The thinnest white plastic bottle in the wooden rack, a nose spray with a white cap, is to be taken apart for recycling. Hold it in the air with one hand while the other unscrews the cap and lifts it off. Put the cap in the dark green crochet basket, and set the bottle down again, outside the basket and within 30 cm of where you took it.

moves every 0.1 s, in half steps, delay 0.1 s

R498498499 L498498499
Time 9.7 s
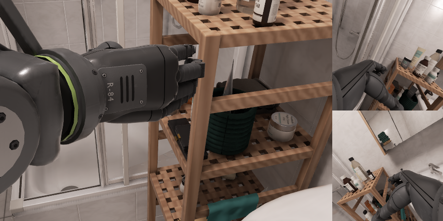C534 R495536327495530595600498505081t513490603i518589604m503590605r489590602l476588586e439575239 L439541451576535445439508421081t513510603i518411604m503411605r489410602l476412586e342585447

hold
Li501500500r500509501l500502501
Lm501500500r500536496l502520506
Li502500500m502500500r502554473l505545497
Lr502546457l506552474
Lr502522461l504535460
Lr501504479
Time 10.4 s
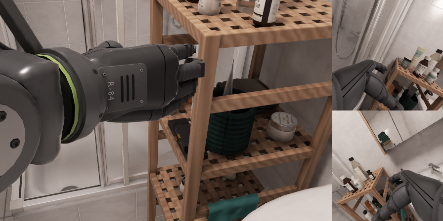C534 R495536327495530595600499505081t513490603i518589604m503590605r489590602l476588586e440575239 L439541451576535445439508421081t513510603i519411604m505411605r491463580l480455584e342585447

Ll500501486
Lr500500498l501500498
Rt506503501i500503499m500501500 Lr500500497l500500498
Rt531522501i501508497m500508499r500503499 Lr500500498
Rt549548489i503521488m500521494r499511496l498504498 Lr500500498l500500499
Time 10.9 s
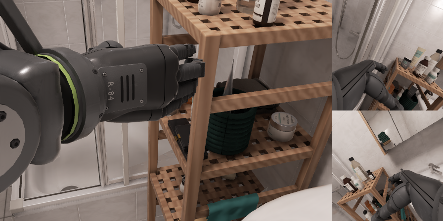C534 R495536327495530595600499505081t521494605i518592603m503591605r489590602l476588586e440575239 L439541451576535445439508421081t513511603i520411604m505411605r492467557l482468551e342585447

Rt544570472i504527481m500528489r497524487l495508494 Ll500499499
Rt512577460i504524481m500526486r496526483l492513488
Rt490556468i502514486m500519486r497519486l492512488
Ri501503496m500509493r499507493l495507493
Rt492508495i500498502m501502498
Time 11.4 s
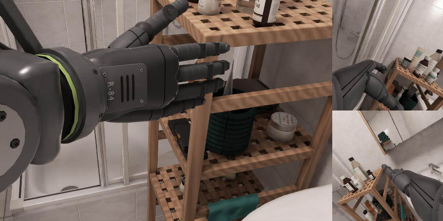C534 R495536327495530595600499505029t557580566i522619583m503625590r486619585l469599577e440575239 L440541451576535445439508421081t513511603i520411604m505411605r492467556l482467550e342585447

Rt496503499i499483510m501490507r500496504l499500499
Rt500499501i498465509m501469512r501481510l500493504
Rt501497503i498456501m500455506r502461510l503477507
Ri498467494m500459500r503457503l505464502
Rt503497501m500473493r502468495l504469496
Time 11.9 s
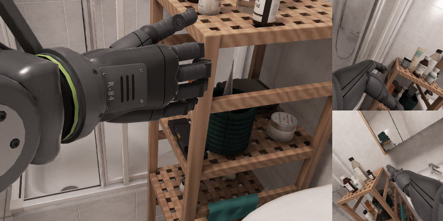C534 R495536327495530595600499505000t552583565i520578593m504589600r487590596l470584584e440575239 L439541451576535445439508421081t513511603i520411604m505411605r492467556l482467550e342585447

Ri500495497
Rt501499501i500498499
Rr500497498l501497498 Li500501500
R496508505502498501500 L505506493500496500500t500494501i500509501m500506500
R493522514504492501500 L516516485498490499500t500489501i500514501m500512500
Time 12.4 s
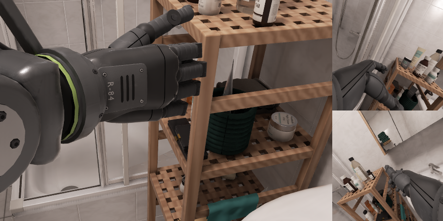C534 R495536327495530595600499505000t554581567i519568589m504571593r489567590l473559577e440575239 L440541451576535445439508421081t513511603i520412604m505411605r492467556l482467550e342585447

R487548529507484503500 L536532473498480499500t500489501i500514501m500512500
R481572544511476504500 L554548458496470499500t500487500i500512500m500512500
R478592558515470506500 L569560447496462499500t500488500i500511500m500512500
R475600566517466506500 L576566441495456496500t500487500i500509500m500512500e578562457
R474606569516464508500 L579568438495454496500t500494500i500505500m500505500e599576435
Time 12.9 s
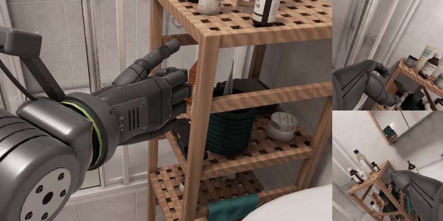C534 R491548335480523595598500520000t554581567i519568589m504571593r489566589l473558577e437582242 L450551445585534459455506411049t513492604i520432606m505429605r492467556l482467550e346589444

R474606569516464508500 L581568436495454496500t500496500i500503500m500505500e611580414
R474606569516464508500 L581568436495454496500t500501500m500501500e613574397
R473606571517466506500 L581568436495454496500t500493499i500505499m500505499r500499499l500500499e607564384
R473604571517466506500 L582568435495454496500t500498500i500501500m500502500r500500499l501500500e602558363
R472602570515466506500 L584568435494454498500t500494499i500502499m500503499r500500499e596542357
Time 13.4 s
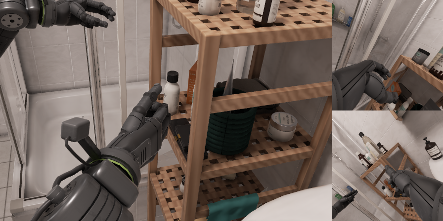C534 R485571351454509589589502546000t554581567i519568589m504571593r489566589l473558577e432596255 L468566433595530489487503401036t513485604i520438605m505436605r492466556l482467550e367605426

R475590561513470505500 L587568443496458499500t500501500i500498500m500499500e586524372
R480570548509476504500 L594570454496466499500i500498500m500499500e578506401
R486544531506486502500 L599570475499476497500e569492436
R492522516 L605570494e565482464
R495506507500498500500 L608562508e567472493
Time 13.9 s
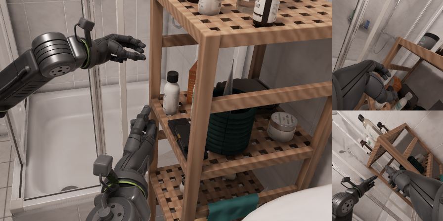C534 R481586361439500579579500561000t554581567i519568589m504571593r489566589l473558577e429603270 L489581424595529513513500401036t513485604i520437605m505436605r492466555l483467550e385609402

L610554515e574460525
L597542519e571456537
R498498499 L576530520499500502500e560460529
L548518516
R496498499
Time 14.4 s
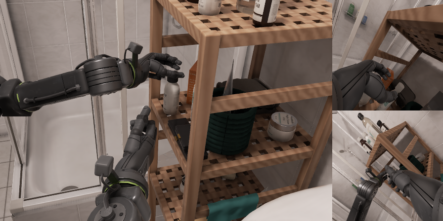C534 R481587361438500579579500562000t554581567i519568589m504571593r489566589l473558577e429603270 L511591426595529514514501401036t513485604i520436605m505436605r492466555l483467550e401601404

L505502508
hold
hold
hold
hold
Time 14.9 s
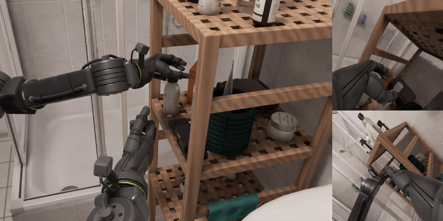C534 R481587361438500579579500562000t554581567i519568589m504571593r489566589l473558577e429603270 L512591427595529514514500401036t513485604i520436605m505436605r492466555l483467550e402600405

hold
L496498500
R496498500
L496498500
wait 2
R498498499
L504500501
L512502502
L524506505
L532510506
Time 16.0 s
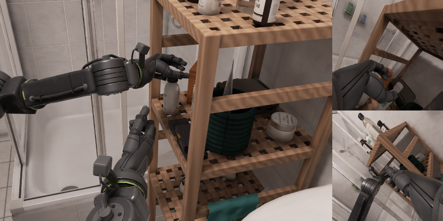C534 R480587361438500579579500562000t554581567i519568589m504571593r489566589l473558577e429603270 L513592427595529514514500401036t513485604i520436605m505436605r492466555l483467550e403600405

L538510508
L538512508
L532508506
L524506505
L512502502
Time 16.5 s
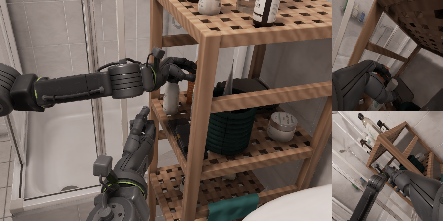C534 R481587361439500579579500561000t554581567i519568589m504571593r489566589l473558577e429603270 L521594429595529514514500401036t513485604i520436605m505436605r492466555l483467550e409596404

L504500501
hold
Lt500497500i500502500m500502500
Lt500495500i500505500m500504500
Lm500504500
Lt500496500i500504500m500504500
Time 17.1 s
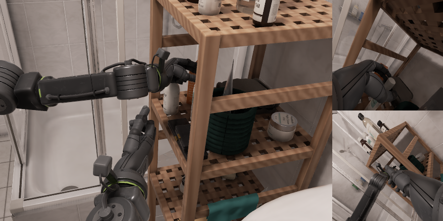C534 R481587361438500579579500562000t554581567i519568589m504571593r489566589l473558577e429603270 L522595429595529514514500401032t513483604i520438605m505438605r492466555l483467550e410594403

Lt500497500i500504500m500504500
Lt500497500i500504500m500504500
Lt500497500i500504500m500504500
Lt500497500i500504500m500504500
Lt500497500i500505500m500504500
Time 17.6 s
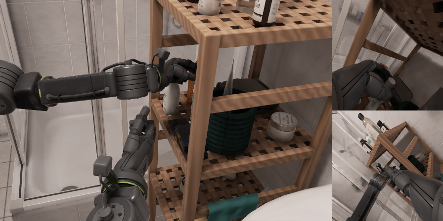C534 R481587361438500579579500562000t554581567i519568589m504571593r489566589l473558577e429603270 L522595429595529514514500401021t513478604i520445605m505444605r492466555l483467550e410594403

Lt500497500i500505500m500504500
Lt500501500i500503500m500502500
Lt500496499i500501499
Lt501491498i499502499m500502499r500499498l500500498
Lt501486496i499504498m500504498r500500497
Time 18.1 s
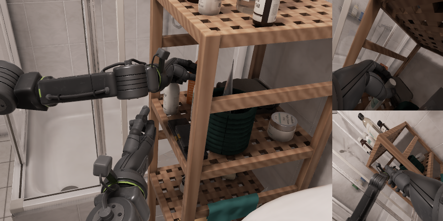C534 R481587361438500579579500562000t554581567i519568589m504571593r489566589l473558577e429603270 L522595429595529514514500401017t513477604i520448605m505447605r492466555l483467550e410594403

Lt501488497
Li499506498m500506497r500500498l500500498
Lr500500498
Lr500500498l501500498
Lm499505498r500500498l500500498
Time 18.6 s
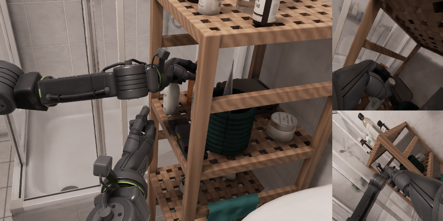C534 R481587361438500579579500562000t554581567i519568589m504571593r489566589l473558577e429603270 L522595429595529514514500401014t513475604i519449605m506447605r492466552l482467547e410594403

hold
Lr500500498l500500498
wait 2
L496482500r500499499l500499499
L488468498
L463456490500504500500e478514519
L434458482500508500500t500493498i500503499m500503499r500499499l500499499e453526540
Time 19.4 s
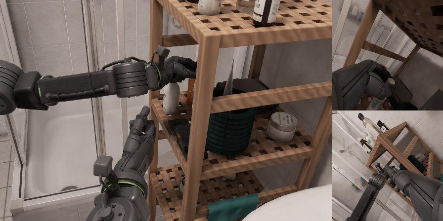C534 R481587361438500579579500562000t554581567i519568589m504571593r489566589l473558577e429603270 L522593429595529514514500401014t513475604i519449605m505447605r492466548l482466544e410595403

L410470473500512500500t500492498i500504499m500504499e430538544
L397486468500514500500t500490498e415544539
L391494466500516500500t500489497i499505499m500505498r499499499e408546530
L393496462501518498500t501489497m500506498e405544516
L406488454501526498500i499506499m500507498e412534514
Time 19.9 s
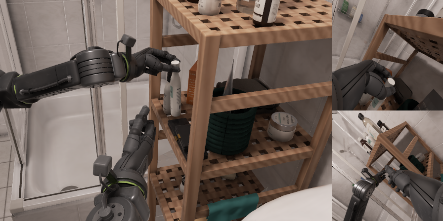C534 R480587361438500579579500562000t554581567i519568589m504571593r489566589l473558577e429603270 L505587423595530506506500400014t512475604i520449605m505447605r492465547l482465543e396602411

L422480445501534498500e426520521
L442472438500542500500
L454468434500546500500
L462466430500548500500
L465464429500550500500
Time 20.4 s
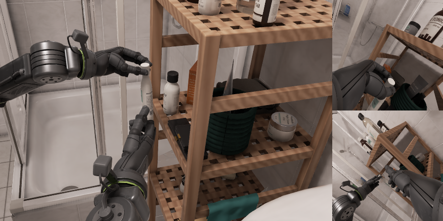C534 R480587361438500579579500562000t554581567i519568589m504571593r489566589l473558577e429603270 L489583411594530483482500402014t512475604i520449606m505448605r491464547l482465543e381607416

L466464430500550500500e482478555
L466464430500550500500e486474559
L468466432500550500500e491470559
L469468435500550500500e494468555
L472472438498550499500e496464556
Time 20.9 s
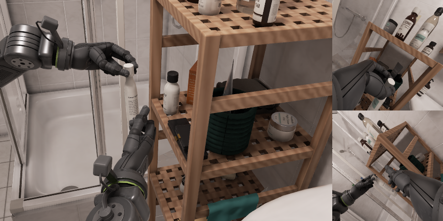C534 R480587361438500579579500562000t554581567i519568589m504571593r489566589l473558577e429603270 L482576396582530452449500414014t512475604i520449606m505448605r491464547l482465543e377603426

L475476442498550499500
L478480445500550500500
L479482447500550500500
L480482445500550500500
L481482448500548500500
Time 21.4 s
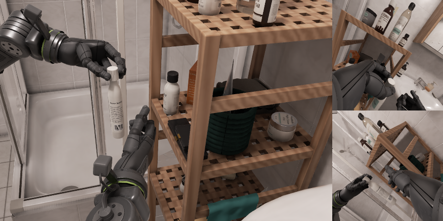C534 R480587361438500579579500562000t554581567i519568589m504571593r489566589l473558577e429603270 L476571382560530426422500437014t513475604i520449606m505448605r491464547l482465543e377595437

L484486458500540500500
L486488469498530499500
L492492482498518499500
hold
hold
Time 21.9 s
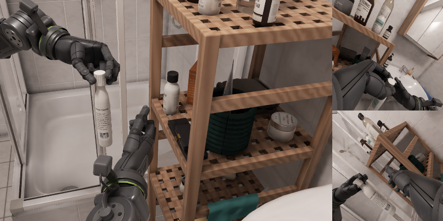C534 R481587361438500579579500562000t554581567i519568589m504571593r489566589l473558577e429603270 L473569373539529413409500459014t513475604i520449606m505448605r491464547l482465543e380588443

hold
hold
hold
hold
hold
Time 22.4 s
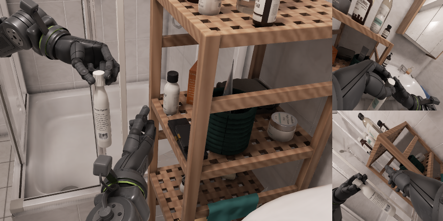C534 R480587361438500579579500562000t554581567i519568589m504571593r489566589l473558577e429603270 L473569373538529412408500461014t513475604i520449606m505448605r491464547l482465543e380588444

L499498497
hold
hold
hold
R495502509501500503500
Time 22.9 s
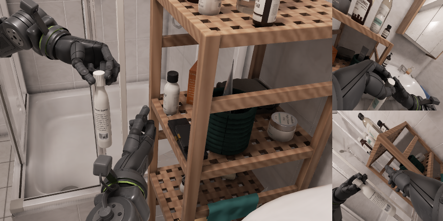C534 R480587361438500579579500562000t554581567i519568589m504571593r489566589l473558577e429603270 L473569373538529412408500461014t513475604i520449606m505448605r491464547l482465543e380588444

R492504521501500509500
R486508537501500515500
R480510552499502519500
R473510560499502521500
R464508561497502518500
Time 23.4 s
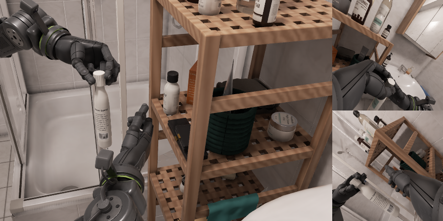C534 R479588367439495579579506561000t554581567i519568589m504571593r489566589l473558577e429604273 L473569373538529412408500461014t513475604i520449606m505448605r491464547l482465543e380588444

R451500550500502513500
R444494537 L496500499
R447492521
R460492511500500500500e481508499
R475496504
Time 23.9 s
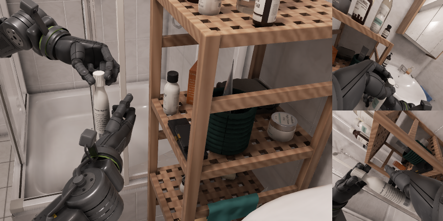C534 R470588377440490580579513560000t554581567i519568589m504571593r489566589l473558577e426607276 L473569373538529412408500461014t513475604i520449606m505448605r491464547l482465543e380588444

hold
hold
Ri500493497m500493497r500493497l501494497 Lt502489497i499505498m500506497
Ri500489494m500488494r501489493l501491494
Ri500490494m500488493r501489493
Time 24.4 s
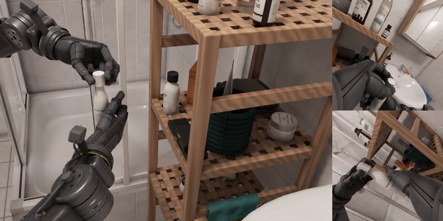C534 R467588378440491580579513560000t554581567i519566588m504569593r489565588l474557576e424607276 L473569373538529412408500461014t513475604i520449606m505448605r491464547l482465543e380588444

Ri500491493m500490492r501490492l501493493
Ri500492492m500491491r500491492l501494493
Ri500493492m500492491r500492491l501494493
Ri500494492m500493491r500494491l500496495
Ri500495491m500494491r500495491l499501502
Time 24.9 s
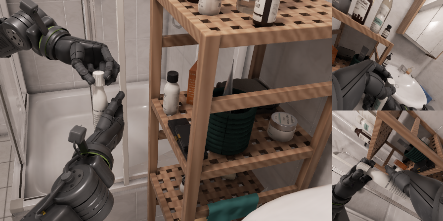C534 R467588378440491580579513561000t554581567i519551576m504552580r490548576l476545566e424607276 L473569373538529412408500461013t514475604i519450605m505448605r491464547l482465543e380588444

Ri500495491m500494490r500495491
Ri500501502m500494490r500495490l500502503
Rm500495490r500495490
Ri500500499r500497494l500499499 Lt499489496m500505498
Ri500500499m501500500r500500501
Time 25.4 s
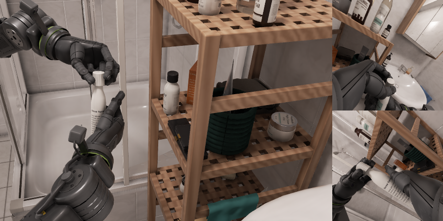C534 R467588378440491580579513561000t554581567i519548572m504543566r490540562l475545567e424607276 L473569373538529412408500461013t515475604i519449605m505449605r491464547l482465543e380588444

Rr500500499l500499499 Lt498489497
Ri500499499m500500499l500499499
Ri500499499m499500499r500500499 L498498499
Rl500499499
Lt497489497
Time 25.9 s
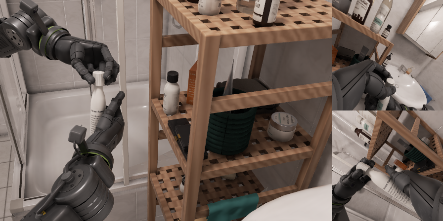C534 R467588378440491580579513561000t554581567i519547570m504543566r490540562l475544566e424607276 L473569373538529412408500461013t515475604i519449605m505449605r491464547l482465543e380588444

Ri500500499
hold
hold
Ri500500502m500500502r500500502l500501501
Ri500505509m500507514r500504510l500505506
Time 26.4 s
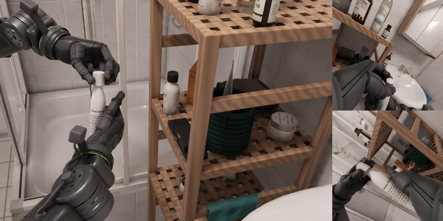C534 R467588378440491580578513561000t554581567i519546569m504543566r490540562l475543565e424607276 L473569373538529412408500461013t514475604i519449605m505449605r491464547l482465543e380588444

Ri500516517m501517522r500517522l499510509
Ri500519516m500522522r499521522l499512509
Ri500512508l499507504
Ri501509504m500511505r500510505l499506503
Rm500508503r500507503
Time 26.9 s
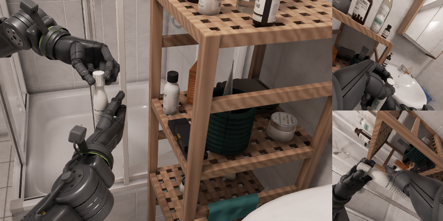C534 R467588378440491580579513561000t554581567i519563586m504564591r489560587l474555575e424607276 L473569373538529412408500461013t512475604i519450605m505448605r491464547l482465543e380588444

Rr500505502
R503498497i500501500m500504501
R514500492
R529502481501500498500
R545504470500500496500
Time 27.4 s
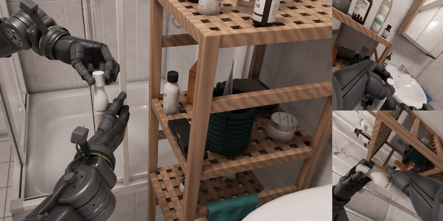C534 R468588377440491580578513561000t554581567i520567588m504571593r489565589l473558577e424607276 L473569373538529412408500461013t512475604i519450605m505448605r491464547l482465543e380588444

R551498455500500489500
R546490440501498481500 Lt502489497i500504499
R536484439500498477500
R524484447502498477500
R513488466502498484500
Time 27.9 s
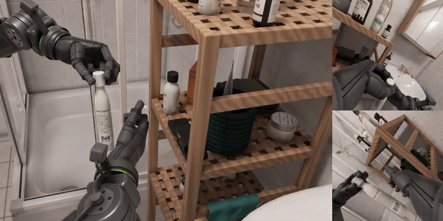C534 R478587367439497579579505561000t554581567i520567588m504571593r489565589l473558577e428605273 L473569373538529412408500461013t512475604i520450605m505448605r491464547l482465543e380588444

R504494482
hold
hold
hold
hold
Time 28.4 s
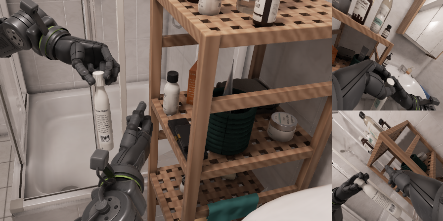C534 R479586364438500579579500562000t554581567i520567588m504571593r489565589l473558577e429604271 L473569373538529412408500461013t512475604i520450605m505448605r491464547l482465543e380588444

hold
Rt506492505i500503505m500501501
Rt510468521i499509514m500503504r500504504l500501502
Rt496442534i499520515m499512509r500511510l502509509
Rt465424533i498518510m499513510r500519512l503520511
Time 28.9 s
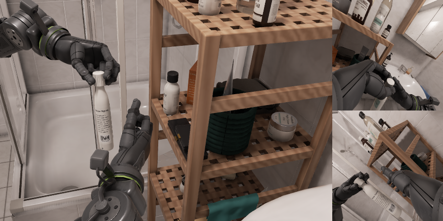C534 R479586364438500579579500562000t562565578i519574598m504573596r489568591l473559578e429604271 L473569373538529412408500461013t512475604i520450605m505448605r491464547l482465543e380588444

Rt452436519i499509504m499514507r500517508l503527506
Rt463460505r500513503l502520500
Rt483481497i499500500l501508499
Rt493492498i500501500l501502500
Rt494497499l501501500 Lt502489497
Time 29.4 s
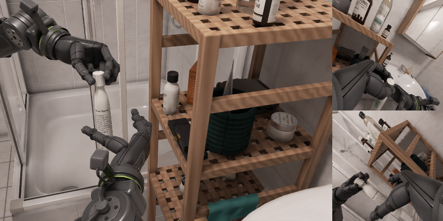C534 R479586364438500579579500562081t518491604i518587605m503589605r489589602l476586586e429604271 L473569373538529412408500461013t512475604i520450605m505448605r491464547l482465543e380588444

R491498507498500499500m500501500l500501499
R480496518495500496500l500502499
R466494534492500493500
R454494549488500491500
R447492557487500489500
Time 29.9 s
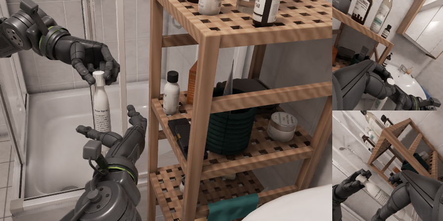C534 R476586367438504578579500562081t512490603i518589604m503590605r489590602l476588586e429604271 L473569373538529412408500461013t513475604i520450605m505448605r491464547l482465543e380588444

R446492559487498489500
R454492549488498491500
R465494536492500493500
R478496519
hold
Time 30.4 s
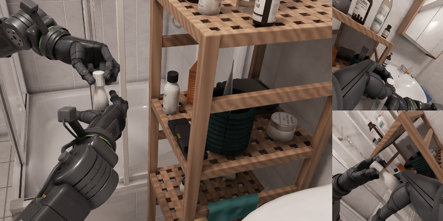C534 R466585378438514577578500562081t512490603i518589604m503590605r489590602l476588586e431603273 L473569373538529412408500461013t513475604i520450605m505448605r491464547l482465543e380588444

hold
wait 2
Ri499500500m500494501r500499501
Ri497500500m500472496r500482501l500493503
Ri496500500m501453478r501456489l503469505
Ri496500500m502455463r502447464l506449489
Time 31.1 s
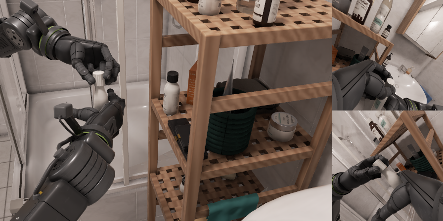C534 R465585379439515578578500562081t512490603i517589604m503581605r489586603l477587586e431603274 L473569373538529412408500461013t513475604i520450605m505448605r491464547l482465543e380588444

Rm502474465r502463455l506453465
Rr502486464l504474462
Rm500498492r500499484l501495473
Rm500499495r500500494l500501491
Rr500501495l501501493
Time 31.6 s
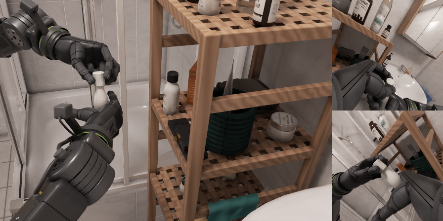C534 R465585379439515578578500562061t512490603i513589604m505537566r492533560l482531558e431603274 L473569373538529412408500461013t514475604i520450605m505448605r491464547l482465543e380588444

Rm500500498r500502494l501502492 Lt500491498i499503499m500504499
Rl501502491 Lt500497500i500501500m500501500
Rm500501498r500502493 Lt500501500i500499500m500499500
Rl500503490 Lt500501500i500499500m500499500
Rr500503493l500503489 Lt500502500i500498500m500498500
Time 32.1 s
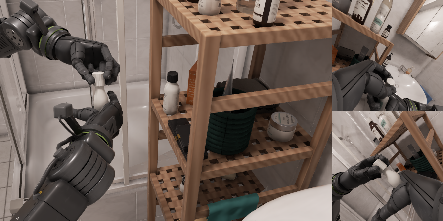C534 R465585379439515578578500562060t512490603i513589604m505536563r492532559l482531557e431603274 L473569373538529412408500460015t514476605i520449606m505447605r491464547l482465543e380588444

Rr500503493 Lt500502500i500497500m500497500
Rr500504492l500504489 Lt500505500i500493500m500494500r500501501l500500501
Rl500504489 Lt499511500i500487500m500489500r500502503
Rl500504488 Lt499514500i500484500m500486500r500501505l500502504
Rm501501498r500505492 Lt499511500m500489500r500501504l500501503
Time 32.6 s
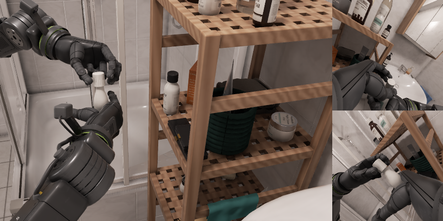C534 R465585379439515578578500562061t512490603i513589604m505536563r492532558l482530556e431603274 L473569373538529412408500461032t513484605i520439606m505438605r491466549l481465543e380588444

Ll501502505
Rr500505491l500504488 Lr500500502
Rr500506491 Lm500499500l501501503
Lr500500502
Rr499506491l500504488 Lt500502500i500497500m500497500r500500502l500500501
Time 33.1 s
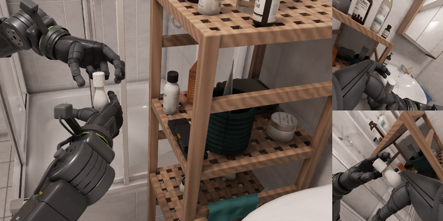C534 R465585379439515578578500562061t512490603i513589604m506537562r492532558l482530556e431603274 L473569373538529412408500461050t513492605i520430605m505430605r491466553l482467549e380588444

R497498501504498501500r499507491 L497498501496504499500t500508500i500491500m500491500
R497498503507498503500 L496494505489506494500t500513500i500486500m500486500r500500502
R495496507516496504500m499501499 L495490509480512490500t500516498i500487499m500484500r500500501
R495494509519494505500l500504487 L493488512473516488500i500492499
R495494509519494505500r499506491 L492486516467520486500i500494499m500494500
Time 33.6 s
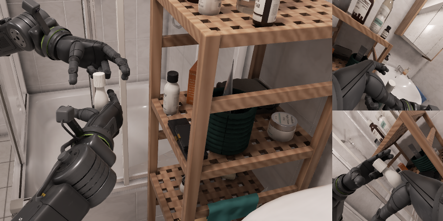C534 R465585380437509577577498563061t512490603i513589604m505537562r492532558l482530556e430604275 L472568374534521409406500465079t513506604i520416605m506414605r491466555l482467550e378587445

R495496507516496504500 L492484516464520482500e489440547
R496496505509498504500 L493484514464520482500e505406560
Rm500500498 L494486515467516486500e527370566
R498498499502500501500 L498488523472510489500e529376554
Rl501504488 L496492522478508492500
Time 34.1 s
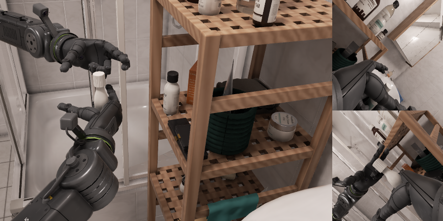C534 R465584381435501576576494565061t512490603i513589604m505537562r492532558l482530555e427606279 L471564376521494402402504479081t513510603i520411604m506411605r491466555l482467550e377573455

L493494512
Rm500500499 L495496502493506495500
Rl501504487
hold
hold
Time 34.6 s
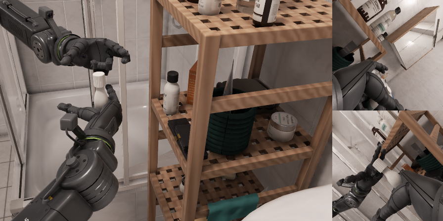C534 R465584381435501576576494565061t512490603i513589604m505537562r492532558l483529555e427606279 L470563379517485403402506482081t513510603i520411604m506411605r491466555l482467550e380561459

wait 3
L497498497
R498498495l501505488 L498498495
hold
Rm501500499
hold
hold
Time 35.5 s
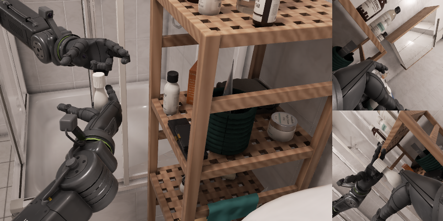C534 R464584381435501576576494565061t512490603i513589604m506536562r492532558l483529555e427606279 L470563378517485403402506482081t513510603i520411604m506411605r491466555l482467550e381561459

hold
Rl501505488
hold
Li499500500r500500503l500500501
Rm499501499 Lm499500500r500501518l501502509
Rl501504488 Li498500500m498500500r498482541l500494530
Lr497457544l496468540
Lr498446529l493445527
Rm500500499l501504489 Lr500458508l494450508
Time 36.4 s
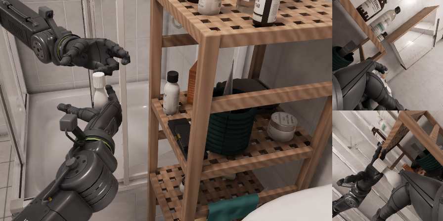C534 R464584381435501576576494565061t512490603i513589604m505537563r492532558l483529555e427606279 L470563378517485403402506482081t513510603i518411604m504411605r489442601l481453587e381561459

Lr501481499l498472495
Lr500492498l500491495
L498498493502502501500
L498498482502508501500
L498496465503518499500r500499500
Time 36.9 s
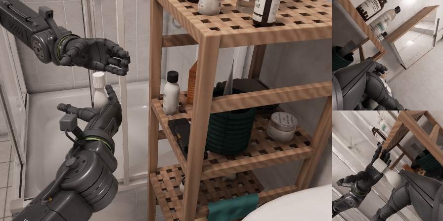C534 R464584381435501576576494565061t512490603i513589604m505537563r492532558l483529555e427606279 L470563378517486402402506482081t513511603i518411604m504411605r489411602l477415587e381561459

L499494446505530498500
L498492431507538498500
Rr500507491 L497492422509544499500
Rm501500499 L496492426509542499500
L496494441507534498500
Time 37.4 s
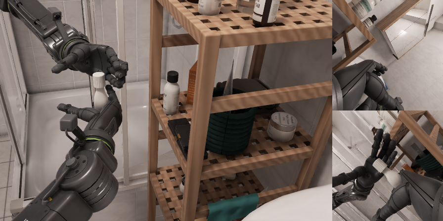C534 R465584381435501576576494565061t512490603i513589604m505537563r492532558l483529555e427606279 L470562366493489401400508506081t513510603i518411604m504411605r489410602l477415587e393553456

L496496460505524498500
L498496478
hold
hold
Rl500506488
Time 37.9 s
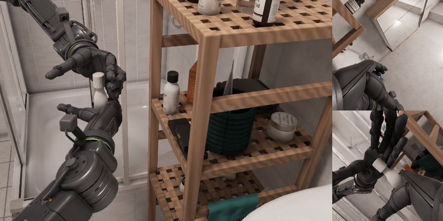C534 R464584380435501576576494565061t512490603i513589604m506537562r492532558l483529555e427607279 L469561359479491403402508520081t513510603i518411604m504411605r489410602l477414587e402547452

Rr499507491l499506488
Rm499500499l500506488
Lr500501500
Rl500506488 Li501500500r500516501l500502501
Rr499506491l500506488 Lm501500500r501541491l502527504
Rl500505488 Li502500500r502553467l505549490
Lm502500500r502539457l505549467
Ll503527461
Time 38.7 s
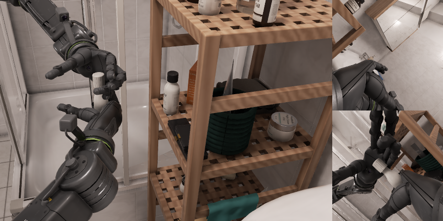C534 R465584380435501576576494565061t512490603i513589604m505537562r492532558l483530555e427607279 L469561359479491403402508520081t513510603i519411604m504411605r490450594l478440591e402547452

Rl501504488 Lr501503482l501506472
hold
Rl500506487 Lr500500496
Lr500500498l501499495
hold
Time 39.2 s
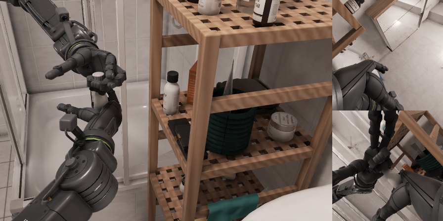C534 R464584381435501576576494565061t512490603i513589604m505537562r492532558l482530555e427606279 L469561359479491403402508520081t513510603i520412605m506411605r492467557l482468553e402547452

Rm501500499 Lr500500498l501498495
Ll500498495
Lr500500499
hold
Lr500499500l500497495
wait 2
Rr499507491 Ll500497495
Rm499500499
hold
R500500500500504500500 L501498498500494500500l500496495
R502500501501512498500 L505498498499480502500
R503500503501522498500 L510498495499466502500r499500499
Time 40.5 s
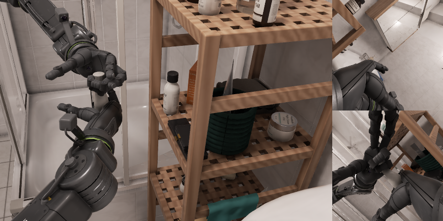C534 R465584381436501577577494564061t512490603i513589604m505536563r492532558l482530555e427606278 L469561359481491402402508518081t513510603i520412605m506411605r492466556l483468551e402548452

R505500504501528498500 L511498493499456504500l499496495
R505498504501532498500e470514501 L510496491501456503500
R505498504503532497500 L508498495501456503500
R505498504503528497500m501501499 L509500505500458504500r501500500
L510502514499468504500
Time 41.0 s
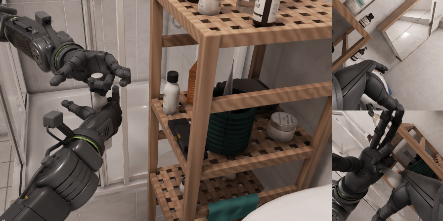C534 R467584382453502588588493547061t512490603i513589604m505537562r492532557l483529555e422609278 L473560357509491401401507490081t513510603i520412605m506411605r491467555l482469549e393573449

R502500501500510500500
L504502508l500494497
hold
Rr500507492 Lr500499500
R500496496m500499499 Ll500494497
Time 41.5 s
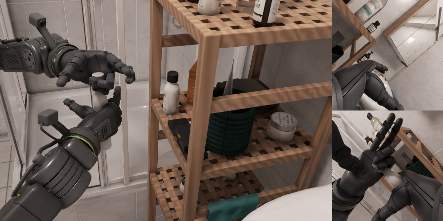C534 R467584383458502591590493542061t512490603i513589604m506537562r492532557l482529555e419610279 L474561359520491402402506480081t513510603i520412605m506411605r492466555l482468549e386591438

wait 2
Ll499494497
Rm499500499 Lr499500500
R500496496503502499500
L497498501500498500500
hold
R499498497
Rr499507492
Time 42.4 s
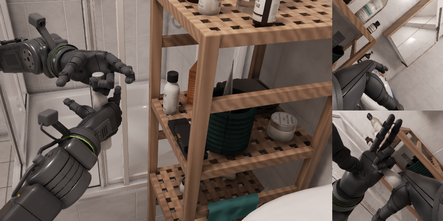C534 R467584383458502591590493542061t512490603i513589604m505537562r492532558l482529555e419610278 L474561359520490403402505479081t513510603i520412605m506411605r491466556l483467550e386592437

Rm500499500
Lr501500500
Rm501499500
Rr499506491l500506488 L500498500
Rm501500499
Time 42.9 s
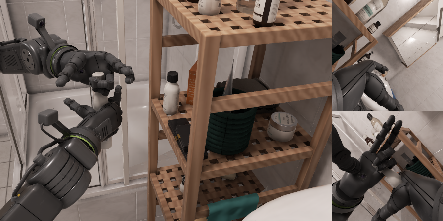C534 R468584383458502591590493542060t512490603i513589604m505536563r492533558l482529555e420610279 L474561359521490403402505479081t513510603i520412605m506411605r492466556l483467550e385592437

Lr500501499
hold
Rm500501499 Lr499501499
hold
R499498497501504498500 L501496498503496499500
R501498498501512498500 L505496498502482501500r500499500l500496496
R503498499503520499500 L511496500502466501500
R504498500503526499500m499500500 L514496503499456502500
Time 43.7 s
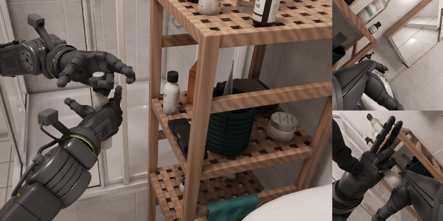C534 R468584383459502591591492541061t512490603i513589604m506537562r492532558l482529555e419610279 L475561359524490403403505476081t513510603i520412605m506411605r491467556l483467550e384595434

R504500500503526499500e461512519 L514498507499456502500
R503500499501518498500 Ll500495497
L504498506502484501500
hold
hold
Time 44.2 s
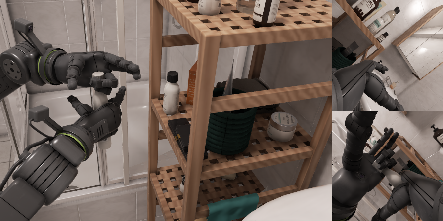C534 R469584383472502596596492528061t512490603i513589604m505537563r492532557l482529555e413612282 L478561359546490412412503453081t513510603i520412605m506411605r492466556l484468549e380608412

Rl500507489 Ll500494497
hold
Rm501500499
Rl500506488 Ll499495497
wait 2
Ll500494497
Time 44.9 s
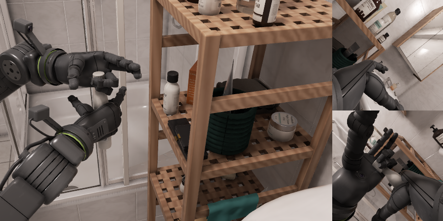C534 R469584384472502596596492528061t512490603i513589604m506537563r492532558l482530555e413612282 L478561360548490413412503452081t513510603i520412605m506411605r492466556l484467550e380609411

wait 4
Rr500507492
hold
hold
Rm499500499
Rr499506491
R496500499 L499498497
R495500502e504500495 L500498496
R494500504e507498494 L501498492
R493500506e508498495 L503498493
L503496493
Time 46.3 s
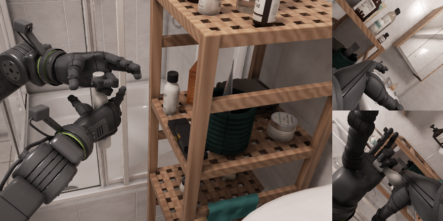C534 R469584384472502596596492528061t512490603i513589604m505537562r492532557l483530555e414612281 L478561360548490413412503452081t513510603i520412605m506411605r492466556l484466550e380609411

hold
Rm501500500
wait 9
Rm500499500
Rr499507492
hold
hold
Rm500501500
Rr498506492 L500498494
L501498492
R494502504
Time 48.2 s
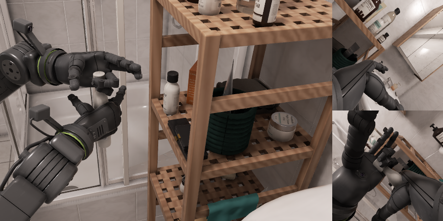C534 R469584384472500596596493528061t512490603i513589604m505537563r491532557l483530555e415611280 L479561359548491413413503451081t513510603i520412605m506411605r492466556l484466550e380609410

R493502506 L502496490
R492502510 L502496488
R492502510500504496500 L503496486
R492502510498508495500 L506496489500492500500
R495502509498514495500r500507492 L508496490498484499500e503512452
R495502509498518495500 L509496493498476499500e500512442
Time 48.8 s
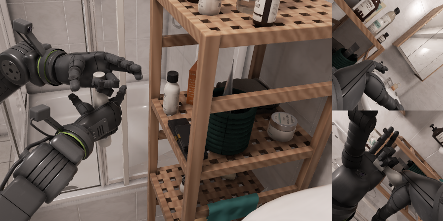C534 R469584385473499596596492527061t512490603i513589604m506537563r491532557l483530555e415611281 L479561359549492413413503450081t513510603i520412605m506411605r492466556l483466550e380609409

R496502509498520495500 L509496493498476499500e502510449
L509496493498482499500e505506463
Ll500495497e507502477
hold
hold
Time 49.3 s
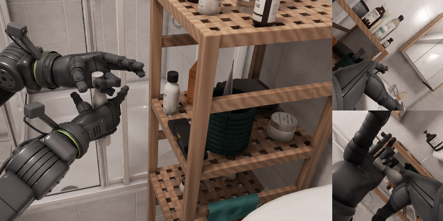C534 R470584385482499598598492518061t512490603i513589604m506537562r492532557l483530555e408614286 L481561360562492422422502438081t513510603i520412605m506411605r492466556l483466551e379612401

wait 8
Rr498506492
Ll500496496
hold
hold
hold
hold
hold
Rr500507492
hold
hold
hold
hold
hold
Ll500496496
hold
hold
hold
hold
hold
Rr498506492
Rl500506489
hold
hold
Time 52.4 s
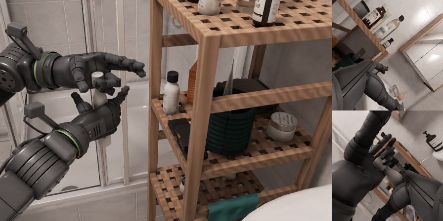C534 R470584385482499598598491518061t512490603i513589604m506537562r491532557l483530555e408613286 L481561360563492422422502437081t513510603i520412605m506411605r492466556l483467550e379612400

hold
Rl499506489
Rr500507492l500506489
Rl499506489
Rl500506489 Ll501496496
hold
Ll500496496
Rr499506492l499506489
hold
Rl500506488
hold
Ll500495497
R490502509l499506489 L503496486
R489502511 L504494484e513496505
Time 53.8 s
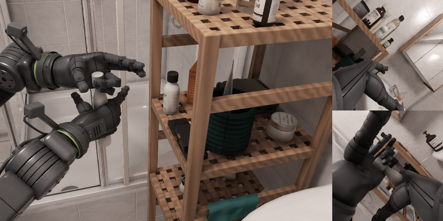C534 R470584385482499598598491518061t512490603i513589604m506537562r492533557l483530555e408613286 L481561360563492422422502437081t513510603i520412605m506411605r492466556l483467550e379612400

R489502513r498506492 L504494482e514496509
R490502515497506497500 L506494483499500497500e514496503
R492504516496512494500l500506488 L509496486499488497500e510502474
R494504515496520494500 L512496490498476499500e507506447
R495504513496524494500 L512494490496468499500e507508430
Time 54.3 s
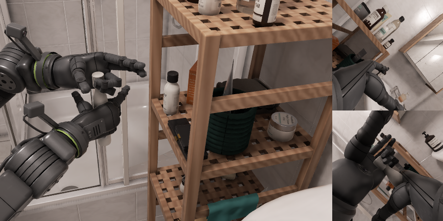C534 R471584385485499599598491515061t512490603i513589604m506537562r491532557l483530555e407614288 L481562360566493425425502434081t513510603i520412605m506411605r492466556l483466550e380611401

R495502513496524494500l499506489e440504557 L512494490496468499500l501496496e507504430
R495504513495518496500r499506492e456500543 L511494489496478499500l500496496
Re472498530
Rr500507492l500506489 L507494486l500497496
hold
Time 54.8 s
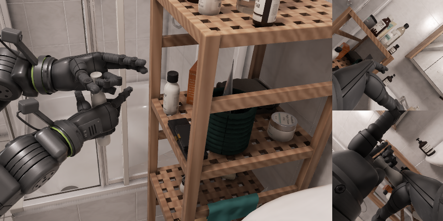C534 R472584385495499600599491505061t512490603i513589604m506537562r491532557l483529555e399614294 L483562362578494437437501422081t513510603i520412605m506411605r492466556l483466550e380612393

hold
Rl499506489
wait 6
Rr498507492 Ll501497496
hold
Rl500507489
hold
hold
Rl499506489
hold
hold
Rr499507492
Rl499506490
Rl500507489
hold
hold
Rl499506490
Rr500507492
hold
hold
Rl499506489
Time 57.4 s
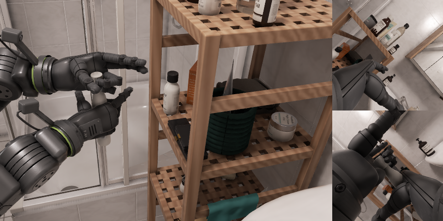C534 R472584385495499600599491505061t512490603i513589604m506537562r492533557l484530555e399614294 L483562362578494437437501422081t513510603i520412605m506411605r492466556l483467550e380612393

hold
Rl500506489
Rr498506492l499506489
Rl500506489
Rl499506489
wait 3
Rl500506489
Rl499506489
hold
Ll500496496
Rl500506489
hold
Ll501496496
Rl499506489
R493504514 L503494482e507500486
R494504515e494500515 L501494481e509500493
R496504516l500506489e496500516 L499494480e510498497
R498504516l499506489e498498516 L499492480l500497496e510498497
R500504517r500507492l500506489e500498517 L497492480e510498497
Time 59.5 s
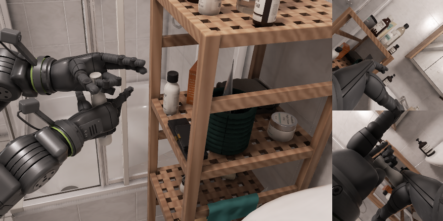C534 R472584386496498600599491504061t512490603i513589604m506537562r492532557l484530555e400615293 L483562361577494437437501422081t513510603i520412605m506411605r492466556l483466550e380612395

R500504517495504496500l499506489e500498517 L496492482496496499500e509498493
R501504515494508498500l500506489e494500521 L500494483496490499500e508500478
R501506515494510498500l499506489 L501494485496484500500e508502462
Rl500506489 L501494485496484500500e505502457
hold
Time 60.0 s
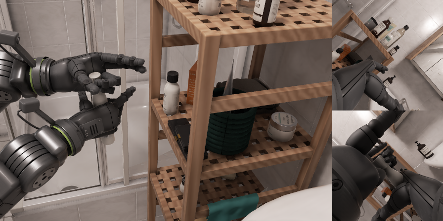C534 R473583386500498600599489500061t512490603i513589604m506537562r493532557l484530555e400614294 L483561362580493440440502420081t513510603i520412605m506411605r491466556l483467550e381612397

Rr498507493l499506490
hold
hold
Rl500506489
Rl499506489
Rl500506489
Rl499506489
Rl500506489
Rl499506489
hold
hold
hold
Rl500506489
Rl499506490
Rl500506489
Rl499506489 Ll501497496
Rr499506492
hold
Rl500506489
hold
Rl499506490
hold
hold
Rl500506489
hold
Rr499507493
Rl499506490
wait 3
Rl500506489
Rl499506489
Rl500506489
Rl499506489
Rl500506489
Rl499506489
hold
Rt501503501i500492501r500503496l499504492 Lt500491502i500504501m500504500l501499498
Rt500504501i499491501r500502497l499503494 Lt500490502i500505501m500505500l500500499
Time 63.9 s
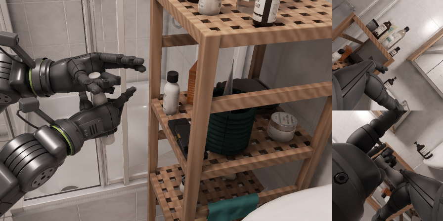C534 R473583386501498600599489499061t512490603i513589604m506537562r492533557l484530555e399614294 L483561362581493442442503419081t513510603i520412605m506411605r491466556l483467550e381612396

Ri499492501r500501498l499503495 Lt500491501i500504500l500501500
Rt500505500i500493500 Lt500495500i500500499m500505500
Rt500506500i500494500 Lt500497500m500505500
Ri500494500 Lt500495500i500497498m500505500
Rt500506500i500494500 Lt500495500i500497498m500505500
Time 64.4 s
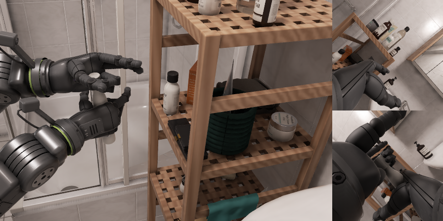C534 R474584386500498600599489499048t513496604i513576605m505537562r492532558l483530556e399614294 L483561362581493442442502419068t513500605i520421607m506418605r491466556l482468551e381612396

Rt500506500i500494500 Li500497498m500505500
Rt500506500i500494500 Lt500496500i501492498m500505500
Rt500505500i500494500 Lt500495500m500505500
Rt500505500i500495500 Lm500505500
Rt500505500i500495500 Lt500496500i500497499m500505500
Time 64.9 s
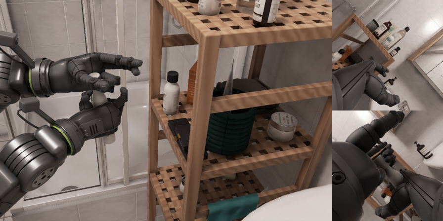C534 R474584386500498600599489499035t513505604i512568605m506537562r492532558l483530556e399614294 L483561362581493442442502419060t513493605i520416606m505425605r491466556l482468551e381612396

Rt500504500i500495500 Lt500496500m500505500
Rt500505500i500495500 Lt500496500m500505500
Rt500505500i500495500 Lt500496500m500505500
Rt500505500i500496500 Lm500505500
Rt500505500i500496500 Lt500497500m500505500
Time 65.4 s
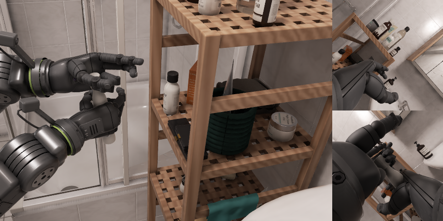C534 R474584386500498600599489499025t513511604i513560605m506537562r492532558l483530556e399614294 L483561362581493442442502419052t513488605i520413605m505433605r491466556l482468551e381612396

Rt500505500i500496500 Lm500505500
Rt500504500i500496500 Lt500497500m500505500
Rt500504500i500496500 Lm500505500
Rt500504500i500496500 Lt500497500m500505500
Rt500504500i500496500 Lt500497500m500505500
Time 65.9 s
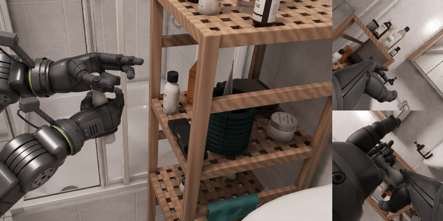C534 R474584386500498600599489499015t513518604i513555605m506537562r492532558l483530556e399614294 L483561362581493442442502419045t513484605i520413605m505440605r491466556l482468551e381612396

Rt500504500i501495500 Lm500505500
Rt500499500i501495500 Lt500497500m500505500
Rt500499500i501495500 Lt500497500m500505500
Ri500495500 Lt500497500m500505500
Ri500495500 Lt500497500m500506500
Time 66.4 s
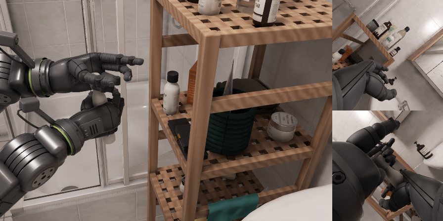C534 R474584386500498600599489499010t513520604i514548605m506537562r492532558l483530556e399614294 L483561362581493442442502419037t513480605i520413605m505448605r491466556l482468551e381612396

Ri500495500 Lt500496500m500506500
Rt500507499i501495498m500500499 Lm500506500
Rt501518495i503485492m500500497r499501496 Lt500496500m500506500
Rt503529489i505478485
Rt503528487i505478483m500500497l500503493 Lt499497500
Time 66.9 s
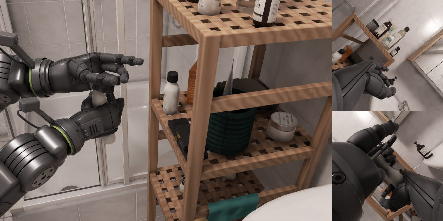C534 R474584386500498600599489499000t513526603i515538604m506537561r492532558l483530556e399614294 L483561362581493442442502419028t513475605i520413605m505456606r491466556l482468551e381612396

Rt503522491i503484489m500500497r500501496 Lt499496500
Rt504512496i502492496 Lt500496500
Rt505501500i500501501m500500497 Lt500496500
Rt505502499i501501501r500501496 Lt500496500
Rt505506498i502497499 Lt500496500
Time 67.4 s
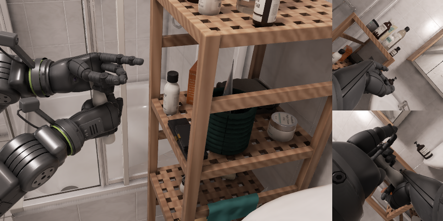C534 R474584386501498600599489499000t508538599i517528598m506537560r492531558l484530556e399614294 L483561362581493442442502419022t513470605i520413605m505459606r491466556l482468551e381612396

Rt505504499i502498500 Lt500496500
Rt504505499i502497499m500500497r499501495 Lt500495500
Rt504509496i503494495 Lt500496498i500502500m500502498
Ri504494495 Lt501485493i500509502m499507495r500500498l501499498
Rt505511495i504493495 Lt503476487i499514502m498512492l501500498
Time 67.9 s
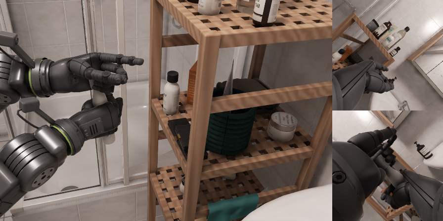C534 R474584386501498600599489499000t508538599i517527598m505537559r492531557l484530556e399614294 L483561362581493442442502419017t513466605i520414605m506458606r491466556l482468551e381612396

Rt504511495 Lt501486494i500506501m499507496r500500497
Lt499501501i500494499m500501500l501500498
Rt504511495i504494495 Lt497511505i501489498m500496503
Rt504511495i503493494 Lt497509504r500500497l501500498
Ri503494495
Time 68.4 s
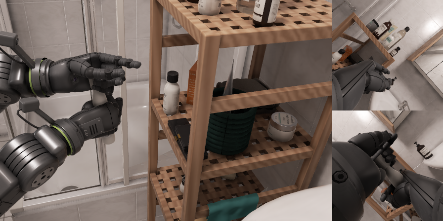C534 R473584386501498600599489499000t509543597i518523595m505536559r492531557l483530556e399614294 L483561362581493442442502419001t516456601i520421607m505463603r492466554l482469550e381612396

Rt504509496i502496497
Lt498503501l501499498
Rt504508497i501498499
hold
Rt504509497
Rt505509496i501497497
hold
Rt505510496
hold
hold
Ri500498499
hold
hold
Ri501496497
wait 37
R495504513 L499494485e508500484
R496502509e504500506 L500496489e509498493
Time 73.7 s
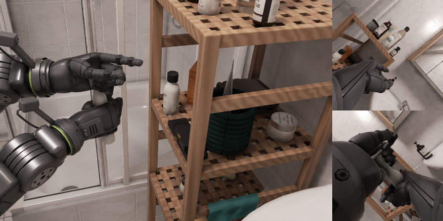C534 R473584386501498600599489499000t510544597i518521594m505537559r492531557l483530556e399614295 L483561362581493442442502419006t515459602i520417606m505463603r492467553l482469550e381612396

R496502505e506500500 L498498493e509498504
R498500499 L499498497e509496510
R499498497 L498500499e510496514
R500496496 L498498499e510496514
Rl500503494 L498500499
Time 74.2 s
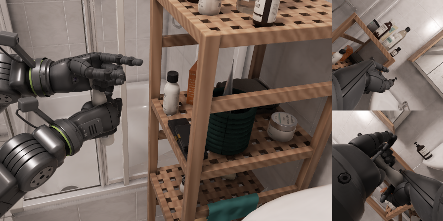C534 R473584385501500600599489499000t510544597i518521594m505537559r492531557l483530556e400614293 L483561362582492443443501418006t515459602i520417606m505463603r492467553l483469550e382611399

hold
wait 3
Ll500500498
Lt498508502i499498499m501495502r500500499
Lt498520505i499497499m501483505r500502508l501501502
Lt498534504i498495498m501466505r499492534l502500519
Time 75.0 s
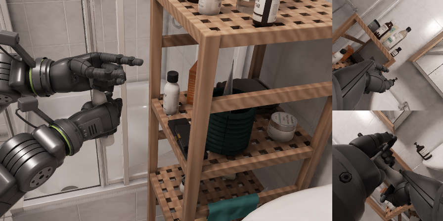C534 R473584385501500600599489499000t510544597i518521594m505537559r492530557l483530556e400615293 L483561362582493443443501418007t515459602i520417606m505463603r492467554l483470550e383611400

Lt497541501i498493498m500458502r497462548l498480538
Lt500533498i499494498m498464498r497445539l492452536
Lt500523496r499448517l492445518
Lm498489497r500477502l496462501
Rt504509495i501497496 Lm499496499r501490498l500482494
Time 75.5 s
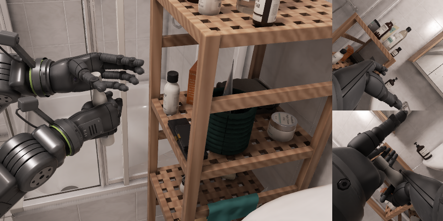C534 R474583385501500600599489499000t510544597i518521594m505537559r492530557l483530556e400615293 L483562363582493443443501418079t513506605i518413605m504415606r489421604l477431592e383611400

R496500500498498499500 Lr500496499l500493497
R494498500498490499500t505509496i501497498 L493500502l500496498e498498510
R491498501498480499500i500499500 L488500504498502499500e497496525
R490498498500474500500 L483500506498516499500
R490500498500470500500i501496497 L479500505500530500500
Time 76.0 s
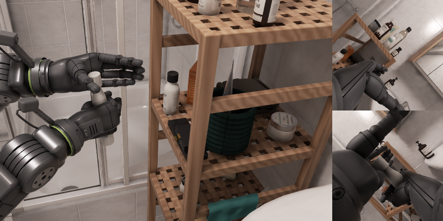C534 R473583385496501600599489504000t510545596i518520594m505537559r492530557l483530556e403614290 L482562363582492443443500418081t513511603i518413605m503411605r489410602l476412586e383610402

R491500496500468500500 L478498500500542500500
R490500498498468499500 L481498499500546500500
R489498496498468499500 L484498498501548498500
R489498496498468499500i501496496 L484498496500548500500
R487498495500468500500 L484498498500548500500e509430608
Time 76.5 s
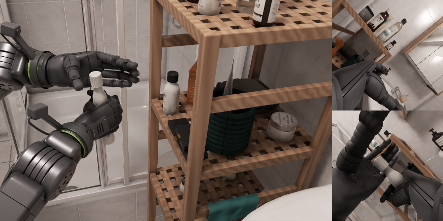C534 R470583385474501596596488526000t510544597i518521594m505537559r492530557l483530556e423608275 L478562362563492423423500436081t513511603i518413605m503411605r489410602l476412586e382605420

R489500494500470500500 L484498498500548500500e512420605
R499502491i500498499 L485498501500548500500
R504502489497492501500i500499499 L486500503500546500500
L490498505500532500500
R496498499i501497497
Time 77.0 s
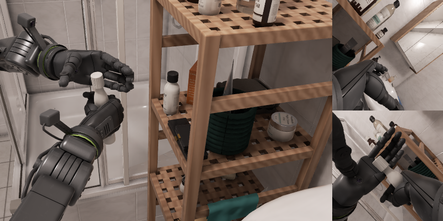C534 R468584384457500591590489542000t510544597i518520594m505537559r492530557l483530556e444590264 L474562361533492406406500467081t513511603i518412605m503411605r489410602l476412586e384589441

Ri501497498
hold
Ri500498499
Ri501497498
Ri501497497
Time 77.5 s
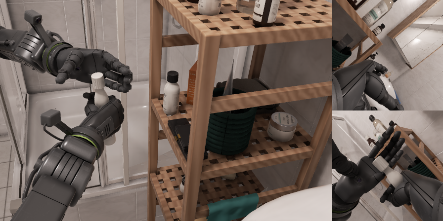C534 R468584384457501590590489543000t510544597i519520593m505537559r492530557l483530556e445589263 L473562362527492404404500473081t513511603i518412605m503411605r489410602l476412586e385584445

hold
L496498500
Ri500498499
R496498500
hold
Ri501496497
Ri501495496
R498498499
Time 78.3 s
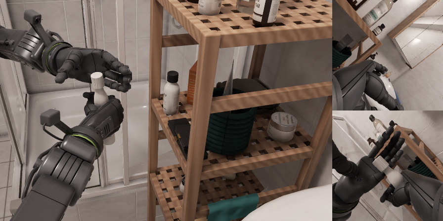C534 R468584384457501590590489543000t510544597i518521594m505537559r492530557l483530556e445589264 L473562362527492404404500473081t513511603i518412605m503411605r489410602l476412586e385584445

hold
hold
hold
hold
hold
Ri501495495
hold
Ri501496496
Ri500499499
Ri500499500
hold
Ri501497498
Ri501496496
hold
Ri501497497
Ri500499499
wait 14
Rt505509496
hold
hold
hold
L499502497505504498500
L498504493508508495500
L500508489516514491500
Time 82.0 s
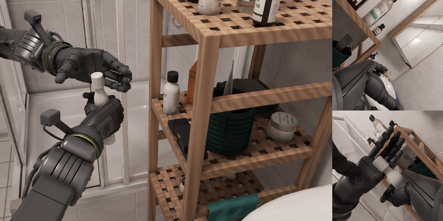C534 R468584384457501590590489543000t510544596i518520593m505537559r492530557l483530556e445589264 L473562362526492404403501474081t513511603i518412605m503411605r489410602l476412586e385584445

L499510487521518489500
Ri500499500 L499514485526522486500
L498514482529522485500
Ri501498499 L496514482524518488500
Ri501497497 L493510478519514490500
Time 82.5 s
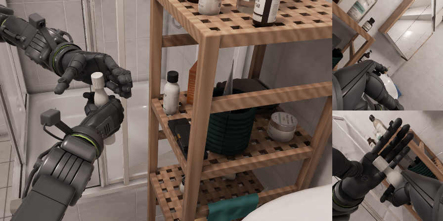C534 R468584384457501590590489543000t510544596i518521594m505537559r492530557l483529556e445589264 L473565359513505401401512488081t513511603i518412605m503411605r489410602l476412586e391572450

Ri501496497 L492508480
Ri501497498 L492504482
Ri500498499 L492502488503502499500
Ri501496497
Ri501495496
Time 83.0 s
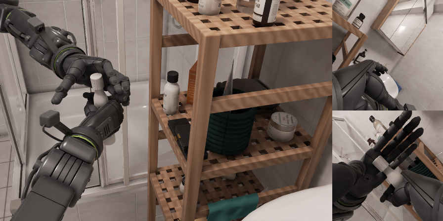C534 R468584384457500590590489542000t510544596i518521595m505537559r492530557l483530556e445589263 L472567356507513401402517495081t513511603i518412605m503411605r489410602l476412586e394568451

Ri501495495
hold
Ri501497497
Ri500499500
Ri500500501
Ri500499499 Li499498499m500507500r500502500
Ri501496496 Li497498499m500526495r500522500l501509504
Li496498499m501545478r501547486l503534504
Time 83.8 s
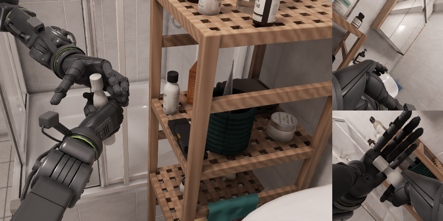C534 R468584384458500591590488542000t510544596i518521594m505537559r492530557l483530556e444590263 L472567355507514401402517496081t513511603i518413605m503412605r489410602l476412586e394567451

Ri500498499 Li496498499m502542463r502551465l506553486
Ri500499500 Lm501527463r502535458l505545465
Lr501513468l503524463
Rt504509496i501497497 Lr501502486l500503477
Rt504508496i502496496 Lm500501497l500499491
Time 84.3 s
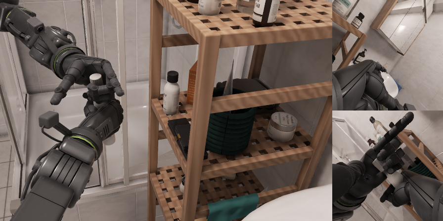C534 R468584384458500591590488542000t510544596i518521595m505537559r492530557l483530556e444590263 L472567355507514401402517496062t513511603i513411604m505463565r491467563l482468560e394567451

Lt500491501i500503501r500499496l500499495
Rt505509496i500499499 Lt500490501i500505501
Lt500491501i500504501
Lt500493501i500505501r500500499l500499498
Lt500493500i500506500
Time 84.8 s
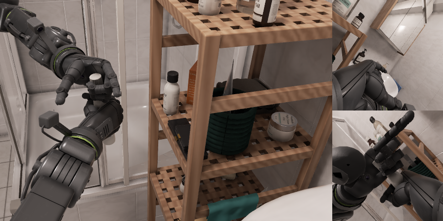C534 R468584384458499591590488542000t510545596i519520593m505537559r492531557l483530556e444590263 L472567355507513401402517495050t513502604i513416605m505464563r492466556l482468552e394567451

Li500506500
Lt500496500i500504500
Lt500495500i500505500
Lt500495500i500506500
hold
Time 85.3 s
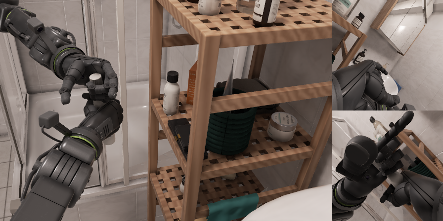C534 R468584384458499591590488542000t510545596i519520593m505537559r492531557l483530556e444590263 L472567355507513401402517495037t513493604i513424605m505464563r492466556l482468552e394567451

Lt500497500i500505500
Lt500497500i500505500
Lt500497500i500505500
Lt500496500i500505500
Li500505500
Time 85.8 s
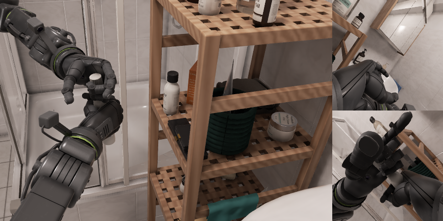C534 R468584384458499591590488542000t510545596i519520593m505537559r492531557l483530556e444590263 L472567355507513401402517495028t513488604i513432605m505464563r492466556l482468552e394567451

Lt500496500i500505500
Lt500496500i500505500
Lt500496500i500505500
Lt500496500i500505500
Lt500496500i500505500
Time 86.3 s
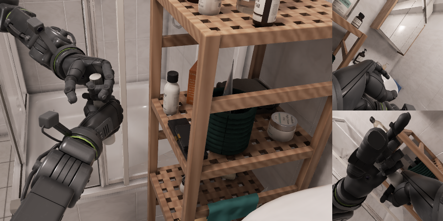C534 R468584384458499591590488542000t510545596i519520593m505537559r492531557l483530556e444590263 L472567355507513401402517495019t513483604i513439605m505464562r492466556l482468552e394567451

Lt500496500i500505500
Ri500499500 Lt500496500i500505500
Lt500496500i500505500
Ri500498499 Lt500496500i500505500
Ri501497497 Lt500496500i500505500
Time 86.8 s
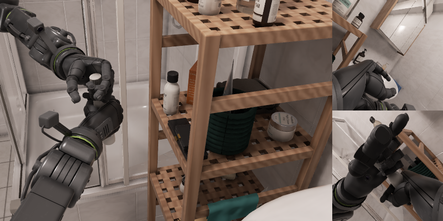C534 R468584384458499591590488542000t510545596i518521594m505537559r492531557l483530556e444590263 L472567355507513401402517495010t513477604i513446606m505464562r492466556l482468552e394567451

Ri501496496 Lt499496500i500505500
Lt499496500i500506500
Ri500499499 Lt500495500i501506500
Ri500500501 Lt500495500i501506500
Lt500495500i501505499
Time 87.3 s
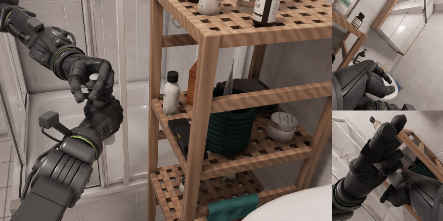C534 R468584384458499591590488542000t510545596i519520593m505537559r492531557l483530556e444590263 L472567355507513401402517495000t513471605i514454606m505464562r492466556l482468552e394567451

Ri500498499 Lt500495500
Ri501495495 Lt500495500
hold
Ri501496496 Lt501491497i501509497m500500499r500500498
Ri500500501 Lt501490496i502511496m501500497r500500497l501500498
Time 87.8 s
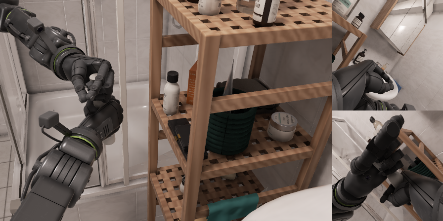C534 R468584384458499591590488542000t510545596i519519592m505537559r492531557l483530556e444590263 L472567355507513401402517495000t513466605i514456605m505464562r492466556l482468552e394567451

Lt501496498i501506498
Ri500499499 Lm500500497
Ri501494495 Lm500500497r500500497l501500497
Li500504499
R495492509497500501500i501498498 L500498494500492500500
R497492507497506501500i501497497e438566534 L505498493498480499500
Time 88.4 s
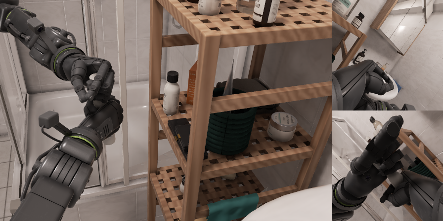C534 R468584384458499591590488542000t510545596i518520594m505537559r492531557l483530556e444590263 L472567355507513401402517496000t513467604i514458605m505464558r492467555l483469550e394567451

R502496505497512501500e410586547 L508500495498468499500t500496498
R506500500497518501500i500499499 L510500495497462497500
R508502501497520503500 L512500496495460496500
R510502502497520503500 L513500499493458495500i501503499
R508502501495516502500i500499500 L510500502494466498500
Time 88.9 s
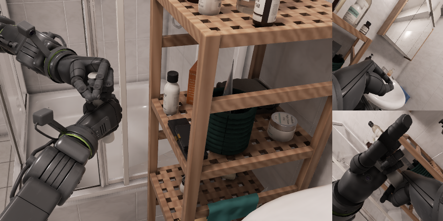C534 R468583385466498594593488534000t510545596i519520593m505537559r492530557l483530556e429604271 L475566355526513404404518477000t512467604i514458605m505464557r492468554l483470549e391581444

R506500500495510502500 L506500500494478498500
hold
Ri501496497
Ri501496496
Ri501495496 L496500499
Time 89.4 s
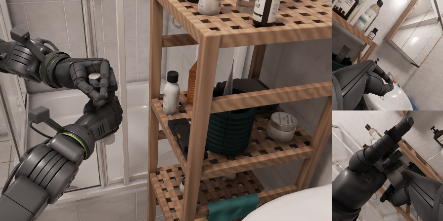C534 R470583385473498596596489526000t510545596i518521594m505537559r492530557l483530556e421608276 L477566356539510408409519464000t512467604i515458605m505464557r492468553l483470549e388590437

R499498502i501496497 L494500498500496500500
R500498504i500499499 L493500495
R504498506i501497497 L492502493
R506498507 L491502490
R507496509i500498499 L490502488t501496499
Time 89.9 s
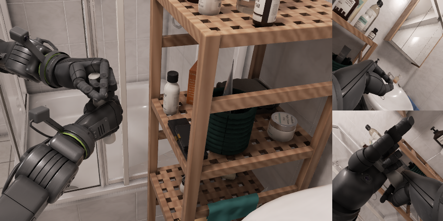C534 R470583385474498596596488526000t510545596i519519592m505537559r492530557l483530556e421609276 L477566356539511409409519463000t512467604i515458605m505464557r492468553l483469549e388590437

R508496512i500499500 L488502487
R510496512i501498498 L487502484498492499500e495522479
R510496512494502504500i501496496 L490502486496482499500l500499499
R511498511493506506500 L497502486494470498500
R511496511495508509500i500498499 L500500489492462499500r500499499
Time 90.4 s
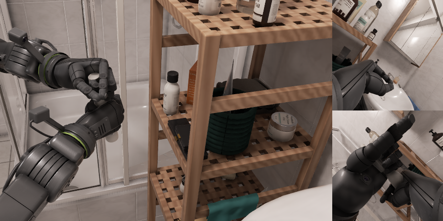C534 R471583386478496597597486521000t510544596i519519592m505536559r492531557l483530556e419610278 L477566356541511409410521462000t512467604i515458605m505464557r492468553l482469549e388590437

R511498511493508508500 L499500491492460499500
R509498510493504508500 L497500490492466499500
R509498510i501496496
hold
L492502488495488502500l501499499
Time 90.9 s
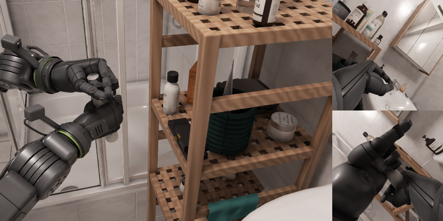C534 R472583386487494599598486513000t510544596i519519593m505536559r492531557l483530556e411613284 L479566356554508417417521448000t512467604i515458605m505464557r492468553l482469549e386599428

Ri500499499 Lt500497499
hold
hold
R507498511491494507500 L490502488496484500500
R508498512493498508500 L492502488494478500500
R510498512493500508500 L493502489494472500500
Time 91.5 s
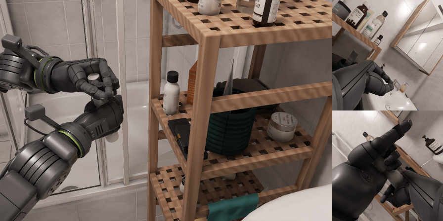C534 R472583386487495599598486512000t510544596i519519592m505536559r492531557l483530556e410613285 L479566356555509417417521448000t512467604i515458605m505464557r492468553l482469549e386599427

R510496512492502510500 L493500489491468501500
R511496515492502510500 L493502489491466501500
R511496515492504510500 L493502491491466501500e483544415
L493502491493470502500e484536423
L491504490493476502500e488530436
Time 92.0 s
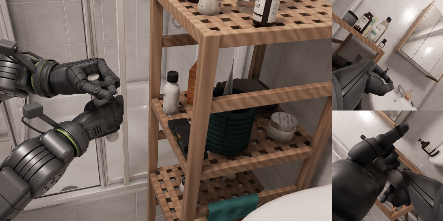C534 R473582386495493600599487505000t510544596i519519592m505536559r492531557l483530556e405614290 L480566357565506424425522437000t512467604i515458605m505464557r492468553l482468549e385604419

L490504488e489526445
Le488522451
R508498514489492507500
hold
R507498515
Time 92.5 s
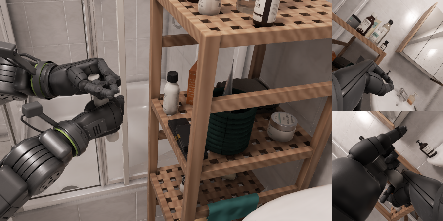C534 R474582386497492600599488502000t510544596i519519592m505536559r492531557l483530556e403614291 L481566358568506427428522434000t512467604i515458605m505464557r492468553l482468549e384605417

hold
R507498511 L491502490
R504498508 L491502495
R503500503 L493502497
R502500501 L494502500
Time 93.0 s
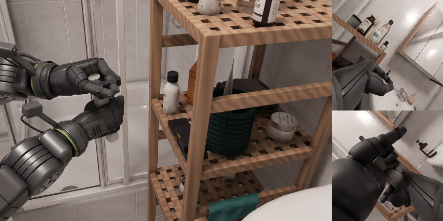C534 R474582386497493600599488503000t510544596i519519592m505536559r492531557l483530556e403614291 L481566358569505428428522434000t512467604i515458605m505464557r492468553l482468549e384605417

R501500498 L495500502
R500500496 L496500505
hold
hold
Rt505509497
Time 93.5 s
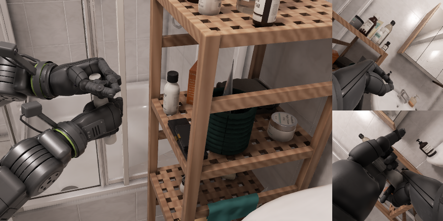C534 R473583385495495600599489505000t510544596i519519592m505536559r492531557l483530556e403614290 L481565359571504429430520431000t512467604i515458605m505464557r492468553l483468549e384606415

hold
hold
R498496499497488503500t505510496 L490502498501510503500
R494498498497478503500t505510495 L485502494503526503500
R492498499496472500500 L483502494503538503500
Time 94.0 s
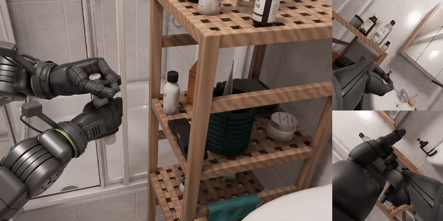C534 R473583385492496600599490507000t510544597i519519592m505536559r492531557l483530556e404614290 L481565358568505427428520434000t512467604i515458605m505464557r492468554l483468549e384606415

R490498498496468500500 L481502493503542503500
R490498498496468500500 L479502494502544505500e512434594
R489498496494468500500t504508497 L479502494502544505500e517424592
R489498496494468500500 L479502494502546505500
R489498496494470500500 L480502497502544505500
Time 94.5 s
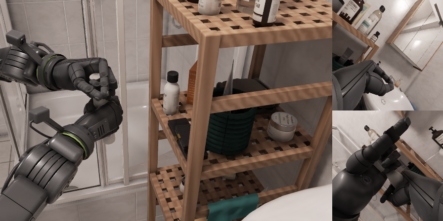C534 R469583385471497596595489529000t510544596i519519592m505537559r492531557l483530556e424607274 L476566356539508408409520464000t512467604i515458605m505464558r492467554l483468550e387591437

R495500496494478500500i501498499 L485502499501530503500
L491500501
Rt505509496 L494500500499506502500l500500498
Ri501496497
Ri501496496
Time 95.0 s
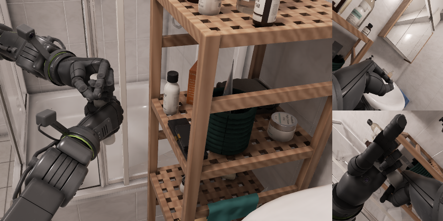C534 R469584384463499593592489537000t510544597i519520593m505537559r492531557l483530556e433601268 L474566356525509404405519477000t512467604i515458605m505464558r492467554l483468550e389583443

Rt505508497
R500496500 L498500499504494501500
R500496500499502502500i500498499 L500502500509490499500
R500496500499504502500t505509496i500499500 L501504498516484497500
R500496500499506502500i500498499 L503506499518482496500
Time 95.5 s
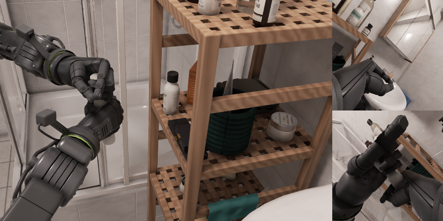C534 R469583384464498593593490536000t510544597i519519593m505537559r492531557l483530556e433601269 L475567356527512405405520475000t512467604i515458605m505464558r492468554l483469550e390583444

R502496501497508501500i501496496 L504508500521480495500
R502498501497508501500i501495495 L506508500521480495500
R503498499497508501500t504508497 L504508501518484496500r500500498
Ri500498499 L502506501
hold
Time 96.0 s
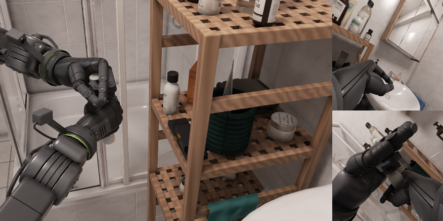C534 R469583385469497595595490530000t510544597i519518591m505537559r492531557l483530556e426606272 L476568356539523411409527467000t512467604i515458605m505464557r493469555l484470551e390585441

Rt505509496
Ri501495496
Ri502495495
Rt505508497i502494495 L497500501503498499500
R500498500496504500500i501495496 L500502500505492498500
R502498501496508500500i500497498 L504502501508486496500
R502498501496510500500i501496496 L506504502510482497500
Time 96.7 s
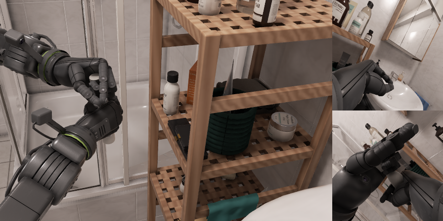C534 R470583385471497596595489529000t510544597i519520593m505537559r492531557l483530556e425606273 L477569356541525413410527465000t512467604i515458605m505464557r493469555l484470550e391585441

R503500499496512500500i501495495 L506502502510480497500
R504500500495512502500 L506502502510478497500
R503500499495512502500i501498498 L506502502510478497500
Ri500499499 L504502501508484496500
Ri500499500
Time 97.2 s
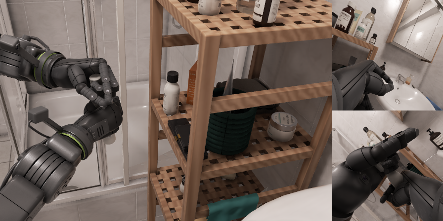C534 R471583385478496598597490521000t510544597i519518591m505537559r492531557l483530556e417610278 L478569356553529420416530455000t512467604i515458605m505464557r493470554l484471550e391590436

R500500500
Ri500498499
Ri501496496
R498498499i501495495
L497496501497500497500
Ri500498499 L497492501486500497500e493508495
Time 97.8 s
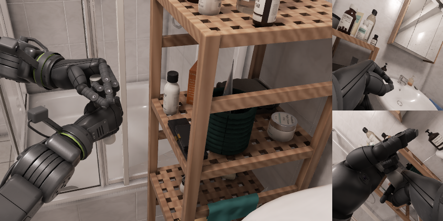C534 R471583385479496598597490520000t510544597i519518591m505537559r492531557l483530556e416611279 L479569357555529422417530453000t512467604i515458605m505464557r493470554l484471550e391591435

R498500499t504509496 L497488501475500497500
L497486501471502498500
R498502499i501495496 L498488499474502497500
Rt505508497i502495495 L498490499
Ri502494495
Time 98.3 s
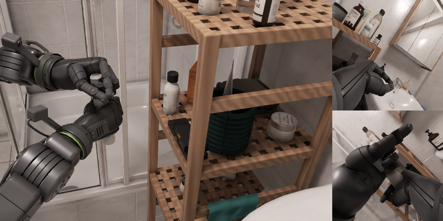C534 R471583385479497598597490520000t510545597i518520594m505537559r492531557l483530556e416611280 L479567357554515417417522449000t512467604i515458605m505464558r492469554l483470549e389594432

hold
Ri500497497
Ri501495496
Lt500499499i500501500r500499500l501499500
Ri501497497 Lt509496499i499493502m500499503
Ri501495495 Lt528483492i499464502m499495527r499500512l501500502
Ri501495496 Lt538470481i501438490m497462547r497480541l498492524
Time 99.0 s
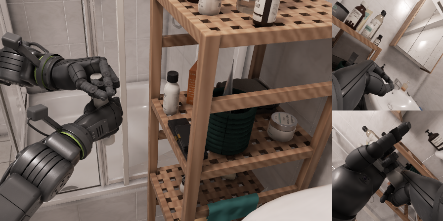C534 R471583385479498598597490520000t510544597i519519592m505536559r492531557l483530556e416611280 L479566357554513417417522449000t516466604i514454606m505464559r492469554l482470550e388595431

Ri500498499 Lt532462470i505434478m499417531r493436544l489464538
Lt510460464i506450473m501417506r494410515l483434523
Ri501496496 Lt499471472i506477482m499441482l485434500
R500500500500500500500i501495495 Li505494494m499486491r500471488l494461489
Rt504507496i502496496 Lt497494495i502505504m499499499r500495496l499491494
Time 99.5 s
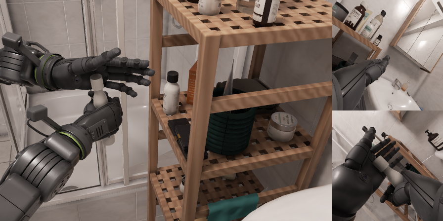C534 R471584385480498598597490520000t510544597i519519592m505537559r492531557l483530556e415611280 L479566357554513417417522449026t551417564i520381584m504376591r486384588l466406579e388595432

Ri501499499 Lt501500501i500524511m500517509r501509506l500502501
Lt504503503i498541507m500535508r502526509l503513506
R497498501t503506497i501500500 Lt503504503i498541499m500546501r502540504l506528505
Lt502504503i499527491m500536494r502540496l506534499
Rt503505498 Lt502504503m500519493r501524494l505526494
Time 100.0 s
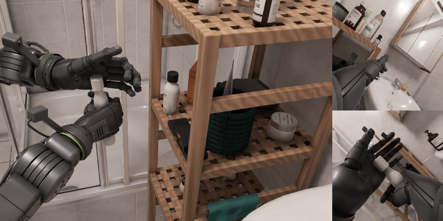C534 R471584385480497598598490520000t510545596i519519592m505537559r492531557l483530556e415611280 L479566357554513417417522449000t552417565i520425593m504418599r488417596l470423583e388595432

Li500504497l502513494
Rt503504498i502500499 Lt502501501r500504498
Rt503505498i502499499 L497500497500500500500i499507497m500508497r501509495l501507497
R496498500498494499500i501499499 L493500495500510500500i499511494m500512493r501513492l501509494
R494498500498488499500i501500500 L489500494502520501500i499511494m500512493l501509494
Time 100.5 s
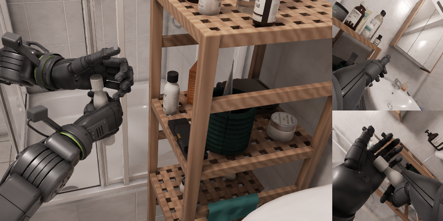C534 R471584385480497598597490520000t510544596i519518591m505537559r492531557l483530556e415611280 L479566357554513417417522450000t554420567i519435586m504433592r489438587l474445575e388595432

R494498500498484499500t504506498 L488500493502528501500i500510493m500510492r500510492l501508494
R496500499498484499500 L487500495503530503500i500508492m500509492r500508492l501507493
R494500498496484499500t504507498i500499500 L485500494503532503500i500502499m500502499r500502499l500501499
R494498498496484499500 L484500496504532501500i500502498m500502498r500502498l500501499
R492498499496482499500 L484498496502532501500i500502498m500502498r500502498l500501499
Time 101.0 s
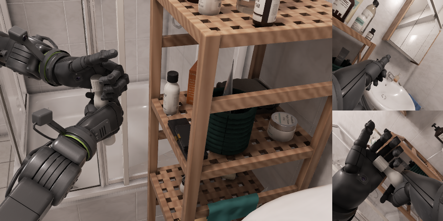C534 R470584384470497595595490530000t510544596i519519591m505537559r492531557l483530556e424607273 L476567356535515408408522468000t554419567i519448578m504446583r490450578l475455567e389587440

R494500498496484499500t504508497i500498499 L486500497502530501500t499500500i500502498m500503497r500502498l500501498
R497500497496488500500 L488498498501522503500i500502497m500503497r500502497l500501498
Ri501497498 Lt498499500i500502498m501502497r500502498l500501498
Ri501496496 L494498498500504500500t497498499l500501499
Ri501495495 Lt501501500i500501500m500500499r500501499l500501499
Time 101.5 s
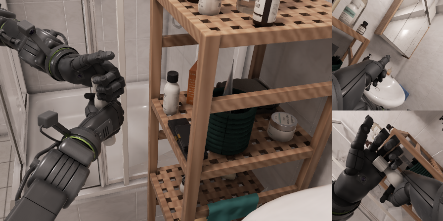C534 R469584384462498592592490538000t510544597i519520593m505537559r492531557l483530556e435599267 L473567356519516403403521484000t553419567i519451574m504450578r489453575l475456565e391576448

Lt502501500
Ri501498499 Li500499500
Ri500499500 Li500504491m500506490r500504491l500503492
R500498500
R502498501t505508497i501496496 L497500497i500505491m500506490r500505490l500501499
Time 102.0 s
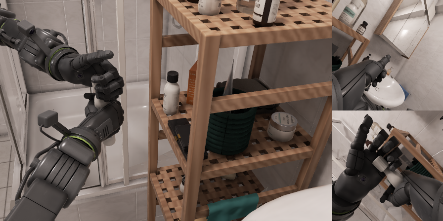C534 R469584384462499592592490538000t510544597i519520593m505537559r492531557l483530556e436598267 L473567356519516403404521484000t554420567i519453570m504453573r490456569l476458561e391575448

Ri501495495 Li500505491m500505490r500505490l500498503
Li500504491m500504490r500504490
Ri501498498 Li500499500m501500500r501500500l500500499
Ri500499499 Lt499499500i500499500m500499500r500500499l500501499
Rt505509496i500499500 Lt498499500i500500499m500500499l500501499
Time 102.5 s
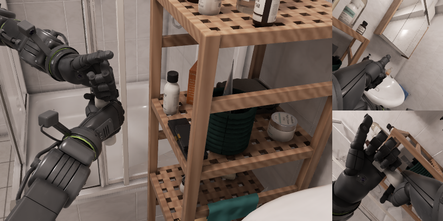C534 R469584384462499592592490538000t510544597i519518591m505537559r492531557l483530556e436598267 L473567356519516403404521485000t554420567i519458560m505458562r490461561l475458562e391575448

Li500500499m499500498r500500499l500501499
Lt499500500i500500498m500500498r500500498l500501498
Ri501496496 Lt499500500i500500498m500500498
Rt504508497 L495498496t498499499m500500497
Lt497499499i500500498r500500498
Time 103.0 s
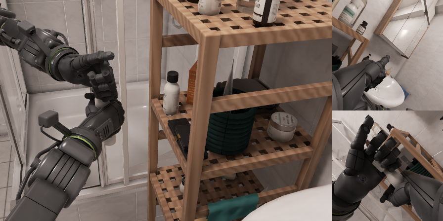C534 R469584384462499592592490538000t510544597i519519592m505537559r492531557l483530556e436598267 L473567356519516403404521485000t552419567i519458558m504458560r490461560l476459561e391575448

Ri500498499 Lt497498499i500500498m500500497
Rt505509496 Lt496498499i500500498r500500498
Li500500498m500500497
Ri501496496 Li500500498r500500498
Rt505508497 Lt498500500i500500498
Li500500498m500500497
Ri500498499 Li500500498r500500498
hold
Rt505509496 Li501500498m500500497
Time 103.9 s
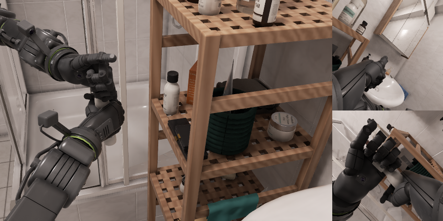C534 R469584384462499593592489537000t510544597i519519592m505537559r492531557l483530556e435599267 L473567356519516403403521485000t546416566i519458553m504459558r490461559l476459561e391575448

Ri501496496
Ri502495495 Li500500498
R500498500 Lr500500498
R502496501499502502500i500498499 L499500497500492500500i500500498
R502496501499506502500i500499500 L501500498500484500500
R502498501499508502500i500498499 L503500497500478500500i500499498l500501499
R504498501499510502500t504508497i501496496 L503498497499476497500i500499498m500500497
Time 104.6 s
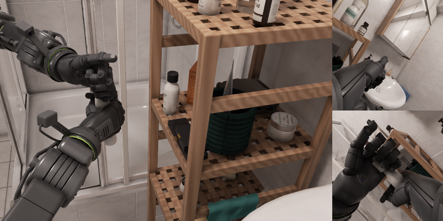C534 R469584384465498594593489535000t510544597i518520593m505537559r492531557l483530556e433601268 L473567356523516404404521481000t546416566i519459551m504460558r490461559l476459561e391577447

R504498501499510502500i501495495 L505498498499476497500r500500498
R506498502499510504500 L504498500498476499500i500499498e491544467
Ri501498499 L504500501498482499500m500500497r500500498l500501499
R502498501t505509496i500499500 Li500499498r500500498
hold
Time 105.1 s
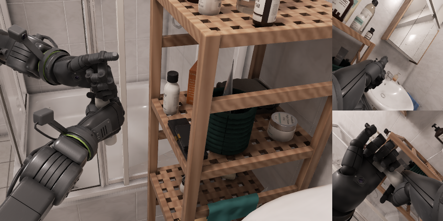C534 R470584385471498596595490529000t510544597i519519592m505536559r492531557l483530556e425606273 L475567356536515408408522467000t546416566i519460549m504461557r490462558l476461560e389586441

Ri501496496 Li500499498m500499497r500500498l500500498
Ri501495495
Rt504508497 Li501499498r500500498l500501499
R500496500497502501500i500498499 L498498499500492500500m500499497l500501499
R503496499499508502500 L501498498500484500500r500500498
R504496500499512502500t505509496 L504498500498476499500l500500498
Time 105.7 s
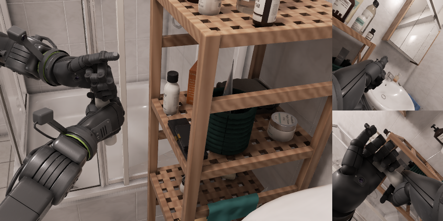C534 R471584385472498596596490527000t510544597i519519592m505536559r492531557l483530556e424607274 L476567356538515409409522465000t546416566i520461548m504462556r490463558l476462559e389587440

R506498500499514502500i501496496 L506498502499470497500m500499497r500500497
R508498501499514502500t505508496i501495495 L507500503499468497500l500500498
R508498501499514502500 L507500505499466497500
R506498500499512502500i501498499 L505498504496472499500m500499497
Rt504507497 L501498503498480499500r500500498l499501499
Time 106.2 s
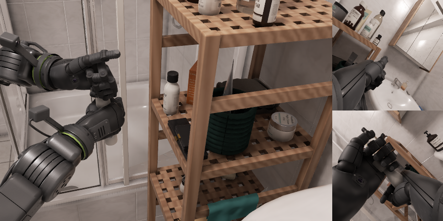C534 R472584385482497598598490517000t510545596i519518591m505537559r492531557l483530556e415611281 L478566357555513418417523448000t546416566i520461548m504462554r490464556l477462558e387596431

hold
Rt504507498i501495496 L497500501m500500497r500500498
Ri501495495
Lr500500498l500500498
R501498498499500502500 Lm500499497
R502498501499504502500t505509496i500498499 L497500501500488500500
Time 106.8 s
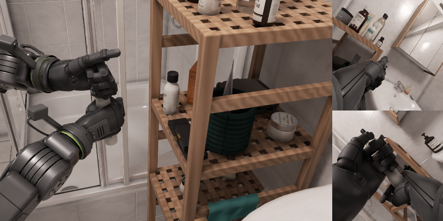C534 R473584385485497599598490514000t510544597i519518591m505536559r492531557l483530556e412612284 L479566357559512420420523444000t546416566i520461548m504463553r490464555l476463558e387599427

R506498502499508502500 L499500502498480499500m500499497r500500498e499520468
R507496503499512502500 L501498503498474499500
R507496503499512502500i501496496 L502498501498472499500m500499497
Rt505508497i502495495 L500500500497478501500r500500498
Ri501495496 Lm500499497l500500499
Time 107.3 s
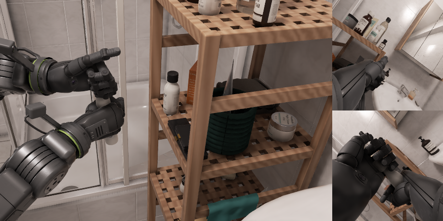C534 R474583385492496600599490508000t510544597i518520593m505536559r492530557l483530556e406614288 L480566358567511427427523436000t546416566i520461548m504464551r490465554l476463557e387602422

R504498501497500503500i501498499
Ri500498499 Lr500500498
R501498503i501496496 Lm500499497
Ri501495495
Lr500500498
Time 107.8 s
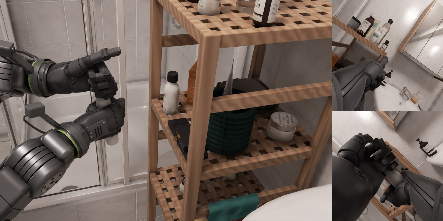C534 R474584385495495600599490505000t510544597i519520593m505536559r492530557l483530556e404614290 L480566358570511429429522433000t546416566i520461548m504465550r490465553l476463557e387603420

Rt505509496i500498499
Ri500499500 Lm500499497l500500499
Ri500498499 Lr500500498
Ri501496496
Rt504508497i501495495
Lr500500498
Rt505508497i501498499
hold
Rt505509496i500498499 Lm500499497r500500498
Ri501496496
hold
Rt505508497 L494500498500494500500r500500498
Ri500498499 Ll500500499
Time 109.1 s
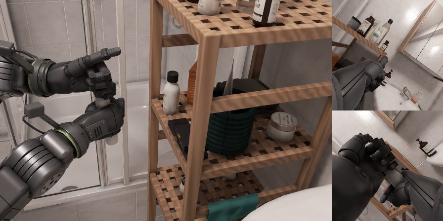C534 R474584385495495600599489505000t510544597i519518591m505536559r492531557l483530556e404614290 L480566358570511430429523433000t546416566i520461548m505466547r490467552l476464557e387603420

Ri500499500
Rt505509496i500498499 Lt501500500i499500501m500500502r500500502l500500501
Ri501496496 Lt504501501i499500517m500498521r500495517l499495509
Rt505508496i501495495 Lt506502501i499484535m500480540r499481531l497483518
Lt507503501i500472537m499467541r499472532l497482516
Ri500498499 Lm500464528r499471521l497484511
Rt504507497 Lm500481509r499478509l499491504
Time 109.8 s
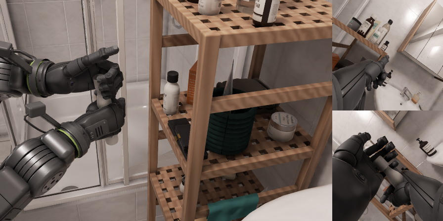C534 R474583386494496600599490505000t511545596i519518591m505537559r492531557l483530556e405614290 L480566358571511430430523433000t551418567i518451579m504453583r490453580l474451573e386603419

Rt504507498 Li501493502m500491502l500495502
Rt504506498i502496496 Lm500496500r500497501
Lr500501500l500499500
R496498499498496499500t504507497 L497500503501506503500m500498500r500503499
R493498497498488499500i501499499 L492500510502518507500
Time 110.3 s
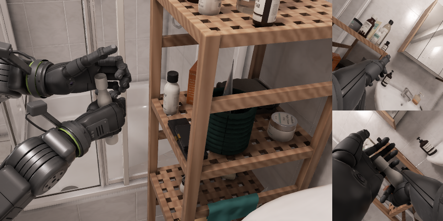C534 R474583386493496600599491506000t510544597i519518591m505537559r492530557l483530556e405614290 L480566358572511431431522431000t553419567i520433588m504430593r489432589l474442577e386604419

R491498496498480499500 L490498515504530512500
R489500496498476499500t505508497i500499500 L490496520505538515500
R489500494498476499500 L492496521507540515500
R488500491497474501500i500498499 L494496521509540516500
R488498493498474499500i501496496 L492496521510540514500
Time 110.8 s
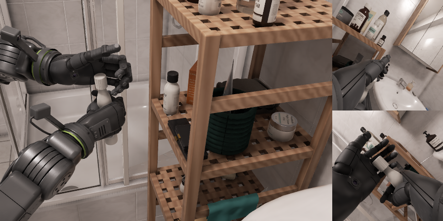C534 R472584385481497598598491519000t510545597i519520593m505537559r492530557l483530556e415611281 L478566360555519419417518447000t553419567i520433588m504429593r489435588l473442577e388594433

R488498491498476499500i501495495 L491498518510540512500
R488498493498476499500 L489502517510540512500
R488498491498476499500i500498499 L490504515510540512500e515372570
R495502492496480500500i500499500e570442460 L490506515508540512500
R499504491493482502500t504508496i500498499e520484492 L491506514509542510500
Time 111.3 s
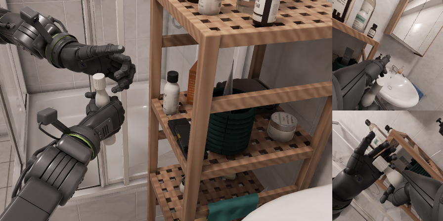C534 R469583384463498593593491536000t510544597i519518591m505537559r492530557l483530556e433601269 L476567363527529408404512475000t554419567i520433588m504429593r489435588l473442577e390573450

R495500492497482501500i501496496e479518516 L493502506507538509500
R490496492500482500500i501495495e473524520 L497500507506530507500
R490496492501486498500t504507498 L504498523507520505500e556272470
R492498493501488498500i500498499 L506498530509516504500e547306454
R494496493501490498500t504507497 L505498527509512504500
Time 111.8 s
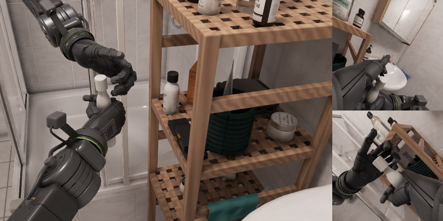C534 R468584383452500588588492548000t510545596i519518591m505537559r492530557l483530556e433601269 L473569364500533406400506502000t554419567i520433588m504429593r489435588l473442577e399535455

Rt505509496 L499500515507510503500
Ri501496496
Rt505507497i502495495
hold
Ri500498499
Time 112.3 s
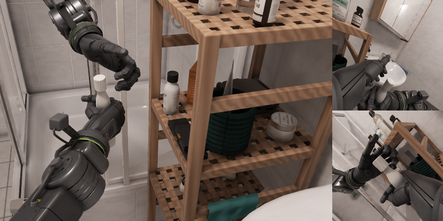C534 R468584382448500586585492551000t510545597i519518592m505537559r492530557l483530556e433601269 L474569368495537407400505508000t554419567i520433588m504429593r489435588l473442577e402518450

Ri500499500
R498500499
Ri501496496
Rt504507497i501495495 L497498497
R498498499i501496496
Ri500498499
Ri500499500 L499500497
Ri500498499
Ri501496496
Ri501495495
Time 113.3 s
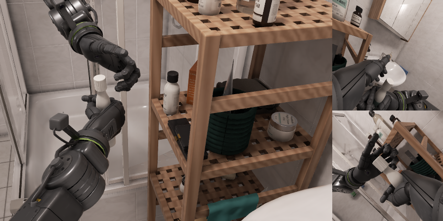C534 R468584382448500586585492551000t510545597i518520593m505537559r492530557l483530556e433601270 L474569368494537407400505508000t554419567i520433588m504429593r489435588l473442577e403518449

Lt507508504i500498505m500500501
Ri500498499 Lt510531520i500490513m500496505r500509497l501504499
Lt497557533i500482515m501491508r501522487l502511496
Lt466575533i500480509m501485510r502529477l506521486
Ri501496496 Lt454564520i500490504m501486508r502522473l507522479
Ri501495495 Lt461537507i500499502r502511481l507514479
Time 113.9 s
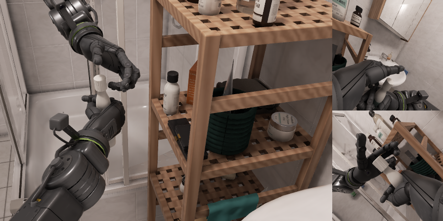C534 R468584382448500586585492551000t510545597i518520593m505537559r492530557l483530556e433601270 L474569368494537407400505508039t555469598i520414603m505420601r490455577l474453572e403518449

Ri502496496 Lt478517499m500496501r501503491l506504487
Ri501499499 Lt491509498i500499500r501501495
Lt495499500i500504501m500502500l501500497
Ri500499500 Lt498495500i500505500m500505500
Lt499495501
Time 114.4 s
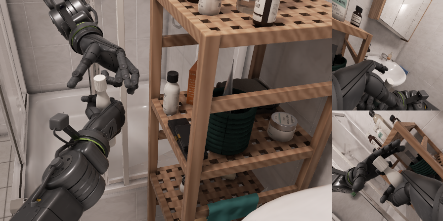C534 R468584382448500586585492551000t510545597i519518591m505537559r492530557l483530556e433601270 L474569368494537407400505508081t514509604i520412605m505411605r492466557l483466551e403518449

Ri500498499 Lt500496500i500504500m500505500
Ri501496496 Lt500497500i500505500m500505500
Li500506500m500505500
Lt500497500m500505500
Ri500498499 Lt500497500i500505500m500505500
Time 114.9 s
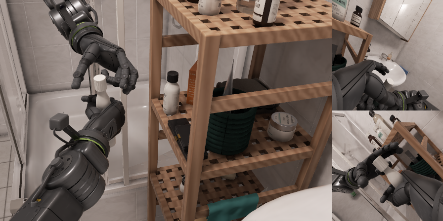C534 R468584382448500586585492551000t510545597i519518591m505537559r492530557l483530556e433601270 L474569368494537407400505508068t513501605i520422605m505419605r492466556l482467550e403518449

Ri500499500 Li500505500m500505500
Ri500498499 Lt500497500i500505500m500505500
Ri501496496 Lt500497500i500505500m500505500
Ri501495495 Li500505500m500505500
Ri501496496 Lt500497500i500505500m500505500
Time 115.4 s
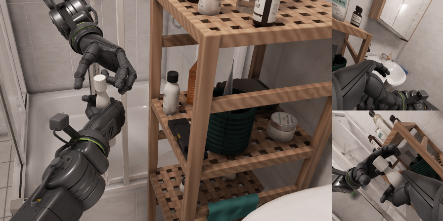C534 R468584382448500586585492551000t510545597i519520593m505537559r492530557l483530556e433601270 L474569368494537407400505508056t513497605i520429605m505426605r492466556l482467550e403518449

Ri500498499 Li500505500m500505500
Ri500499500 Lt500497500i500505500m500505500
Ri500498499 Lt500497500i500505500m500505500
Ri501496496 Li500505500m500505500
Ri501495495 Lt500497500i500505500m500505500
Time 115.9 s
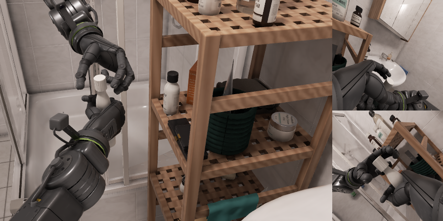C534 R468584382448500586585492551000t510545597i518520593m505537559r492530557l483530556e433601270 L474569368494537407400505508045t513493605i520437605m505434605r492466556l482467550e403518449

Lt500497500i500505500m500505500
Ri500498499 Lt500496500i500505500m500505500
Ri500499500 Lt500496500i500505500m500505500
Lt500495500i500505500m500505500
Ri501496496 Lt500494500i500505500m500505500
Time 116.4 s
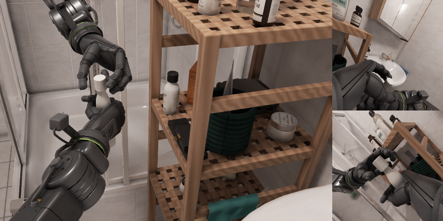C534 R468584382448500586585492551000t510545597i518520593m505537559r492530557l483530556e433601270 L474569368494537407400505508033t513488605i520444605m505441605r492466556l482467550e403518449

Ri501495495 Lt500494500i500505500m500505500
Lt499494500i500505500m500505500
Ri500498499 Lt499493500i500505500m500505500
Lt500493500i500505500m500505500
Lt500493500i500506500m500506500
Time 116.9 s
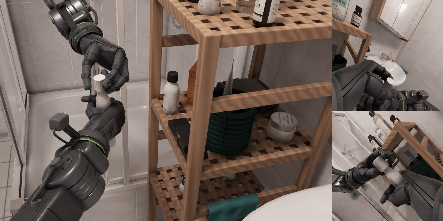C534 R468584382448500586585492551000t510545597i519518591m505537559r492530557l483530556e433601270 L474569368494537407400505508018t512480605i520451606m505448606r492466556l482467550e403518449

Ri501496496 Lt500493500i500501500m500500499
Ri501495495 Lt500497499i500501499m500502499
Lt501486495i498509496m500507496r500500499l500500499
Ri500498499 Lt503475489i497515493m499514493r500500497l500500498
Lt504467483i495519491m499518490l501500498
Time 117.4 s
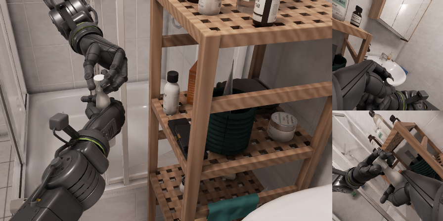C534 R468584382448500586585492551000t510545597i519518591m505537559r492530557l483530556e433601270 L474569368494537407400505508008t513473604i520454605m505451605r492466555l482467550e403518449

Ri501498499 Lt504469484i495516492m499516491l501500498
Ri501496496 Lt503471486i495513494r500500498l501500498
Ri501495495 Lr499500498
Ri501496496 Lt503474487i496514494m499512493r499500498l500500498
Ri500498499
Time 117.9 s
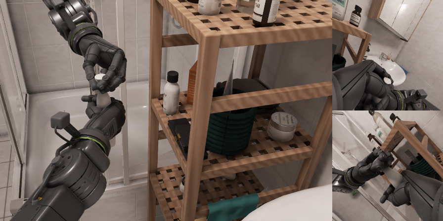C534 R468584382448501585585493552000t510545597i519518591m505537560r492530557l483529555e433601270 L474569367494537407400505508000t513468603i518457604m505456604r492466552l483467547e403518449

Li498516492r500500498l500500498
hold
Ri501496496
Ri501495495 Li497514493m500511494r500499498l500499499
hold
Ri501498499
hold
Lr500499499l500499499
Ri501496496
Ri501495495
Ri501496496
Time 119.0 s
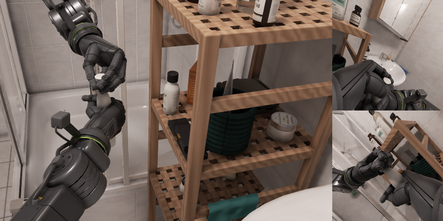C534 R468584382448501585585493552000t510545596i519518591m505537560r492530557l483529555e434601270 L474569367494537407400505508000t513468603i519458604m505457604r492465547l482465543e403518449

Ri500498499
hold
Lt501487495i499508497m500505497
Ri501496496 Lt500501500i500501500m500501500
Ri501495495 Li500499500m500499500
L499498504t500500499i499499499m500499499
Ri501498499 Lt500500499i499499499m500499499
Li500498500m500499499
Lt500508501i501488501m499490500r500500502l500501502
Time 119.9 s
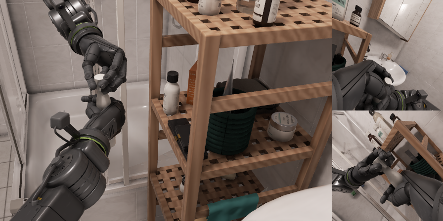C534 R468584382448501585585492552000t510545596i519518591m505537560r492530557l483529556e433601270 L474569367494537407400505508005t513472603i519455604m505453605r492465547l482465543e403518449

Ri501496496 Lt500513501i501485500m500485499r500501503l501502503
Lt500515501i500486500m500484499r500503504l501502505
Lt500507501i500493500m500493500r500501505l500500503
Ri500498499 Lt500499501i500498501m500500501l500500503
Lr500499503l500500502
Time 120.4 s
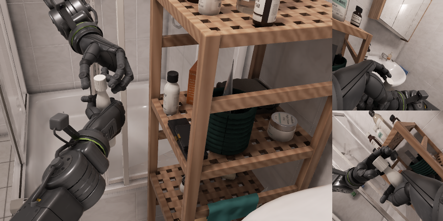C534 R468584382448500586585492551000t510545597i519518591m505537560r492530557l483530556e433601270 L474569368494537407400505508036t513486604i520439605m505436604r492467552l482467547e403518449

L498498499i500501500r500500502l500501502
Ri501496496 L497496503l500500501
Ri501495495 L498496506r500500501l500500501e497500503
L497494507e493506506
Ri501498499 L498496506
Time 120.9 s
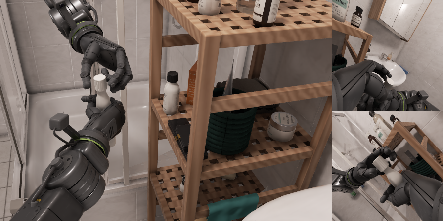C534 R468584382448500586585492551000t510545596i519518591m505537560r492530557l483530556e433601270 L474569368494537407400505508030t513482605i520440605m505439605r492466555l482467550e402518450

hold
Ri500498499
Ri501496496
Ri501495495 Lt500494500i500505500m501505500
hold
Ri500498499 Lt500494500m500505500
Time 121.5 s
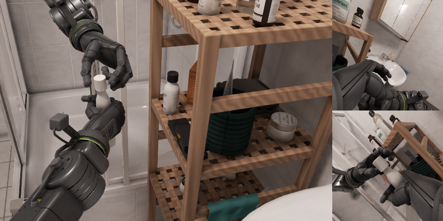C534 R468584382448500586585492551000t510545596i519518591m505537560r492530557l483530556e433601270 L474568369494537407400505508028t513481605i520440605m505440605r492466555l482467550e401518450

Lt500495500i500505500m500505500
Lt500494500i500505500m500505500
Ri501496496 Lt500499499i500505500m500505500
Ri501495495 Li500505500m500501500
Lt501485495i499505498m499506497r500500499l501500499
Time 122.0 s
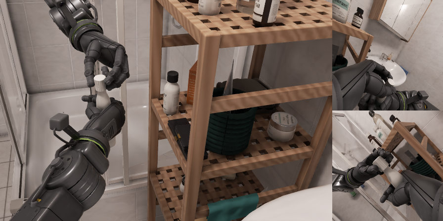C534 R468584382448500586585492551000t510545596i519519592m505537560r492530557l483530556e433601270 L474568369494537407400505508016t513476605i520448606m506447606r492466555l482467550e401519450

Ri501498498 Lt503472490i498510496m499511495r500500497l501500498
Ri500499499 Lt504464483i497515493m499516492
Ri500499500 Ll500500498
Lt504468484m499516492r500500498l500500498
Lr500500498
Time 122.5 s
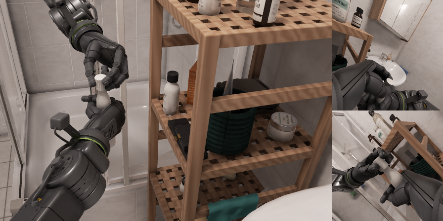C534 R468584382448500585585492552000t510545596i519519592m505537560r492530557l483530556e433601270 L474568369494537407400505508010t513472604i519450605m505448605r492466552l482467548e402519450

Ri501496496 Lt503469484r500500498l500500498
hold
Lm501516492r500500498l500499498
Ri501498499
Ri500499500
L499498502500498500500r500499498l500499498
R501498498501508498500i501496496 L500498500500490500500
R503498499503516499500 L498500493498482499500
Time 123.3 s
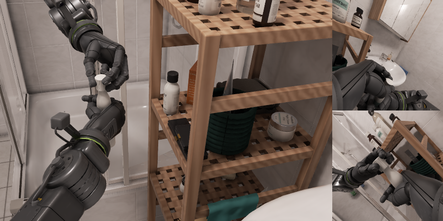C534 R468584382448500585585493552000t510545596i519520593m505537560r492530557l483530556e433601270 L474568369494537407400505508010t513471604i519450605m502448605r492466549l482466544e401519450

R504496501503520499500 L496500492498476499500
R501496503503522499500i500498499 L490500492498476499500t503470485m502516492r499499499e445694537
R502496501503524499500 L492500510500472500500e438704517
R502496501504524500500e457530518 L496500518500468500500t502479490i499509497m501512494e446670495
R504496500504528500500i501496496 L499500519501462498500i499510496m499510495r500499500
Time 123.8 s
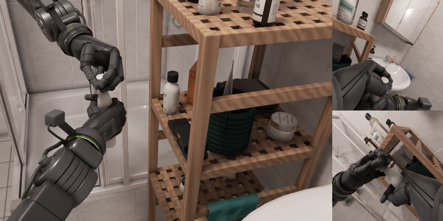C534 R469584383458500591591494542000t510545596i519519593m505537560r492530557l483529555e432601269 L474568366507536407400505494000t512462601i518456602m505455602r491465547l482465543e393548457

R507496498505532498500l500503494 L499500515499456497500i498511495
R508496495504530500500 L500500513497458497500t502479489i498512495m498511494
R507496492504522500500i501497498 Lt504476487
hold
L502500511t505476486m501511493
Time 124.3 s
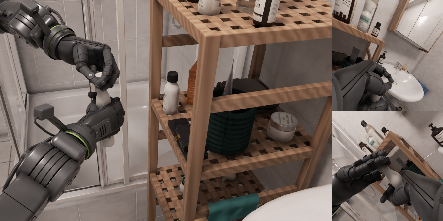C534 R471584385474500597596494526000t510546596i519519592m505537560r492530557l482529555e419610279 L474568368531535412405506469000t512461601i520458603m503456604r492464547l482465543e387571452

R502496488i501495496m500500497
Lm501512493
L498500510
hold
Rt503505498i501495495
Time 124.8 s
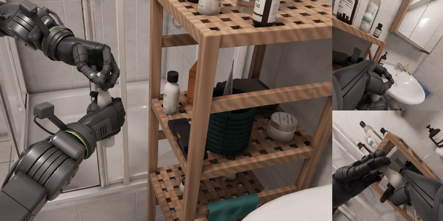C534 R471584385476500597597495524000t510546596i519520593m505537560r492530557l482529555e417610280 L474568368532534412406506468000t512460601i520460602m504455604r492464547l482465543e387572452

hold
hold
Ri501496497
hold
hold
Rt504505497i500497498 Lt504482490i498506497m500509494
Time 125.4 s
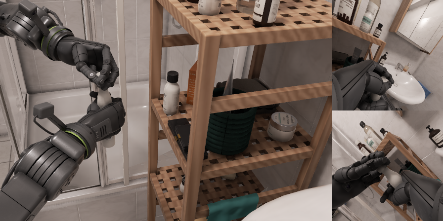C534 R472584385476500597597495524000t510548596i518520593m505537560r492530557l482529555e417610280 L474568368533535412406506468000t512460601i521460602m505455604r492464547l482465543e387572452

Lt501494497i499502499m500503498
Ri501496497 Lt500501500i500499500m499500500
Rt504504499i501495496 Li500499500m499499500
Lt500500499i500498500m499499500
L500500506t500500499i500498500m500499499
Rt504505497 Lt499503499i501494500m500495498r500501501l500500501
Lt499513501i500486501m500488499
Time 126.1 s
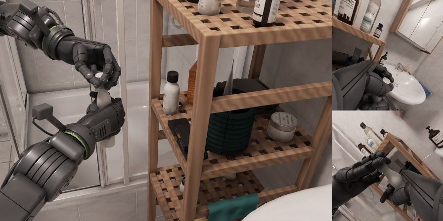C534 R471584384476499597597494523000t510546596i518520593m505537560r492530557l482529556e417611279 L474568368533535412406506467001t513467603i521456603m504451605r492464547l482465543e387572452

Lt499521501i499477501m501481499r500502505l500502504
Lt500528500i498473501m501477499r500501504l500501503
Lt501525500i498478501m501481500l501501505
Lt501513500i499489501m500490501r500499503
Lt500503500l501501503
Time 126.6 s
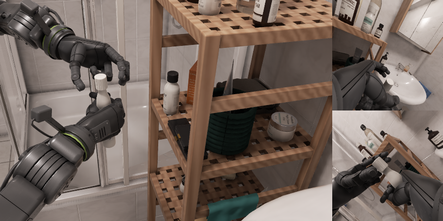C534 R472584384477498597597493523000t510547595i518520593m505537560r492530558l482530556e417611279 L474568369533535412406506467060t513498604i520424605m505424604r492466552l482467547e387571452

Lr500500502l500500501
R496498499501498498500 L499498497r500500502l500500501
R492498499501486498500t504504499 L503496497498510499500l500500501
R486498497499470497500 L511492500499520497500r500500501
R485500494498462499500e626416419 L515488510496526494500r500501501
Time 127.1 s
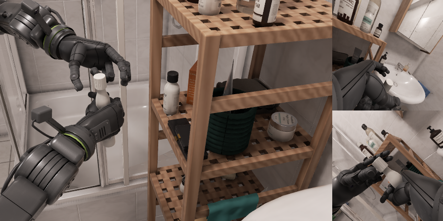C534 R471583384473498596596492527000t510546596i518520593m505537560r492530558l482530556e419610277 L475568369530535411405506470062t512498604i520424606m505423605r492465555l482467550e387571453

R490502488496462499500e613416433 L518486520493526491500
R494502487496472499500e572440461 L513488522
Re537468482 L505490515496508494500
hold
hold
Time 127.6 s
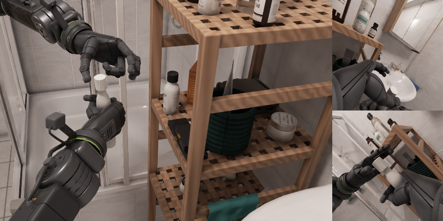C534 R468584382454499589588492546000t510546596i518519593m505537560r492531558l482530556e438596265 L477566372519530407402510483061t512498604i520424606m505423605r492466556l482467550e388560457

L499500497
hold
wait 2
Lt500501501i500498500
Lt500505501i499494500m500497500r500503508l500500502
Lt500509500i498493500m499492500r499496529l501501519
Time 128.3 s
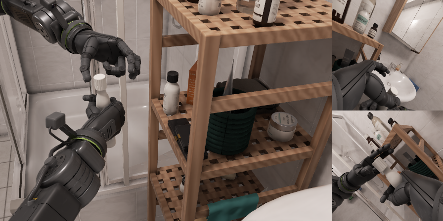C534 R468584382453500588588492547000t510546596i518519593m505537560r492531558l482530556e438596265 L477566372519530407402510483062t512498604i520423606m505423605r492466556l482467550e388559457

Lt500511499i498490499m498489500r497464546l498483538
Li499493499m498490500r498448539l493455536
Rt504506498i501495496 Lr499451519l493449519
Lr500472501l496460499
Ri502496496 Lr500487497l500483495
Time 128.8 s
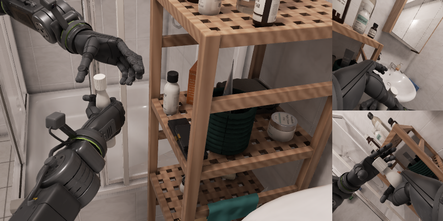C534 R468584382453500588588492547000t510546596i519519593m505537560r492531558l482530556e438596265 L477566372519530407402510483081t512510603i518411604m503411606r489423605l477431592e389559457

hold
R497498497500494500500 L496502483497504497500l500498499
R495498496500488500500 L492504465491508495500l500498499
R493500495498484499500t504506497i500497499 L488504451488512493500
R493498495498482499500 L486504446486512493500
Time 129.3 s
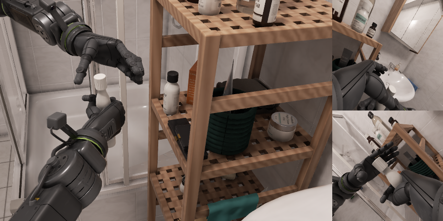C534 R468584382451500587587492549000t510546597i519519591m505537560r492531558l482530556e437597266 L477566370518528406402511485081t512510603i518412605m503411606r489410602l476414587e389561456

R493498495501482498500 L486504446488512493500
R493498495501484498500t504505498i502492492 L486502446487510495500
R493498495501486498500t504504498i503490490 L488500446489510496500
R493498495498488499500i502492492 L488500446488510498500
R495498496500490500500t504505498i501497497 L491500460
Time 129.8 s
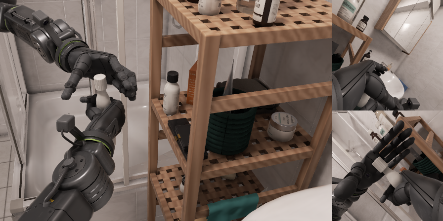C534 R466584381440500580580492560000t510546596i519519592m505537560r492531558l482530556e436599269 L474567359511518402401514492081t512510603i518412605m503411606r489410602l476412586e393569451

Ri500498499
hold
hold
Ri501496496
hold
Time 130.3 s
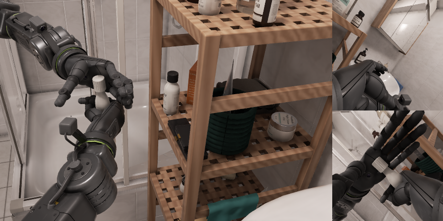C534 R466584380437500578578491562000t510545596i519519593m505537560r492531558l482530556e436599270 L474567354508515401401514494081t512510603i518412605m503411606r489410602l476412586e395571449

hold
Rt504506497i500498499 Li498499500m500511500r500505501l500501500
Li497499499m500535491r500529499l501515506
Li496499499m501548471r501552478l504541500
R497498501496498500500i501496496 Li496499500m502540460r502548460l506553479
Lm502520466r501527457l504539462
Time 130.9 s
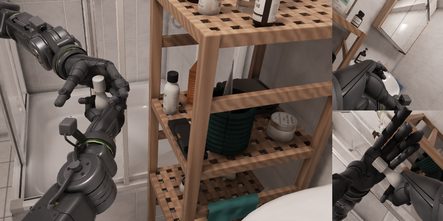C534 R466584380438499578578490562000t510546596i518520593m505537560r492531558l482530556e436599270 L474567354508515401401514494070t512510603i515411604m503444597r490439600l477428591e395571449

Lr501507473l502515466
Rt504505498i501498498 Ll500501483
Ri501499499 Lm500500498r500500496
Lr500500498l501500498
R499498502i500498499 Lt500494501i500502501l501500495
R500498504 L496500494t500491501i500505501l500500496
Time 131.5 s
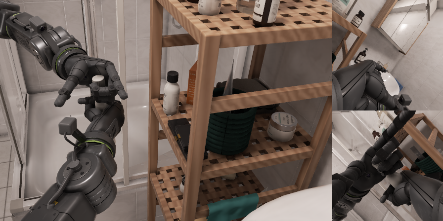C534 R466584380437500578578491562000t510546596i519518591m505537560r492531558l482530556e436599269 L474567354508515401401514494059t512510603i513412604m505463563r491466557l482468554e395571449

R502498507 L495500492
R504498508i501497497 L491500490t500494500i500505500l500499498
R505498508 L489500489t500495500i500505500
Lt500495500i500505500
Rt505508497i500500501 Lt500494500i500505500
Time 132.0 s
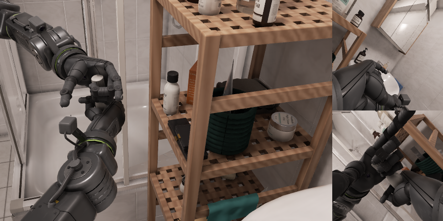C534 R466584381438500579578489562000t510545596i519518591m505537560r492531558l482530556e436599270 L473567354508515401401514495045t512500604i513420605m505463562r492466556l482468551e395571449

Rt505509496 Lt500495500i500505500
Lt500495500i500505500
Ri501497497 Lt500496500i500505500
Lt500497500i500505500
Lt500497500i500505500
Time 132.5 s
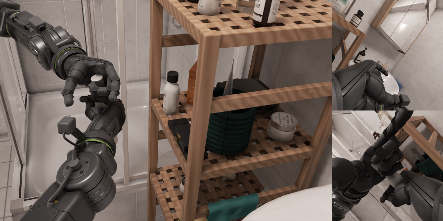C534 R466584381439500579579488560000t510545596i519520593m505537560r492531558l482530556e435600270 L473567354507515401401515495034t512492604i513428605m505463562r492466556l481468551e395570449

Ri500499500 Lt500497500i500505500
Lt500496500i500505500
Lt500496500i500505500
Ri501497497 Lt500496500i500505500
Ri501496496 Lt500496500i500505500
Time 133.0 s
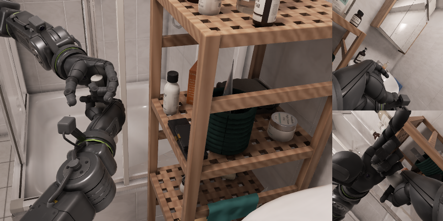C534 R466584381439500579579488560000t510545596i518521594m505537560r492531558l482530556e435600270 L473567354507515401401515495026t512487604i513435605m505463562r492466556l481468551e395570449

Lt500496500i500505500
Ri500499499 Lt500496500i500505500
Lt500496500i500505500
Lt500496500i500505500
Lt500496500i500505500
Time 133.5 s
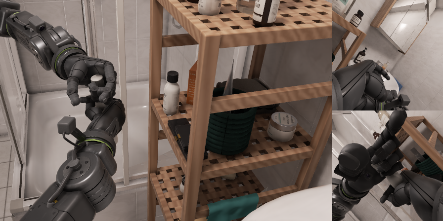C534 R466584381439500579579488560000t510545596i519518591m505537560r492531558l482530556e435600270 L473567354507515401401515495017t513482604i513442605m505463562r492466556l481468551e395570449

Lt500496500i500505500
Lt500496500i500505500
Lt500495500i500506500
Li501506500
Lt500495500i501506500
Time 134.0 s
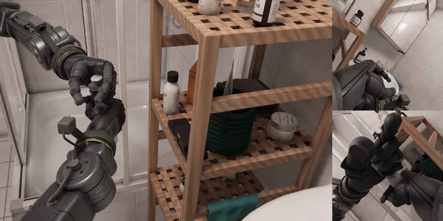C534 R466584381439500579579488560000t510545596i519518591m505537560r492531558l482530556e435600270 L473567354507515401401515495007t513476605i513449606m505463562r492466556l481468551e395570449

Lt500495500i501506500
Lt500495500i501505499
Lt500495500i500504499
R506500507493498506500 L494500487498492499500t500495500
R510500508493508506500 L499500487498480499500t500495500e477586457
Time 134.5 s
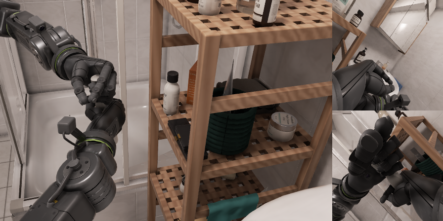C534 R466584381439500579579488560000t510545596i519518591m505537560r492531558l482530556e435600270 L473567354507515401401515495000t513470605i514458605m505463562r492466556l481468551e395570449

R514500509495518507500 L502500488498470499500t500494500
R515498510495524507500l500503494 L504500489497462497500t500492497i501508497m500500499r500500499l501500498
R517498513495526509500 L505500491497456497500t501487495i502514495m500500497r500500497
R512496513497522507500e532474489 L506500489496454499500t501495498i501506498
R511494515499524508500e476524525 L508500490496450499500m500500497l501499498
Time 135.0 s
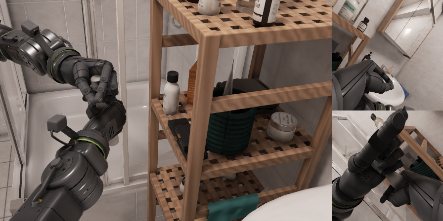C534 R469584383454500589588488546000t510545596i519518591m505537560r492531558l482531557e436599267 L475567354523515404403516480000t512466605i515458605m505463561r492466555l481468550e391586440

R518494515498536510500l501502493e398580579 L512500492494438498500m500500497r500500498l501499498
R526496516498550512500e341600628 L514500497494426498500e461616314
R534500513495556513500e335582645 L514502497493424497500t501495498i501505498r500499498l501499498e467594315
R528502511491540512500 L508502495492442499500i501504498
R520504510 Lt501496498r500499499
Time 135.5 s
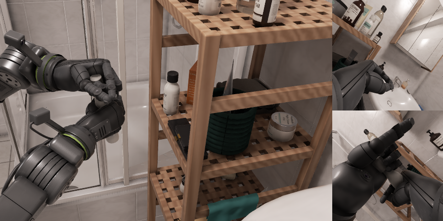C534 R472582384483494598598488516000t510545596i519518591m505537560r492531558l483531557e414612281 L481566355557514419418518445000t512466605i514458605m505463557r492467552l481468549e385605416

L495502490494480500500
hold
L490500488
Li501504499
hold
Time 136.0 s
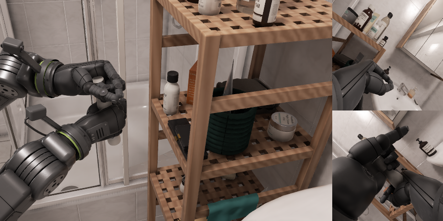C534 R475583384494494600599490505000t510545596i519518591m505537560r492531558l483531557e406614288 L482567356565511425424517437000t512466604i515458605m505463557r492468552l481468549e384608409

hold
R498500510491484507500 L486500486499500502500
R490500505490470505500 L480500484501514503500
R483500500490458505500 L477500481503526503500
R480500497490454503500 L477500481503532503500i500503499
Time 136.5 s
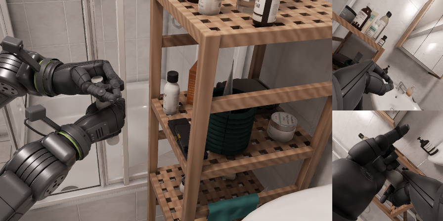C534 R474583384489494599599490510000t510545596i519518591m505537560r492531558l483531557e409613285 L481566356561512422421518441000t512466604i515458605m505463557r492467552l481468549e385607413

R480500497490454503500r500501495 L477500481503534503500
R479498499490456503500e642404417 L477500483502532505500
R488502498489462502500t504507497e637394432 L477502483501530503500
R497504497489470502500e589426463 L477502483501526503500t500497499
R501504498489478502500 L475502480501520503500
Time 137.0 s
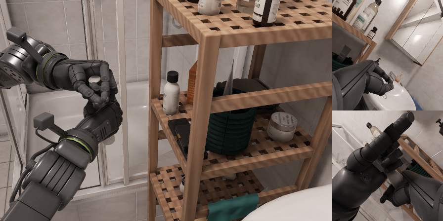C534 R468583383462496593592489537000t511546596i519518591m505537560r492531558l483531557e434599266 L477567353539515409409517463000t512466604i515457605m505463557r492467553l482468549e387597429

R500500500491482501500 L474502478
L472502477
Rr500501495 L474504473499498502500
L476504474l501500498
L478504475
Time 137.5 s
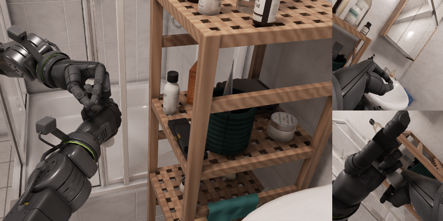C534 R467584381457498590590488542000t510544596i519518591m505537560r492531558l483531557e436597264 L474567352529515405405518474000t512466604i515457605m505463557r492467554l481467550e388592435

R509498510 Ll501500498
Rt505510496r500501495 Ll501500498
hold
Ll502500498
hold
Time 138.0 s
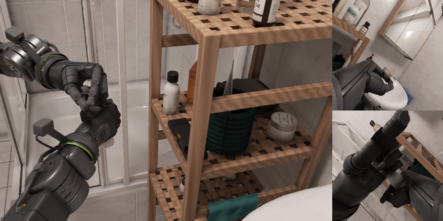C534 R467584381459497591590487541000t510543596i519518591m505537560r492532558l483532558e435598264 L473567351527516405405519476000t512466604i515457605m505463557r492467553l481466551e388592436

R513500511488494508500e534476506 L489502477496484505500l502500498
R512496513492502510500e511498515 L496502475496472505500l501500498
R516494514492514510500e460542545 L502502473494460504500
R494498500498496499500e503500503 L494498500500506500500r500499499
Re532474489 Lt501499499i500500499m500500502r500499500l501500499
Rt505509497e555456480 Lt500501500i499496501r500500501l501500499
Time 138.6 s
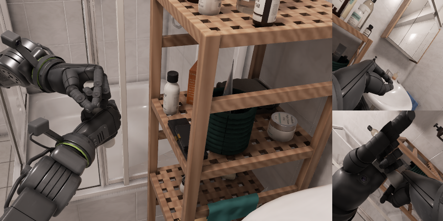C534 R468583381467495594594486532000t510544596i519518591m505537560r492532558l483532558e429603266 L474567350533515407407520470000t512466604i515457605m505463557r492467553l481466551e387596431

Rt504507498e529478492 Lt500502500i499495501r500500501l501500499
Lm500500504r500499501
R498500499496494500500t504508497 L492500493502496501500
R499500502496492500500t505509496 L489502489r500498501l501500498
R501502503496490500500 L484506486504498500500t501500500i500501499r499499500
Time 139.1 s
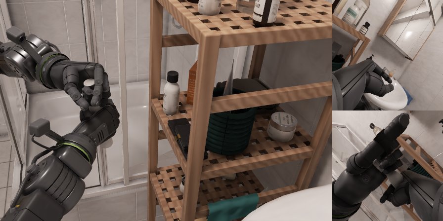C534 R467583381462496592592486538000t510544597i519518591m505537560r492532558l483531557e434598264 L473567351528515405405520476000t512468604i514453606m505463562r492467556l482467552e388592436

R503502503496488500500 L480508480504498500500t501499500l501500497
R505500504496488500500 L475508476504498500500
R504498506494486500500 L474508473504496500500i499501500l502500497
R510500508492494504500 L476508472502488501500
R511492515496504505500e503504520 L487508472500472500500
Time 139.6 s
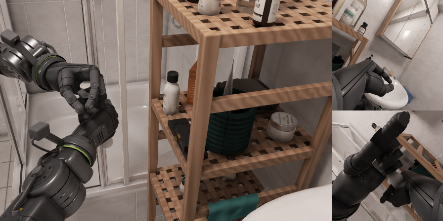C534 R466584380459496591590483540000t510543597i519518591m505537560r492532558l483532557e429602266 L471568350527519405405523478000t513468604i514454605m505463563r491466556l481467551e387592436

R520494516496518509500e447540555 L500506472496456500500
R496498499498496499500e509496499 L496498500499504502500t500501501i500499500r501500499l502500496
Re539474481 Ll502500497
hold
Rt504508497
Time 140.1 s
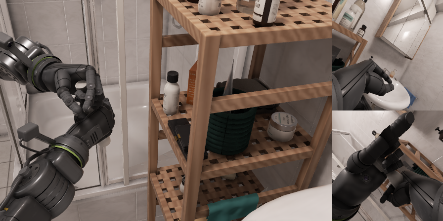C534 R466583380466493594593480532000t510545596i519518591m505537560r492532558l483531557e424605268 L470568350528520406406526478000t512468605i514454605m505463563r492466556l482468550e387592436

L497500497
R499502497493492502500 L496498494t500495500i500504500l500499499
R502502501490486503500t505509496 L501496498499502504500t501494498i501505498
R504504501488478504500 L506494500498508506500t502482493i503516493m500500498r500500498
R505504504487474506500 L510494502497512507500t503474487i505525487m500500497r500500497l501500498
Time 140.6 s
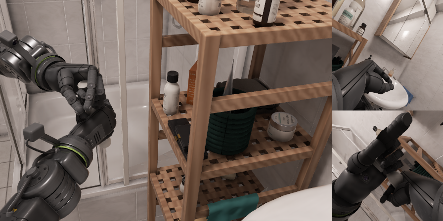C534 R465583380461495592591482538000t510544597i519518591m505537560r492532558l483531557e427603267 L471568350526519405405524478000t512466605i514455606m505463563r492466556l482468551e388591436

R505504504487472506500 L510492502497512507500t502483493i503516493
R503502503487472506500 L508490501497512507500t501494498i501506498m500500497
R501502503487472506500t504508497 L508488501497512507500t502498499i501502499m500500497r500500497
R501502503486472508500 L508486501497514507500
R504502501486474508500 L508486501499512508500i501503499m500500498l501500498
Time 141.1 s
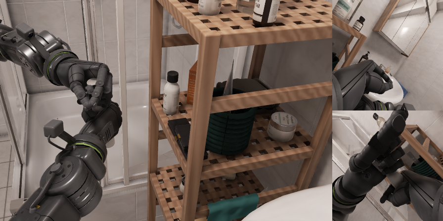C534 R466584380446500584583487554000t510545596i519518591m505537560r492532558l483531557e432601268 L474567351516517403403518487000t511464604i514456605m505463558r492466554l481469550e392582442

R501502503489480507500 L504488500500508504500r500500497
Rt505509496 L501492498
hold
Ll502499498
R499504502 Lt501497499m500500501
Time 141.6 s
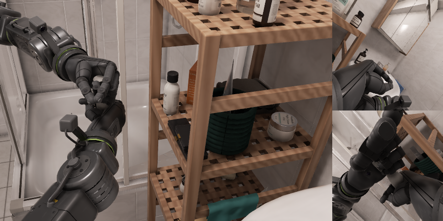C534 R466584380437503578578492563000t510544597i519518591m505537560r492532558l483531557e436599269 L475566352510515402401515492000t512465604i515456605m505463556r492466553l481469550e396574446

R499504502
hold
Rt504508497
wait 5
Li500502500l501500498
Lt500504501i499493502m500501505r499500500
Lt500520503i500476503m499497523r500502514l502502505
Lt499530502i500465500m498478542r498488539l501497526
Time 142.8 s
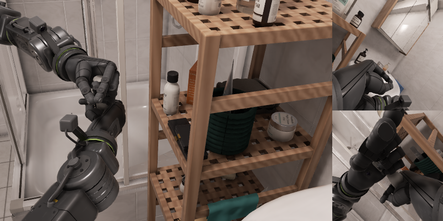C534 R466584380437503578578492563000t510544597i519518591m505537560r492532558l483531557e437598269 L475566352510515402401515492000t512465604i514454606m505464558r492467553l481469550e396574446

Lt501538500i503465498m498450542r498458548l498473540
L496496494t501529498i504478497m499451526r497446535l496445531
Lt501519497i503487497r499456513l495445511
Lt500510497i502492497m500486499r500476500l496467497
Rt504508496i501500500 Li500495498r501490498l499488495
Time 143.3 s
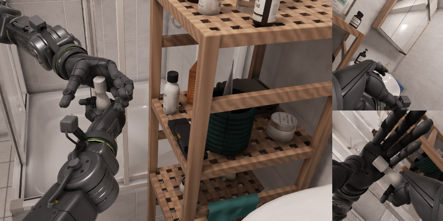C534 R466584380437503578577492563000t510544597i519518591m505537560r492532558l483531557e436599269 L475566352510516402401515493079t513507604i518415606m503416606r489420604l478425591e396574446

Ri500499500 L495496496500498500500t500502500i500496499l500496498
Rt505509496 L494492500497498503500
Rt504508497i500498499l500502493 L494488504494498504500r500499500
Rt504507498i501496496 L493486508493498506500
Ri501495495 L493488508493498506500
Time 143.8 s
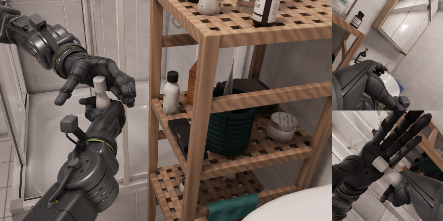C534 R466584380437503578577492563000t510545596i518520593m505537560r492532558l483531557e436599269 L475565353510514401401513492081t513511603i518411604m503411605r490410602l477412586e396574447

L493490506
Rt504508496i500498499
Rt505509496i500499500
hold
Rt504507497i501496496 L498500499
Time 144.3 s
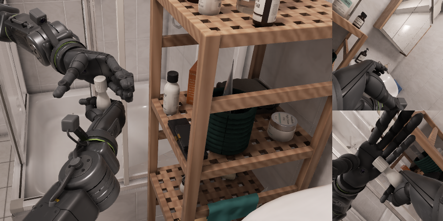C534 R466585380436503577577493564000t510545596i518520593m505537560r492531558l483531557e437598270 L474563354510511401401511492081t513511603i518411604m503411605r490410602l477412586e395573448

Rt504506498i501495495
hold
Ri500498498 Li501500500m501500500r500511501l500503502
Rt504507497i500499500 Lr500534495l502523506
Li502500500m502500500r501552474l505547495
Ri501498499 Lr502543457l506552472
Ri501495496 Lr502524462l503532460
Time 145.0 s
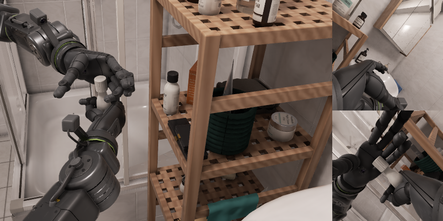C534 R466585380436503577577493564000t510545596i518520593m505537560r492531558l483531557e437598270 L474563354510511401401511492081t513511603i519411604m505411605r490454589l480447589e395573447

Ri501495495 Lr501506479
Rt504506497i502495495 Lr500501494l500499485
Lr500500495l500499494
R500498500i500498498 L495500496499500502500l500498495
R500498500502502501500t504506498i500498499 L495500492l500498495
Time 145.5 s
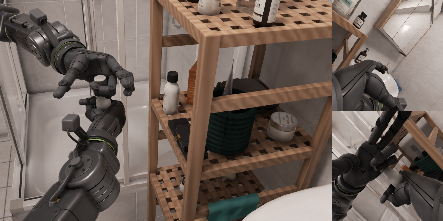C534 R466585380436503577577493564000t510545596i519518591m505537560r492531558l483531557e437598270 L474563354510511401401511492081t513511603i520411604m505411605r492467557l482468552e395573447

R500496500504504501500 L492502486497498501500l501498496
R499496502504504501500 L491502484497498501500l501498496
Ri501496496 L490502486t500499500i500503501m500501500
Lt500495501i500508501m500505500l500499498
Rt504507497 Ll500499499
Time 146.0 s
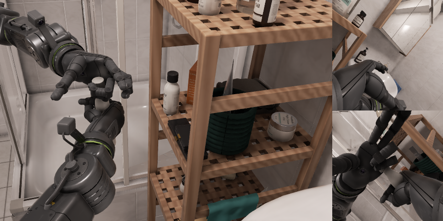C534 R466584380439500579579491561000t510544597i519518592m505537560r492531558l483531557e435600270 L474564353509511401401511492081t513510603i520412605m505411605r492467556l482468551e395575446

Rt504508497i500498499 Lt500492501i500506500m500505500
R500496504497496503500 Lt500493500i500505500m500505500
Lt500494500i500505500m500505500
Ri501496496 Lt500495500i500506500m500505500
Ri502495495 Lt500494500i500505500m500505500
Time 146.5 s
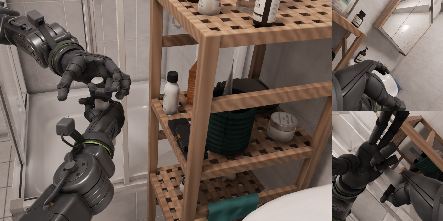C534 R466584381440499580580490560000t510544597i519519592m505537560r492531558l483531557e434600270 L473564353509511401401511492065t513499604i520424605m505420605r492467556l482468552e395574446

Lt500494500i500505500m500505500
R501498503i501498498 Lt500494500i500505500m500505500
Ri500498499 Lt500495500i500505500m500505500
Ri500499500 Lt500495500i500505500m500505500
Ri500498499 Lt500495500i500505500m500505500
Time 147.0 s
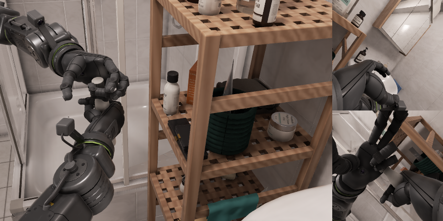C534 R466584380440499580580490560000t510544597i519518592m505537560r492531558l483531557e434600270 L473564352509511401401511492051t513492604i520431605m505427605r492467556l482468552e395574447

Ri501496497 Lt500495500i500505500m500505500
Ri501495495 Lt500496500i500505500m500505500
Lt500496500i500505500m500505500
Lt500496500i500505500m500505500
Rt505508497i501498498 Lt500496500i500505500m500505500
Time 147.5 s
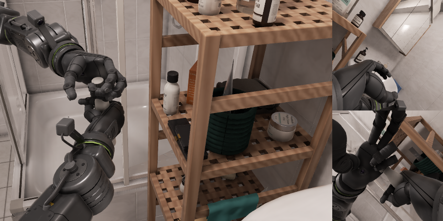C534 R466584380440499580580490560000t510544597i519518591m505537560r492531558l483531557e434600270 L473564352509511401401511492037t513486604i520438605m505434605r492467556l482468552e395574447

Lt500496500i500505500m500505500
Ri500499500 Lt500496500i500505500m500505500
Lt500496500i500505500m500505500
Lt500496500i500505500m500505500
Ri501496497 Lt500496500i500505500m500505500
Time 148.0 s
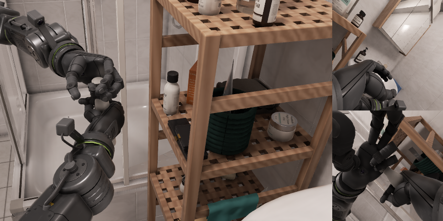C534 R466584380440499580580490560000t510544597i519519593m505537560r492531558l483531557e434600270 L473564352509511401401511492024t513480604i520446605m505442605r492467556l482468552e395574447

Ri501495496 Lt500496500i500505500m500505500
Ri501495495 Lt500496500i500505500m500505500
Lt500496500i500505500m500505500
Lt500496500i500505500m500505500
Ri500498498 Lt500495500i500505500m500505500
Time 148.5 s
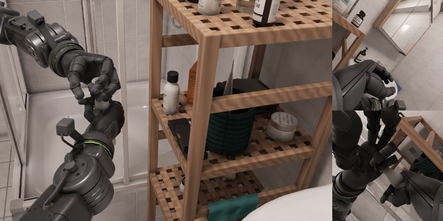C534 R466584380440500580580490560000t510544597i519518591m505537560r492531558l483531557e434600270 L473564352509511401401511492011t513475604i520453606m505449605r492467556l482468552e395574447

Ri500498499 Lt500495500i500505500m500505500
Lt500495500m500505500
Lt500495500m500505500
Ri501496497 Lt500495500
Ri501495496 Lt500495500
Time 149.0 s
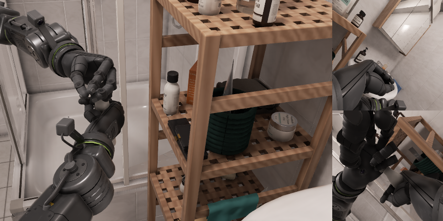C534 R466584380440500580580490560000t510544597i518519592m505537560r492531558l483531557e434600270 L473564352509511401401511492000t513468605i520458606m505456605r492467556l482468552e395574447

Lt500495499i499503499m500502499
Ri501494495 Lt501485494i498508497m500508496r500499498l501500498
Lt502480491i497510496m499510495r500500497
Lt501488495i498506497m499506497
Lt500497498i499502499m500501499l501499497
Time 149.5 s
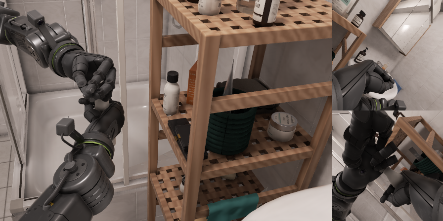C534 R466584380440500580580490560000t510544597i518520593m505537560r492531558l483531557e434600270 L473564352509511401401511492000t512463604i519459605m504460604r492467554l482469551e395574447

Rt504507497 Lt501498499i500501499m501500500r500500497
Ri502494494 Lt501497499l501499497
Li501500500
Rt504507498
Ri500497498
Lt500496498i500499500
Rt505508497 Lr500499499
Rt505509496i501495496 L492502493
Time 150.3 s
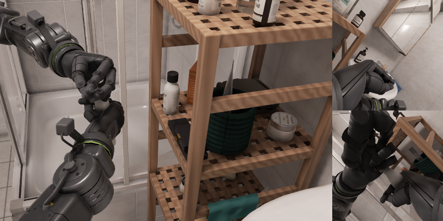C534 R466584380440500580580491560000t510543597i518519592m505537560r492531558l483531557e434600270 L473564352509511401401511492000t512466604i520460605m505459605r492467553l482469550e395574446

L486504491
R503498503497498503500i502494495 L484506486497494503500
R508498507497512503500t505510496i501498498 L491506484495480502500e477586449
R514498509496526505500 L500504483495464502500e468624413
R515492512498532506500e524478481 L506502483493450502500l501500498e462644383
R514490514498534506500e471524521 L510502485491444501500
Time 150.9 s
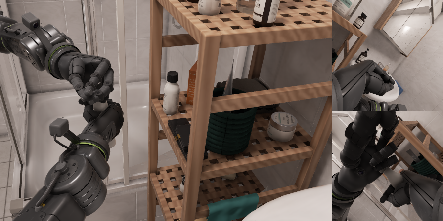C534 R467584381448499585585490552000t510543597i519519592m505537560r492531558l483531557e433601268 L473564352515512402402512486000t512466604i520460605m505459605r492467553l482469550e393581443

R519492513497536507500i500499500e428554556 L514502486489440500500
R524494515499548508500e371580605 L521502491487428500500
R531496514496560509500e340574643 L527502495485416499500e468608294
R528500511494550511500i501497497e367550632 L520502497485428501500e475578328
Rt505509496
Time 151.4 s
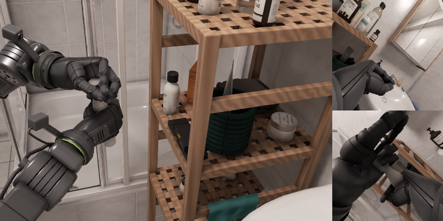C534 R471583382480493598598490520000t510544597i518520594m505537560r492531558l483531557e414611278 L480564353553510416415515449000t512466604i520460605m505459605r492467553l483470549e387604418

L502502490
Ri500499499 L498502489491486501500
hold
R500496513492496504500
R500496513
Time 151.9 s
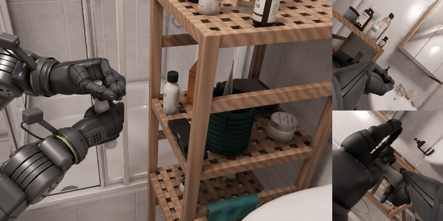C534 R474584382494493600600492505000t510545596i519518592m505537560r492531558l483531557e403614288 L482564354566507425425514435000t512466604i520460605m505459605r492468553l483470550e386608408

R497496514492490504500 L492502486492498504500
R494498515491478501500 L492502486494512504500
R489498513489466500500 L490502488494524504500
R488498510489458500500 L488500487493534506500
R484498509489454500500 L488500487493538506500
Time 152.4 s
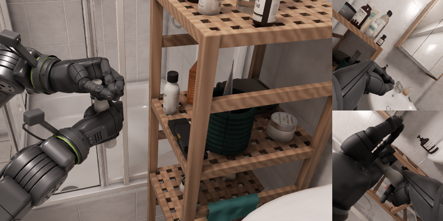C534 R473583382486494599599492513000t510545596i519518592m505537560r492532558l483531557e410613283 L481564353560508420420513442000t512466604i520460605m505459605r492467553l483470550e387605414

R483498506490454498500e639422420 L490500486493540506500
R485502501489456500500e621420439 L490498486493540506500
R485502499487456500500e581444471 L490498486494542504500
R485502499490456498500e542474501 L490498486492544504500
R483500500493454497500 L490496486494546504500
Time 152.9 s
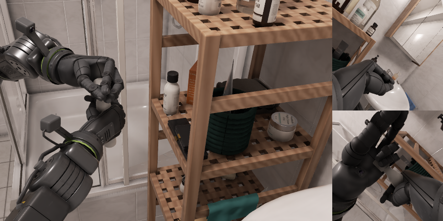C534 R469584382458497591591492541000t510545596i519519592m505537560r492532558l483531557e433600267 L479564352533510406406509468000t512466604i520460605m505459605r492467554l482469551e392592433

R482498502495460496500 L493496491494538504500
hold
L498498493495512502500
R489498507494492498500
hold
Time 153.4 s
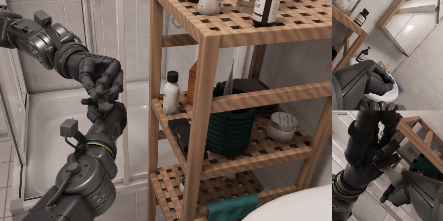C534 R467584380440498580580492560000t510545596i519519592m505537560r492532558l483531557e434600270 L477564352511509401401506489000t512466604i520460605m505459605r492467554l482469551e397575445

hold
R492496505 L498502493
R494494504 L496504492
R494492504 L496506494
R494490504 L496508494t500496499
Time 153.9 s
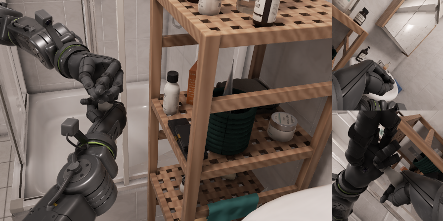C534 R467584380439498579579493561000t510545596i519519592m505537560r492532558l483531557e435600270 L477564352511509401401506490000t512466604i520460605m505459605r492467554l483469551e397574445

R494490504
Ll500499497
hold
hold
R495490502 L498508495
R495488502 L498510495
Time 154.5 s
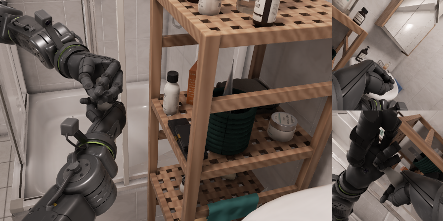C534 R467584380439498579579493561000t510545596i519519592m505537560r492532558l483531557e435600270 L477564352510510401401506491000t512465604i520460605m505459605r492467554l483469551e397574446

R495484502 L498512495
R496484505 L500514496
Li500501499
hold
hold
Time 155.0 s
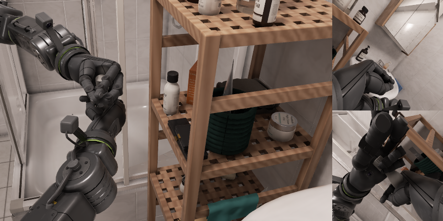C534 R467582380439497579579493561000t510545596i519519592m505537560r492532558l483531557e435600270 L477565352510510401401506491000t512466604i520460605m505459605r492467553l483470550e397574446

hold
Li500499500
L498506495494500500500
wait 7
R496494505 L496504494t500497499
R498496506 L495502492
R500498506 L495500492
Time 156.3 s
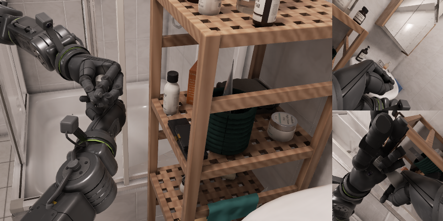C534 R467582380439497579579493561000t510545596i519519592m505537560r492532558l483531557e435600270 L477565352510510401401506491000t512466604i520461604m505459605r492467553l483470550e397574445

R501500509 L493498489
hold
hold
hold
hold
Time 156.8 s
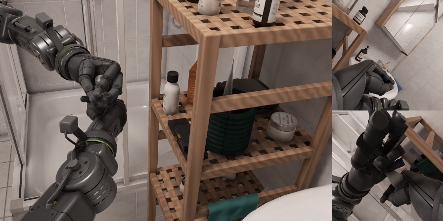C534 R467583380440498580580491560000t510545596i519519592m505537560r492532558l483531557e435600270 L476565352509509401401507491000t512466604i520461604m505459605r492467553l483470550e397573446

R498500506 L494496487
R498504506 L494494487
R498506506i500499500 L494490487
R497510507 L494488487
R497512507i500499499 L494486487
R497514507i501497497 L494484487
hold
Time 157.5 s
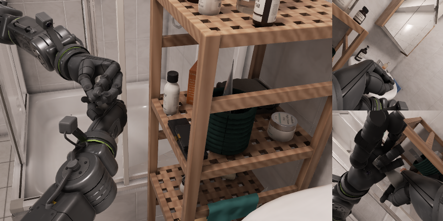C534 R467583380440500580580490560000t510545596i518520593m505537560r492532558l483531557e435600270 L476564352509508401401506491000t512466604i520461604m505459605r492467553l482469550e397574446

Ri500499499
Lr500499498
hold
Li501498500l501499498
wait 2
R495512509 L496486488
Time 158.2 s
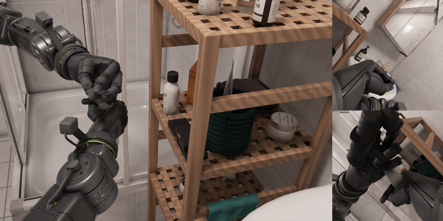C534 R468584380440501580580490560000t511545596i519518591m505537560r492532558l483531557e435599269 L476564352509506401401506491000t512466604i520461605m505459605r492467553l482469550e397574445

R495514509 L494482487
R495516509
L495480485
hold
Li500499500
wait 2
R493510506 L496488488
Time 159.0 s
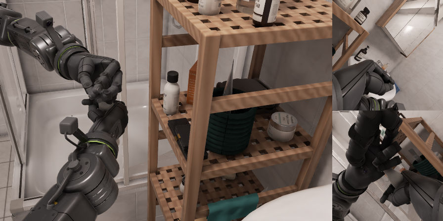C534 R468584380440502580580490560000t511545596i519518591m505537560r492532558l483531557e436599269 L476563352509505401401506491000t512466604i520461605m505459605r492467553l481469550e397575445

R494504504 L495492490
R492500504 L496496492
R493496502 L498500495
Ri500499500 L498500495
L498500495
hold
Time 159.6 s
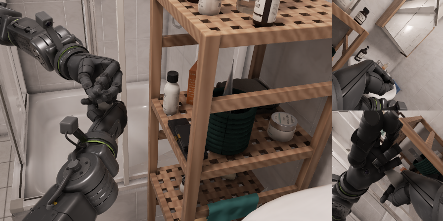C534 R467584380439501579579491561000t510545596i519519592m505537560r492532558l483531557e436599269 L476564352509506401401506491000t512466604i520461605m505459605r492467553l482469550e397575445

Rt505508497i501496497 Ll501499498
Ri501495496
Rt504507497i501495495
R496500500 L497498497
R494500498i501496496 L498498499
R493500495i500499499 L499498502
R494500493i500499500 L502498505
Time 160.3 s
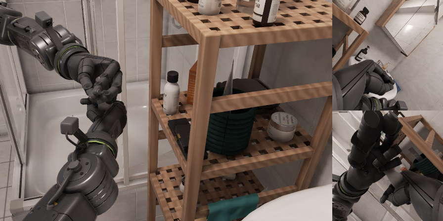C534 R467583380439500579579492561000t510545596i519518591m505537560r492531558l483531557e436599269 L476564352510507401401506491000t512466604i520461605m505459605r492467553l482469550e397574445

R494500493 L502498507
Ri501498499
Ri501496496
Ri501495495
Ri501496496
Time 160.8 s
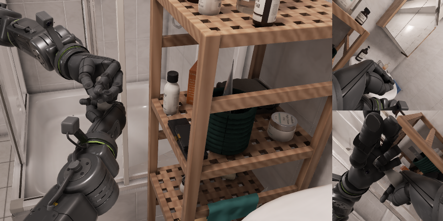C534 R467584379437501578578494563000t510546596i519520593m505537560r492531558l483531557e436599268 L477564352510507401401505490000t512466604i520461605m505459605r492467553l483470551e396575445

Ri500498498
hold
R494500493i500498499 L500496506
R493500491 L501496509
R493500489 L502496511
R493500489i501496497 L504498512
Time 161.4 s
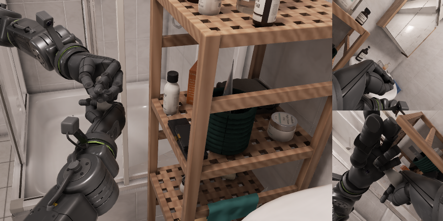C534 R466584379437501578577494563000t511546596i518520593m505537560r492531558l483530556e436598268 L477564353511506401401505490000t512466604i520461605m505459605r492467553l483470551e396575445

R493498489t504505498i501495496 L504498512r500499498
Rt504507497i501497498
R495498492 Lr500500498
hold
hold
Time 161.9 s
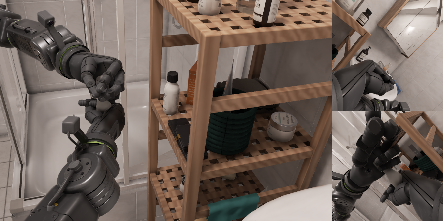C534 R466584378436501576576496564000t510547596i518521594m505537560r492531558l483530556e437598267 L477564353512505401401505489000t512466604i520461605m505459605r492468554l483471552e396576445

R498498495 L498498506
R499496497 L495500502
R500496500 L494500500
R501496503 L493500497
R502496505 L491500495
R502496505 L492500493
R502496505 Lr500499499
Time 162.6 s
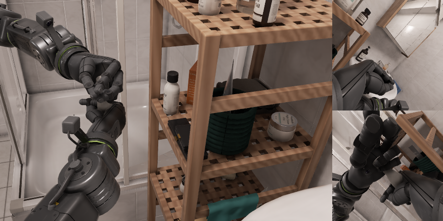C534 R467584379437501577577494563000t510546596i518520594m505537560r492531558l483530556e437598268 L477564353511507401401506490000t512466604i520461605m505459605r492468553l483470551e396575445

hold
hold
Lr500499498
hold
Rt505507496
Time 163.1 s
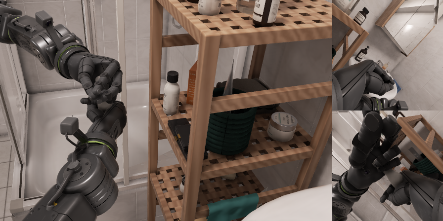C534 R467584379439500579579492561000t510546596i518520594m505537560r492531558l483531556e435599269 L476564352509508401401506491000t512466604i520461605m505459605r492467553l483469550e397573446

L496500494500504500500t500498499i501496501m500500499r499499499
R497498501500496500500 L495500492500514500500t500502500i502492502m501496500r499499500l500498499
R497498503500494500500t505506497 L495498492500522500500t500507500i501491501m501490501r500500501
R494498504500492500500 L496498494500526500500t499508500i501489500m500489501r500500502
R492500505 L498498495502526501500t500507500i500491500r500500502l500498499
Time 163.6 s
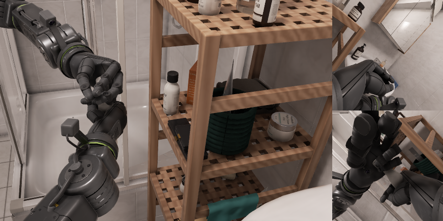C534 R467583379438499578578491562000t511547595i518520594m505537560r492531558l483531556e435600269 L475564352500509400400507500003t512469604i521455606m505453605r492467554l482469551e400564449

R489500507500492500500t504506498 L498498495502528501500
L495498492502530501500i500497500m500499500r500499501
R486500508499492497500 L495496492502532501500t501500501
L493496489502534501500i499500500l500498497
R486502508499494497500t505507497 L493496489502536501500i499500500
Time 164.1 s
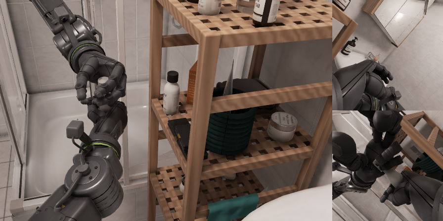C534 R467583379435497576575491565000t510546596i518520594m505537560r492531558l483531557e435600271 L474564352482510402402505519014t512475604i521448605m505448605r492466556l482468552e409539448

R489502507499494497500 L493498489502530501500l500498496
Ri501497498 L493500491502520501500
Ll501501500
Ll501501501
Ri501496496 Ll500501501
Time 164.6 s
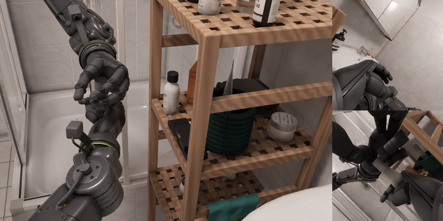C534 R466584380433498574574490567000t510546596i518521594m505537560r492531558l483531556e435601272 L473564351467511406406504534014t512474605i520448605m505448605r492466556l482466549e415530442

hold
R497498501i501497497 L497498497500500500500l500500501
Ri500500501
Ri500501501 Lt500496500i500503500m500503500
Rt505508496 L492498499t500494500i500505500m500505500
Ri501497497 L490498503t500494500i500505500m500505500
Ri500498498 Lt500494500i500506500m500505500
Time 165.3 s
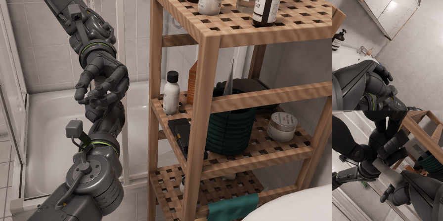C534 R466584380433498574574490567000t511546596i519520593m505537560r492531558l483531556e435601272 L473564351467511406406504534007t512470605i520451606m505451605r492466556l482467550e415529442

Ri500499500 Lt500494500i500506500m500505500
Li500506500m500505500
Lt501493498i499504499m500503499r500500499
Ri501498498 Lt501486495i498507497m500506497r500500498l500500498
Ri501496497 Lt501490496i499505498r500500497l501500498
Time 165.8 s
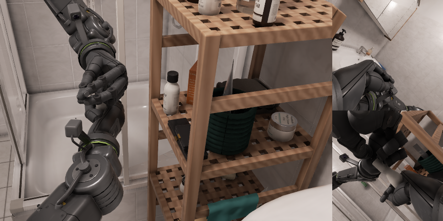C534 R465584380433498574574490567000t511547595i518521594m505537560r492531558l483531556e435601272 L472564351466511407406505534000t512464605i519458605m505457605r492466556l482467550e414529443

Ri501497497 Lt501494498i500502499m500503499
Ri500499499 Lt501497499i501500500m500501500r500500498l501500498
Lt501496499m500501500l500500499
hold
Lt501496499r500500501l500500501
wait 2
Lt502496499i500499500r500500501l500500501
Lt514492498i504483503m500494502r500501503
Lt531481490i507457501m502467506r499499519l501502507
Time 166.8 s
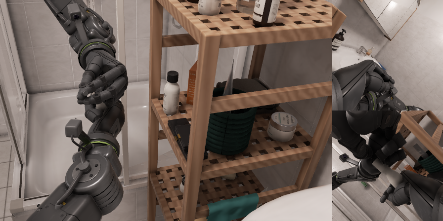C534 R465584380433498574574490567000t511547595i519520593m505537560r492531558l483531556e435601272 L472564351466511407406505534000t512465605i520459605m506457605r492466554l482467549e414529443

Lt539469478i504432486m503436497r496474544l496491529
Lt529463467i500435475m498430485r494429537l488459537
Lt508464465i500458475m496449479r494414509l483434520
Li497482484l487437496
Rt504507496i500501500 Lt496490490i498497497m498491492r500479489l494465485
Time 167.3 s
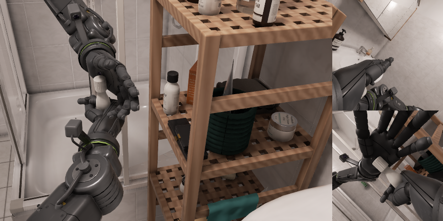C534 R465584380433498574574490567000t511547595i519520593m505537560r492531558l483531556e435601272 L472564351466511407406505534026t554421570i525384587m505380595r486394595l468420587e414529443

Lt498499501i496523514m500507505l499490491
Rt504506496i501501501 Lt499511511i496564509m500551515r502529515l501509506
Ri501502502 Lt492520517i495579479m501585491r504570503l508545512
Rt504505498 Lt481527519i496557456m501578457r506580468l515567489
Rt503504498i501501501 Lt480519512i498523460r505557452l513557467
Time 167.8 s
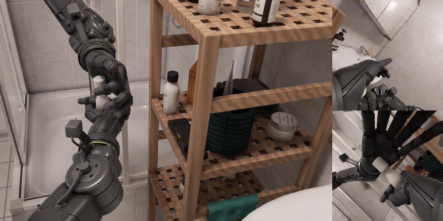C534 R465584380433498574574490567000t511547594i519521593m505537560r492531558l483531556e435601272 L472564351466511407406505534000t548430578i518456586m503444599r488432600l470426587e414529443

Lt487510505l510527460
Lt491509502i500500494r500501484l504504479
Ri502502501 Lt493510501i499499497m500499495r500500495
Ri501501501 Lt493511501r500499496l501499497
Lt496509498i498499498r500499497
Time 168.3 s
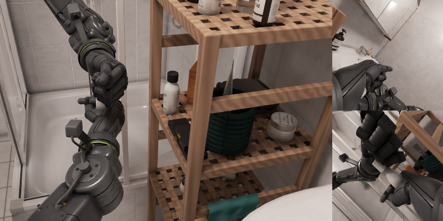C534 R465584380433498574574490567000t511547594i519520593m505537560r492531558l483531556e435601272 L472564351466511407406505534000t532433590i518464556m505467556r492469552l481469549e414529443

Rt504505498 Lt499511499i499499498
Ri501500500 Lt499505500
Lt499503500i500500498l500500498
Lt499501499i500501498
Rt504506498
Ri500500501 Lt499499500i500501500
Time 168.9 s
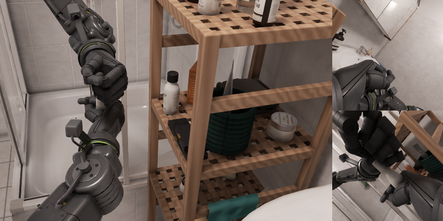C534 R465584380433498574574490567000t511547594i519520593m505537560r492531558l483531556e435601272 L472564351466511407406505534000t530446586i516463554m505466554r492468549l482469547e414529443

Rt505506498 Ll500500498
Rt505507498
Ri500498498
Rt505507497i501497497
Rt505508496 Ll500500497
Ri500499500
Ri500501501
L496500499500498500500l500499497
Ri501498498
Ri500498499
hold
Ri500499500 Ll499499497
Ri501498498
Ri501497497
Rt505507497
Ri500499500
Ri500500501 Ll500498497
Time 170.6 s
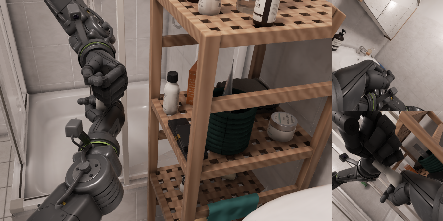C534 R465584380433498574574490567000t511547595i518521595m505537560r492531558l483531556e435601272 L472564351466511407406505535000t530445586i516464553m505466554r492468549l482469546e414529443

hold
Ri501497497
Ri501495496
hold
Ri500499499
Ll500501499
hold
Ll500501500
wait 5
Ll500501500
hold
hold
Ll500501501
hold
Ll500502501
Rt505508496i500500501
hold
Ri500499499
Rt505507497i501496496 Ll501501500
hold
Ri500499499
Ri500501501
hold
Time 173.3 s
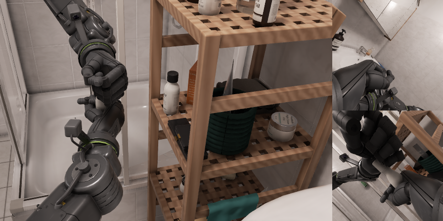C534 R465584380433499574574490567000t511547595i519521593m505537560r492531558l483531556e435601272 L472564351466511407406505535000t530445586i516464553m505466554r492468549l482469546e414529443

hold
Ri500499500 Ll501500499
hold
Rt505508496i500499499
Ri501498498 Ll500500499
hold
Ri500499500
hold
Rt505507497
Ri501497498 L493500502
Ri501496497 L489502502
Ri501496496 L485504505
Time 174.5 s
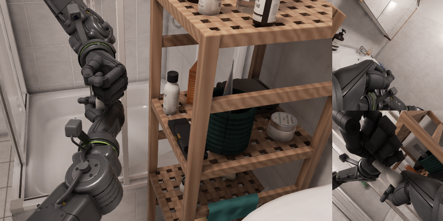C534 R465584380433499574574490567000t511547595i518522595m505537560r492531558l483531556e435601272 L472564351466511407406505535000t530445586i516464553m505466554r492468549l482468546e414529443

L483506506
L483506506
Ri500500501l500502494 L481506506
L483506504
Ri500499500
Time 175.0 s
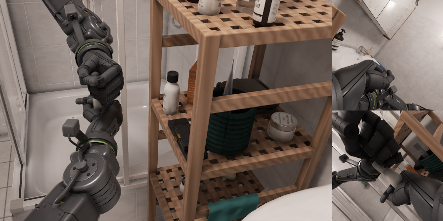C534 R464584381433499574574489567000t511547595i519520593m505537560r492531558l482530556e435601272 L470565352465512407407506536000t530445586i516464553m505466554r492468549l482467546e413529444

Rt504506498i501494495 Ll499502498
hold
Ll499503498
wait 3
Ll499503498
hold
Ll499503497
hold
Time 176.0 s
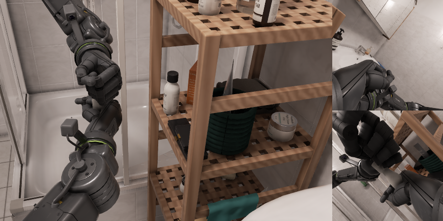C534 R464585381433500574574489567000t510545596i518520594m505537560r492531558l482530556e435601272 L469565353464512408407506537000t530445586i516464553m505466554r492468549l482468546e413529444

Ll498503497
hold
R511492493500500504500 L493504502497488503500l498503497
R513492494500506504500 L499502504497476503500l498503497
R516494497500514504500 L502500505497462503500
R516494497500518504500 L506500507495454502500
R516494497502518505500 L504500508495450502500
R518494498502518507500 L502500505495452502500
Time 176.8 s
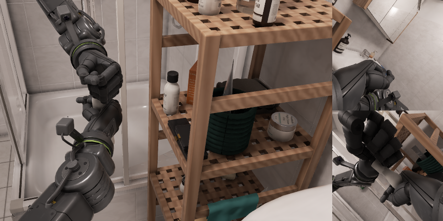C534 R465584382439500579578488561000t510545596i518520593m505537561r492531558l482530556e434601271 L471564352476511403403507525000t530445586i516464554m505466554r492468549l481470547e410534447

R518494496502518507500 L500500504497452503500l499501496
R520496497499518508500t505509496i501497497m500500497 L501498509497452503500e408752476
R520496499499514508500 L502502518497452503500l500500496e406754448
R515502501498506510500 L500518522504462508500
Ri500499499 L498512516499472508500l502499495
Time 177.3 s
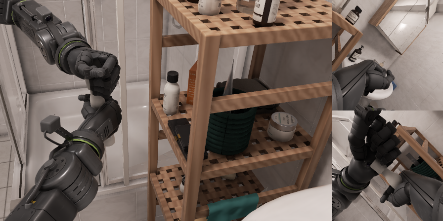C534 R466584382452499588587487547000t510544596i519519592m505537561r492531558l482530556e433601268 L474562353503509400401511498000t530445586i516464554m505466554r492468549l480471548e398566449

hold
hold
hold
R514494492501496509500m501500497 L491502501499490504500
R515494495501502509500 L491502501499480504500l500499493
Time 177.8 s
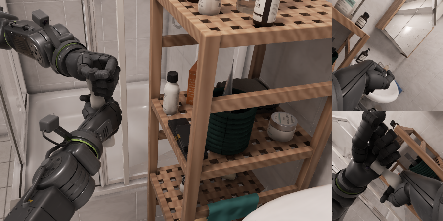C534 R467584383454499589588487545000t510544596i519519592m505537561r492531558l482530556e433600268 L475564354512509401401509489000t530445586i516464554m505466554r492468550l482470549e394577445

R517496496501506509500 L493502502499470504500
R518496496501510509500e521482491 L495504502497460503500l501498492
R516494497501510509500e520484492 L497504503497456503500r499500499
R513490500503510510500e491510512 L497502503495454502500
R513488500502510511500 L495502502497452503500r499500498l501498491
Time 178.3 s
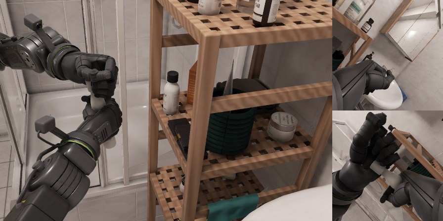C534 R468585383462498592592486538000t510544596i519519592m505536561r492531558l482530556e435598266 L477564354525508404404510476000t530445586i516464554m505466554r492468550l482470549e390590437

R509486504503510514500 L493500502496452505500l500498491
R510488502502510511500 L491500501496452505500r500500497l500497491
Ri500499500 L491502501494462504500l500497490
L490504498
Lr500501496l499497490
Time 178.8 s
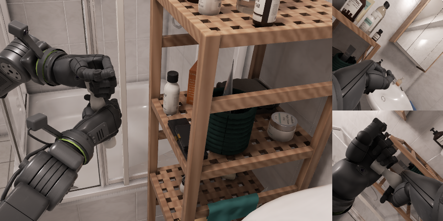C534 R470584383474496597596486525000t510544596i519519592m505536561r492531558l482530556e421608274 L479564356548507412412511453000t530445586i516464554m505466554r491468551l483469550e385603420

Ri500497497 Ll498495489
Ri501497497
hold
R508492501498494510500i500499499 L489502494496486505500r500500495
R510492502500498511500i500499500 L497502490496476505500l498496488e490528436
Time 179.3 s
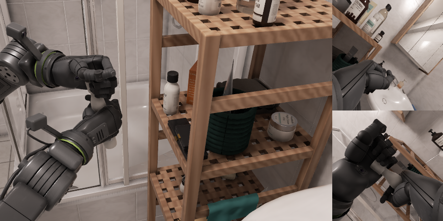C534 R470584383475496597596486524000t510544596i519518592m505536561r492531558l482530556e420609274 L479564356550507414414511450000t530445586i516464554m505466554r492468551l482468550e385605418

R512492502500502511500 L503504486495468502500e493530421
R511492504500504511500 L506502483493462502500e494530412
R511492506498506510500i501497497 L507502486493458502500e495528411
R510494508496510509500 L508502490491456501500l498496488e498524409
R511496511495512509500 L508504495492454499500e498522409
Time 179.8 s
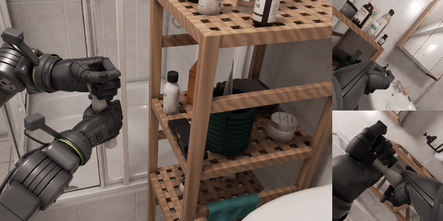C534 R471583382482493598598487517000t510545596i519520593m506537561r492531558l482531557e414611278 L482564355563507422422511438000t530445586i516464554m505466554r492469550l482469549e386607410

R511496511495514509500t505508497i500499499 L508502496490452498500l498495488e501518413
R507496511495512507500m500500497 L508500496490458498500r500499496e503512424
R505496510l501502493 Lr500498496l499494493
L499500491492482499500l499494496
Lr499498497l499493497
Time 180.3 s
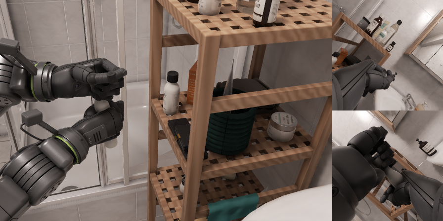C534 R474583382493491599599490506000t511546596i519519592m506537560r492531558l483531557e404614287 L485564356580505440440511421000t530445586i516464554m505466554r492469549l481471541e387609400

Ll499493498
Lr499497497
hold
R498496510 L495502492494498500500l500493498e500500494
R497496507 L495504492496504500500e503496514
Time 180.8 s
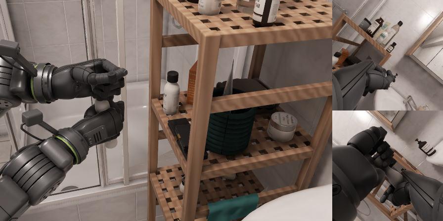C534 R474583382493491599599490506000t511546596i519519592m506537560r492531558l483531557e404614287 L485564356580505441441511420000t530445586i516464554m505466554r492469550l481471542e387609399

R496494505 L496506494495508502500l500493498e507492528
R495492502493498502500 L498508495495508502500l500493498
Rl500502494 L497506497495506502500e504494518
R497490503 Lr499497496l499493498
Ri500498499 L499506497l499493498
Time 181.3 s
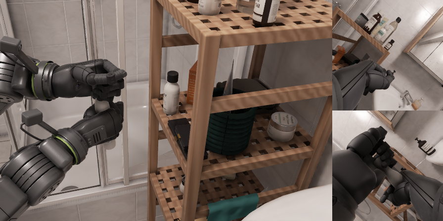C534 R474583382493492599599492507000t511546596i519519592m505537560r492531558l483531556e404614287 L484564356575506435434510425000t530445586i516464554m505466554r492468550l483470543e389607407

Ll499493499
hold
Ri501496497
R497488503t504506497
R497486503i501496496 L499510497l499493498
R497484503 L499512497r500498495
R497482503t504506498 L499516497
R497480503t504507497i500499499 L499516497l499493497
Ri500499500 Lr499498495
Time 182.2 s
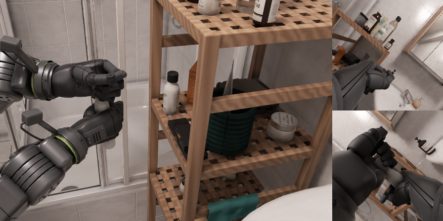C534 R473583382493491599599492507000t510546596i519519591m505537560r492531558l482531556e404614287 L484565356575507435434509425000t530445586i516464554m505466554r492468550l483469546e389607408

hold
Rt505507497 L500514500
Ri501497497
hold
L500512500l498494497
R499488504488496498500i500498499 L499508502491506495500
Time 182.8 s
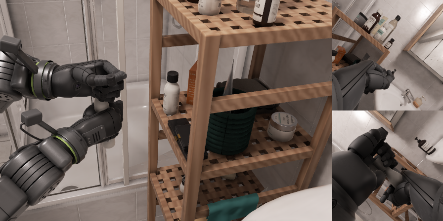C534 R473582382493489599599492507000t510546596i519519592m505537560r492531558l482531556e404614287 L484565356575509435434509425000t530445586i516464554m505466554r492468550l483469546e390606408

R498494506488492498500 L500504504491514495500
R497500507488490498500 L502498507491520495500r498498495
R496504509488488498500i501497497 L501496509491524495500
R493506506488484498500 L497496503493530495500
R490506503488480498500 L494498498495536496500e502464573
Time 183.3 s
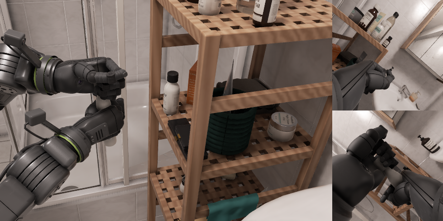C534 R473582383487490599599491512000t510546596i518520593m505537560r492531558l482531556e409613284 L484564356569509428427508432000t530445586i516464554m505466554r491469549l482469547e391604414

R487506500491478496500i500498499 L490500492497542497500
R486504497493476497500 L488500491499544497500
R484504498493474497500 L489502489500546500500r500497495
R483504500493474495500i501497497 L489502489500546500500r500497496
R482504502493476495500e624400436 L490502492500546500500
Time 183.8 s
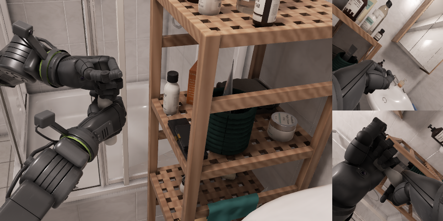C534 R471582383471492595596491528000t511547596i518520594m505537560r492531558l483531557e425607273 L481564354547508412412508453000t530445586i516464554m505466554r491469549l482468548e392595429

R482504504493478495500e650358443 L490502492500544500500r500497496
R489508496491484495500l500502493e628358460 L494502493500536500500l499496494
R498512493i500498499e571410482
Re521468495 L502504494
R502512494492502493500
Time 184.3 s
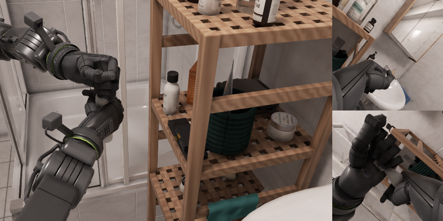C534 R468582383456492590590492543000t511547596i519520592m505538560r492531558l483531557e452580262 L478564354527510404404506474000t530445586i516464554m505466554r492468550l482467549e394582441

Ri501496497
Ll498497493
hold
Li500501500r500500499l500500498
Lt502498499i501502512m500499503r500501500
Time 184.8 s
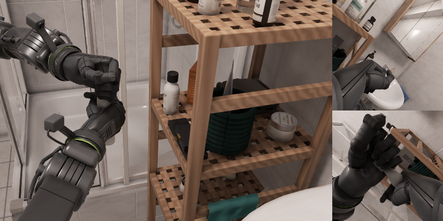C534 R469582382456494590590491543000t511547596i519520593m505538560r492531558l483531557e453578262 L478564353525509404403506475000t530445586i516464554m505466554r492468550l482468549e394582441

Lt513489495i503487537m499497527r500503512l501502502
Lt519480488i507446544m499464551r498483542l497496522
Lt516473481i506415517m499415536r494437547l489468537
Lt504476479i503430497m500408507r494410520l486432522
Lt497484485r495424492l489434503
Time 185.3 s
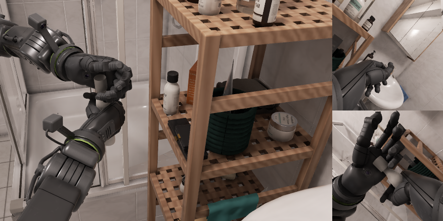C534 R469582382457495590590491543000t511547596i519520593m505537560r492531558l483531557e452579261 L478564353523509403403507477000t549428577i522420601m504436605r490456592l480466572e395581442

Rt504506497 Lt497494494i499490492m500485490r499470488l491460488
Rt503505497i501497497 Li500502501m500501500r500494495
Lt503502501i499522509m500518510r501508505
Rt503504497i502498497 Lt502503503i498539507m500535508r502525508l501512506
Rt503504498i501499499 Lt505506504i498540500m500544501r503541504l504529507
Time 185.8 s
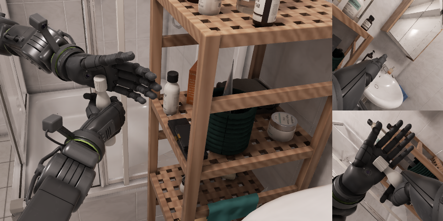C534 R469583382457495590590490542000t510547595i519519592m505537560r492531558l483531557e452579261 L478564353522509403403507478016t548414563i522390590m504381594r486386589l468401576e395580443

Rt503503498i501500500 Lt505505503i499528493m500536494r502538497l505536501
Ri501501501 Lr501524494
Ll502513495
Ri502500500 Lm500502499r500504498
R499504502496502499500t503503499 Li499507497m500508496r501509495l501509495
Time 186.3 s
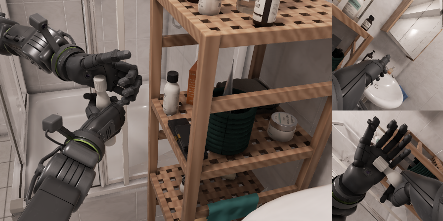C534 R469583382457495590590490542000t511547594i519519592m505537560r492531558l483531557e452579261 L478564353522509403403507478000t554419567i520432588m504429594r489432590l473439578e395580443

R503504503498508499500i501499500e483526504 L501500496499488497500i499511494m500512493r501513492l501511493
R503504503498514499500 L504502500499474497500i499511494m500512493
R502504505499518502500t504504499i501499499 L506504500499464497500i500503498m500503498r500503498l500502499
R505504504497520501500i501498498 L507504503499458497500t499500500i500502498m500503498r500502498l500502499
R507506505497522501500t504505499 L509506504497458497500t498499500i500503498m500503498r500503498l500502498
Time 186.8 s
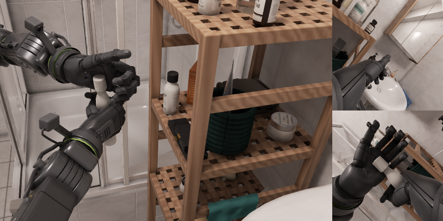C534 R470582383463494593593490537000t511546595i519519592m505537560r492531558l482531557e449583262 L480565354533509406406508468000t554420567i519443582m504441587r490445583l474450572e393587437

R509508504497524501500i500499500 L509506505497456497500t496498500i500503498r500503498l501502498e481572414
R509506504497524503500 L507506505497456497500t501500500l501501499
R509506504497522503500t504506498 L507504505496456499500
R506504502i501497498 L504504501496468499500
Rt505507497i501497497 L500502500i500504495m500505495r500504495l500503496
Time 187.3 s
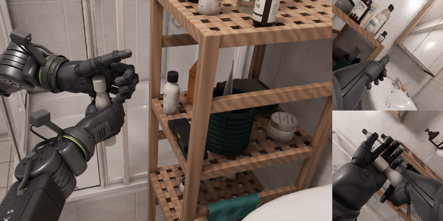C534 R472582383479493598597491520000t510546596i519520593m505537560r492531558l482531557e451582263 L483566356559508419419510442000t553419567i519446580m504444585r489447581l475452570e389601422

R501504503496502500500 Li500507492m500507491r500507491l500505493
Li500506492m500507491r500507491l500505493
Ri500498499 Li500505491m500506491r501506491l500504493
Ri500499500 Li500505491m500506490r501505491l500504492
Li500505491m500506490r500505490l500504492
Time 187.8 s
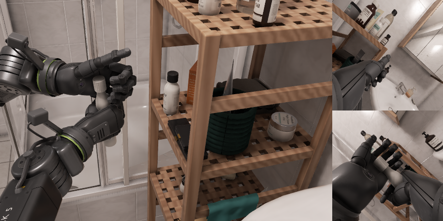C534 R472583383482493598598491517000t511546596i519519592m505537560r492531558l482531557e452582264 L483566356564508424424510436000t554419567i519452571m504452575r489455571l475458562e388604417

Ri501496497 Li500505491m500505490r500505490l500503492
Ri501496496 Li500504491m500504490r500504490l501503492
Li500500501m501500500r500500501l501500500
Lt499500500i500499500m501500500r500499500l501500500
Ri500499499 Lt498499500i500500499m500500499r500500499
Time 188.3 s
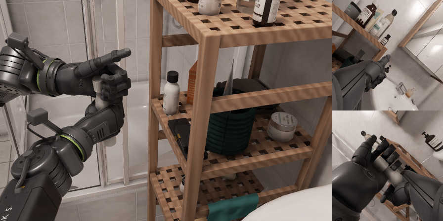C534 R472583383482493598598491517000t511546596i519519592m505537560r492531558l482531557e452582264 L483566356564507424424510436000t554419567i519459558m504459561r490461557l476462553e388604417

Ri500499500 Li500500499m499500498r500500499l499500499
Lt497499500i500500498m499500498r500500498
Ri500498499 Li500500498m500500498r500500499
Ri501496497 Lm500500497r500500498l500500499
Ri501496496 Lt497499499i500500498r500500498
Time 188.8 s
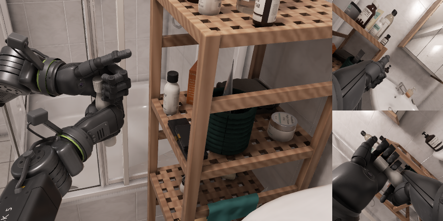C534 R472583383482493598598491517000t511546596i518520593m505537560r492531558l482531557e452582264 L483566356564508424424510436000t551418567i519458558m504458560r490460557l475462554e388604417

Lt496498499i500500498m500500497r500500498
Li500500498r500500498
Ri500499499 Lt497499499i500500498m500500497r500500498
Ri500499500 Li500500498
Li500500498m500500498r500500498
Ri500498499 Li500500498m500500498
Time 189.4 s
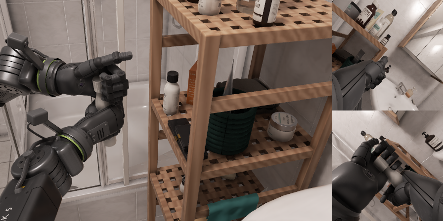C534 R472583383482493598598491517000t511546596i519520593m505537560r492531558l482531557e452582264 L483566356564508424424510436000t545416565i519458554m504458555r490461555l476462554e388604417

Ri501496497 Li500500498r500500498
Ri501496496 Li500500498m500500497
hold
R499502502497496501500 L493500495497504501500i500500498r500500498
R497502501496488500500i500499499 L488500491497516501500l500500499
R494502500496482500500i500499500 L485500490499528502500i500500498
R493502502496478500500 L480502490499534502500
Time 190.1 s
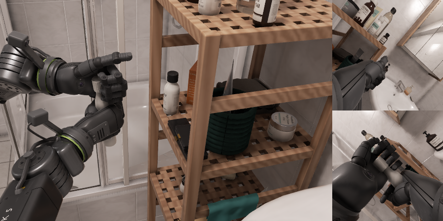C534 R472583383480494598598490520000t511546596i519519592m505537560r492531558l482531557e451582263 L483566356560508420420510441000t545416565i519459551m504458555r490461554l476462554e389603419

R493502502496476500500 L478502492499536502500i501499498m500500497
R494502500496476500500i501496497 L475502493499536502500i501499498r500500498
R494502498496474500500i501496496e491508495 L475502493499538502500m500500497l500500499
R495502496495474502500 L475502493497538501500i500499498
R496504499495476502500 L476500495497536501500i500499498m500500496
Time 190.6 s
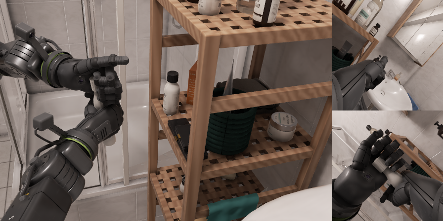C534 R469583383465494594593488534000t511546596i519519592m505537560r492531558l482531557e450583262 L478566354536511407407509465000t545416565i520460550m504457555r490460554l476462554e391592434

R496504499492476504500i500499499 L475500497497536501500
R497502497494478504500i500500501 L478500500497528501500i500499498r500500497
L482498502497516503500i500499498
Ri500499499
Ri501496497 L489498500499500502500i500499498
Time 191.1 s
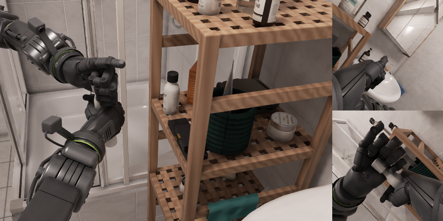C534 R468584382455497589589488544000t510545596i518521594m505537560r492531558l482531556e452579261 L475567354514511402401509486000t545416565i519461548m504456555r490459554l476461554e394576446

hold
Ri500498499
Ri501497497
Ri501496496
R501500498500492506500 L494500498499500502500
R499500497500490506500i500499500 L497498497499506504500
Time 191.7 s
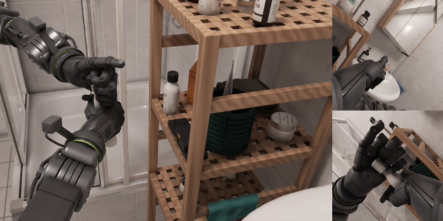C534 R468583382455498589589488545000t510545596i519519592m505537560r492531558l482531556e453578261 L474567353513511401401509488000t545416565i519461547m504456555r490459554l476461554e394574447

R499500497498488506500i500500501 L500498496499512504500
R499500497498486506500i500499500 L501498496499512504500
R499500497498486506500i501496496 L502498494499514504500l500500499
R496500499499488504500t504507497i501495495 L505496493499514502500
R496500499497490503500i501496496 L505496493497516501500l500500499
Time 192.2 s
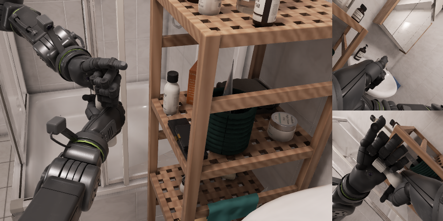C534 R468583382450497587586488549000t511546596i518520594m505537560r492531558l482531556e457572262 L475566353504511401400507497000t545416565i519461547m504457554r490460553l476462553e399565449

R494502500497490501500i500499499 L503496493497516501500
R494502500497488501500i500500501 L498494493499522502500m500499497l500500499
R494502500497486501500 L492490493499526502500r499500498
R494504498496484499500i500498499 L488488493499530504500m500499497l500500499
R494506498496482499500i501496496 L485486494499532504500m500499497r500500498l500500499
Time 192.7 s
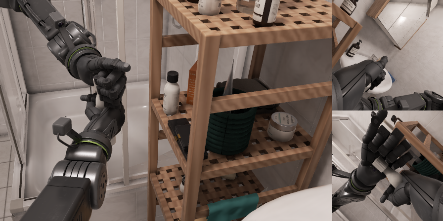C534 R467583381444496583582489556000t510546596i518520594m505537560r492531558l482531556e460566263 L475566352490510401401506511000t545416565i519461547m504459552r490460551l476462552e406549450

R495506496496482499500 L482484496501532503500
R495506496496484500500 L482484496501532503500m500499497r500500498l500500499
R494506498496488500500i500499499 Lm500499497l500500499
Ri500500501 L491492496502512501500
Lm500499497r500500498l500500499
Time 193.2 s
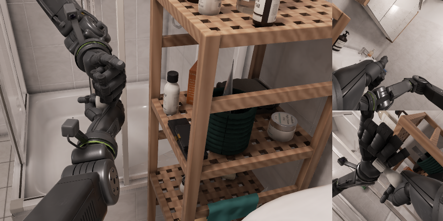C534 R466583380435497576576489564000t510546596i519519592m505537560r492531558l482531556e464559266 L472563352469509405405504532000t545416565i519461547m504460550r490461549l476462550e411535446

R500504500i500498499
Ri501496496 Lm500499497l500500499
Ri501495495 Lr500499498
Ri501496497 Lm500499497l500500499
Ri500499499
Ri500499500 Lm500498497r500499498l500500499
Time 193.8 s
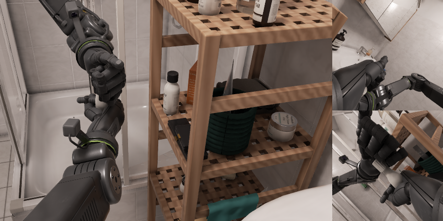C534 R465583380434498575575489566000t510546596i519519593m505537560r492531558l482531556e464559266 L472563352467510406406504534000t545416565i519461547m504461547r490462547l476462549e412534446

Ri500498498 Lm500498497
R498504499497492501500 Ll500500499
R495504496496480500500i501497497 L494498498r500499498
R493504491496466499500i501498499 Ll500500499
R492504488496460499500 L494496500r500499498
R492504486494456498500i500499499 L494496500499500502500
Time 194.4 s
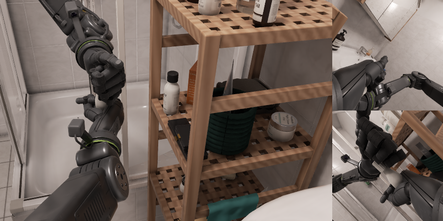C534 R464583379427498569569489572000t510546596i519519592m505537560r492531558l482531556e466555269 L471563352467510406406504534000t545416565i519461547m504462545r490462546l476462547e412534446

R492506486494454498500i501497497 Lr500499498l500500499
R494506487494466500500 L493496502500496500500
R498504493496486500500i500498499 L489496507500490500500
R503502499497504501500 L487496512498484499500r500499498l500500499
R506502502499516502500 L484496515498480499500
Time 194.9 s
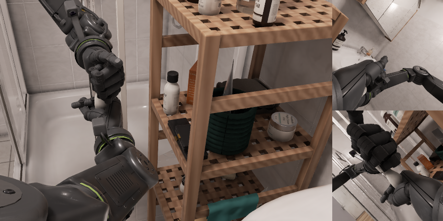C534 R462584377412501548548489587000t510546596i519519592m505537560r492531558l482531556e469547277 L471563353468509406405504532000t545416565i519461547m504462545r490462546l476462546e410534447

R512502502500522504500i501496497 L486498514500474500500
R516504502500526504500i501495496 L491500512500468500500l500500499
R520504499502528507500i501496496 L495500507500464500500
R522502498504530508500 L498500506500462500500
R522502498504530508500 L497500503499460502500
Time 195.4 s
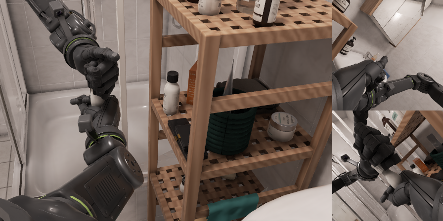C534 R461583379420502559559489580000t510546596i518520593m505537561r492531558l482530556e467550273 L471562354483508402402507518000t545416565i519461547m504462545r490462546l476461547e404542451

R524502498504530508500 L497500503499458502500
R522502498501524509500i501498499m500500497 L495500507499462504500
L495500509
Ll500500498
hold
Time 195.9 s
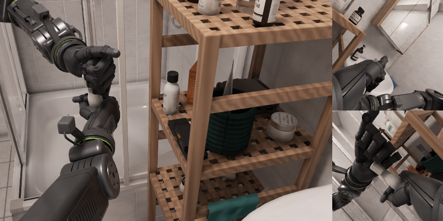C534 R463583381432502574573487567000t510545596i519520593m505536562r492531558l481530556e464558266 L472562354502508400400508498000t545416565i519461547m504462545r490462546l475460547e397563451

hold
hold
R519502494500508511500 L493500502500478504500
R523502496502516511500 L495500502499466504500
R524502498502522511500 L499500504499458504500
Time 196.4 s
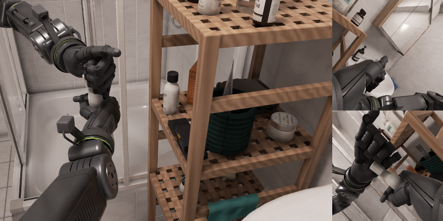C534 R463583381434501575574487566000t510545596i519520593m505536562r492531558l481530556e464559266 L472562354505507400400509496000t545416565i519461547m504462545r490462546l476460546e396566451

R524502498502522511500 L499500504497454503500
R524502498501522513500 L499500504496452505500e460624419
R524502498501522513500m500500497 L496500505496450505500
R523502500501522513500 L494500504496450505500
R522502500501520515500t505510496m500500497 L492500504496452505500
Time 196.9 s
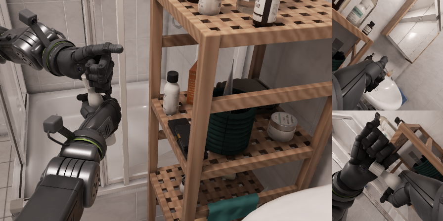C534 R466583382449500586585485551000t510543597i519519592m505536562r492530559l481530556e456573262 L475562355527506404404510474000t545416565i519461547m504462545r490462547l476459547e390587440

R518502498499512515500i500498499m501500497 L490500503496460505500
Rm501500497
Rt506513495
R497498501500498500500i501496497 L498498499500502500500
R495496502m500500496
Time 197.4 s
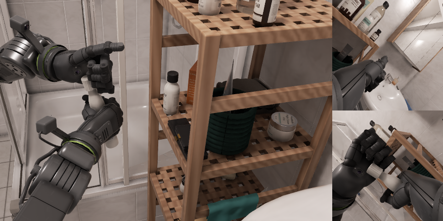C534 R468584382460497591591487540000t509540597i518521594m505535564r492530559l481530556e445588262 L477562356542503409409511459000t545416565i519461547m504462545r490461547l475459548e387596431

Ri501496496 L495498502503498503500
R492494504499494508500t504510496i501495495
hold
R498496499497494507500i501497497 L494500498500498504500i500499499m500499498
R498498499496486509500 L500502496502510507500t503501501i500500506m500500508r500501506l500501502
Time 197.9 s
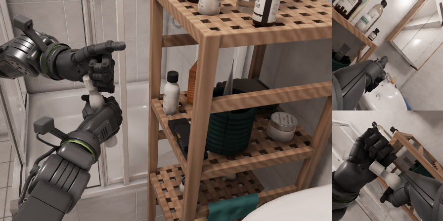C534 R468584382460498592590483539000t510543597i519520593m505535563r492530559l481530556e445588262 L477561356538504408408512463000t545416565i519461547m504462545r490462546l476460546e388594433

R499498497495478513500 L503504493503522510500t507502502i499496519m500496523r500498518l500500512
R501498496493474514500i500498499 L507504492504530512500t508503502i500491525m500488529r500492527l500498515
R502500494493474514500t504508497 L507502494502530511500i500490518m500487525l500498514
Ri501496498 L504498500501520509500i501494509m500492512
R498502495494490504500i501494496m500500497 Lt501501500i500496504m500495506r500496503l499498504
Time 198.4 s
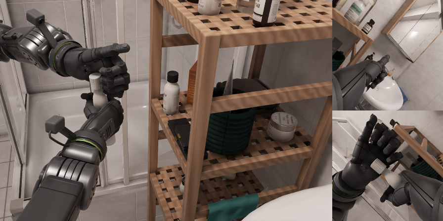C534 R467583382449495586586490550000t510545596i518521594m505535562r492531558l482530557e457572262 L478562355522508403403508478000t553419567i519455570m504454572r490457570l476459560e394582442

Ri501493495 Li500498503
Rt504507497i502492493 L498498499m500498502
hold
R500500500
Ri501495496
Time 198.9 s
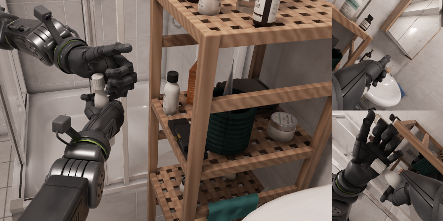C534 R467583381445496584584493554000t510545597i518521594m505536562r492531558l482530557e459568262 L478562355518509402402505482000t554420567i519451574m504450578r490453573l475457564e395577444

hold
hold
hold
L497498501
hold
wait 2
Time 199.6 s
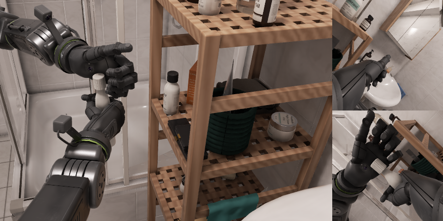C534 R467583381445497584584493554000t510545597i518521594m505536562r492531558l482530557e459568263 L478562355518509402402505482000t554420567i519451574m504450578r490453573l475457564e395577444

R494498498500490500500 L485500494500512500500i500497503m500497504r500497504l500498503
R494498493500480500500 L476500491500524500500
R493498491500472500500 L469500491498534499500i500498503m500498503r500498503
R493500491500470500500 L468500494498536499500
R492500488499468502500 L468502499497534501500
R493498489497470501500 L470502501499530502500
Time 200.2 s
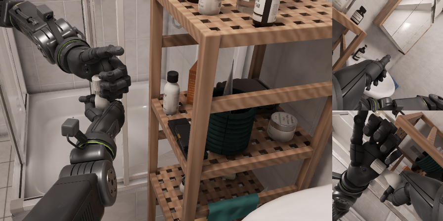C534 R466583380436496576576492564000t510545597i518521594m505536562r492531558l482530557e463560265 L474562353501508400400506499000t554420567i519448577m504447582r490451577l475455567e399560451

R495498492497478501500 L476500502499522502500
R498498495497486501500
hold
Li500503495m500504495r500504495l500502496
Li500505491m500506491r500506491l500504492
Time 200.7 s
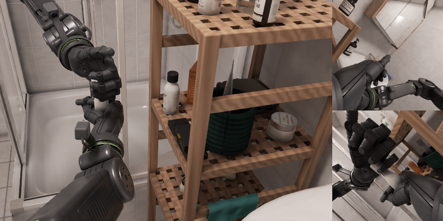C534 R464583378426496567567492574000t510545597i518521594m505536562r492531558l482530556e466554269 L470562354486507401401506514000t554420567i519448578m504447582r490451577l475455567e403542452

L495500496m500505490r500505491
Li500505491m500505490r500505491l500504492
Li500505491m500505490r500505490l500503492
Ri502494495 Li500505491m500506490r500505490l500499500
Li500504493m500504492r500503492l500499501
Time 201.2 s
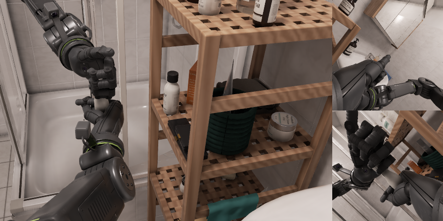C534 R464583378425496566567492574000t510545597i518521594m505536562r492531558l482530556e466554269 L470562354486507401401506515000t554420567i519455565m504455568r490459564l475461557e404542452

Li500499500m501500500r500499500l501500500
Lt498499500i500500499m500500499r500500499l500500499
Lt497498499i500500499m500500499
Lt496498499i500500498m499500498r500500499l500500499
Li500500498m500500498r500500498
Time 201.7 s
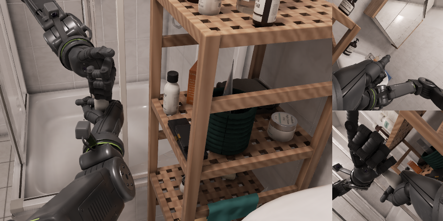C534 R464583378425496566567492574000t510545597i518521594m505536562r492531558l482530556e466554269 L470563354486507401401506515000t553419567i519458559m504458562r490461558l476460558e403542452

Lt497499500m500500498
Lt496499499i500500498m500500497
Li500500498r500500498
Lt497499499i500500498m500500497
Li500500498r500500498
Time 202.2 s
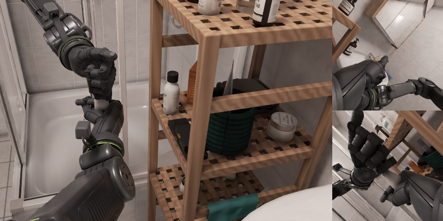C534 R464583378425496566567492574000t510545597i518521594m505536562r492531558l482530556e466553269 L470563354486507401401506515000t547417565i519458556m504458558r490461557l476460557e404542452

Li500500498m500500497
Li500500498r500500498
Li500500498m500500498
Li500500498m500500498
Lm500500498r500500498
Li500500498m500500498
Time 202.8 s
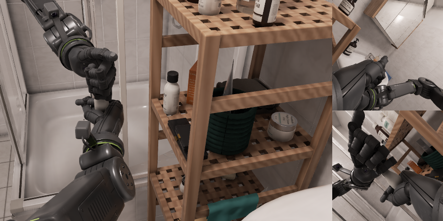C534 R464583378425496566567492574000t510545597i518521594m505536562r492531558l482530556e466553269 L470562354486507401401506515000t546416565i519458553m504458554r490461557l476460557e404542452

R504498500499504502500 L496498494499492502500m500500498
R506498502499512502500 L501498492497480501500i500500498m500500498
R507498505501520503500 L502498488498470499500m500500498r500500498
R507498505500522504500 L502500488498464499500i501500498m500499498
R508498507500524504500t504508496i501496496 L502500494498460499500m500499498r500500498l500500499
R510498508500524506500t505510495i500497498 L506502500496458500500i500500498m500499497r500500498
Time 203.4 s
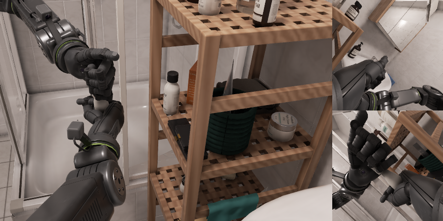C534 R465583379433496574574491567000t510544597i519520593m505536562r492531558l482530557e464558266 L471562353498508400400507503000t546416565i519459551m504459552r490462556l476460557e399558452

R509498510500522506500 L510502502495454502500
R510498508500522506500 L511502500493454502500i500499498r500500498l500500499
R511498506498522506500t505509497i502495496 L511500500493452502500i500499498m500499497e464624390
R511498506497522507500t505508497i502494495 L509500499494452500500r500500498
R509498505497518507500 L505500498493458502500i500499498m500499497r500500497l500500499
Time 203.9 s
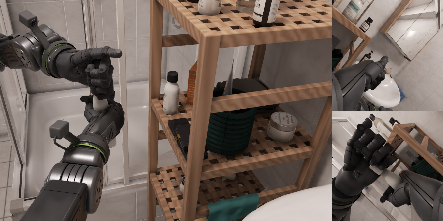C534 R468583381450494586586490549000t510544597i518521594m505535562r492531558l482530557e455574261 L475562353527507404404509474000t546416565i519460549m504460550r490464555l476461556e389594433

Rt504509496 L501500498i500499498
R500496504498502506500 Lm500499497
Li500499498r500499497
R500496504 Ll500500499
Lm500499497
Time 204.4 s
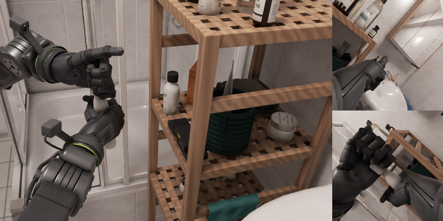C534 R469583381457493590590491542000t510544597i519520593m505535562r492531558l482530557e451580260 L477562353538505408408509463000t546416565i519460548m504461548r490465554l476461556e387599426

L493500495497494503500
R497496503498488506500 L491500496499504504500
R495496502496480505500 L489500496499518504500m500499498
R493496502497474503500 L486500497499528504500
R494498500495472502500 L485502499499532504500
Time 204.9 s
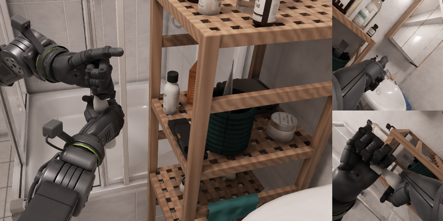C534 R468583381454493589589491545000t510544597i519520593m505535562r492531558l482531557e454577261 L476562353533506406406509468000t546416565i519461548m504462545r490465554l476461556e388596430

R492496499495472502500 L485500499500532504500
R491496496495472502500 L486500497500534504500
R491496496495472502500 L488500498499534504500
R493498497496474500500 L489500496498532506500r499500496
R494498500496478500500 L496500505498522506500
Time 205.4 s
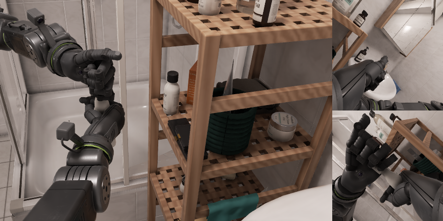C534 R467583380440493580580491559000t510544597i519520593m505536562r492531559l482531557e461564263 L473563352507508401401508494000t546416565i519461548m504462545r490465555l476461556e395574447

L499500508
hold
Rt504506497i502494494
R496496500496496499500 Lr500499497
hold
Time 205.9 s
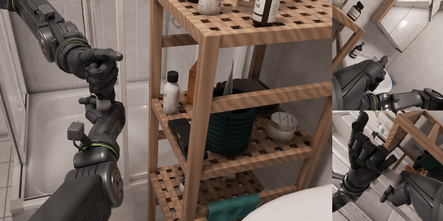C534 R466583379433494574575492566000t510545597i519520593m505536562r492531558l482531557e464559266 L472562354497507400400506503000t546416565i519461548m504462545r490466553l476461557e401552452

Ri501496497
L496500494500502500500r500499497
R494498498499488497500 L494500493500512500500
R491498495499476497500t503506498i501494495 L492500493500524500500
R490498492497466497500 L492500493499532502500r500499497
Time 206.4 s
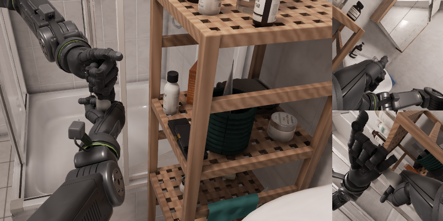C534 R466583379432494573573493568000t511545596i519520593m505536562r492531558l482531557e464558267 L472563354496507400400506504000t546416565i519461548m504462545r490467553l476461557e402550452

R489498489495462496500 L490500492501536503500
R489500489495460496500 L488500491503538503500
R489500489495462496500 L488500493504538501500
R490500492495472496500 L489500494502528501500
R493498497 Ll500500499
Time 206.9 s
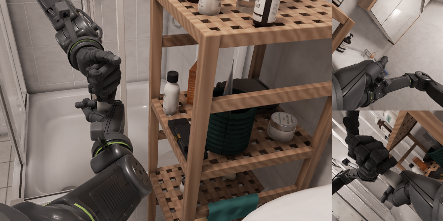C534 R464583376416496554554492584000t510544597i519520593m505536562r492531558l482531557e468550274 L470563353473508404404504527000t546416565i519461548m504462545r490467553l476461556e410530446

hold
R495498502498496499500
Ll500500499
hold
hold
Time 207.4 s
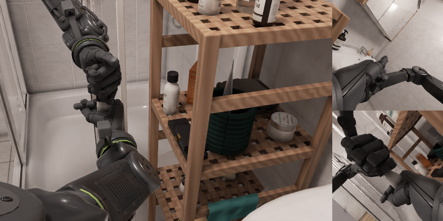C534 R463583376413496549549493587000t510544597i519519593m505536561r492531558l482531557e468548276 L470563353468509406406504533000t546416565i519461548m504462545r490467553l476461555e412528445

R496498499499492497500 L499502491506506507500
R494498498499488497500 L500504487512508513500l500500499
R494498498499488497500 L502502488512506513500
L499502491
hold
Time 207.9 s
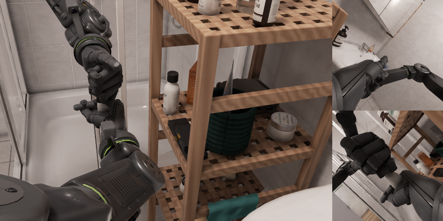C534 R463583375411496545545492589000t510544597i519519593m505536561r492531558l482531557e469548278 L470563352465512407406496535000t546416565i519461548m504462545r490467553l476461554e413523442

L496500494500504500500
hold
hold
hold
L499500491
L502500488
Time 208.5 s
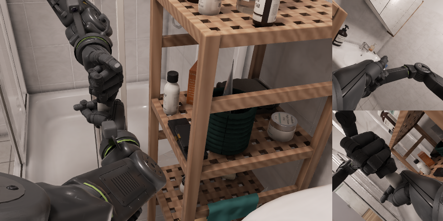C534 R463583375410497544544493589000t510544597i519519593m505536561r492531558l482531557e469548278 L470563352465513407406496535000t546416565i519461548m504462545r490467553l476461554e414522442

L505500487
L506500485l500500499
hold
Rm500500497
hold
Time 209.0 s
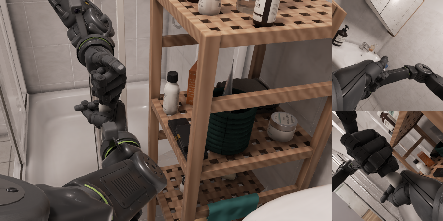C534 R464583375411496545545492589000t510544597i519519593m505536561r492531558l482531557e469548278 L472564351465513407406495535000t546416565i519461548m504462545r490467553l476461554e414522441

Ll500500499
hold
hold
L500498489494504498500
L504496489491506495500
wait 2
Lr500498497l500500499
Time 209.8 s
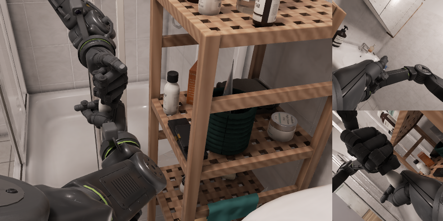C534 R463583375411496544545492589000t510544597i519519593m505536561r492531558l482531557e469548278 L473563351465512407406498535000t546416565i519461548m504462545r490467552l476461553e415524441

Ri502494495 Lr500499497
R497500501496498499500
Ri502494494 Lr500499498l500500499
Lr500499498
hold
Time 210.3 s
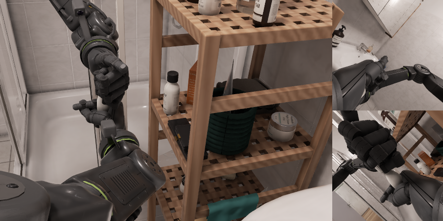C534 R463583375410497544544493590000t510544597i519519592m505536561r492531558l482531557e469548278 L473563351463511408407499537000t546416565i519461548m504462545r490465548l476461552e416524440

R497498501500502500500i501496497 L494500498500496500500r500499498l500500499
R499498504500510500500 L492500504501488503500
R500498506500518500500 L489500507505480504500r500499498
R502498507499522502500i501494495 L488498510504476506500l500500499
R504498506499524502500 L485498511506476507500r500499498
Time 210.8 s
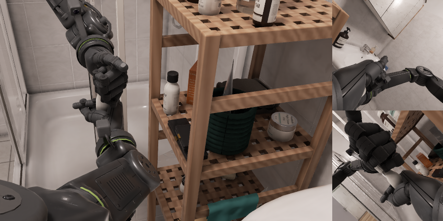C534 R463583376413498549550492587000t510544597i519520593m505536561r492531558l482531556e468548276 L473563352470512405405497530000t546416565i519461548m504462545r490463546l476461551e414525442

R509498504501524503500 L484498513506474507500
R511500500501520503500 L487498512504478506500l500500499
L488498508502484505500r499500497
Rt505509496i501496497m500500497
hold
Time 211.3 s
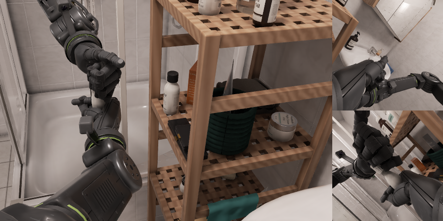C534 R462583379420500560560492580000t510544597i518520594m505535561r492531558l482530556e467551272 L471563353480514403402494519000t546416565i519461548m504462545r490461547l476461550e409527447

R514498492504502508500
hold
R512498492504504508500 L495500502501488503500
R515498495504512508500 L496500500500478500500
R516498497504522508500 L496498499499466502500
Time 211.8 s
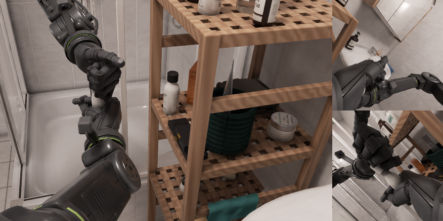C534 R463583379421499562561492579000t510545597i518522595m505535562r492531558l481530556e467551271 L472563353481514403402494518000t546416565i519461548m504462545r490461547l476461550e408527447

R519498501505528508500 L494498500499460502500
R519498501504530508500 L493498506499460502500
R519498501503524510500 L496498516499462502500
L496510516500470506500
Rt505511495m501500497
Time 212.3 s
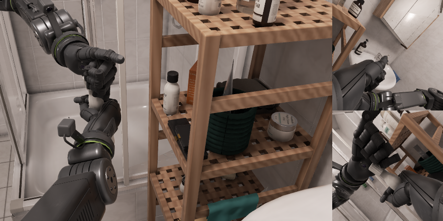C534 R464583380435498576576489564000t510543597i518521594m505535562r492530559l481530556e463560265 L473562353500514401400496499000t546416565i519461548m504462545r489461547l476461550e400554452

L495502507l499500498
R514498492
R514498492500498511500
hold
hold
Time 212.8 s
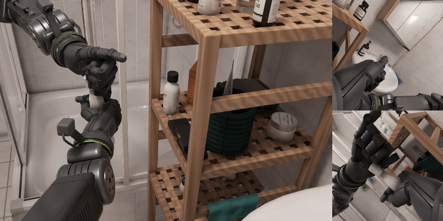C534 R464583381436498577576490564000t510544597i518521594m505535563r492530559l481530556e463561265 L473562354504513401400495495000t546416565i519461548m504462545r489461547l476461550e398562451

R515498493500502511500 L502502501498488499500i501499498m500499498
R515498493500504511500 L513504499496484494500t501500501i500500503m500500504r500501502l499500501
R515496495503508510500 L523504496493482491500t505502501i500498515m500498520r501499516l500499508
R512496496503508510500 L524506494493480491500t506502501i500491524m500490531r501494525l500497511
Rt505508497i501495496 L517504496494484493500t507503501i500490523m500488528r500493523l500495513
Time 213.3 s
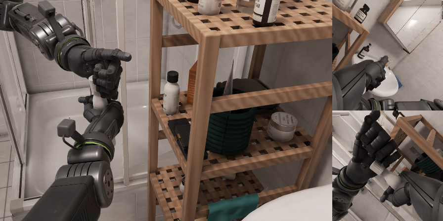C534 R466583380440496580579491560000t510545596i518521594m506535562r492531558l481530556e462563264 L476563353509511401400500491000t548417566i519461555m504463555r490462555l476461555e398566449

L510502497m500489515r500492514l499496508
Li500495507m500495506r500495505
Li500497503m500495504r500497503l500499501
hold
Lm500497502
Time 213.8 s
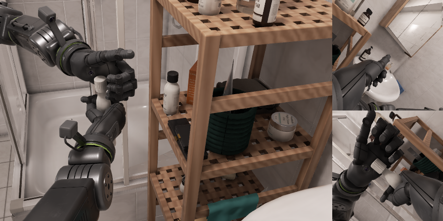C534 R467583380441494580580493559000t510545596i518521594m506535562r492531558l482530556e461564263 L479563353514509401401502486000t554419567i519450576m504449579r490452575l476457565e398574445

R496498500498500499500
hold
hold
hold
R499498504500506500500 L495500496500492496500
R500498504500512500500 L493500497498486493500
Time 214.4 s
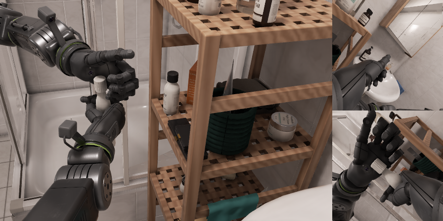C534 R467583380441494580581493559000t510545596i518521594m506535562r492531558l482530556e461564263 L479563353514509401401502486000t554419567i519450576m504448580r490452576l476456565e397575445

R502498505500516500500 L493500497497480490500
R503498503498516499500e481534493 L493500497495478490500
L495500496496482492500
hold
L497500497496494499500
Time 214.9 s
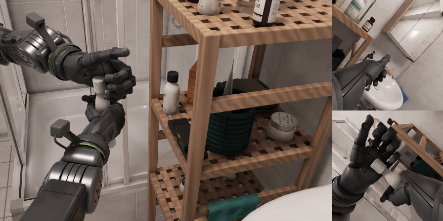C534 R468583380449493586586492550000t510545596i518521594m506535562r492531558l482530556e457571261 L478563353526508404403507475000t554419567i519450576m504448580r490452576l476456565e393586439

L497500497
hold
hold
Li500498503m500500501
Lt499498499i500489516m500493510r500498504l500499501
Lt496496498i501460521m500474522r499486517l499494510
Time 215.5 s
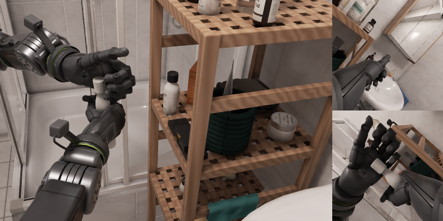C534 R468583380450493586586492550000t510545596i518521594m506535562r492531558l482530556e457572261 L478563353527507404404508473000t554419567i519449576m504448580r490452576l476456565e392588437

Lt494495497i503442509m499440516r498460523l497476519
Lt493495497i503446493m499431495r496434505l493456515
Li502466484m499450485r496440489l492450499
Li501488491m500482490r497465484
Ri501496496 Lt499500500i500503502m500500501r499491493l498487493
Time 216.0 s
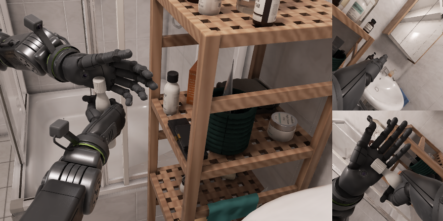C534 R468583380450493586586492550000t510545596i518521594m506535562r492531558l482530556e457572261 L478563353527507404404508473019t548414563i522386587m503378592r486391592l470415584e393588437

Rt504507496i501497496 Lt500504505i498535516m500522514r500506505l500498498
Rt503506496i502497497 Lt501514513i496572502m500568510r503546518l502519510
Ri502499499 Lt494523518i496573471m501587476r505581497l509554505
Rt502505497i501500500 Lt484525517i497547456m501568454r506578463l513565480
Rt502504498 Lt483520511i499515467m501528456r500546450l511547461
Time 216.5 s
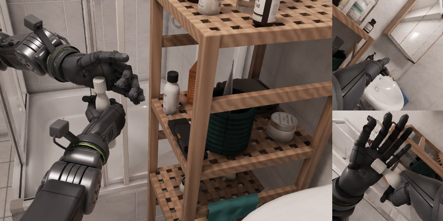C534 R468583380450493586586492550000t510546595i519520592m506535562r492531558l482530556e457572261 L478563353527507404404508473000t546425575i519450589m504439602r491423601l471422586e392588437

Lt490512506r499511464l506518465
Rt502503498i502500500 Lt496505501i500500495m500500494r501500489l503501485
Lt499503500m500500495r501499495l501500496
Rt503504498 Li500500497m500499496r501499497l500498495
Ri501499500 Lt499501500r501498496
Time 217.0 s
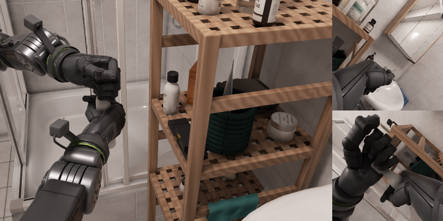C534 R468583381450493586586492550000t510546595i519521592m506535562r492531558l482530556e457572261 L478563353527507404404508473000t530444585i517464554m504467557r491469553l481470551e392588437

Lr500499496l500497494
Rt503505499i501498499
Rm500500497 Lr500499496l500497493
Ri501497498 Lr500499496
Rt504506498 Lr500499495l500497493
Rt504507497 Ll500497492
Ri501496497
Ll499497491
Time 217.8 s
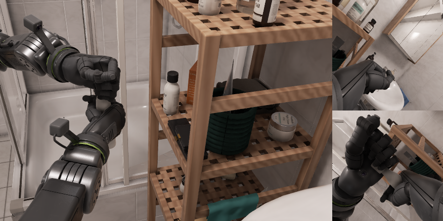C534 R468583381450494586586492550000t510545596i518521594m506536562r492531558l482530556e457572261 L478564353528507404404508473000t529445585i517465553m504466554r492469551l482469550e392588437

Lr499498495
Ll499496491
L497498497497500501500l499495492
R495498502500494500500 L493498495497508501500r500497495
R493498502500488500500 L489498494497518501500l499494493
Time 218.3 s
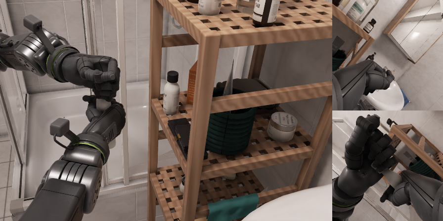C534 R468583381450494586586493550000t510546596i518521594m506536561r492531558l482530556e457571261 L478564353527507404404508473000t529445585i517465553m504466554r491469550l482471547e392588437

R492498499500482500500 L486498493499526502500
R492498499498482499500 L487498495499528502500l499493493
R494498500498486499500
L494498498497510501500r499497496
L494498498
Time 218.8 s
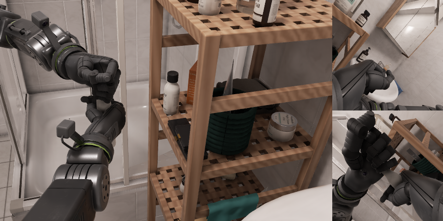C534 R467583380442494582582492557000t510546596i518521593m506536561r492531558l482531556e460565263 L476564352512508401401507488000t529445585i517465553m504466554r492468550l482469548e396576445

hold
hold
Lr500497495
R496498500500492500500 L494498493498508499500
R494498500500486500500 L490498492498520499500l499495491
R492498499498480499500 L486498491499530502500
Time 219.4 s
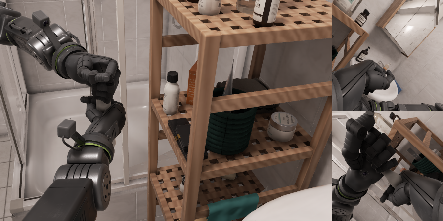C534 R467583380441494581581492558000t510546596i518521593m506536561r492531558l482531557e461564263 L476564352511508401401507490000t529445585i517465553m504466554r492468550l482469548e396574446

R490500498498476499500 L487498495499534502500
R492500499496476499500i501497498 L488496498499528502500r499498495l499495493
L492496499l499495494
hold
Ri501496497 Lr500498495l499494495
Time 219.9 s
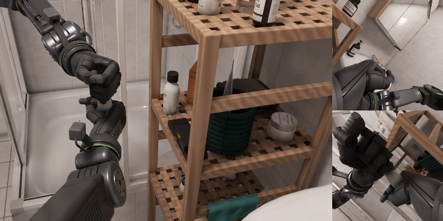C534 R466583379432495573573492568000t510546596i518521594m506536561r492531558l482531557e464557266 L473564352493508401400505508000t529445585i517465553m504466554r491468550l482470544e403550451

R493500502
hold
R495500502497498501500 L496498494r500498495l500494496
R497500503497502501500 L493498497499498497500
R497500503497504501500 L487498500501492496500
R499500504497508501500 L483498500501488496500
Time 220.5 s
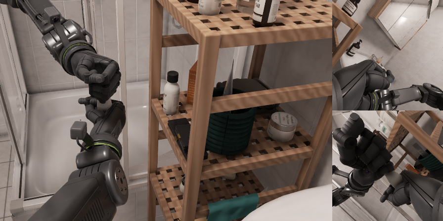C534 R466583379431495573573492568000t510546596i518521594m506536561r492531558l482531557e464557267 L473564352493508401400505508000t529445585i517465553m504466554r492468550l482470544e403550451

R499500502499508502500 L480498503501486496500l500494496
R502500501 L483498504l500494497
R504500500499502504500
L493498502500494500500
Ll500494497
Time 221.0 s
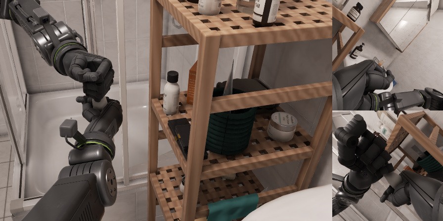C534 R465583380436496576576491564000t510545596i518521594m506536562r492531558l482531557e463560265 L471564353498509400400508502000t529445585i517465553m504466554r492468549l482469545e398559452

hold
Ll500494498
hold
R510500497500502506500 L495498496499488502500l499494497
R511500500500510506500 L498498495499478502500r499497496
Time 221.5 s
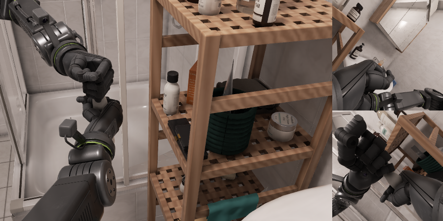C534 R465583380436496577577490563000t510545596i518521594m506535562r492531558l482531557e463561265 L471564353499509400400508502000t529445585i517465553m504466554r492468549l482469546e398559452

R512498502499518508500 L501500496500466500500
R511498504499520508500 L503500499498456499500
R513500505499522508500t505509496 L504500501497450501500r500497497
R513500505499522508500 L506500502495448502500
R512500502499518508500m500500497 L504498501495456502500
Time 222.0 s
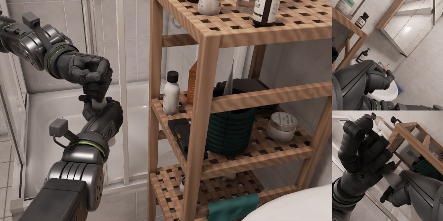C534 R467583381447495585585489552000t510544596i518520594m506535562r492531558l482531557e458570262 L473564353516509402402510485000t529445585i517465553m504466554r491469548l482469546e392582443

L498498499497468503500
L494498500
Rm500500497
Lr500496499l499494498
Lr500495499l500494498
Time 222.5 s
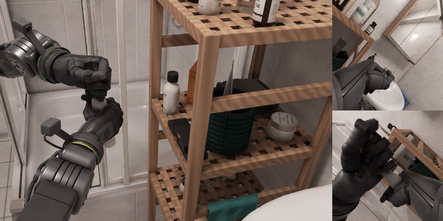C534 R468583381455494589589489544000t510544596i518520594m505535562r492531558l482530556e452579261 L475564353530506405405510471000t529445585i517465553m504466554r492469548l482469545e388593434

R506498500 L491498496501486503500
R507496503499504508500 L495498496501474503500
R510496502499512508500e471542504 L501498496499462502500
R508494501501516509500e471540504 L504498495499452504500r499495499
R508496501499516508500m500500497e488516504 L506498496499450504500
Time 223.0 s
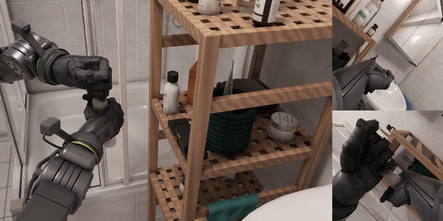C534 R469583382459494591591489540000t510544596i518520594m505535562r492530558l482530556e449584261 L476564354536506407407511465000t529445585i517465553m504466554r492469549l482469545e387597429

R510498502497512507500e500500504 L503498497498458506500
Rt505508497
hold
hold
R506500502 Lr500497497
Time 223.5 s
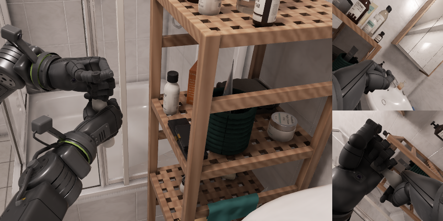C534 R469583382468491594595491531000t510544596i519520594m505535561r492531558l482531557e446587261 L479563354553505415415510448000t529445585i517465553m504466554r491467551l482468547e385605416

Rt505509496
R506498502496498505500 L493500495499486504500
R509498504496504505500 L499500497499474502500
R511498504496510505500 L503500499499464502500r500498496e493528423
R513500505496514505500 L504500501497458503500e495524421
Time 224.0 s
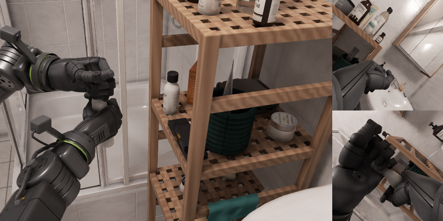C534 R470582382470491595595491529000t510545596i519520594m505535561r492531558l482531557e446586261 L479563354556505418418511444000t529445585i517465553m504466554r492467551l482468547e384607413

R511500504494512504500 L504498501497462503500l499496496
Lr499498496e498512448
hold
R507500505495498502500 L493500497497488503500r499498495l500496495
Ll499496495
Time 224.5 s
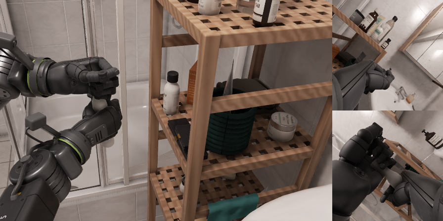C534 R471582382480490597598492519000t510545596i519520594m505535561r492531558l482531557e448585262 L482563355570504428428511431000t529445585i517465553m504466554r491468550l482468547e384609405

Lr500498496
R505500504
L493500497
R507500505494500504500 L498500499497486503500e505504476
R509500505494506504500e521480508 L505498504497480503500r500496497
R511500506496510505500e524478511 L510498508497474503500r500496498e511504464
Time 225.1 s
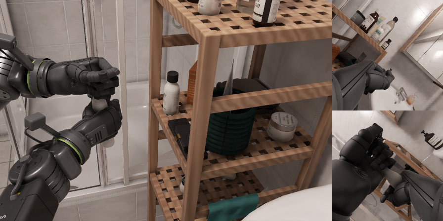C534 R471582382481490598598492518000t510545596i519520594m505535561r492531558l482531557e448585262 L482563355571504430430511430000t529445585i517465553m504466554r492469549l482469546e384609404

R509500505495512502500e524478511 L511498511497474503500e511502464
R505500504495508502500i501496497e516482508 L507498509497478503500e510500474
Rt504507497 Le505500481
Ri501496496 L497498501499492502500
R499500502
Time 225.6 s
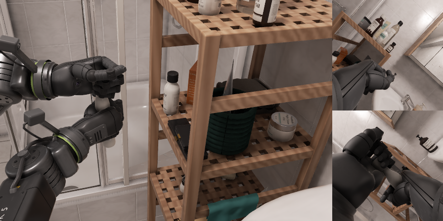C534 R473582382489490599599494510000t511546596i518521594m505535561r492531558l482531557e451583264 L485563357579503439439509421000t529445585i517465553m504466554r492469549l482469545e386609400

hold
Ri500498499
Lt499501501i500502503m500501500r499500500l500500501
Lt499511510i500505521m500502510r500501502l500500502
Ri501496496 Lt497533519i500491543m500492534r500501523l501503512
Ri501495496 Lt488551518i501459549m499465548r498482546l500494532
Lt489547510i501445534m499445540r498453549l496467543
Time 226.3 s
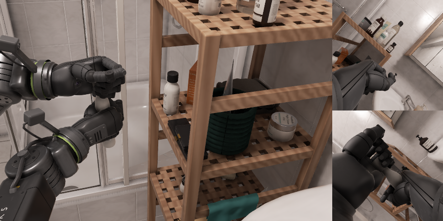C534 R473582382489490599599494510000t510546596i518521594m505535561r492531558l482531557e451582264 L484563357579503439439509421000t529456595i517471572m504468565r492471555l482471549e386609400

Ri501498498 Lt488534501i500454510m499452520r498445532l495442529
L498498499t492520497i500476498l496446508
Lm500489500l497472496
Rt504506497 Lt497506498i500496499m500495499r500489498l499490495
Ri501498499
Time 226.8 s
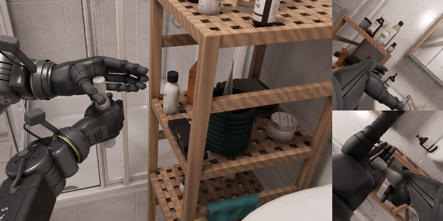C534 R473582382489490599599494510000t510546596i519520593m505535561r492531558l482531557e451582264 L484563357580504440440509421081t514508604i518412605m503413606r490417604l477415587e386609400

R497500503497498501500t504507497i500498499 L496498500
R495500502497490501500 L487496512498504499500e496496528
R490500503496482499500i501496497 L476496523496512499500e488492560
R489498502496470499500 L472498530499522502500
R485498499497462497500 L470502529504530506500
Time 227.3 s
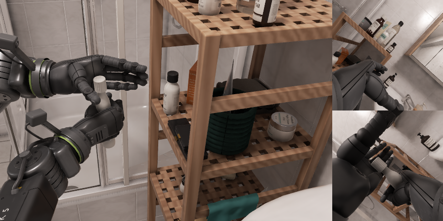C534 R473582382485491598599494515000t510546596i518521594m505535561r492531558l482531557e451582263 L483563359578503438438509422081t513510603i518411604m503410605r490410602l477415587e386609404

R485500494497458497500e490504486 L473504526507534509500
R486502493497458497500e508484490 L476504523507534509500
R485504494494458498500 L478504524509534510500
R485504494494458498500 L482502525509536510500
R486502493496456499500 L483500528512538509500
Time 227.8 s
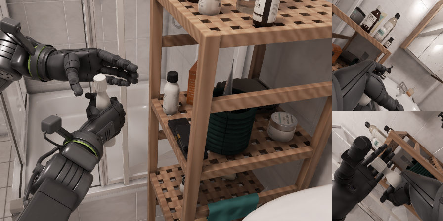C534 R469583382457492590590492542000t510546596i518521594m505535561r492531558l482531557e452579261 L477564364561510422421507439081t513510603i518411604m503410605r490410602l477414587e383601426

R485500488496454499500 L486500527512538509500
R483498487496452499500 L488500526514538509500
R484498486497452497500 L492500522516538508500
R486500486497452497500 L495498524519538507500
R489500485497452497500 L497498525519538507500
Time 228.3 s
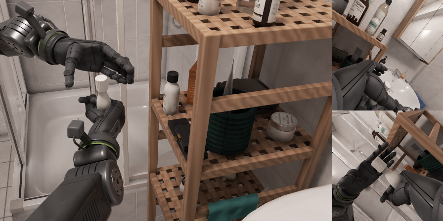C534 R466583379431495572572493569000t510546596i518521594m505535561r492531558l482531557e465557267 L474565368537521409407506464081t513510603i518411604m503410605r490410602l477414587e383582447

R489500485497454497500 L499496525519536507500
R489498485497454497500 L503496527518534504500
R490498488497464497500 L504494523514524503500
L503494516508514501500e510434514
Le507474503
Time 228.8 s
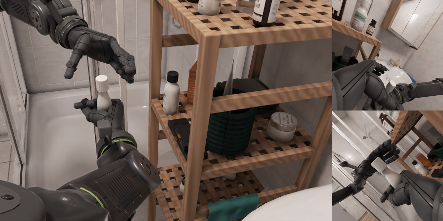C534 R463583376411497546546493588000t510546596i518521594m505535561r492531558l482531557e469548277 L473566373512533406401505489081t513510603i518411604m503410605r490410602l477414587e387556458

L498498499
hold
hold
hold
hold
hold
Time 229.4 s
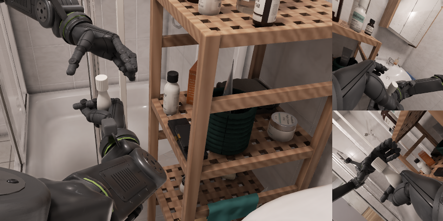C534 R463583375410498543543493590000t510546596i518521594m505535561r492531558l482531557e469547278 L474565374509535407400505492081t513510603i518411604m503410605r490410602l477413586e387553459

L498498495
hold
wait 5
Lr500504501
Li501500500m501500500r500525499l501512505
Li502500500r501551481l504538501
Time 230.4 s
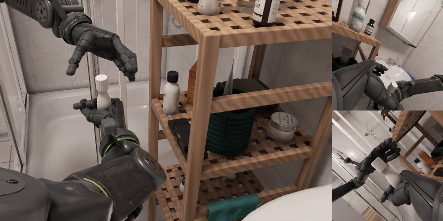C534 R463583375410498543543493590000t510546596i518521594m505535561r492531558l482531557e469547278 L474565373509535407400505492081t513510603i518411604m503410605r490412603l477413586e387553459

Lm502500500r502551459l506553481
Lr501530457l504541461
Lr501509473l502517463
Rt504506497i502497497 Ll500501479
Lr500500498
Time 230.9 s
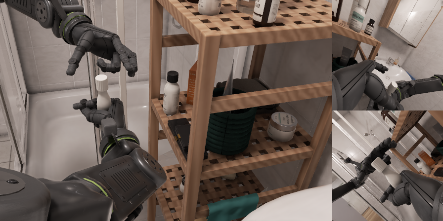C534 R463583375410498543543493590000t510546596i518521594m505535561r492531558l482531557e469547278 L474565373509535407400505492081t513510603i520412605m505410605r491466560l482468554e387553459

Lr500500498
Ri501497498 Ll500500499
Lr500500498
Lr500500498
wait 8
Ri501496497
hold
hold
hold
hold
hold
L500504489501500503500t500491502i500504501m500504501
L503510482502500507500t500485501i500509500m500510500
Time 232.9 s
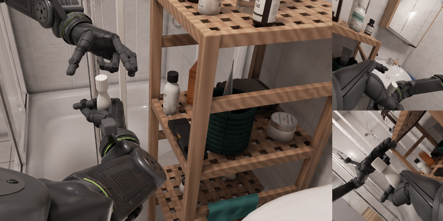C534 R463583375410498543543493590000t510546596i518521594m505535561r492531558l482531557e469547278 L474565373509535407400505492081t513510603i520412605m505410605r491467556l482467550e387553459

L504512478t500483501i500511500m500513500
L504510478t500487500m500512500
L502508484t500488500i500508499m500512500
L500506487t500492500i500512500m500512500
Lt500493500i500513500m500512500
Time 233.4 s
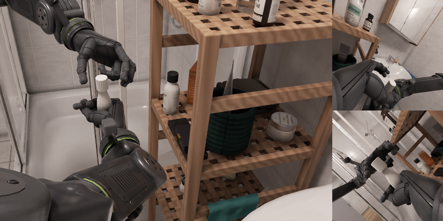C534 R463583375410498543543493590000t510546596i518521594m505535561r492531558l482531557e469547278 L475568370508536407400501492049t513489604i519427605m505427605r491467556l482467550e390554457

Rt504506498i501495496 Lt500495500i500501500m500501500r500500499l501500499
Lt500489499i500501500m500501500r500500498l501500498
Lt500498500i500504500m500504500r500499500l501500500
Lt500497500i500505500m500505500
Lt500498501i500505500m500505500r500500501l500500501
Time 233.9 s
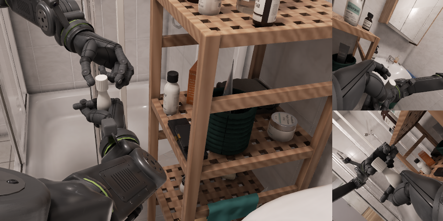C534 R463583375410498543543493590000t510545597i518520593m505535561r492531558l482531557e469547278 L475568369508536407400502492031t513480604i520436605m505436605r491466555l482467549e391555457

Lt500497500i500505500m500505500
Lt500497500i500505500m500505500
Lt500496500i500505500m500505500
Rt504508496 Li500505500m500505500
Lt500499500i500505500m500505500
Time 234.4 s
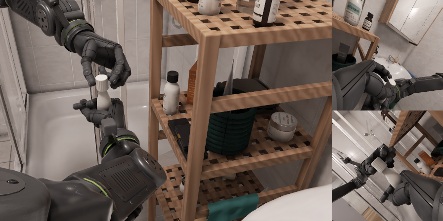C534 R463583375410498543543493590000t510545597i518520593m505535561r492531558l482531557e469547278 L475568369508536407400502492021t513477605i520443605m505443605r492466556l482467550e391555457

Lt500502500i500505500m500505500
Li500505500m500505500
Lt500498500i500501500m500501500
Lt500491498i500503499m500503499r500500499l500500499
Lt501485496i499505498m500505497r500500497l500500498
Lt501484495i499508497m499507496l501500498
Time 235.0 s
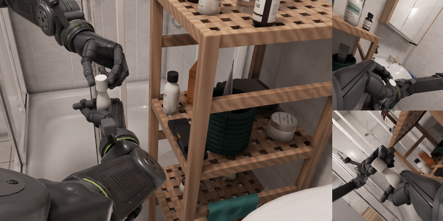C534 R463583375410498543543493590000t510546596i518520593m505535561r492531558l482531557e469547278 L475568369508536407400502492017t513477605i520448606m505448606r492467556l482467550e391555457

Ll501500498
Lt501485496i499508497m499508497r500500498l501499498
Lr500500498
Lr500500498l500500498
hold
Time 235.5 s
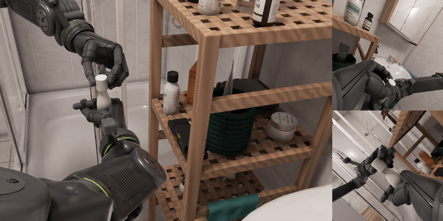C534 R463583375410498543543493590000t510546596i518520593m505535561r492531558l482531556e469547278 L475568369508536407400502492014t513476605i520449605m505448605r492467551l482467546e391555457

Lr500500498l500500498
hold
R500498500500508500500 L495500496500494500500
R503498503502518501500 L493500495500480500500r500499498l500499498
R504498506501530503500 L491500495501466498500
R505498508501536503500 L491498496499456497500
R507496509501538503500 L493496497500452496500
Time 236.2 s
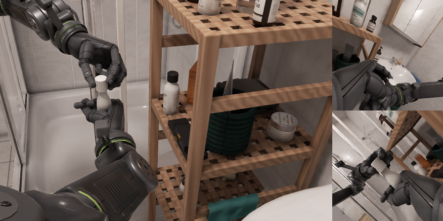C534 R463583377415497553553493584000t510546596i518520593m505535561r492531558l482531556e468549275 L474568369518537409402502481014t513475605i520448605m505447605r492466548l482466543e389560456

R507498509499538502500 L493496497498452495500i498509497r500499499l500499500e494580464
R507498509499538502500 L494496498498452495500
R508498507499538502500 L493498497497454497500
R508498507499538502500 L493498495497454497500
R508498507500538504500 L494498493499454497500
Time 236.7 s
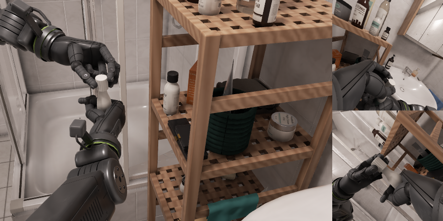C534 R466583380434496575575493566000t510546596i518520593m505535561r492531558l482531556e464557267 L474568369549535420414504449014t513475605i519448605m505448605r492465547l482465543e388576449

R508498507500538504500 L494496493499454497500r499499499
R508498507501538503500 L494498493499454497500e532548437
R498494516500532500500 L493496491500458496500e527554429
R500494513500526500500 L493498491500464496500e513568413
R504500500499524502500e341674549 L495494485500472496500e490600372
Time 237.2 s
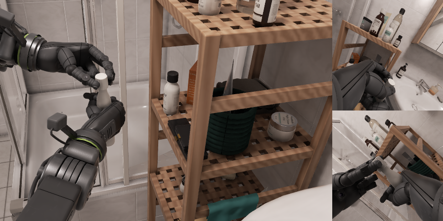C534 R468582383455494589589494544000t510546596i519520593m505535561r492531558l482531557e452579261 L474567369572533439434505425013t512474604i519449605m505448605r491464547l482465543e393588437

R514504490501526503500 L495498492499472497500m500510496e461620323
R517504489501530503500 L494500498498466499500i500505499e451608306
R517502496500534504500 L493502502498458499500e453578307
R517502500502538505500 L493500502501454498500e463546326
R517500500504538506500 L491500501501454498500e472524353
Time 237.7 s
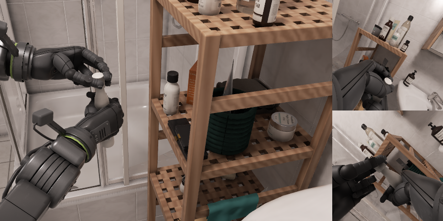C534 R471583383474495596596494526000t510546596i518520593m505535561r492531558l482531556e423607273 L475567368585532457453505412006t513470603i519453604m505450605r491464547l482465543e387608404

R513500499504528506500 L491498501501466498500t500491497e481510401
hold
hold
L493496502500496500500
hold
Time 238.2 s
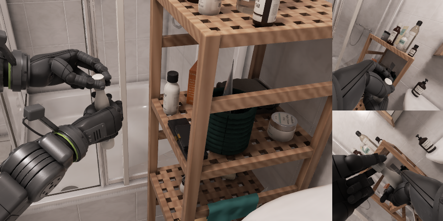C534 R473583383490495599599495510000t510545596i519520593m505535561r492531558l482531556e406614286 L475568368591531473470506405006t513471604i519453604m505450605r491464547l482465543e384611385

hold
hold
Lt500494498i500502499m500504498
Rt505507497i501497497 Lt500499500i500501500m500501500
Lt500501500i500499500m500499500
Lt500501500i500498500m500498500
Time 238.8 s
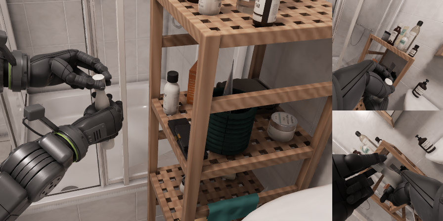C534 R473583383490495599599495509000t510545596i519520593m505535561r492531558l482531556e406614286 L475568368591531474471505405009t513473604i520452605m505449606r491464547l482465543e384611384

R500496500503498503500 Lt500500499m500498499
R499494502i500498499 Lt500500499i500498499m500498499
Lt500505499i500491500m500492499r500500501l500500501
L496498500t500508500i500488500m500491500r500502505l500502504
Ri501496497 Lt500509499i500489500m500493500r500501504l500501503
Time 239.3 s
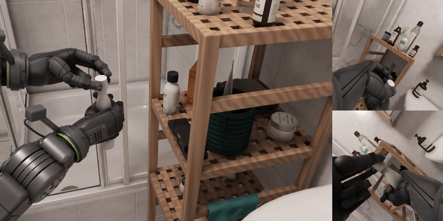C534 R474583382490494599599497510000t510546596i518521594m505535561r492531558l482531556e406614286 L474567368591531474471505404022t513478604i520445605m505443605r491464547l481465543e384611384

Lt500504500i500495500l501502505
Li500500501r501502503l500500502
R497498501 Lt500498501r501502503
R496498500501494498500 L497500501500508500500i500501500l500500501
R491498501501482498500 L499500504500522500500r500499503l501501502e502500546
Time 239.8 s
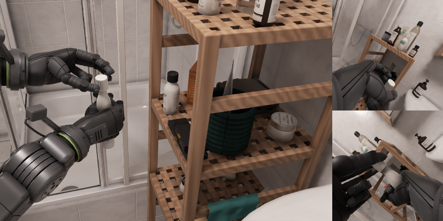C534 R474583383489494599599497510000t510546596i518521594m505535561r492531558l482531556e407614286 L474567368591531474470506405033t513484604i520438606m505438605r492467553l481466548e384611384

R487498500501470498500 L500500506499534502500
R485498499499464497500 L500498506501540503500e503494584
R484498496499462497500 L500498504501542503500e502490591
R488502493498466499500e634408411 L498498506501540503500
R493504491496470499500e600422437 L498496506499538502500
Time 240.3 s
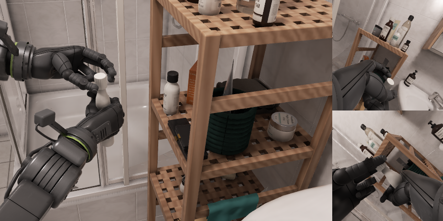C534 R470583383468493594595495532000t510546596i518521594m505535561r492531558l482531556e424607273 L474567369581533452448505415032t513483605i520438605m505438605r492466556l482467550e384611397

R495504490496470499500e547462477 L498498506499538502500
R491498490499466497500e508498507 L500498506499542502500
R486494493501462498500 L500498506501544503500
R484494492501460498500 L502498507501544503500
R486496493501460498500 L502498507501544503500
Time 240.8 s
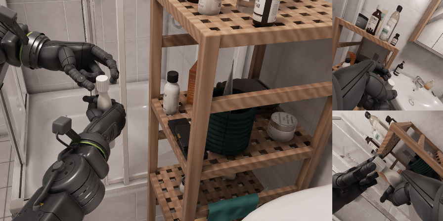C534 R468583381446495584584495554000t510546596i518521594m505535561r492531558l482531556e435599267 L474567369563534430425504434032t513483605i520438605m505438605r492466556l482467550e383607414

R486498491501460496500 L504498506499546502500
R489498489501462496500 L504496506499546502500
R489498489499462497500 L502498505499546502500
R489498489499462497500 L502498505501544503500
R489498489499462497500 L505498504501544503500e514440565
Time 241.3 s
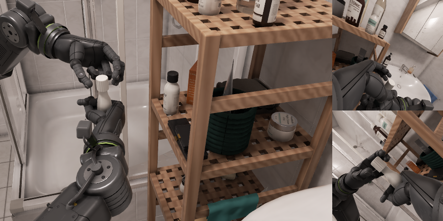C534 R465583378425496566566494575000t510546596i518521594m505535561r492531558l482531556e437599273 L474567369536535414407503462032t513483605i520438605m505438605r492466556l482467550e384598430

R490498488499462497500 L505498504501544503500
R492498486499462497500e521490542 L507498505499544502500
R493498489501472498500 L505498504499534502500
R496498494501484498500 L501498503
R497498497
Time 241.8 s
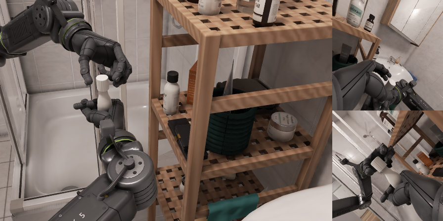C534 R463583375411497545545493589000t510546596i518521594m505535561r492531558l482531556e442597279 L475567370509536407400501491032t513483605i520438605m505438605r492466556l482467550e388587440

Lt500498500i500501500m500501500
Lt500494500i500504500m500505500
hold
Lt500494500i500504500m500505500
Lt500495500i500504500m500505500
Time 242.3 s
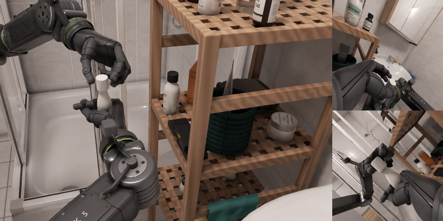C534 R463583375410497544544493590000t510546596i518521594m505535561r492531558l482531556e442597280 L475567370507536407400501493023t513478605i520442605m505443605r492466556l482467550e388586441

Lt500495500i500504500m500505500
Lt500495500i500504500m500505500
Lt500500499i500505500m500500499
Lt500496499i500501500m500502499
Lt500489497i499503499m500504498r500500498l500500499
Lt501484495i499505498m500507498l500500498
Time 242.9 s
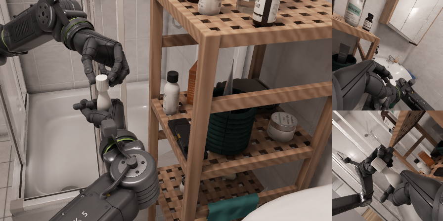C534 R463583375410497544544493590000t510546596i518521594m505535561r492531558l482531556e442597280 L475567370507536407400501492017t513475605i520446606m505446605r492466556l482467550e388586441

Lt501483494i499507497m500507497r500500497l501500498
Lt502484495m499508498l501500498
R499498502500510500500 L497500497501488498500r500500498l501500498
R502498507500522500500 L494500498501474498500r500500498l500500498
R503498510500532500500 L491498495501462498500m500507497r500500498l500500498
R503498510500536500500 L489498494499456497500
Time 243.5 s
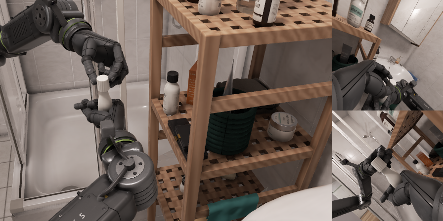C534 R463584376412497548548493587000t510546596i518521593m505535561r492531558l482531556e441597279 L475567370513536408401502487014t513473604i520446605m505447606r492466552l483467547e387587441

R505496510499538502500 L489498494499454497500r500500498l500500498
R505498510499538502500 L491498495500454496500
R507498511499538502500 L493498495500454496500
R507498509499538502500 L494498493499454497500r500499498l500499499
R507498509499538502500 L494498493499454497500
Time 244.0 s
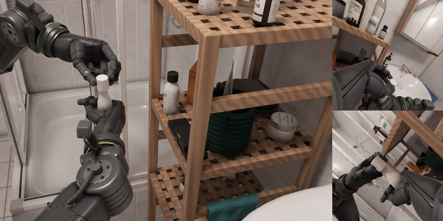C534 R466583379429496570570494571000t510546596i518520593m505535561r492531558l482531556e435601274 L474567370542536417410504456014t513473605i520446605m505447605r492466549l482467544e384597432

R508498507499538502500 L494498493499454497500
R508498507499538502500 L492498493499454497500e505538419
R508498507499540502500 L492498493499454497500r499499499l500499499e507534417
R508500507500540500500e502492477 L495498492499454497500e508528415
R506496507502538501500 L495498492500454496500e508524415
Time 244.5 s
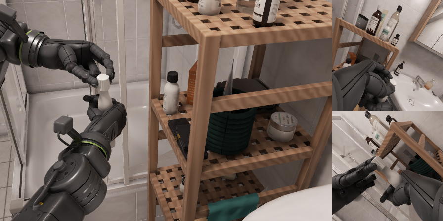C534 R469583381451495587587496549000t511546596i518520593m505535561r492531558l482531556e432601269 L474567369567534435429505429013t513473605i520446605m505447605r492465548l482466543e384606415

R504496506503536499500 L495496492500454496500
R507496505502538501500 L494498493500454496500e503518401
R509498504500540500500 L496498492499454497500e495516383
R512502502499542502500 L496500492499454497500e489512374
R511502500499532502500 L498498493499466497500
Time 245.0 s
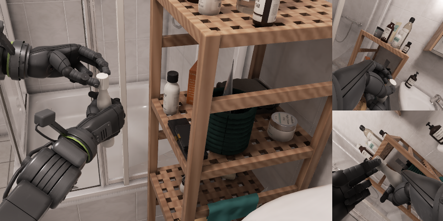C534 R472582382475493597597496525000t511546596i518521594m505535561r492531558l482531556e419609276 L473567369586532460456506410014t513473605i520446605m505448605r491465547l482465543e384611396

L500500496500480500500
R502502501498510499500
hold
hold
L498498499
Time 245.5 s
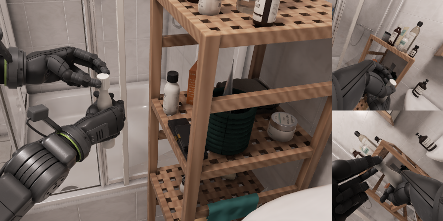C534 R474583383489494599599497511000t511546596i518521594m505535561r492531558l482531556e407614286 L473567369591532473470505405014t513473605i520446605m505448605r491465547l482465543e384611384

L498496499
L498494499e499498491
Rt503506498i501495496 L500492500e500498487
L498488499e502498484
L498486499e504498482
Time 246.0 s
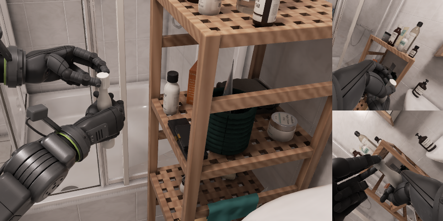C534 R474583383489494599599497511000t510546596i518521594m505535561r492531558l482531556e407613286 L473566369591532473470505405014t513473605i520446605m505448605r491465547l482465543e383611383

L498486499e504498484
Rt504507496 L498490499
hold
L498496499
hold
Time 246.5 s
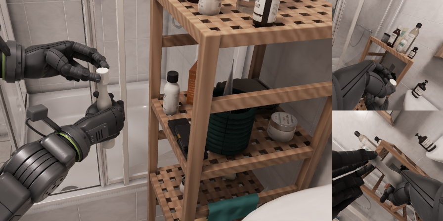C534 R474583383489494599599497511000t510546596i518520593m505535561r492531558l482531556e407613286 L473564369591532473470505405013t513473605i520446605m505448605r491465547l482465543e384611380

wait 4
L497498501
hold
hold
L497500501
hold
hold
R500512494 L500498504
R502524484 L504496508
R507530458 L511496517498500499500
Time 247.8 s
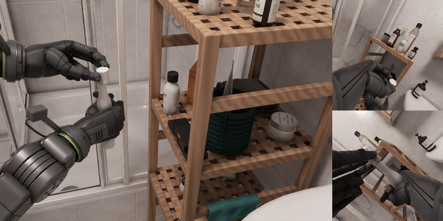C534 R474583382489494599599497511000t510546596i518520593m505535561r492531558l482531556e407613286 L473564369591532473470505405013t513473605i520446605m505448605r491465547l482465543e384611381

R512526434 L519500530496500500500e517496528
R513518430t504505498m500500497 L535506556494500500500e527494564
R511512442 L549516580495498502500e527492572
R506506466 L555534598500494504500
L551552602504492506500
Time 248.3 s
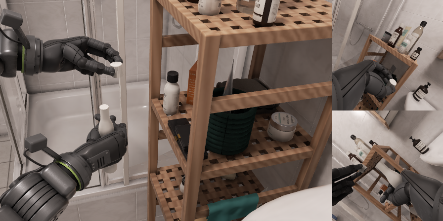C534 R476589371489494599599497510000t510546596i518520593m505535561r492531558l482531556e410611271 L479565377591531473470503405013t513473605i520446605m505448605r491465547l482465543e388610389

L547566603509490505500e488496572
L546572600512488507500t500484495i499507499m500506498r500499500e489494570
L555572593514488507500e500490564
L565570582514490507500e517480564
L584562555514494507500e543466561
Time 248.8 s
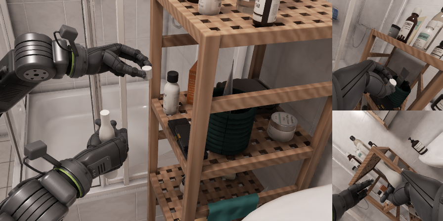C534 R477589369489494599599497511000t510546596i518520593m505535561r492531558l482531556e411610268 L491578398591537481477507403013t513472605i520445605m506447605r491464547l482465543e387609402

L598552530514496507500e568450558
L589536512512498507500e572448542
L569524504509498505500e558458522
L539514499e536476507
L516506497
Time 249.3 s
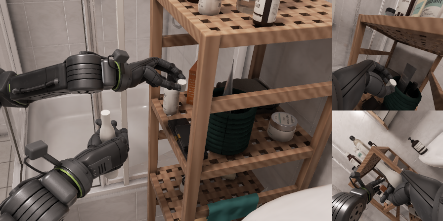C534 R477589369489494599599497511000t510546596i518520593m505535561r492531558l482531556e411610268 L509589406590542488479515403013t512472605i520446605m506447605r491464547l482465543e398600413

Lt502486495m499507497
L500498500
hold
hold
hold
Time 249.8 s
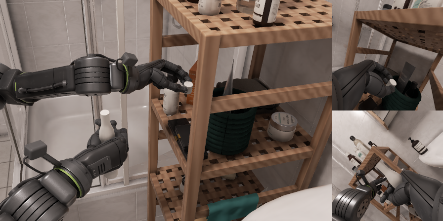C534 R477589369489494599599497511000t510546596i518520593m505535561r492531558l482531556e411610268 L512590406589543488479516403013t512472605i520446605m505447605r491464547l482465543e400599413

L506500500502500501500
L517502500501500503500
L536504501502500505500
L551506502502500507500
L556506504504502508500t503486495i499508497
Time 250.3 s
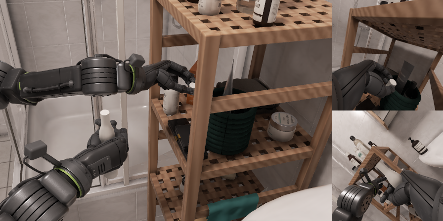C534 R477589369489494599599497511000t510546596i518520593m505535561r492531558l482531556e411610268 L516590406589545488479516404013t512472605i520446605m505447605r491464547l482465543e403598412

L554506503504502508500
L545508504
L535512503502500505500
L525516503
L516516502
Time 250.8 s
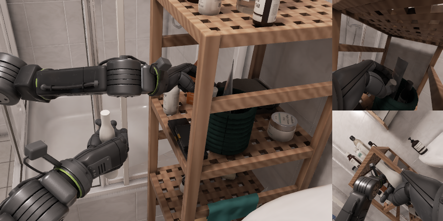C534 R477589369489494599599497511000t510546596i518520593m505535561r492531558l482531556e411610268 L527593407586549489478517404013t513472605i520446605m505448605r491464547l482465543e411592408

L510516502
L508514501
hold
Lt501489496i499506498m500505498
Lt500496499i500502499m500502499
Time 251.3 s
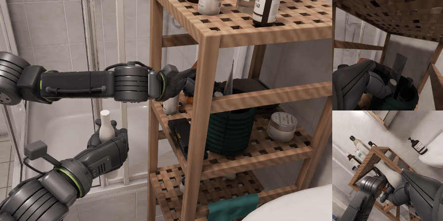C534 R477589369489494599599497511000t510546596i518520593m505535561r492531558l482531556e411610268 L529596407586550489477517404013t513472605i520446605m505448605r491464547l482465543e413591406

Lt500501500i500499500m500499500
Lt500501500i500499500m500498500
Lt500501500i500498500m500498500
Lt500502500i500497500m500498500
Lt500504500i500496500m500496500
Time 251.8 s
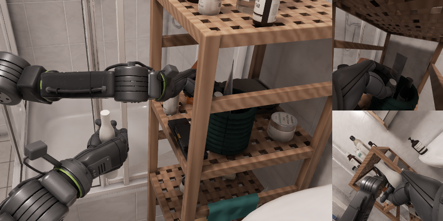C534 R477589369489494599599497511000t510546596i518520593m505535561r492531558l482531556e411610268 L529596407586550489478517404018t513475605i520444605m505445605r491464547l482465543e413591406

Lt500504500m500497500r500500501l500500501
Lt500504500i500499500l500500502
Lt500502500i500501500r500502505l500501502
Lr500501503l501502505
Ll500501503
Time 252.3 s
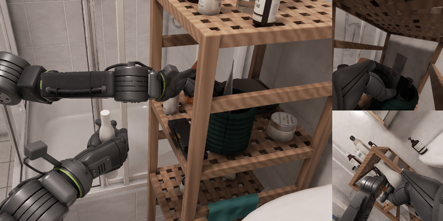C534 R477589369489494599599497511000t510546596i519520593m505535561r492531558l482531556e411610268 L529596407586550489478517404025t513479605i520441605m505442605r492465550l482466545e413591406

Lr500502503
Lr500502503l500500501
hold
Ll501500501
Lr500499501l500500501
L496494500l500500501
L490484498r500499501l500500501e498498510
L479478499499500497500
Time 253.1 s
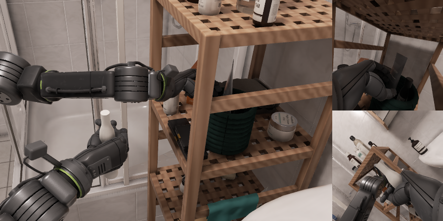C534 R477589369489494599599497511000t510546596i519520593m505535561r492531558l482531556e411610268 L529596407586550489478517404025t513480605i520442605m505442605r492467555l482467549e413591406

L467476498498500495500l501500501
L443476498495500492500
L415472494492500488500e439536537
L393468490490502488500e424540544
L380468483485506488500e415540545
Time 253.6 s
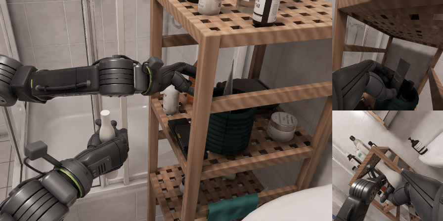C534 R477589369489494599599497511000t510546596i519520593m505535561r492531558l482531556e411610268 L521591406588546488478516404025t513480605i520442605m505442605r492466555l482467550e407595411

L375470479482510491500t500505500i500495500m500494500e411538537
L374470478481512493500e410534535
R499500504 L376472473482514496500t500505500e412528531
R499504515 L378472465483518494500e412520529
R501508530497496501500 L389474450485526494500e419514527
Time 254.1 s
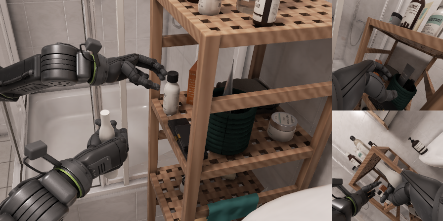C534 R477589369489494599599497511000t510546596i519520593m505535561r492531558l482531556e411610268 L495585402589538477473506404034t513484605i520437605m505437605r492466555l482467550e388603419

R504514546496494500500 L402476431489534494500e430506527
R507518556493492502500 L423480416495540496500
R507520562493492502500 L441484405497542497500
R506518558493494502500 L466490413499538497500
R505514544494494500500 L493498427499528497500
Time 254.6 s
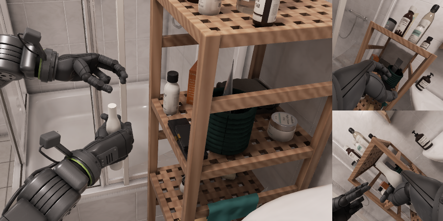C534 R478592379485496599599498515000t510546596i519520593m505535561r492531558l482531556e416610274 L475580387583533455452500412036t513485605i520437605m505436605r492466555l482467550e375604424

R502508529 L508500450499518497500
R501504513
L504500489
R497498501
hold
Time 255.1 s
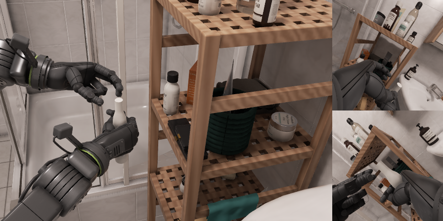C534 R479595385482499598598498518000t510546596i519520593m505535561r492531558l482531556e420609279 L475580377576532444441500419036t513485605i520437605m505436605r492466555l482467550e377605422

hold
L508502490e513498499
L515504482t500497500i500502500m500503500
L519504477t500494499i499501500m500502499
L518502479t501489498i499503500m500504499r500500498l500500498
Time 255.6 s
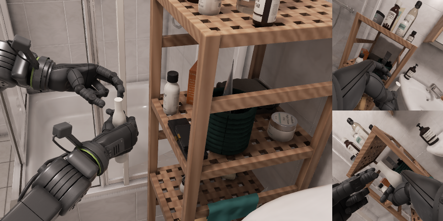C534 R478595385482499598598498518000t510546596i519520593m505535561r492531558l482531556e420610279 L477580376576532444441500420035t513485605i520437605m505437605r492466555l482467550e378605422

L514502486t500497500i500503500m500503500r500500501l500500501
L509502488t500498500i500501500m500501500r500500501l500500501
Lt499503501i500501501m500501501r500500501
Lt500499500i500501500m500501500
Lt500502500
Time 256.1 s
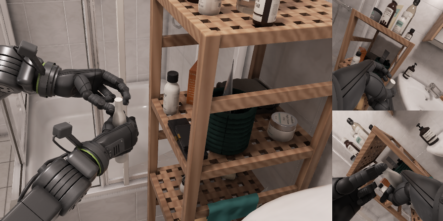C534 R478595385482499598598498518000t510546596i519520593m505535561r492531558l482531556e419610279 L480581373576532444441500420026t513478604i520440605m505440605r492466556l482467550e381606418

Lt500498500i500503500m500502500
Lt500496500i500504500m500505500
Lt500496500i500504500
Rt504507497i501497497 Lt500496500i500505500m500505500
Lt500497500i500505500m500505500
Lt500497500i500505500m500505500
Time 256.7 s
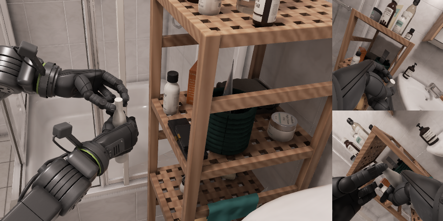C534 R478595385482499598598498518000t510546596i519520593m505535561r492531558l482531556e420610279 L480581372576532444441500420017t513475604i520445605m505446605r492466556l482467550e381606418

Lt500496500i500505500m500505500
Ri500498499 Lt500496500i500505500m500500499
Lt499500500i500501500m500501500
Lt500495498i499502498m500503498r500500499l500500499
Ri501496497 Lt501491497i499504498m500506498r500500497l500500498
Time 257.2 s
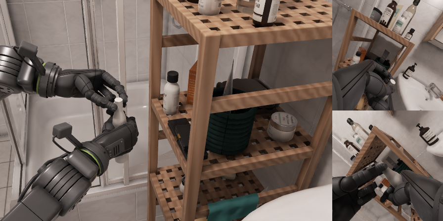C534 R478595385482499598598498518000t510546596i518521594m505535561r492531558l482531556e419610279 L480581373576532444441500420011t513473605i520450606m505448606r492466556l482467550e381606418

Lt501488496i499506498m499507497
Ll501500498
Lr500500498l501500498
Lm500506498r500500498
Lr500500498l500500498
Lr500500498l500500498
hold
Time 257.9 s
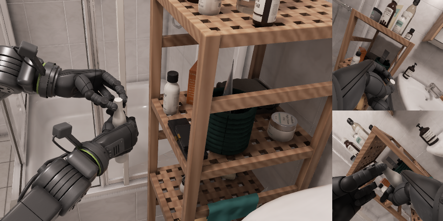C534 R478595385483499598598498517000t510546596i518521593m505535561r492531558l482531556e419610279 L480581373576532444441500420009t513472604i520451605m505450605r492466551l482467546e381606418

Lr500500498l500500498
Rt504505498i500499499l500502494
Rt502496503i498511507m500498506r500500499l500502495
Rt500476510i496540515m499507526r499502518l501500505 Lr500499499l500499499
Rt501455509i497557512m498537543r496524540l499511526
Rt504452504i501558505m498549538r497548543l496537534
Rt502469500i502537497r497556526l493552524
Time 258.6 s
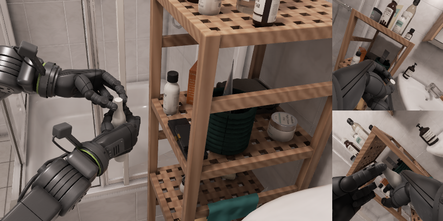C534 R478595385483499598598498517027t509517606i515562608m504550596r491539587l482533573e419610279 L480581373576532444441500420009t512471604i520451605m505450605r492466548l482466544e381606418

Rt502480497i502517497r500540506l495544507 Lt502490497r500499499l500499499
Rm500513499r501516499l499523496
Ri501503499r501507499l501510495
Rl500506497
Rl500504498
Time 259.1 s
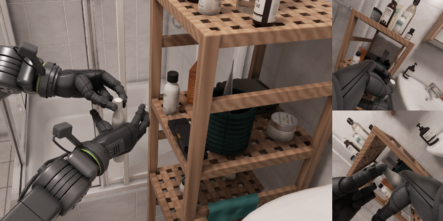C534 R478595385482499598598498518081t512490603i518589604m503589605r490589603l477585587e420610279 L480581373576532444441500420009t513471604i520451605m505450605r492465547l482465543e381606418

hold
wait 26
Lt503490497i499506498r499499499
hold
hold
hold
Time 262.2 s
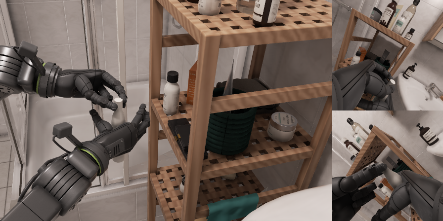C534 R478595385482499598598498518081t512489603i518590604m503590605r490590602l476588586e420610279 L480581373576532444441500420009t513472604i520451605m505450605r491464547l482465543e381606418

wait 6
R499498487 L496498518500494500500
R500500472 L492498538500488500500
R502500449 L487500568500476500500e475500514
R502502432 L485504591500466500500e470502512
R500504419 L491510599500458500500e475504504
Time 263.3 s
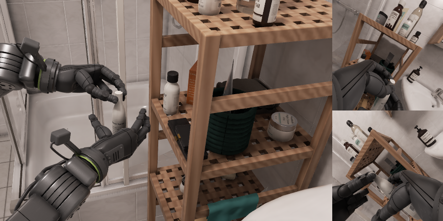C534 R479595380483499598598498517081t512489603i518590604m503590605r490590602l476588586e420609275 L479581380581532450448500415008t514472604i520451605m505451605r491464547l482465543e379606420

R499506412 L502516597500454500500e485508490
R498508409 L510520593500452500500e495514473
R496508413 L516522589500452500500t500489496m500504498e499522446
R494508430 L516522587500452500500e506528421
R496504449 L522522583500452500500e517522419
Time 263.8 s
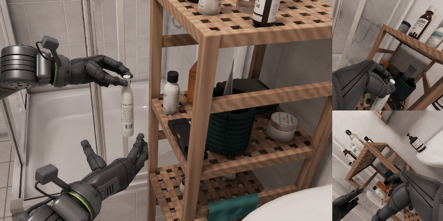C534 R479597360483499598598498517081t512489603i518590604m503590605r490590602l476588586e425597250 L481585403593532482481500402008t513471604i520451605m506450605r491464547l482465543e375609414

R496502471 L534520570500452500500e541512430
L543516557500454500500e560498443
L542510541500460500500
L534506528500470500500
L520502516502482501500
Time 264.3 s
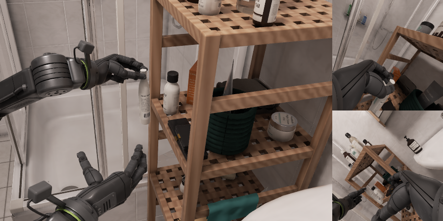C534 R479597357483499598598498517081t512489603i518590604m503590605r490590602l476588586e427592246 L489589416594532508509500400008t513471604i520451605m506450605r491464547l482465543e383610404

hold
hold
hold
hold
Lt502490497m499506498
hold
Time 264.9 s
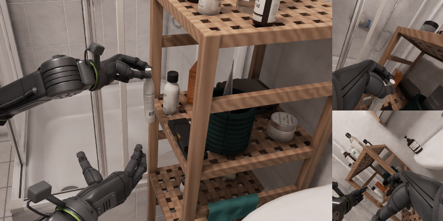C534 R479597357482499598598498518081t512489603i518590604m503590605r490590602l476588586e427592246 L490589417594532514514501401008t513471604i520451605m506450605r491464547l482465543e387609401

R497498503
hold
hold
hold
hold
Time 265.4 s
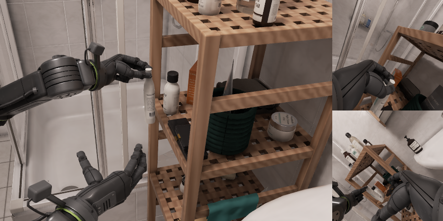C534 R479597357482499598598498518081t512489603i518590604m503590605r490590602l476588586e427593246 L491589417594532514514501401008t513472604i520451605m505450605r491464547l482465543e387609401

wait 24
Lt500490497i499507497m500505498
hold
hold
hold
hold
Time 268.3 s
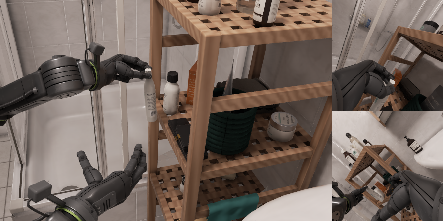C534 R479597357482499598598498518081t512489603i518590604m503590605r490590602l476588586e427593246 L491589417594532514514501401008t512472604i520452605m506450605r491464547l482465543e387609401

hold
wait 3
Lt502489497i498505498
hold
hold
hold
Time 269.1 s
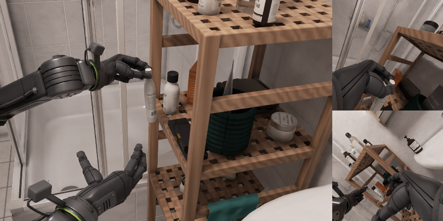C534 R479597357482499598598498518081t512489603i518590604m503590605r490590602l476588586e427593246 L491589417594532514514501401008t512472604i519451605m506450605r491464547l482465543e387609401

hold
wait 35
Li500505499
hold
hold
hold
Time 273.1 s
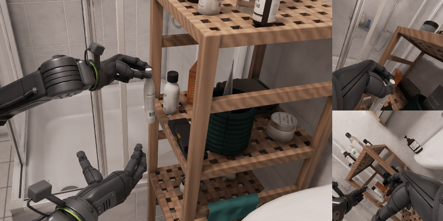C534 R479597357482499598598498518081t512489603i518590604m503590605r490590602l476588586e427593246 L491589417594532514514501401008t513471604i520451605m506450606r491464547l482465543e387609401

hold
hold
hold
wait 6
L511498506
L527500512502500501500
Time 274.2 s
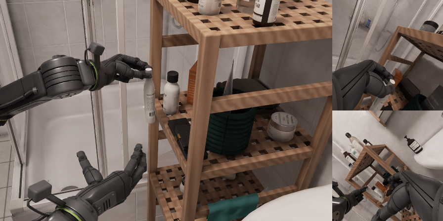C534 R479597357482499598598498518081t512489603i518590604m503590605r490590602l476588586e427593246 L491589417594532514514501401008t513471604i520451605m506450606r491464547l482465543e387609401

L552500521505500504500
L570502528507500505500
L586502532509500505500e572460512
L594502535507500505500e579454512
L595500531e580448509
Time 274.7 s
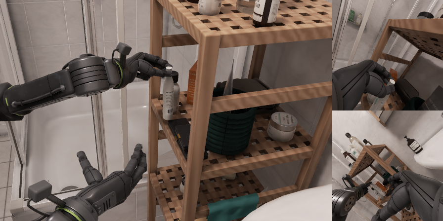C534 R479597357482499598598498518081t512489603i518590604m503590605r490590602l476588586e427593246 L504590422593534515515505401008t513471604i520451605m506450606r491464547l482465543e396605402

L589502529e576446503
L573510523499500504500
L551518517498500506500
L529524509497500507500
L515524506
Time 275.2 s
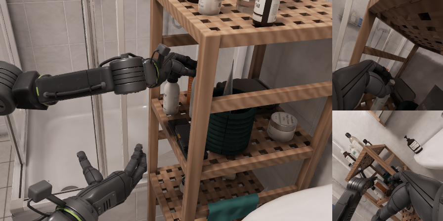C534 R479597357482499598598498518081t512489603i518590604m503590605r490590602l476588586e426593246 L521592427592537516515506401008t513471604i520451605m506450606r491464547l482465543e410595403

L506522502499500504500
L501518503
hold
hold
hold
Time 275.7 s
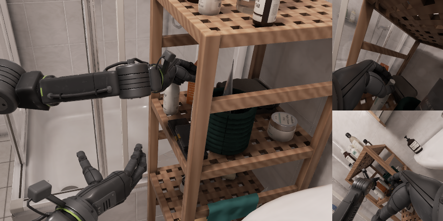C534 R479597357482499598598498518081t512489603i518590604m503590605r490590602l476588586e426593246 L523596428591539516515506401008t513471604i520451606m506450606r491464547l482465543e412593402

hold
hold
L498502499
hold
hold
L497502501
hold
hold
hold
hold
hold
hold
hold
hold
hold
hold
hold
hold
hold
hold
hold
hold
hold
Lt500490497i499506498
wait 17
Lt499495499i499503499m500503499
Lt499500500i500501500m500501500
Lt500501500i500499500m500499500
Lt500501500i500498500m500498500
Lt500502500i500497500m500497500
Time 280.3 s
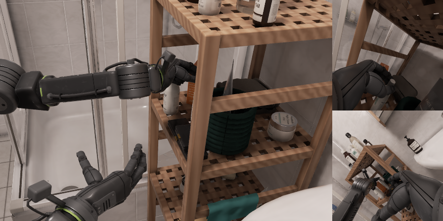C534 R479597357482499598598498518081t512489603i518590604m503590605r490590602l476588586e427593246 L522596428591539516515506401011t513473605i521450606m506449606r491464547l482465543e412593402

Lt500502500i500497500m500497500
Lt500509500i500491500m500491500r500501503l500501503
Lt499507500
Lt499506500r500502506l501502505
Lr500501503l500500503
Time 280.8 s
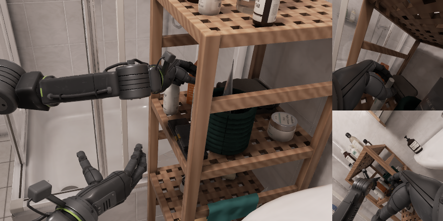C534 R479597357482499598598498518081t512489603i518590604m503590605r490590602l476588586e427593246 L523596428591539516515506401025t513480605i520442606m506441606r491465549l481466545e412593402

hold
Lr500500502l500500501
L494496500l500500501
L488494498
L480492497r500500502l501500501
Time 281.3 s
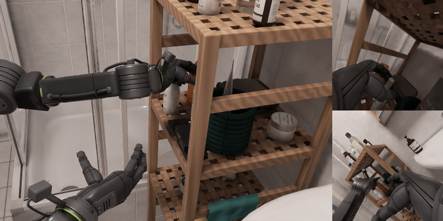C534 R479597357482499598598498518081t512489603i518590604m503590605r490590602l476588586e427593246 L522596428591539516515506401030t513482605i520440606m506439606r491466553l481466548e412593402

L472490494
L454486487
L423478478l500501501e447540506
L397474468500500500500
L382470462
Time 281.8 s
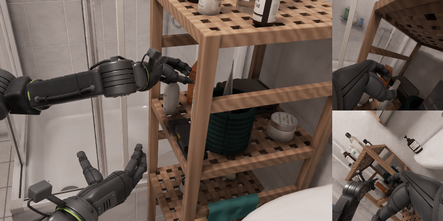C534 R479597357482499598598498518081t512489603i518590604m503590605r490590602l476588586e427593246 L513593425591539516514506401030t513482605i520440606m506439606r491466555l482467549e406598402

L375470462500504500500
L374470466497514501500e407542514
L374470472495524502500e398534532
L375470479492532504500e393526541
L387470481492534504500e402522521
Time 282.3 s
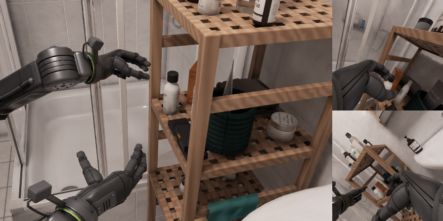C534 R479597357482499598598498518081t512489603i518590604m503590605r490590602l476588586e427592246 L484587417591541504503503400030t513482605i520440606m506439606r491466555l482467550e382609406

L409476485495530502500e420516508
L440482488497520501500
L468490494
hold
L496498500500502500500
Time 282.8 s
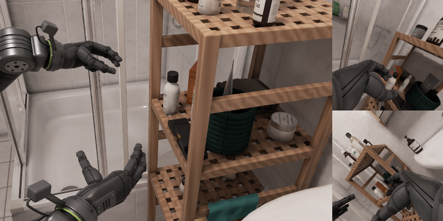C534 R478597357482499598598498518081t512489603i518590604m503590605r490590602l476588586e427593246 L472583414590542490489501401030t513482605i520440606m506439606r491466555l482467550e371612407

hold
hold
hold
hold
hold
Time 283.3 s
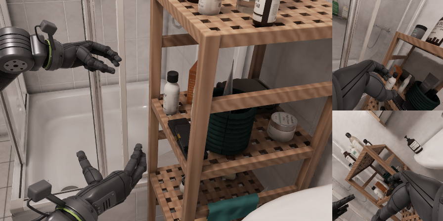C534 R478597357482499598598498518081t512489603i518590604m503590605r490590602l476588586e427593246 L472583414590542490488501401030t513482605i520440606m506439606r491466555l482467550e371612408

hold
hold
hold
hold
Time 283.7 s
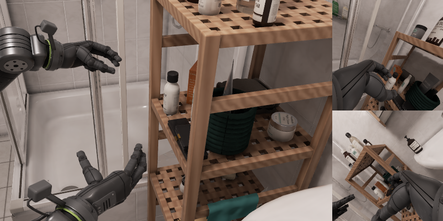C534 R479597357482499598598498518081t512489603i518590604m503590605r490590602l476588586e427593246 L472583414590542490488501401030t513482605i520440606m506439606r491466555l482467550e371612408

hold
hold
hold
hold
hold
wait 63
done
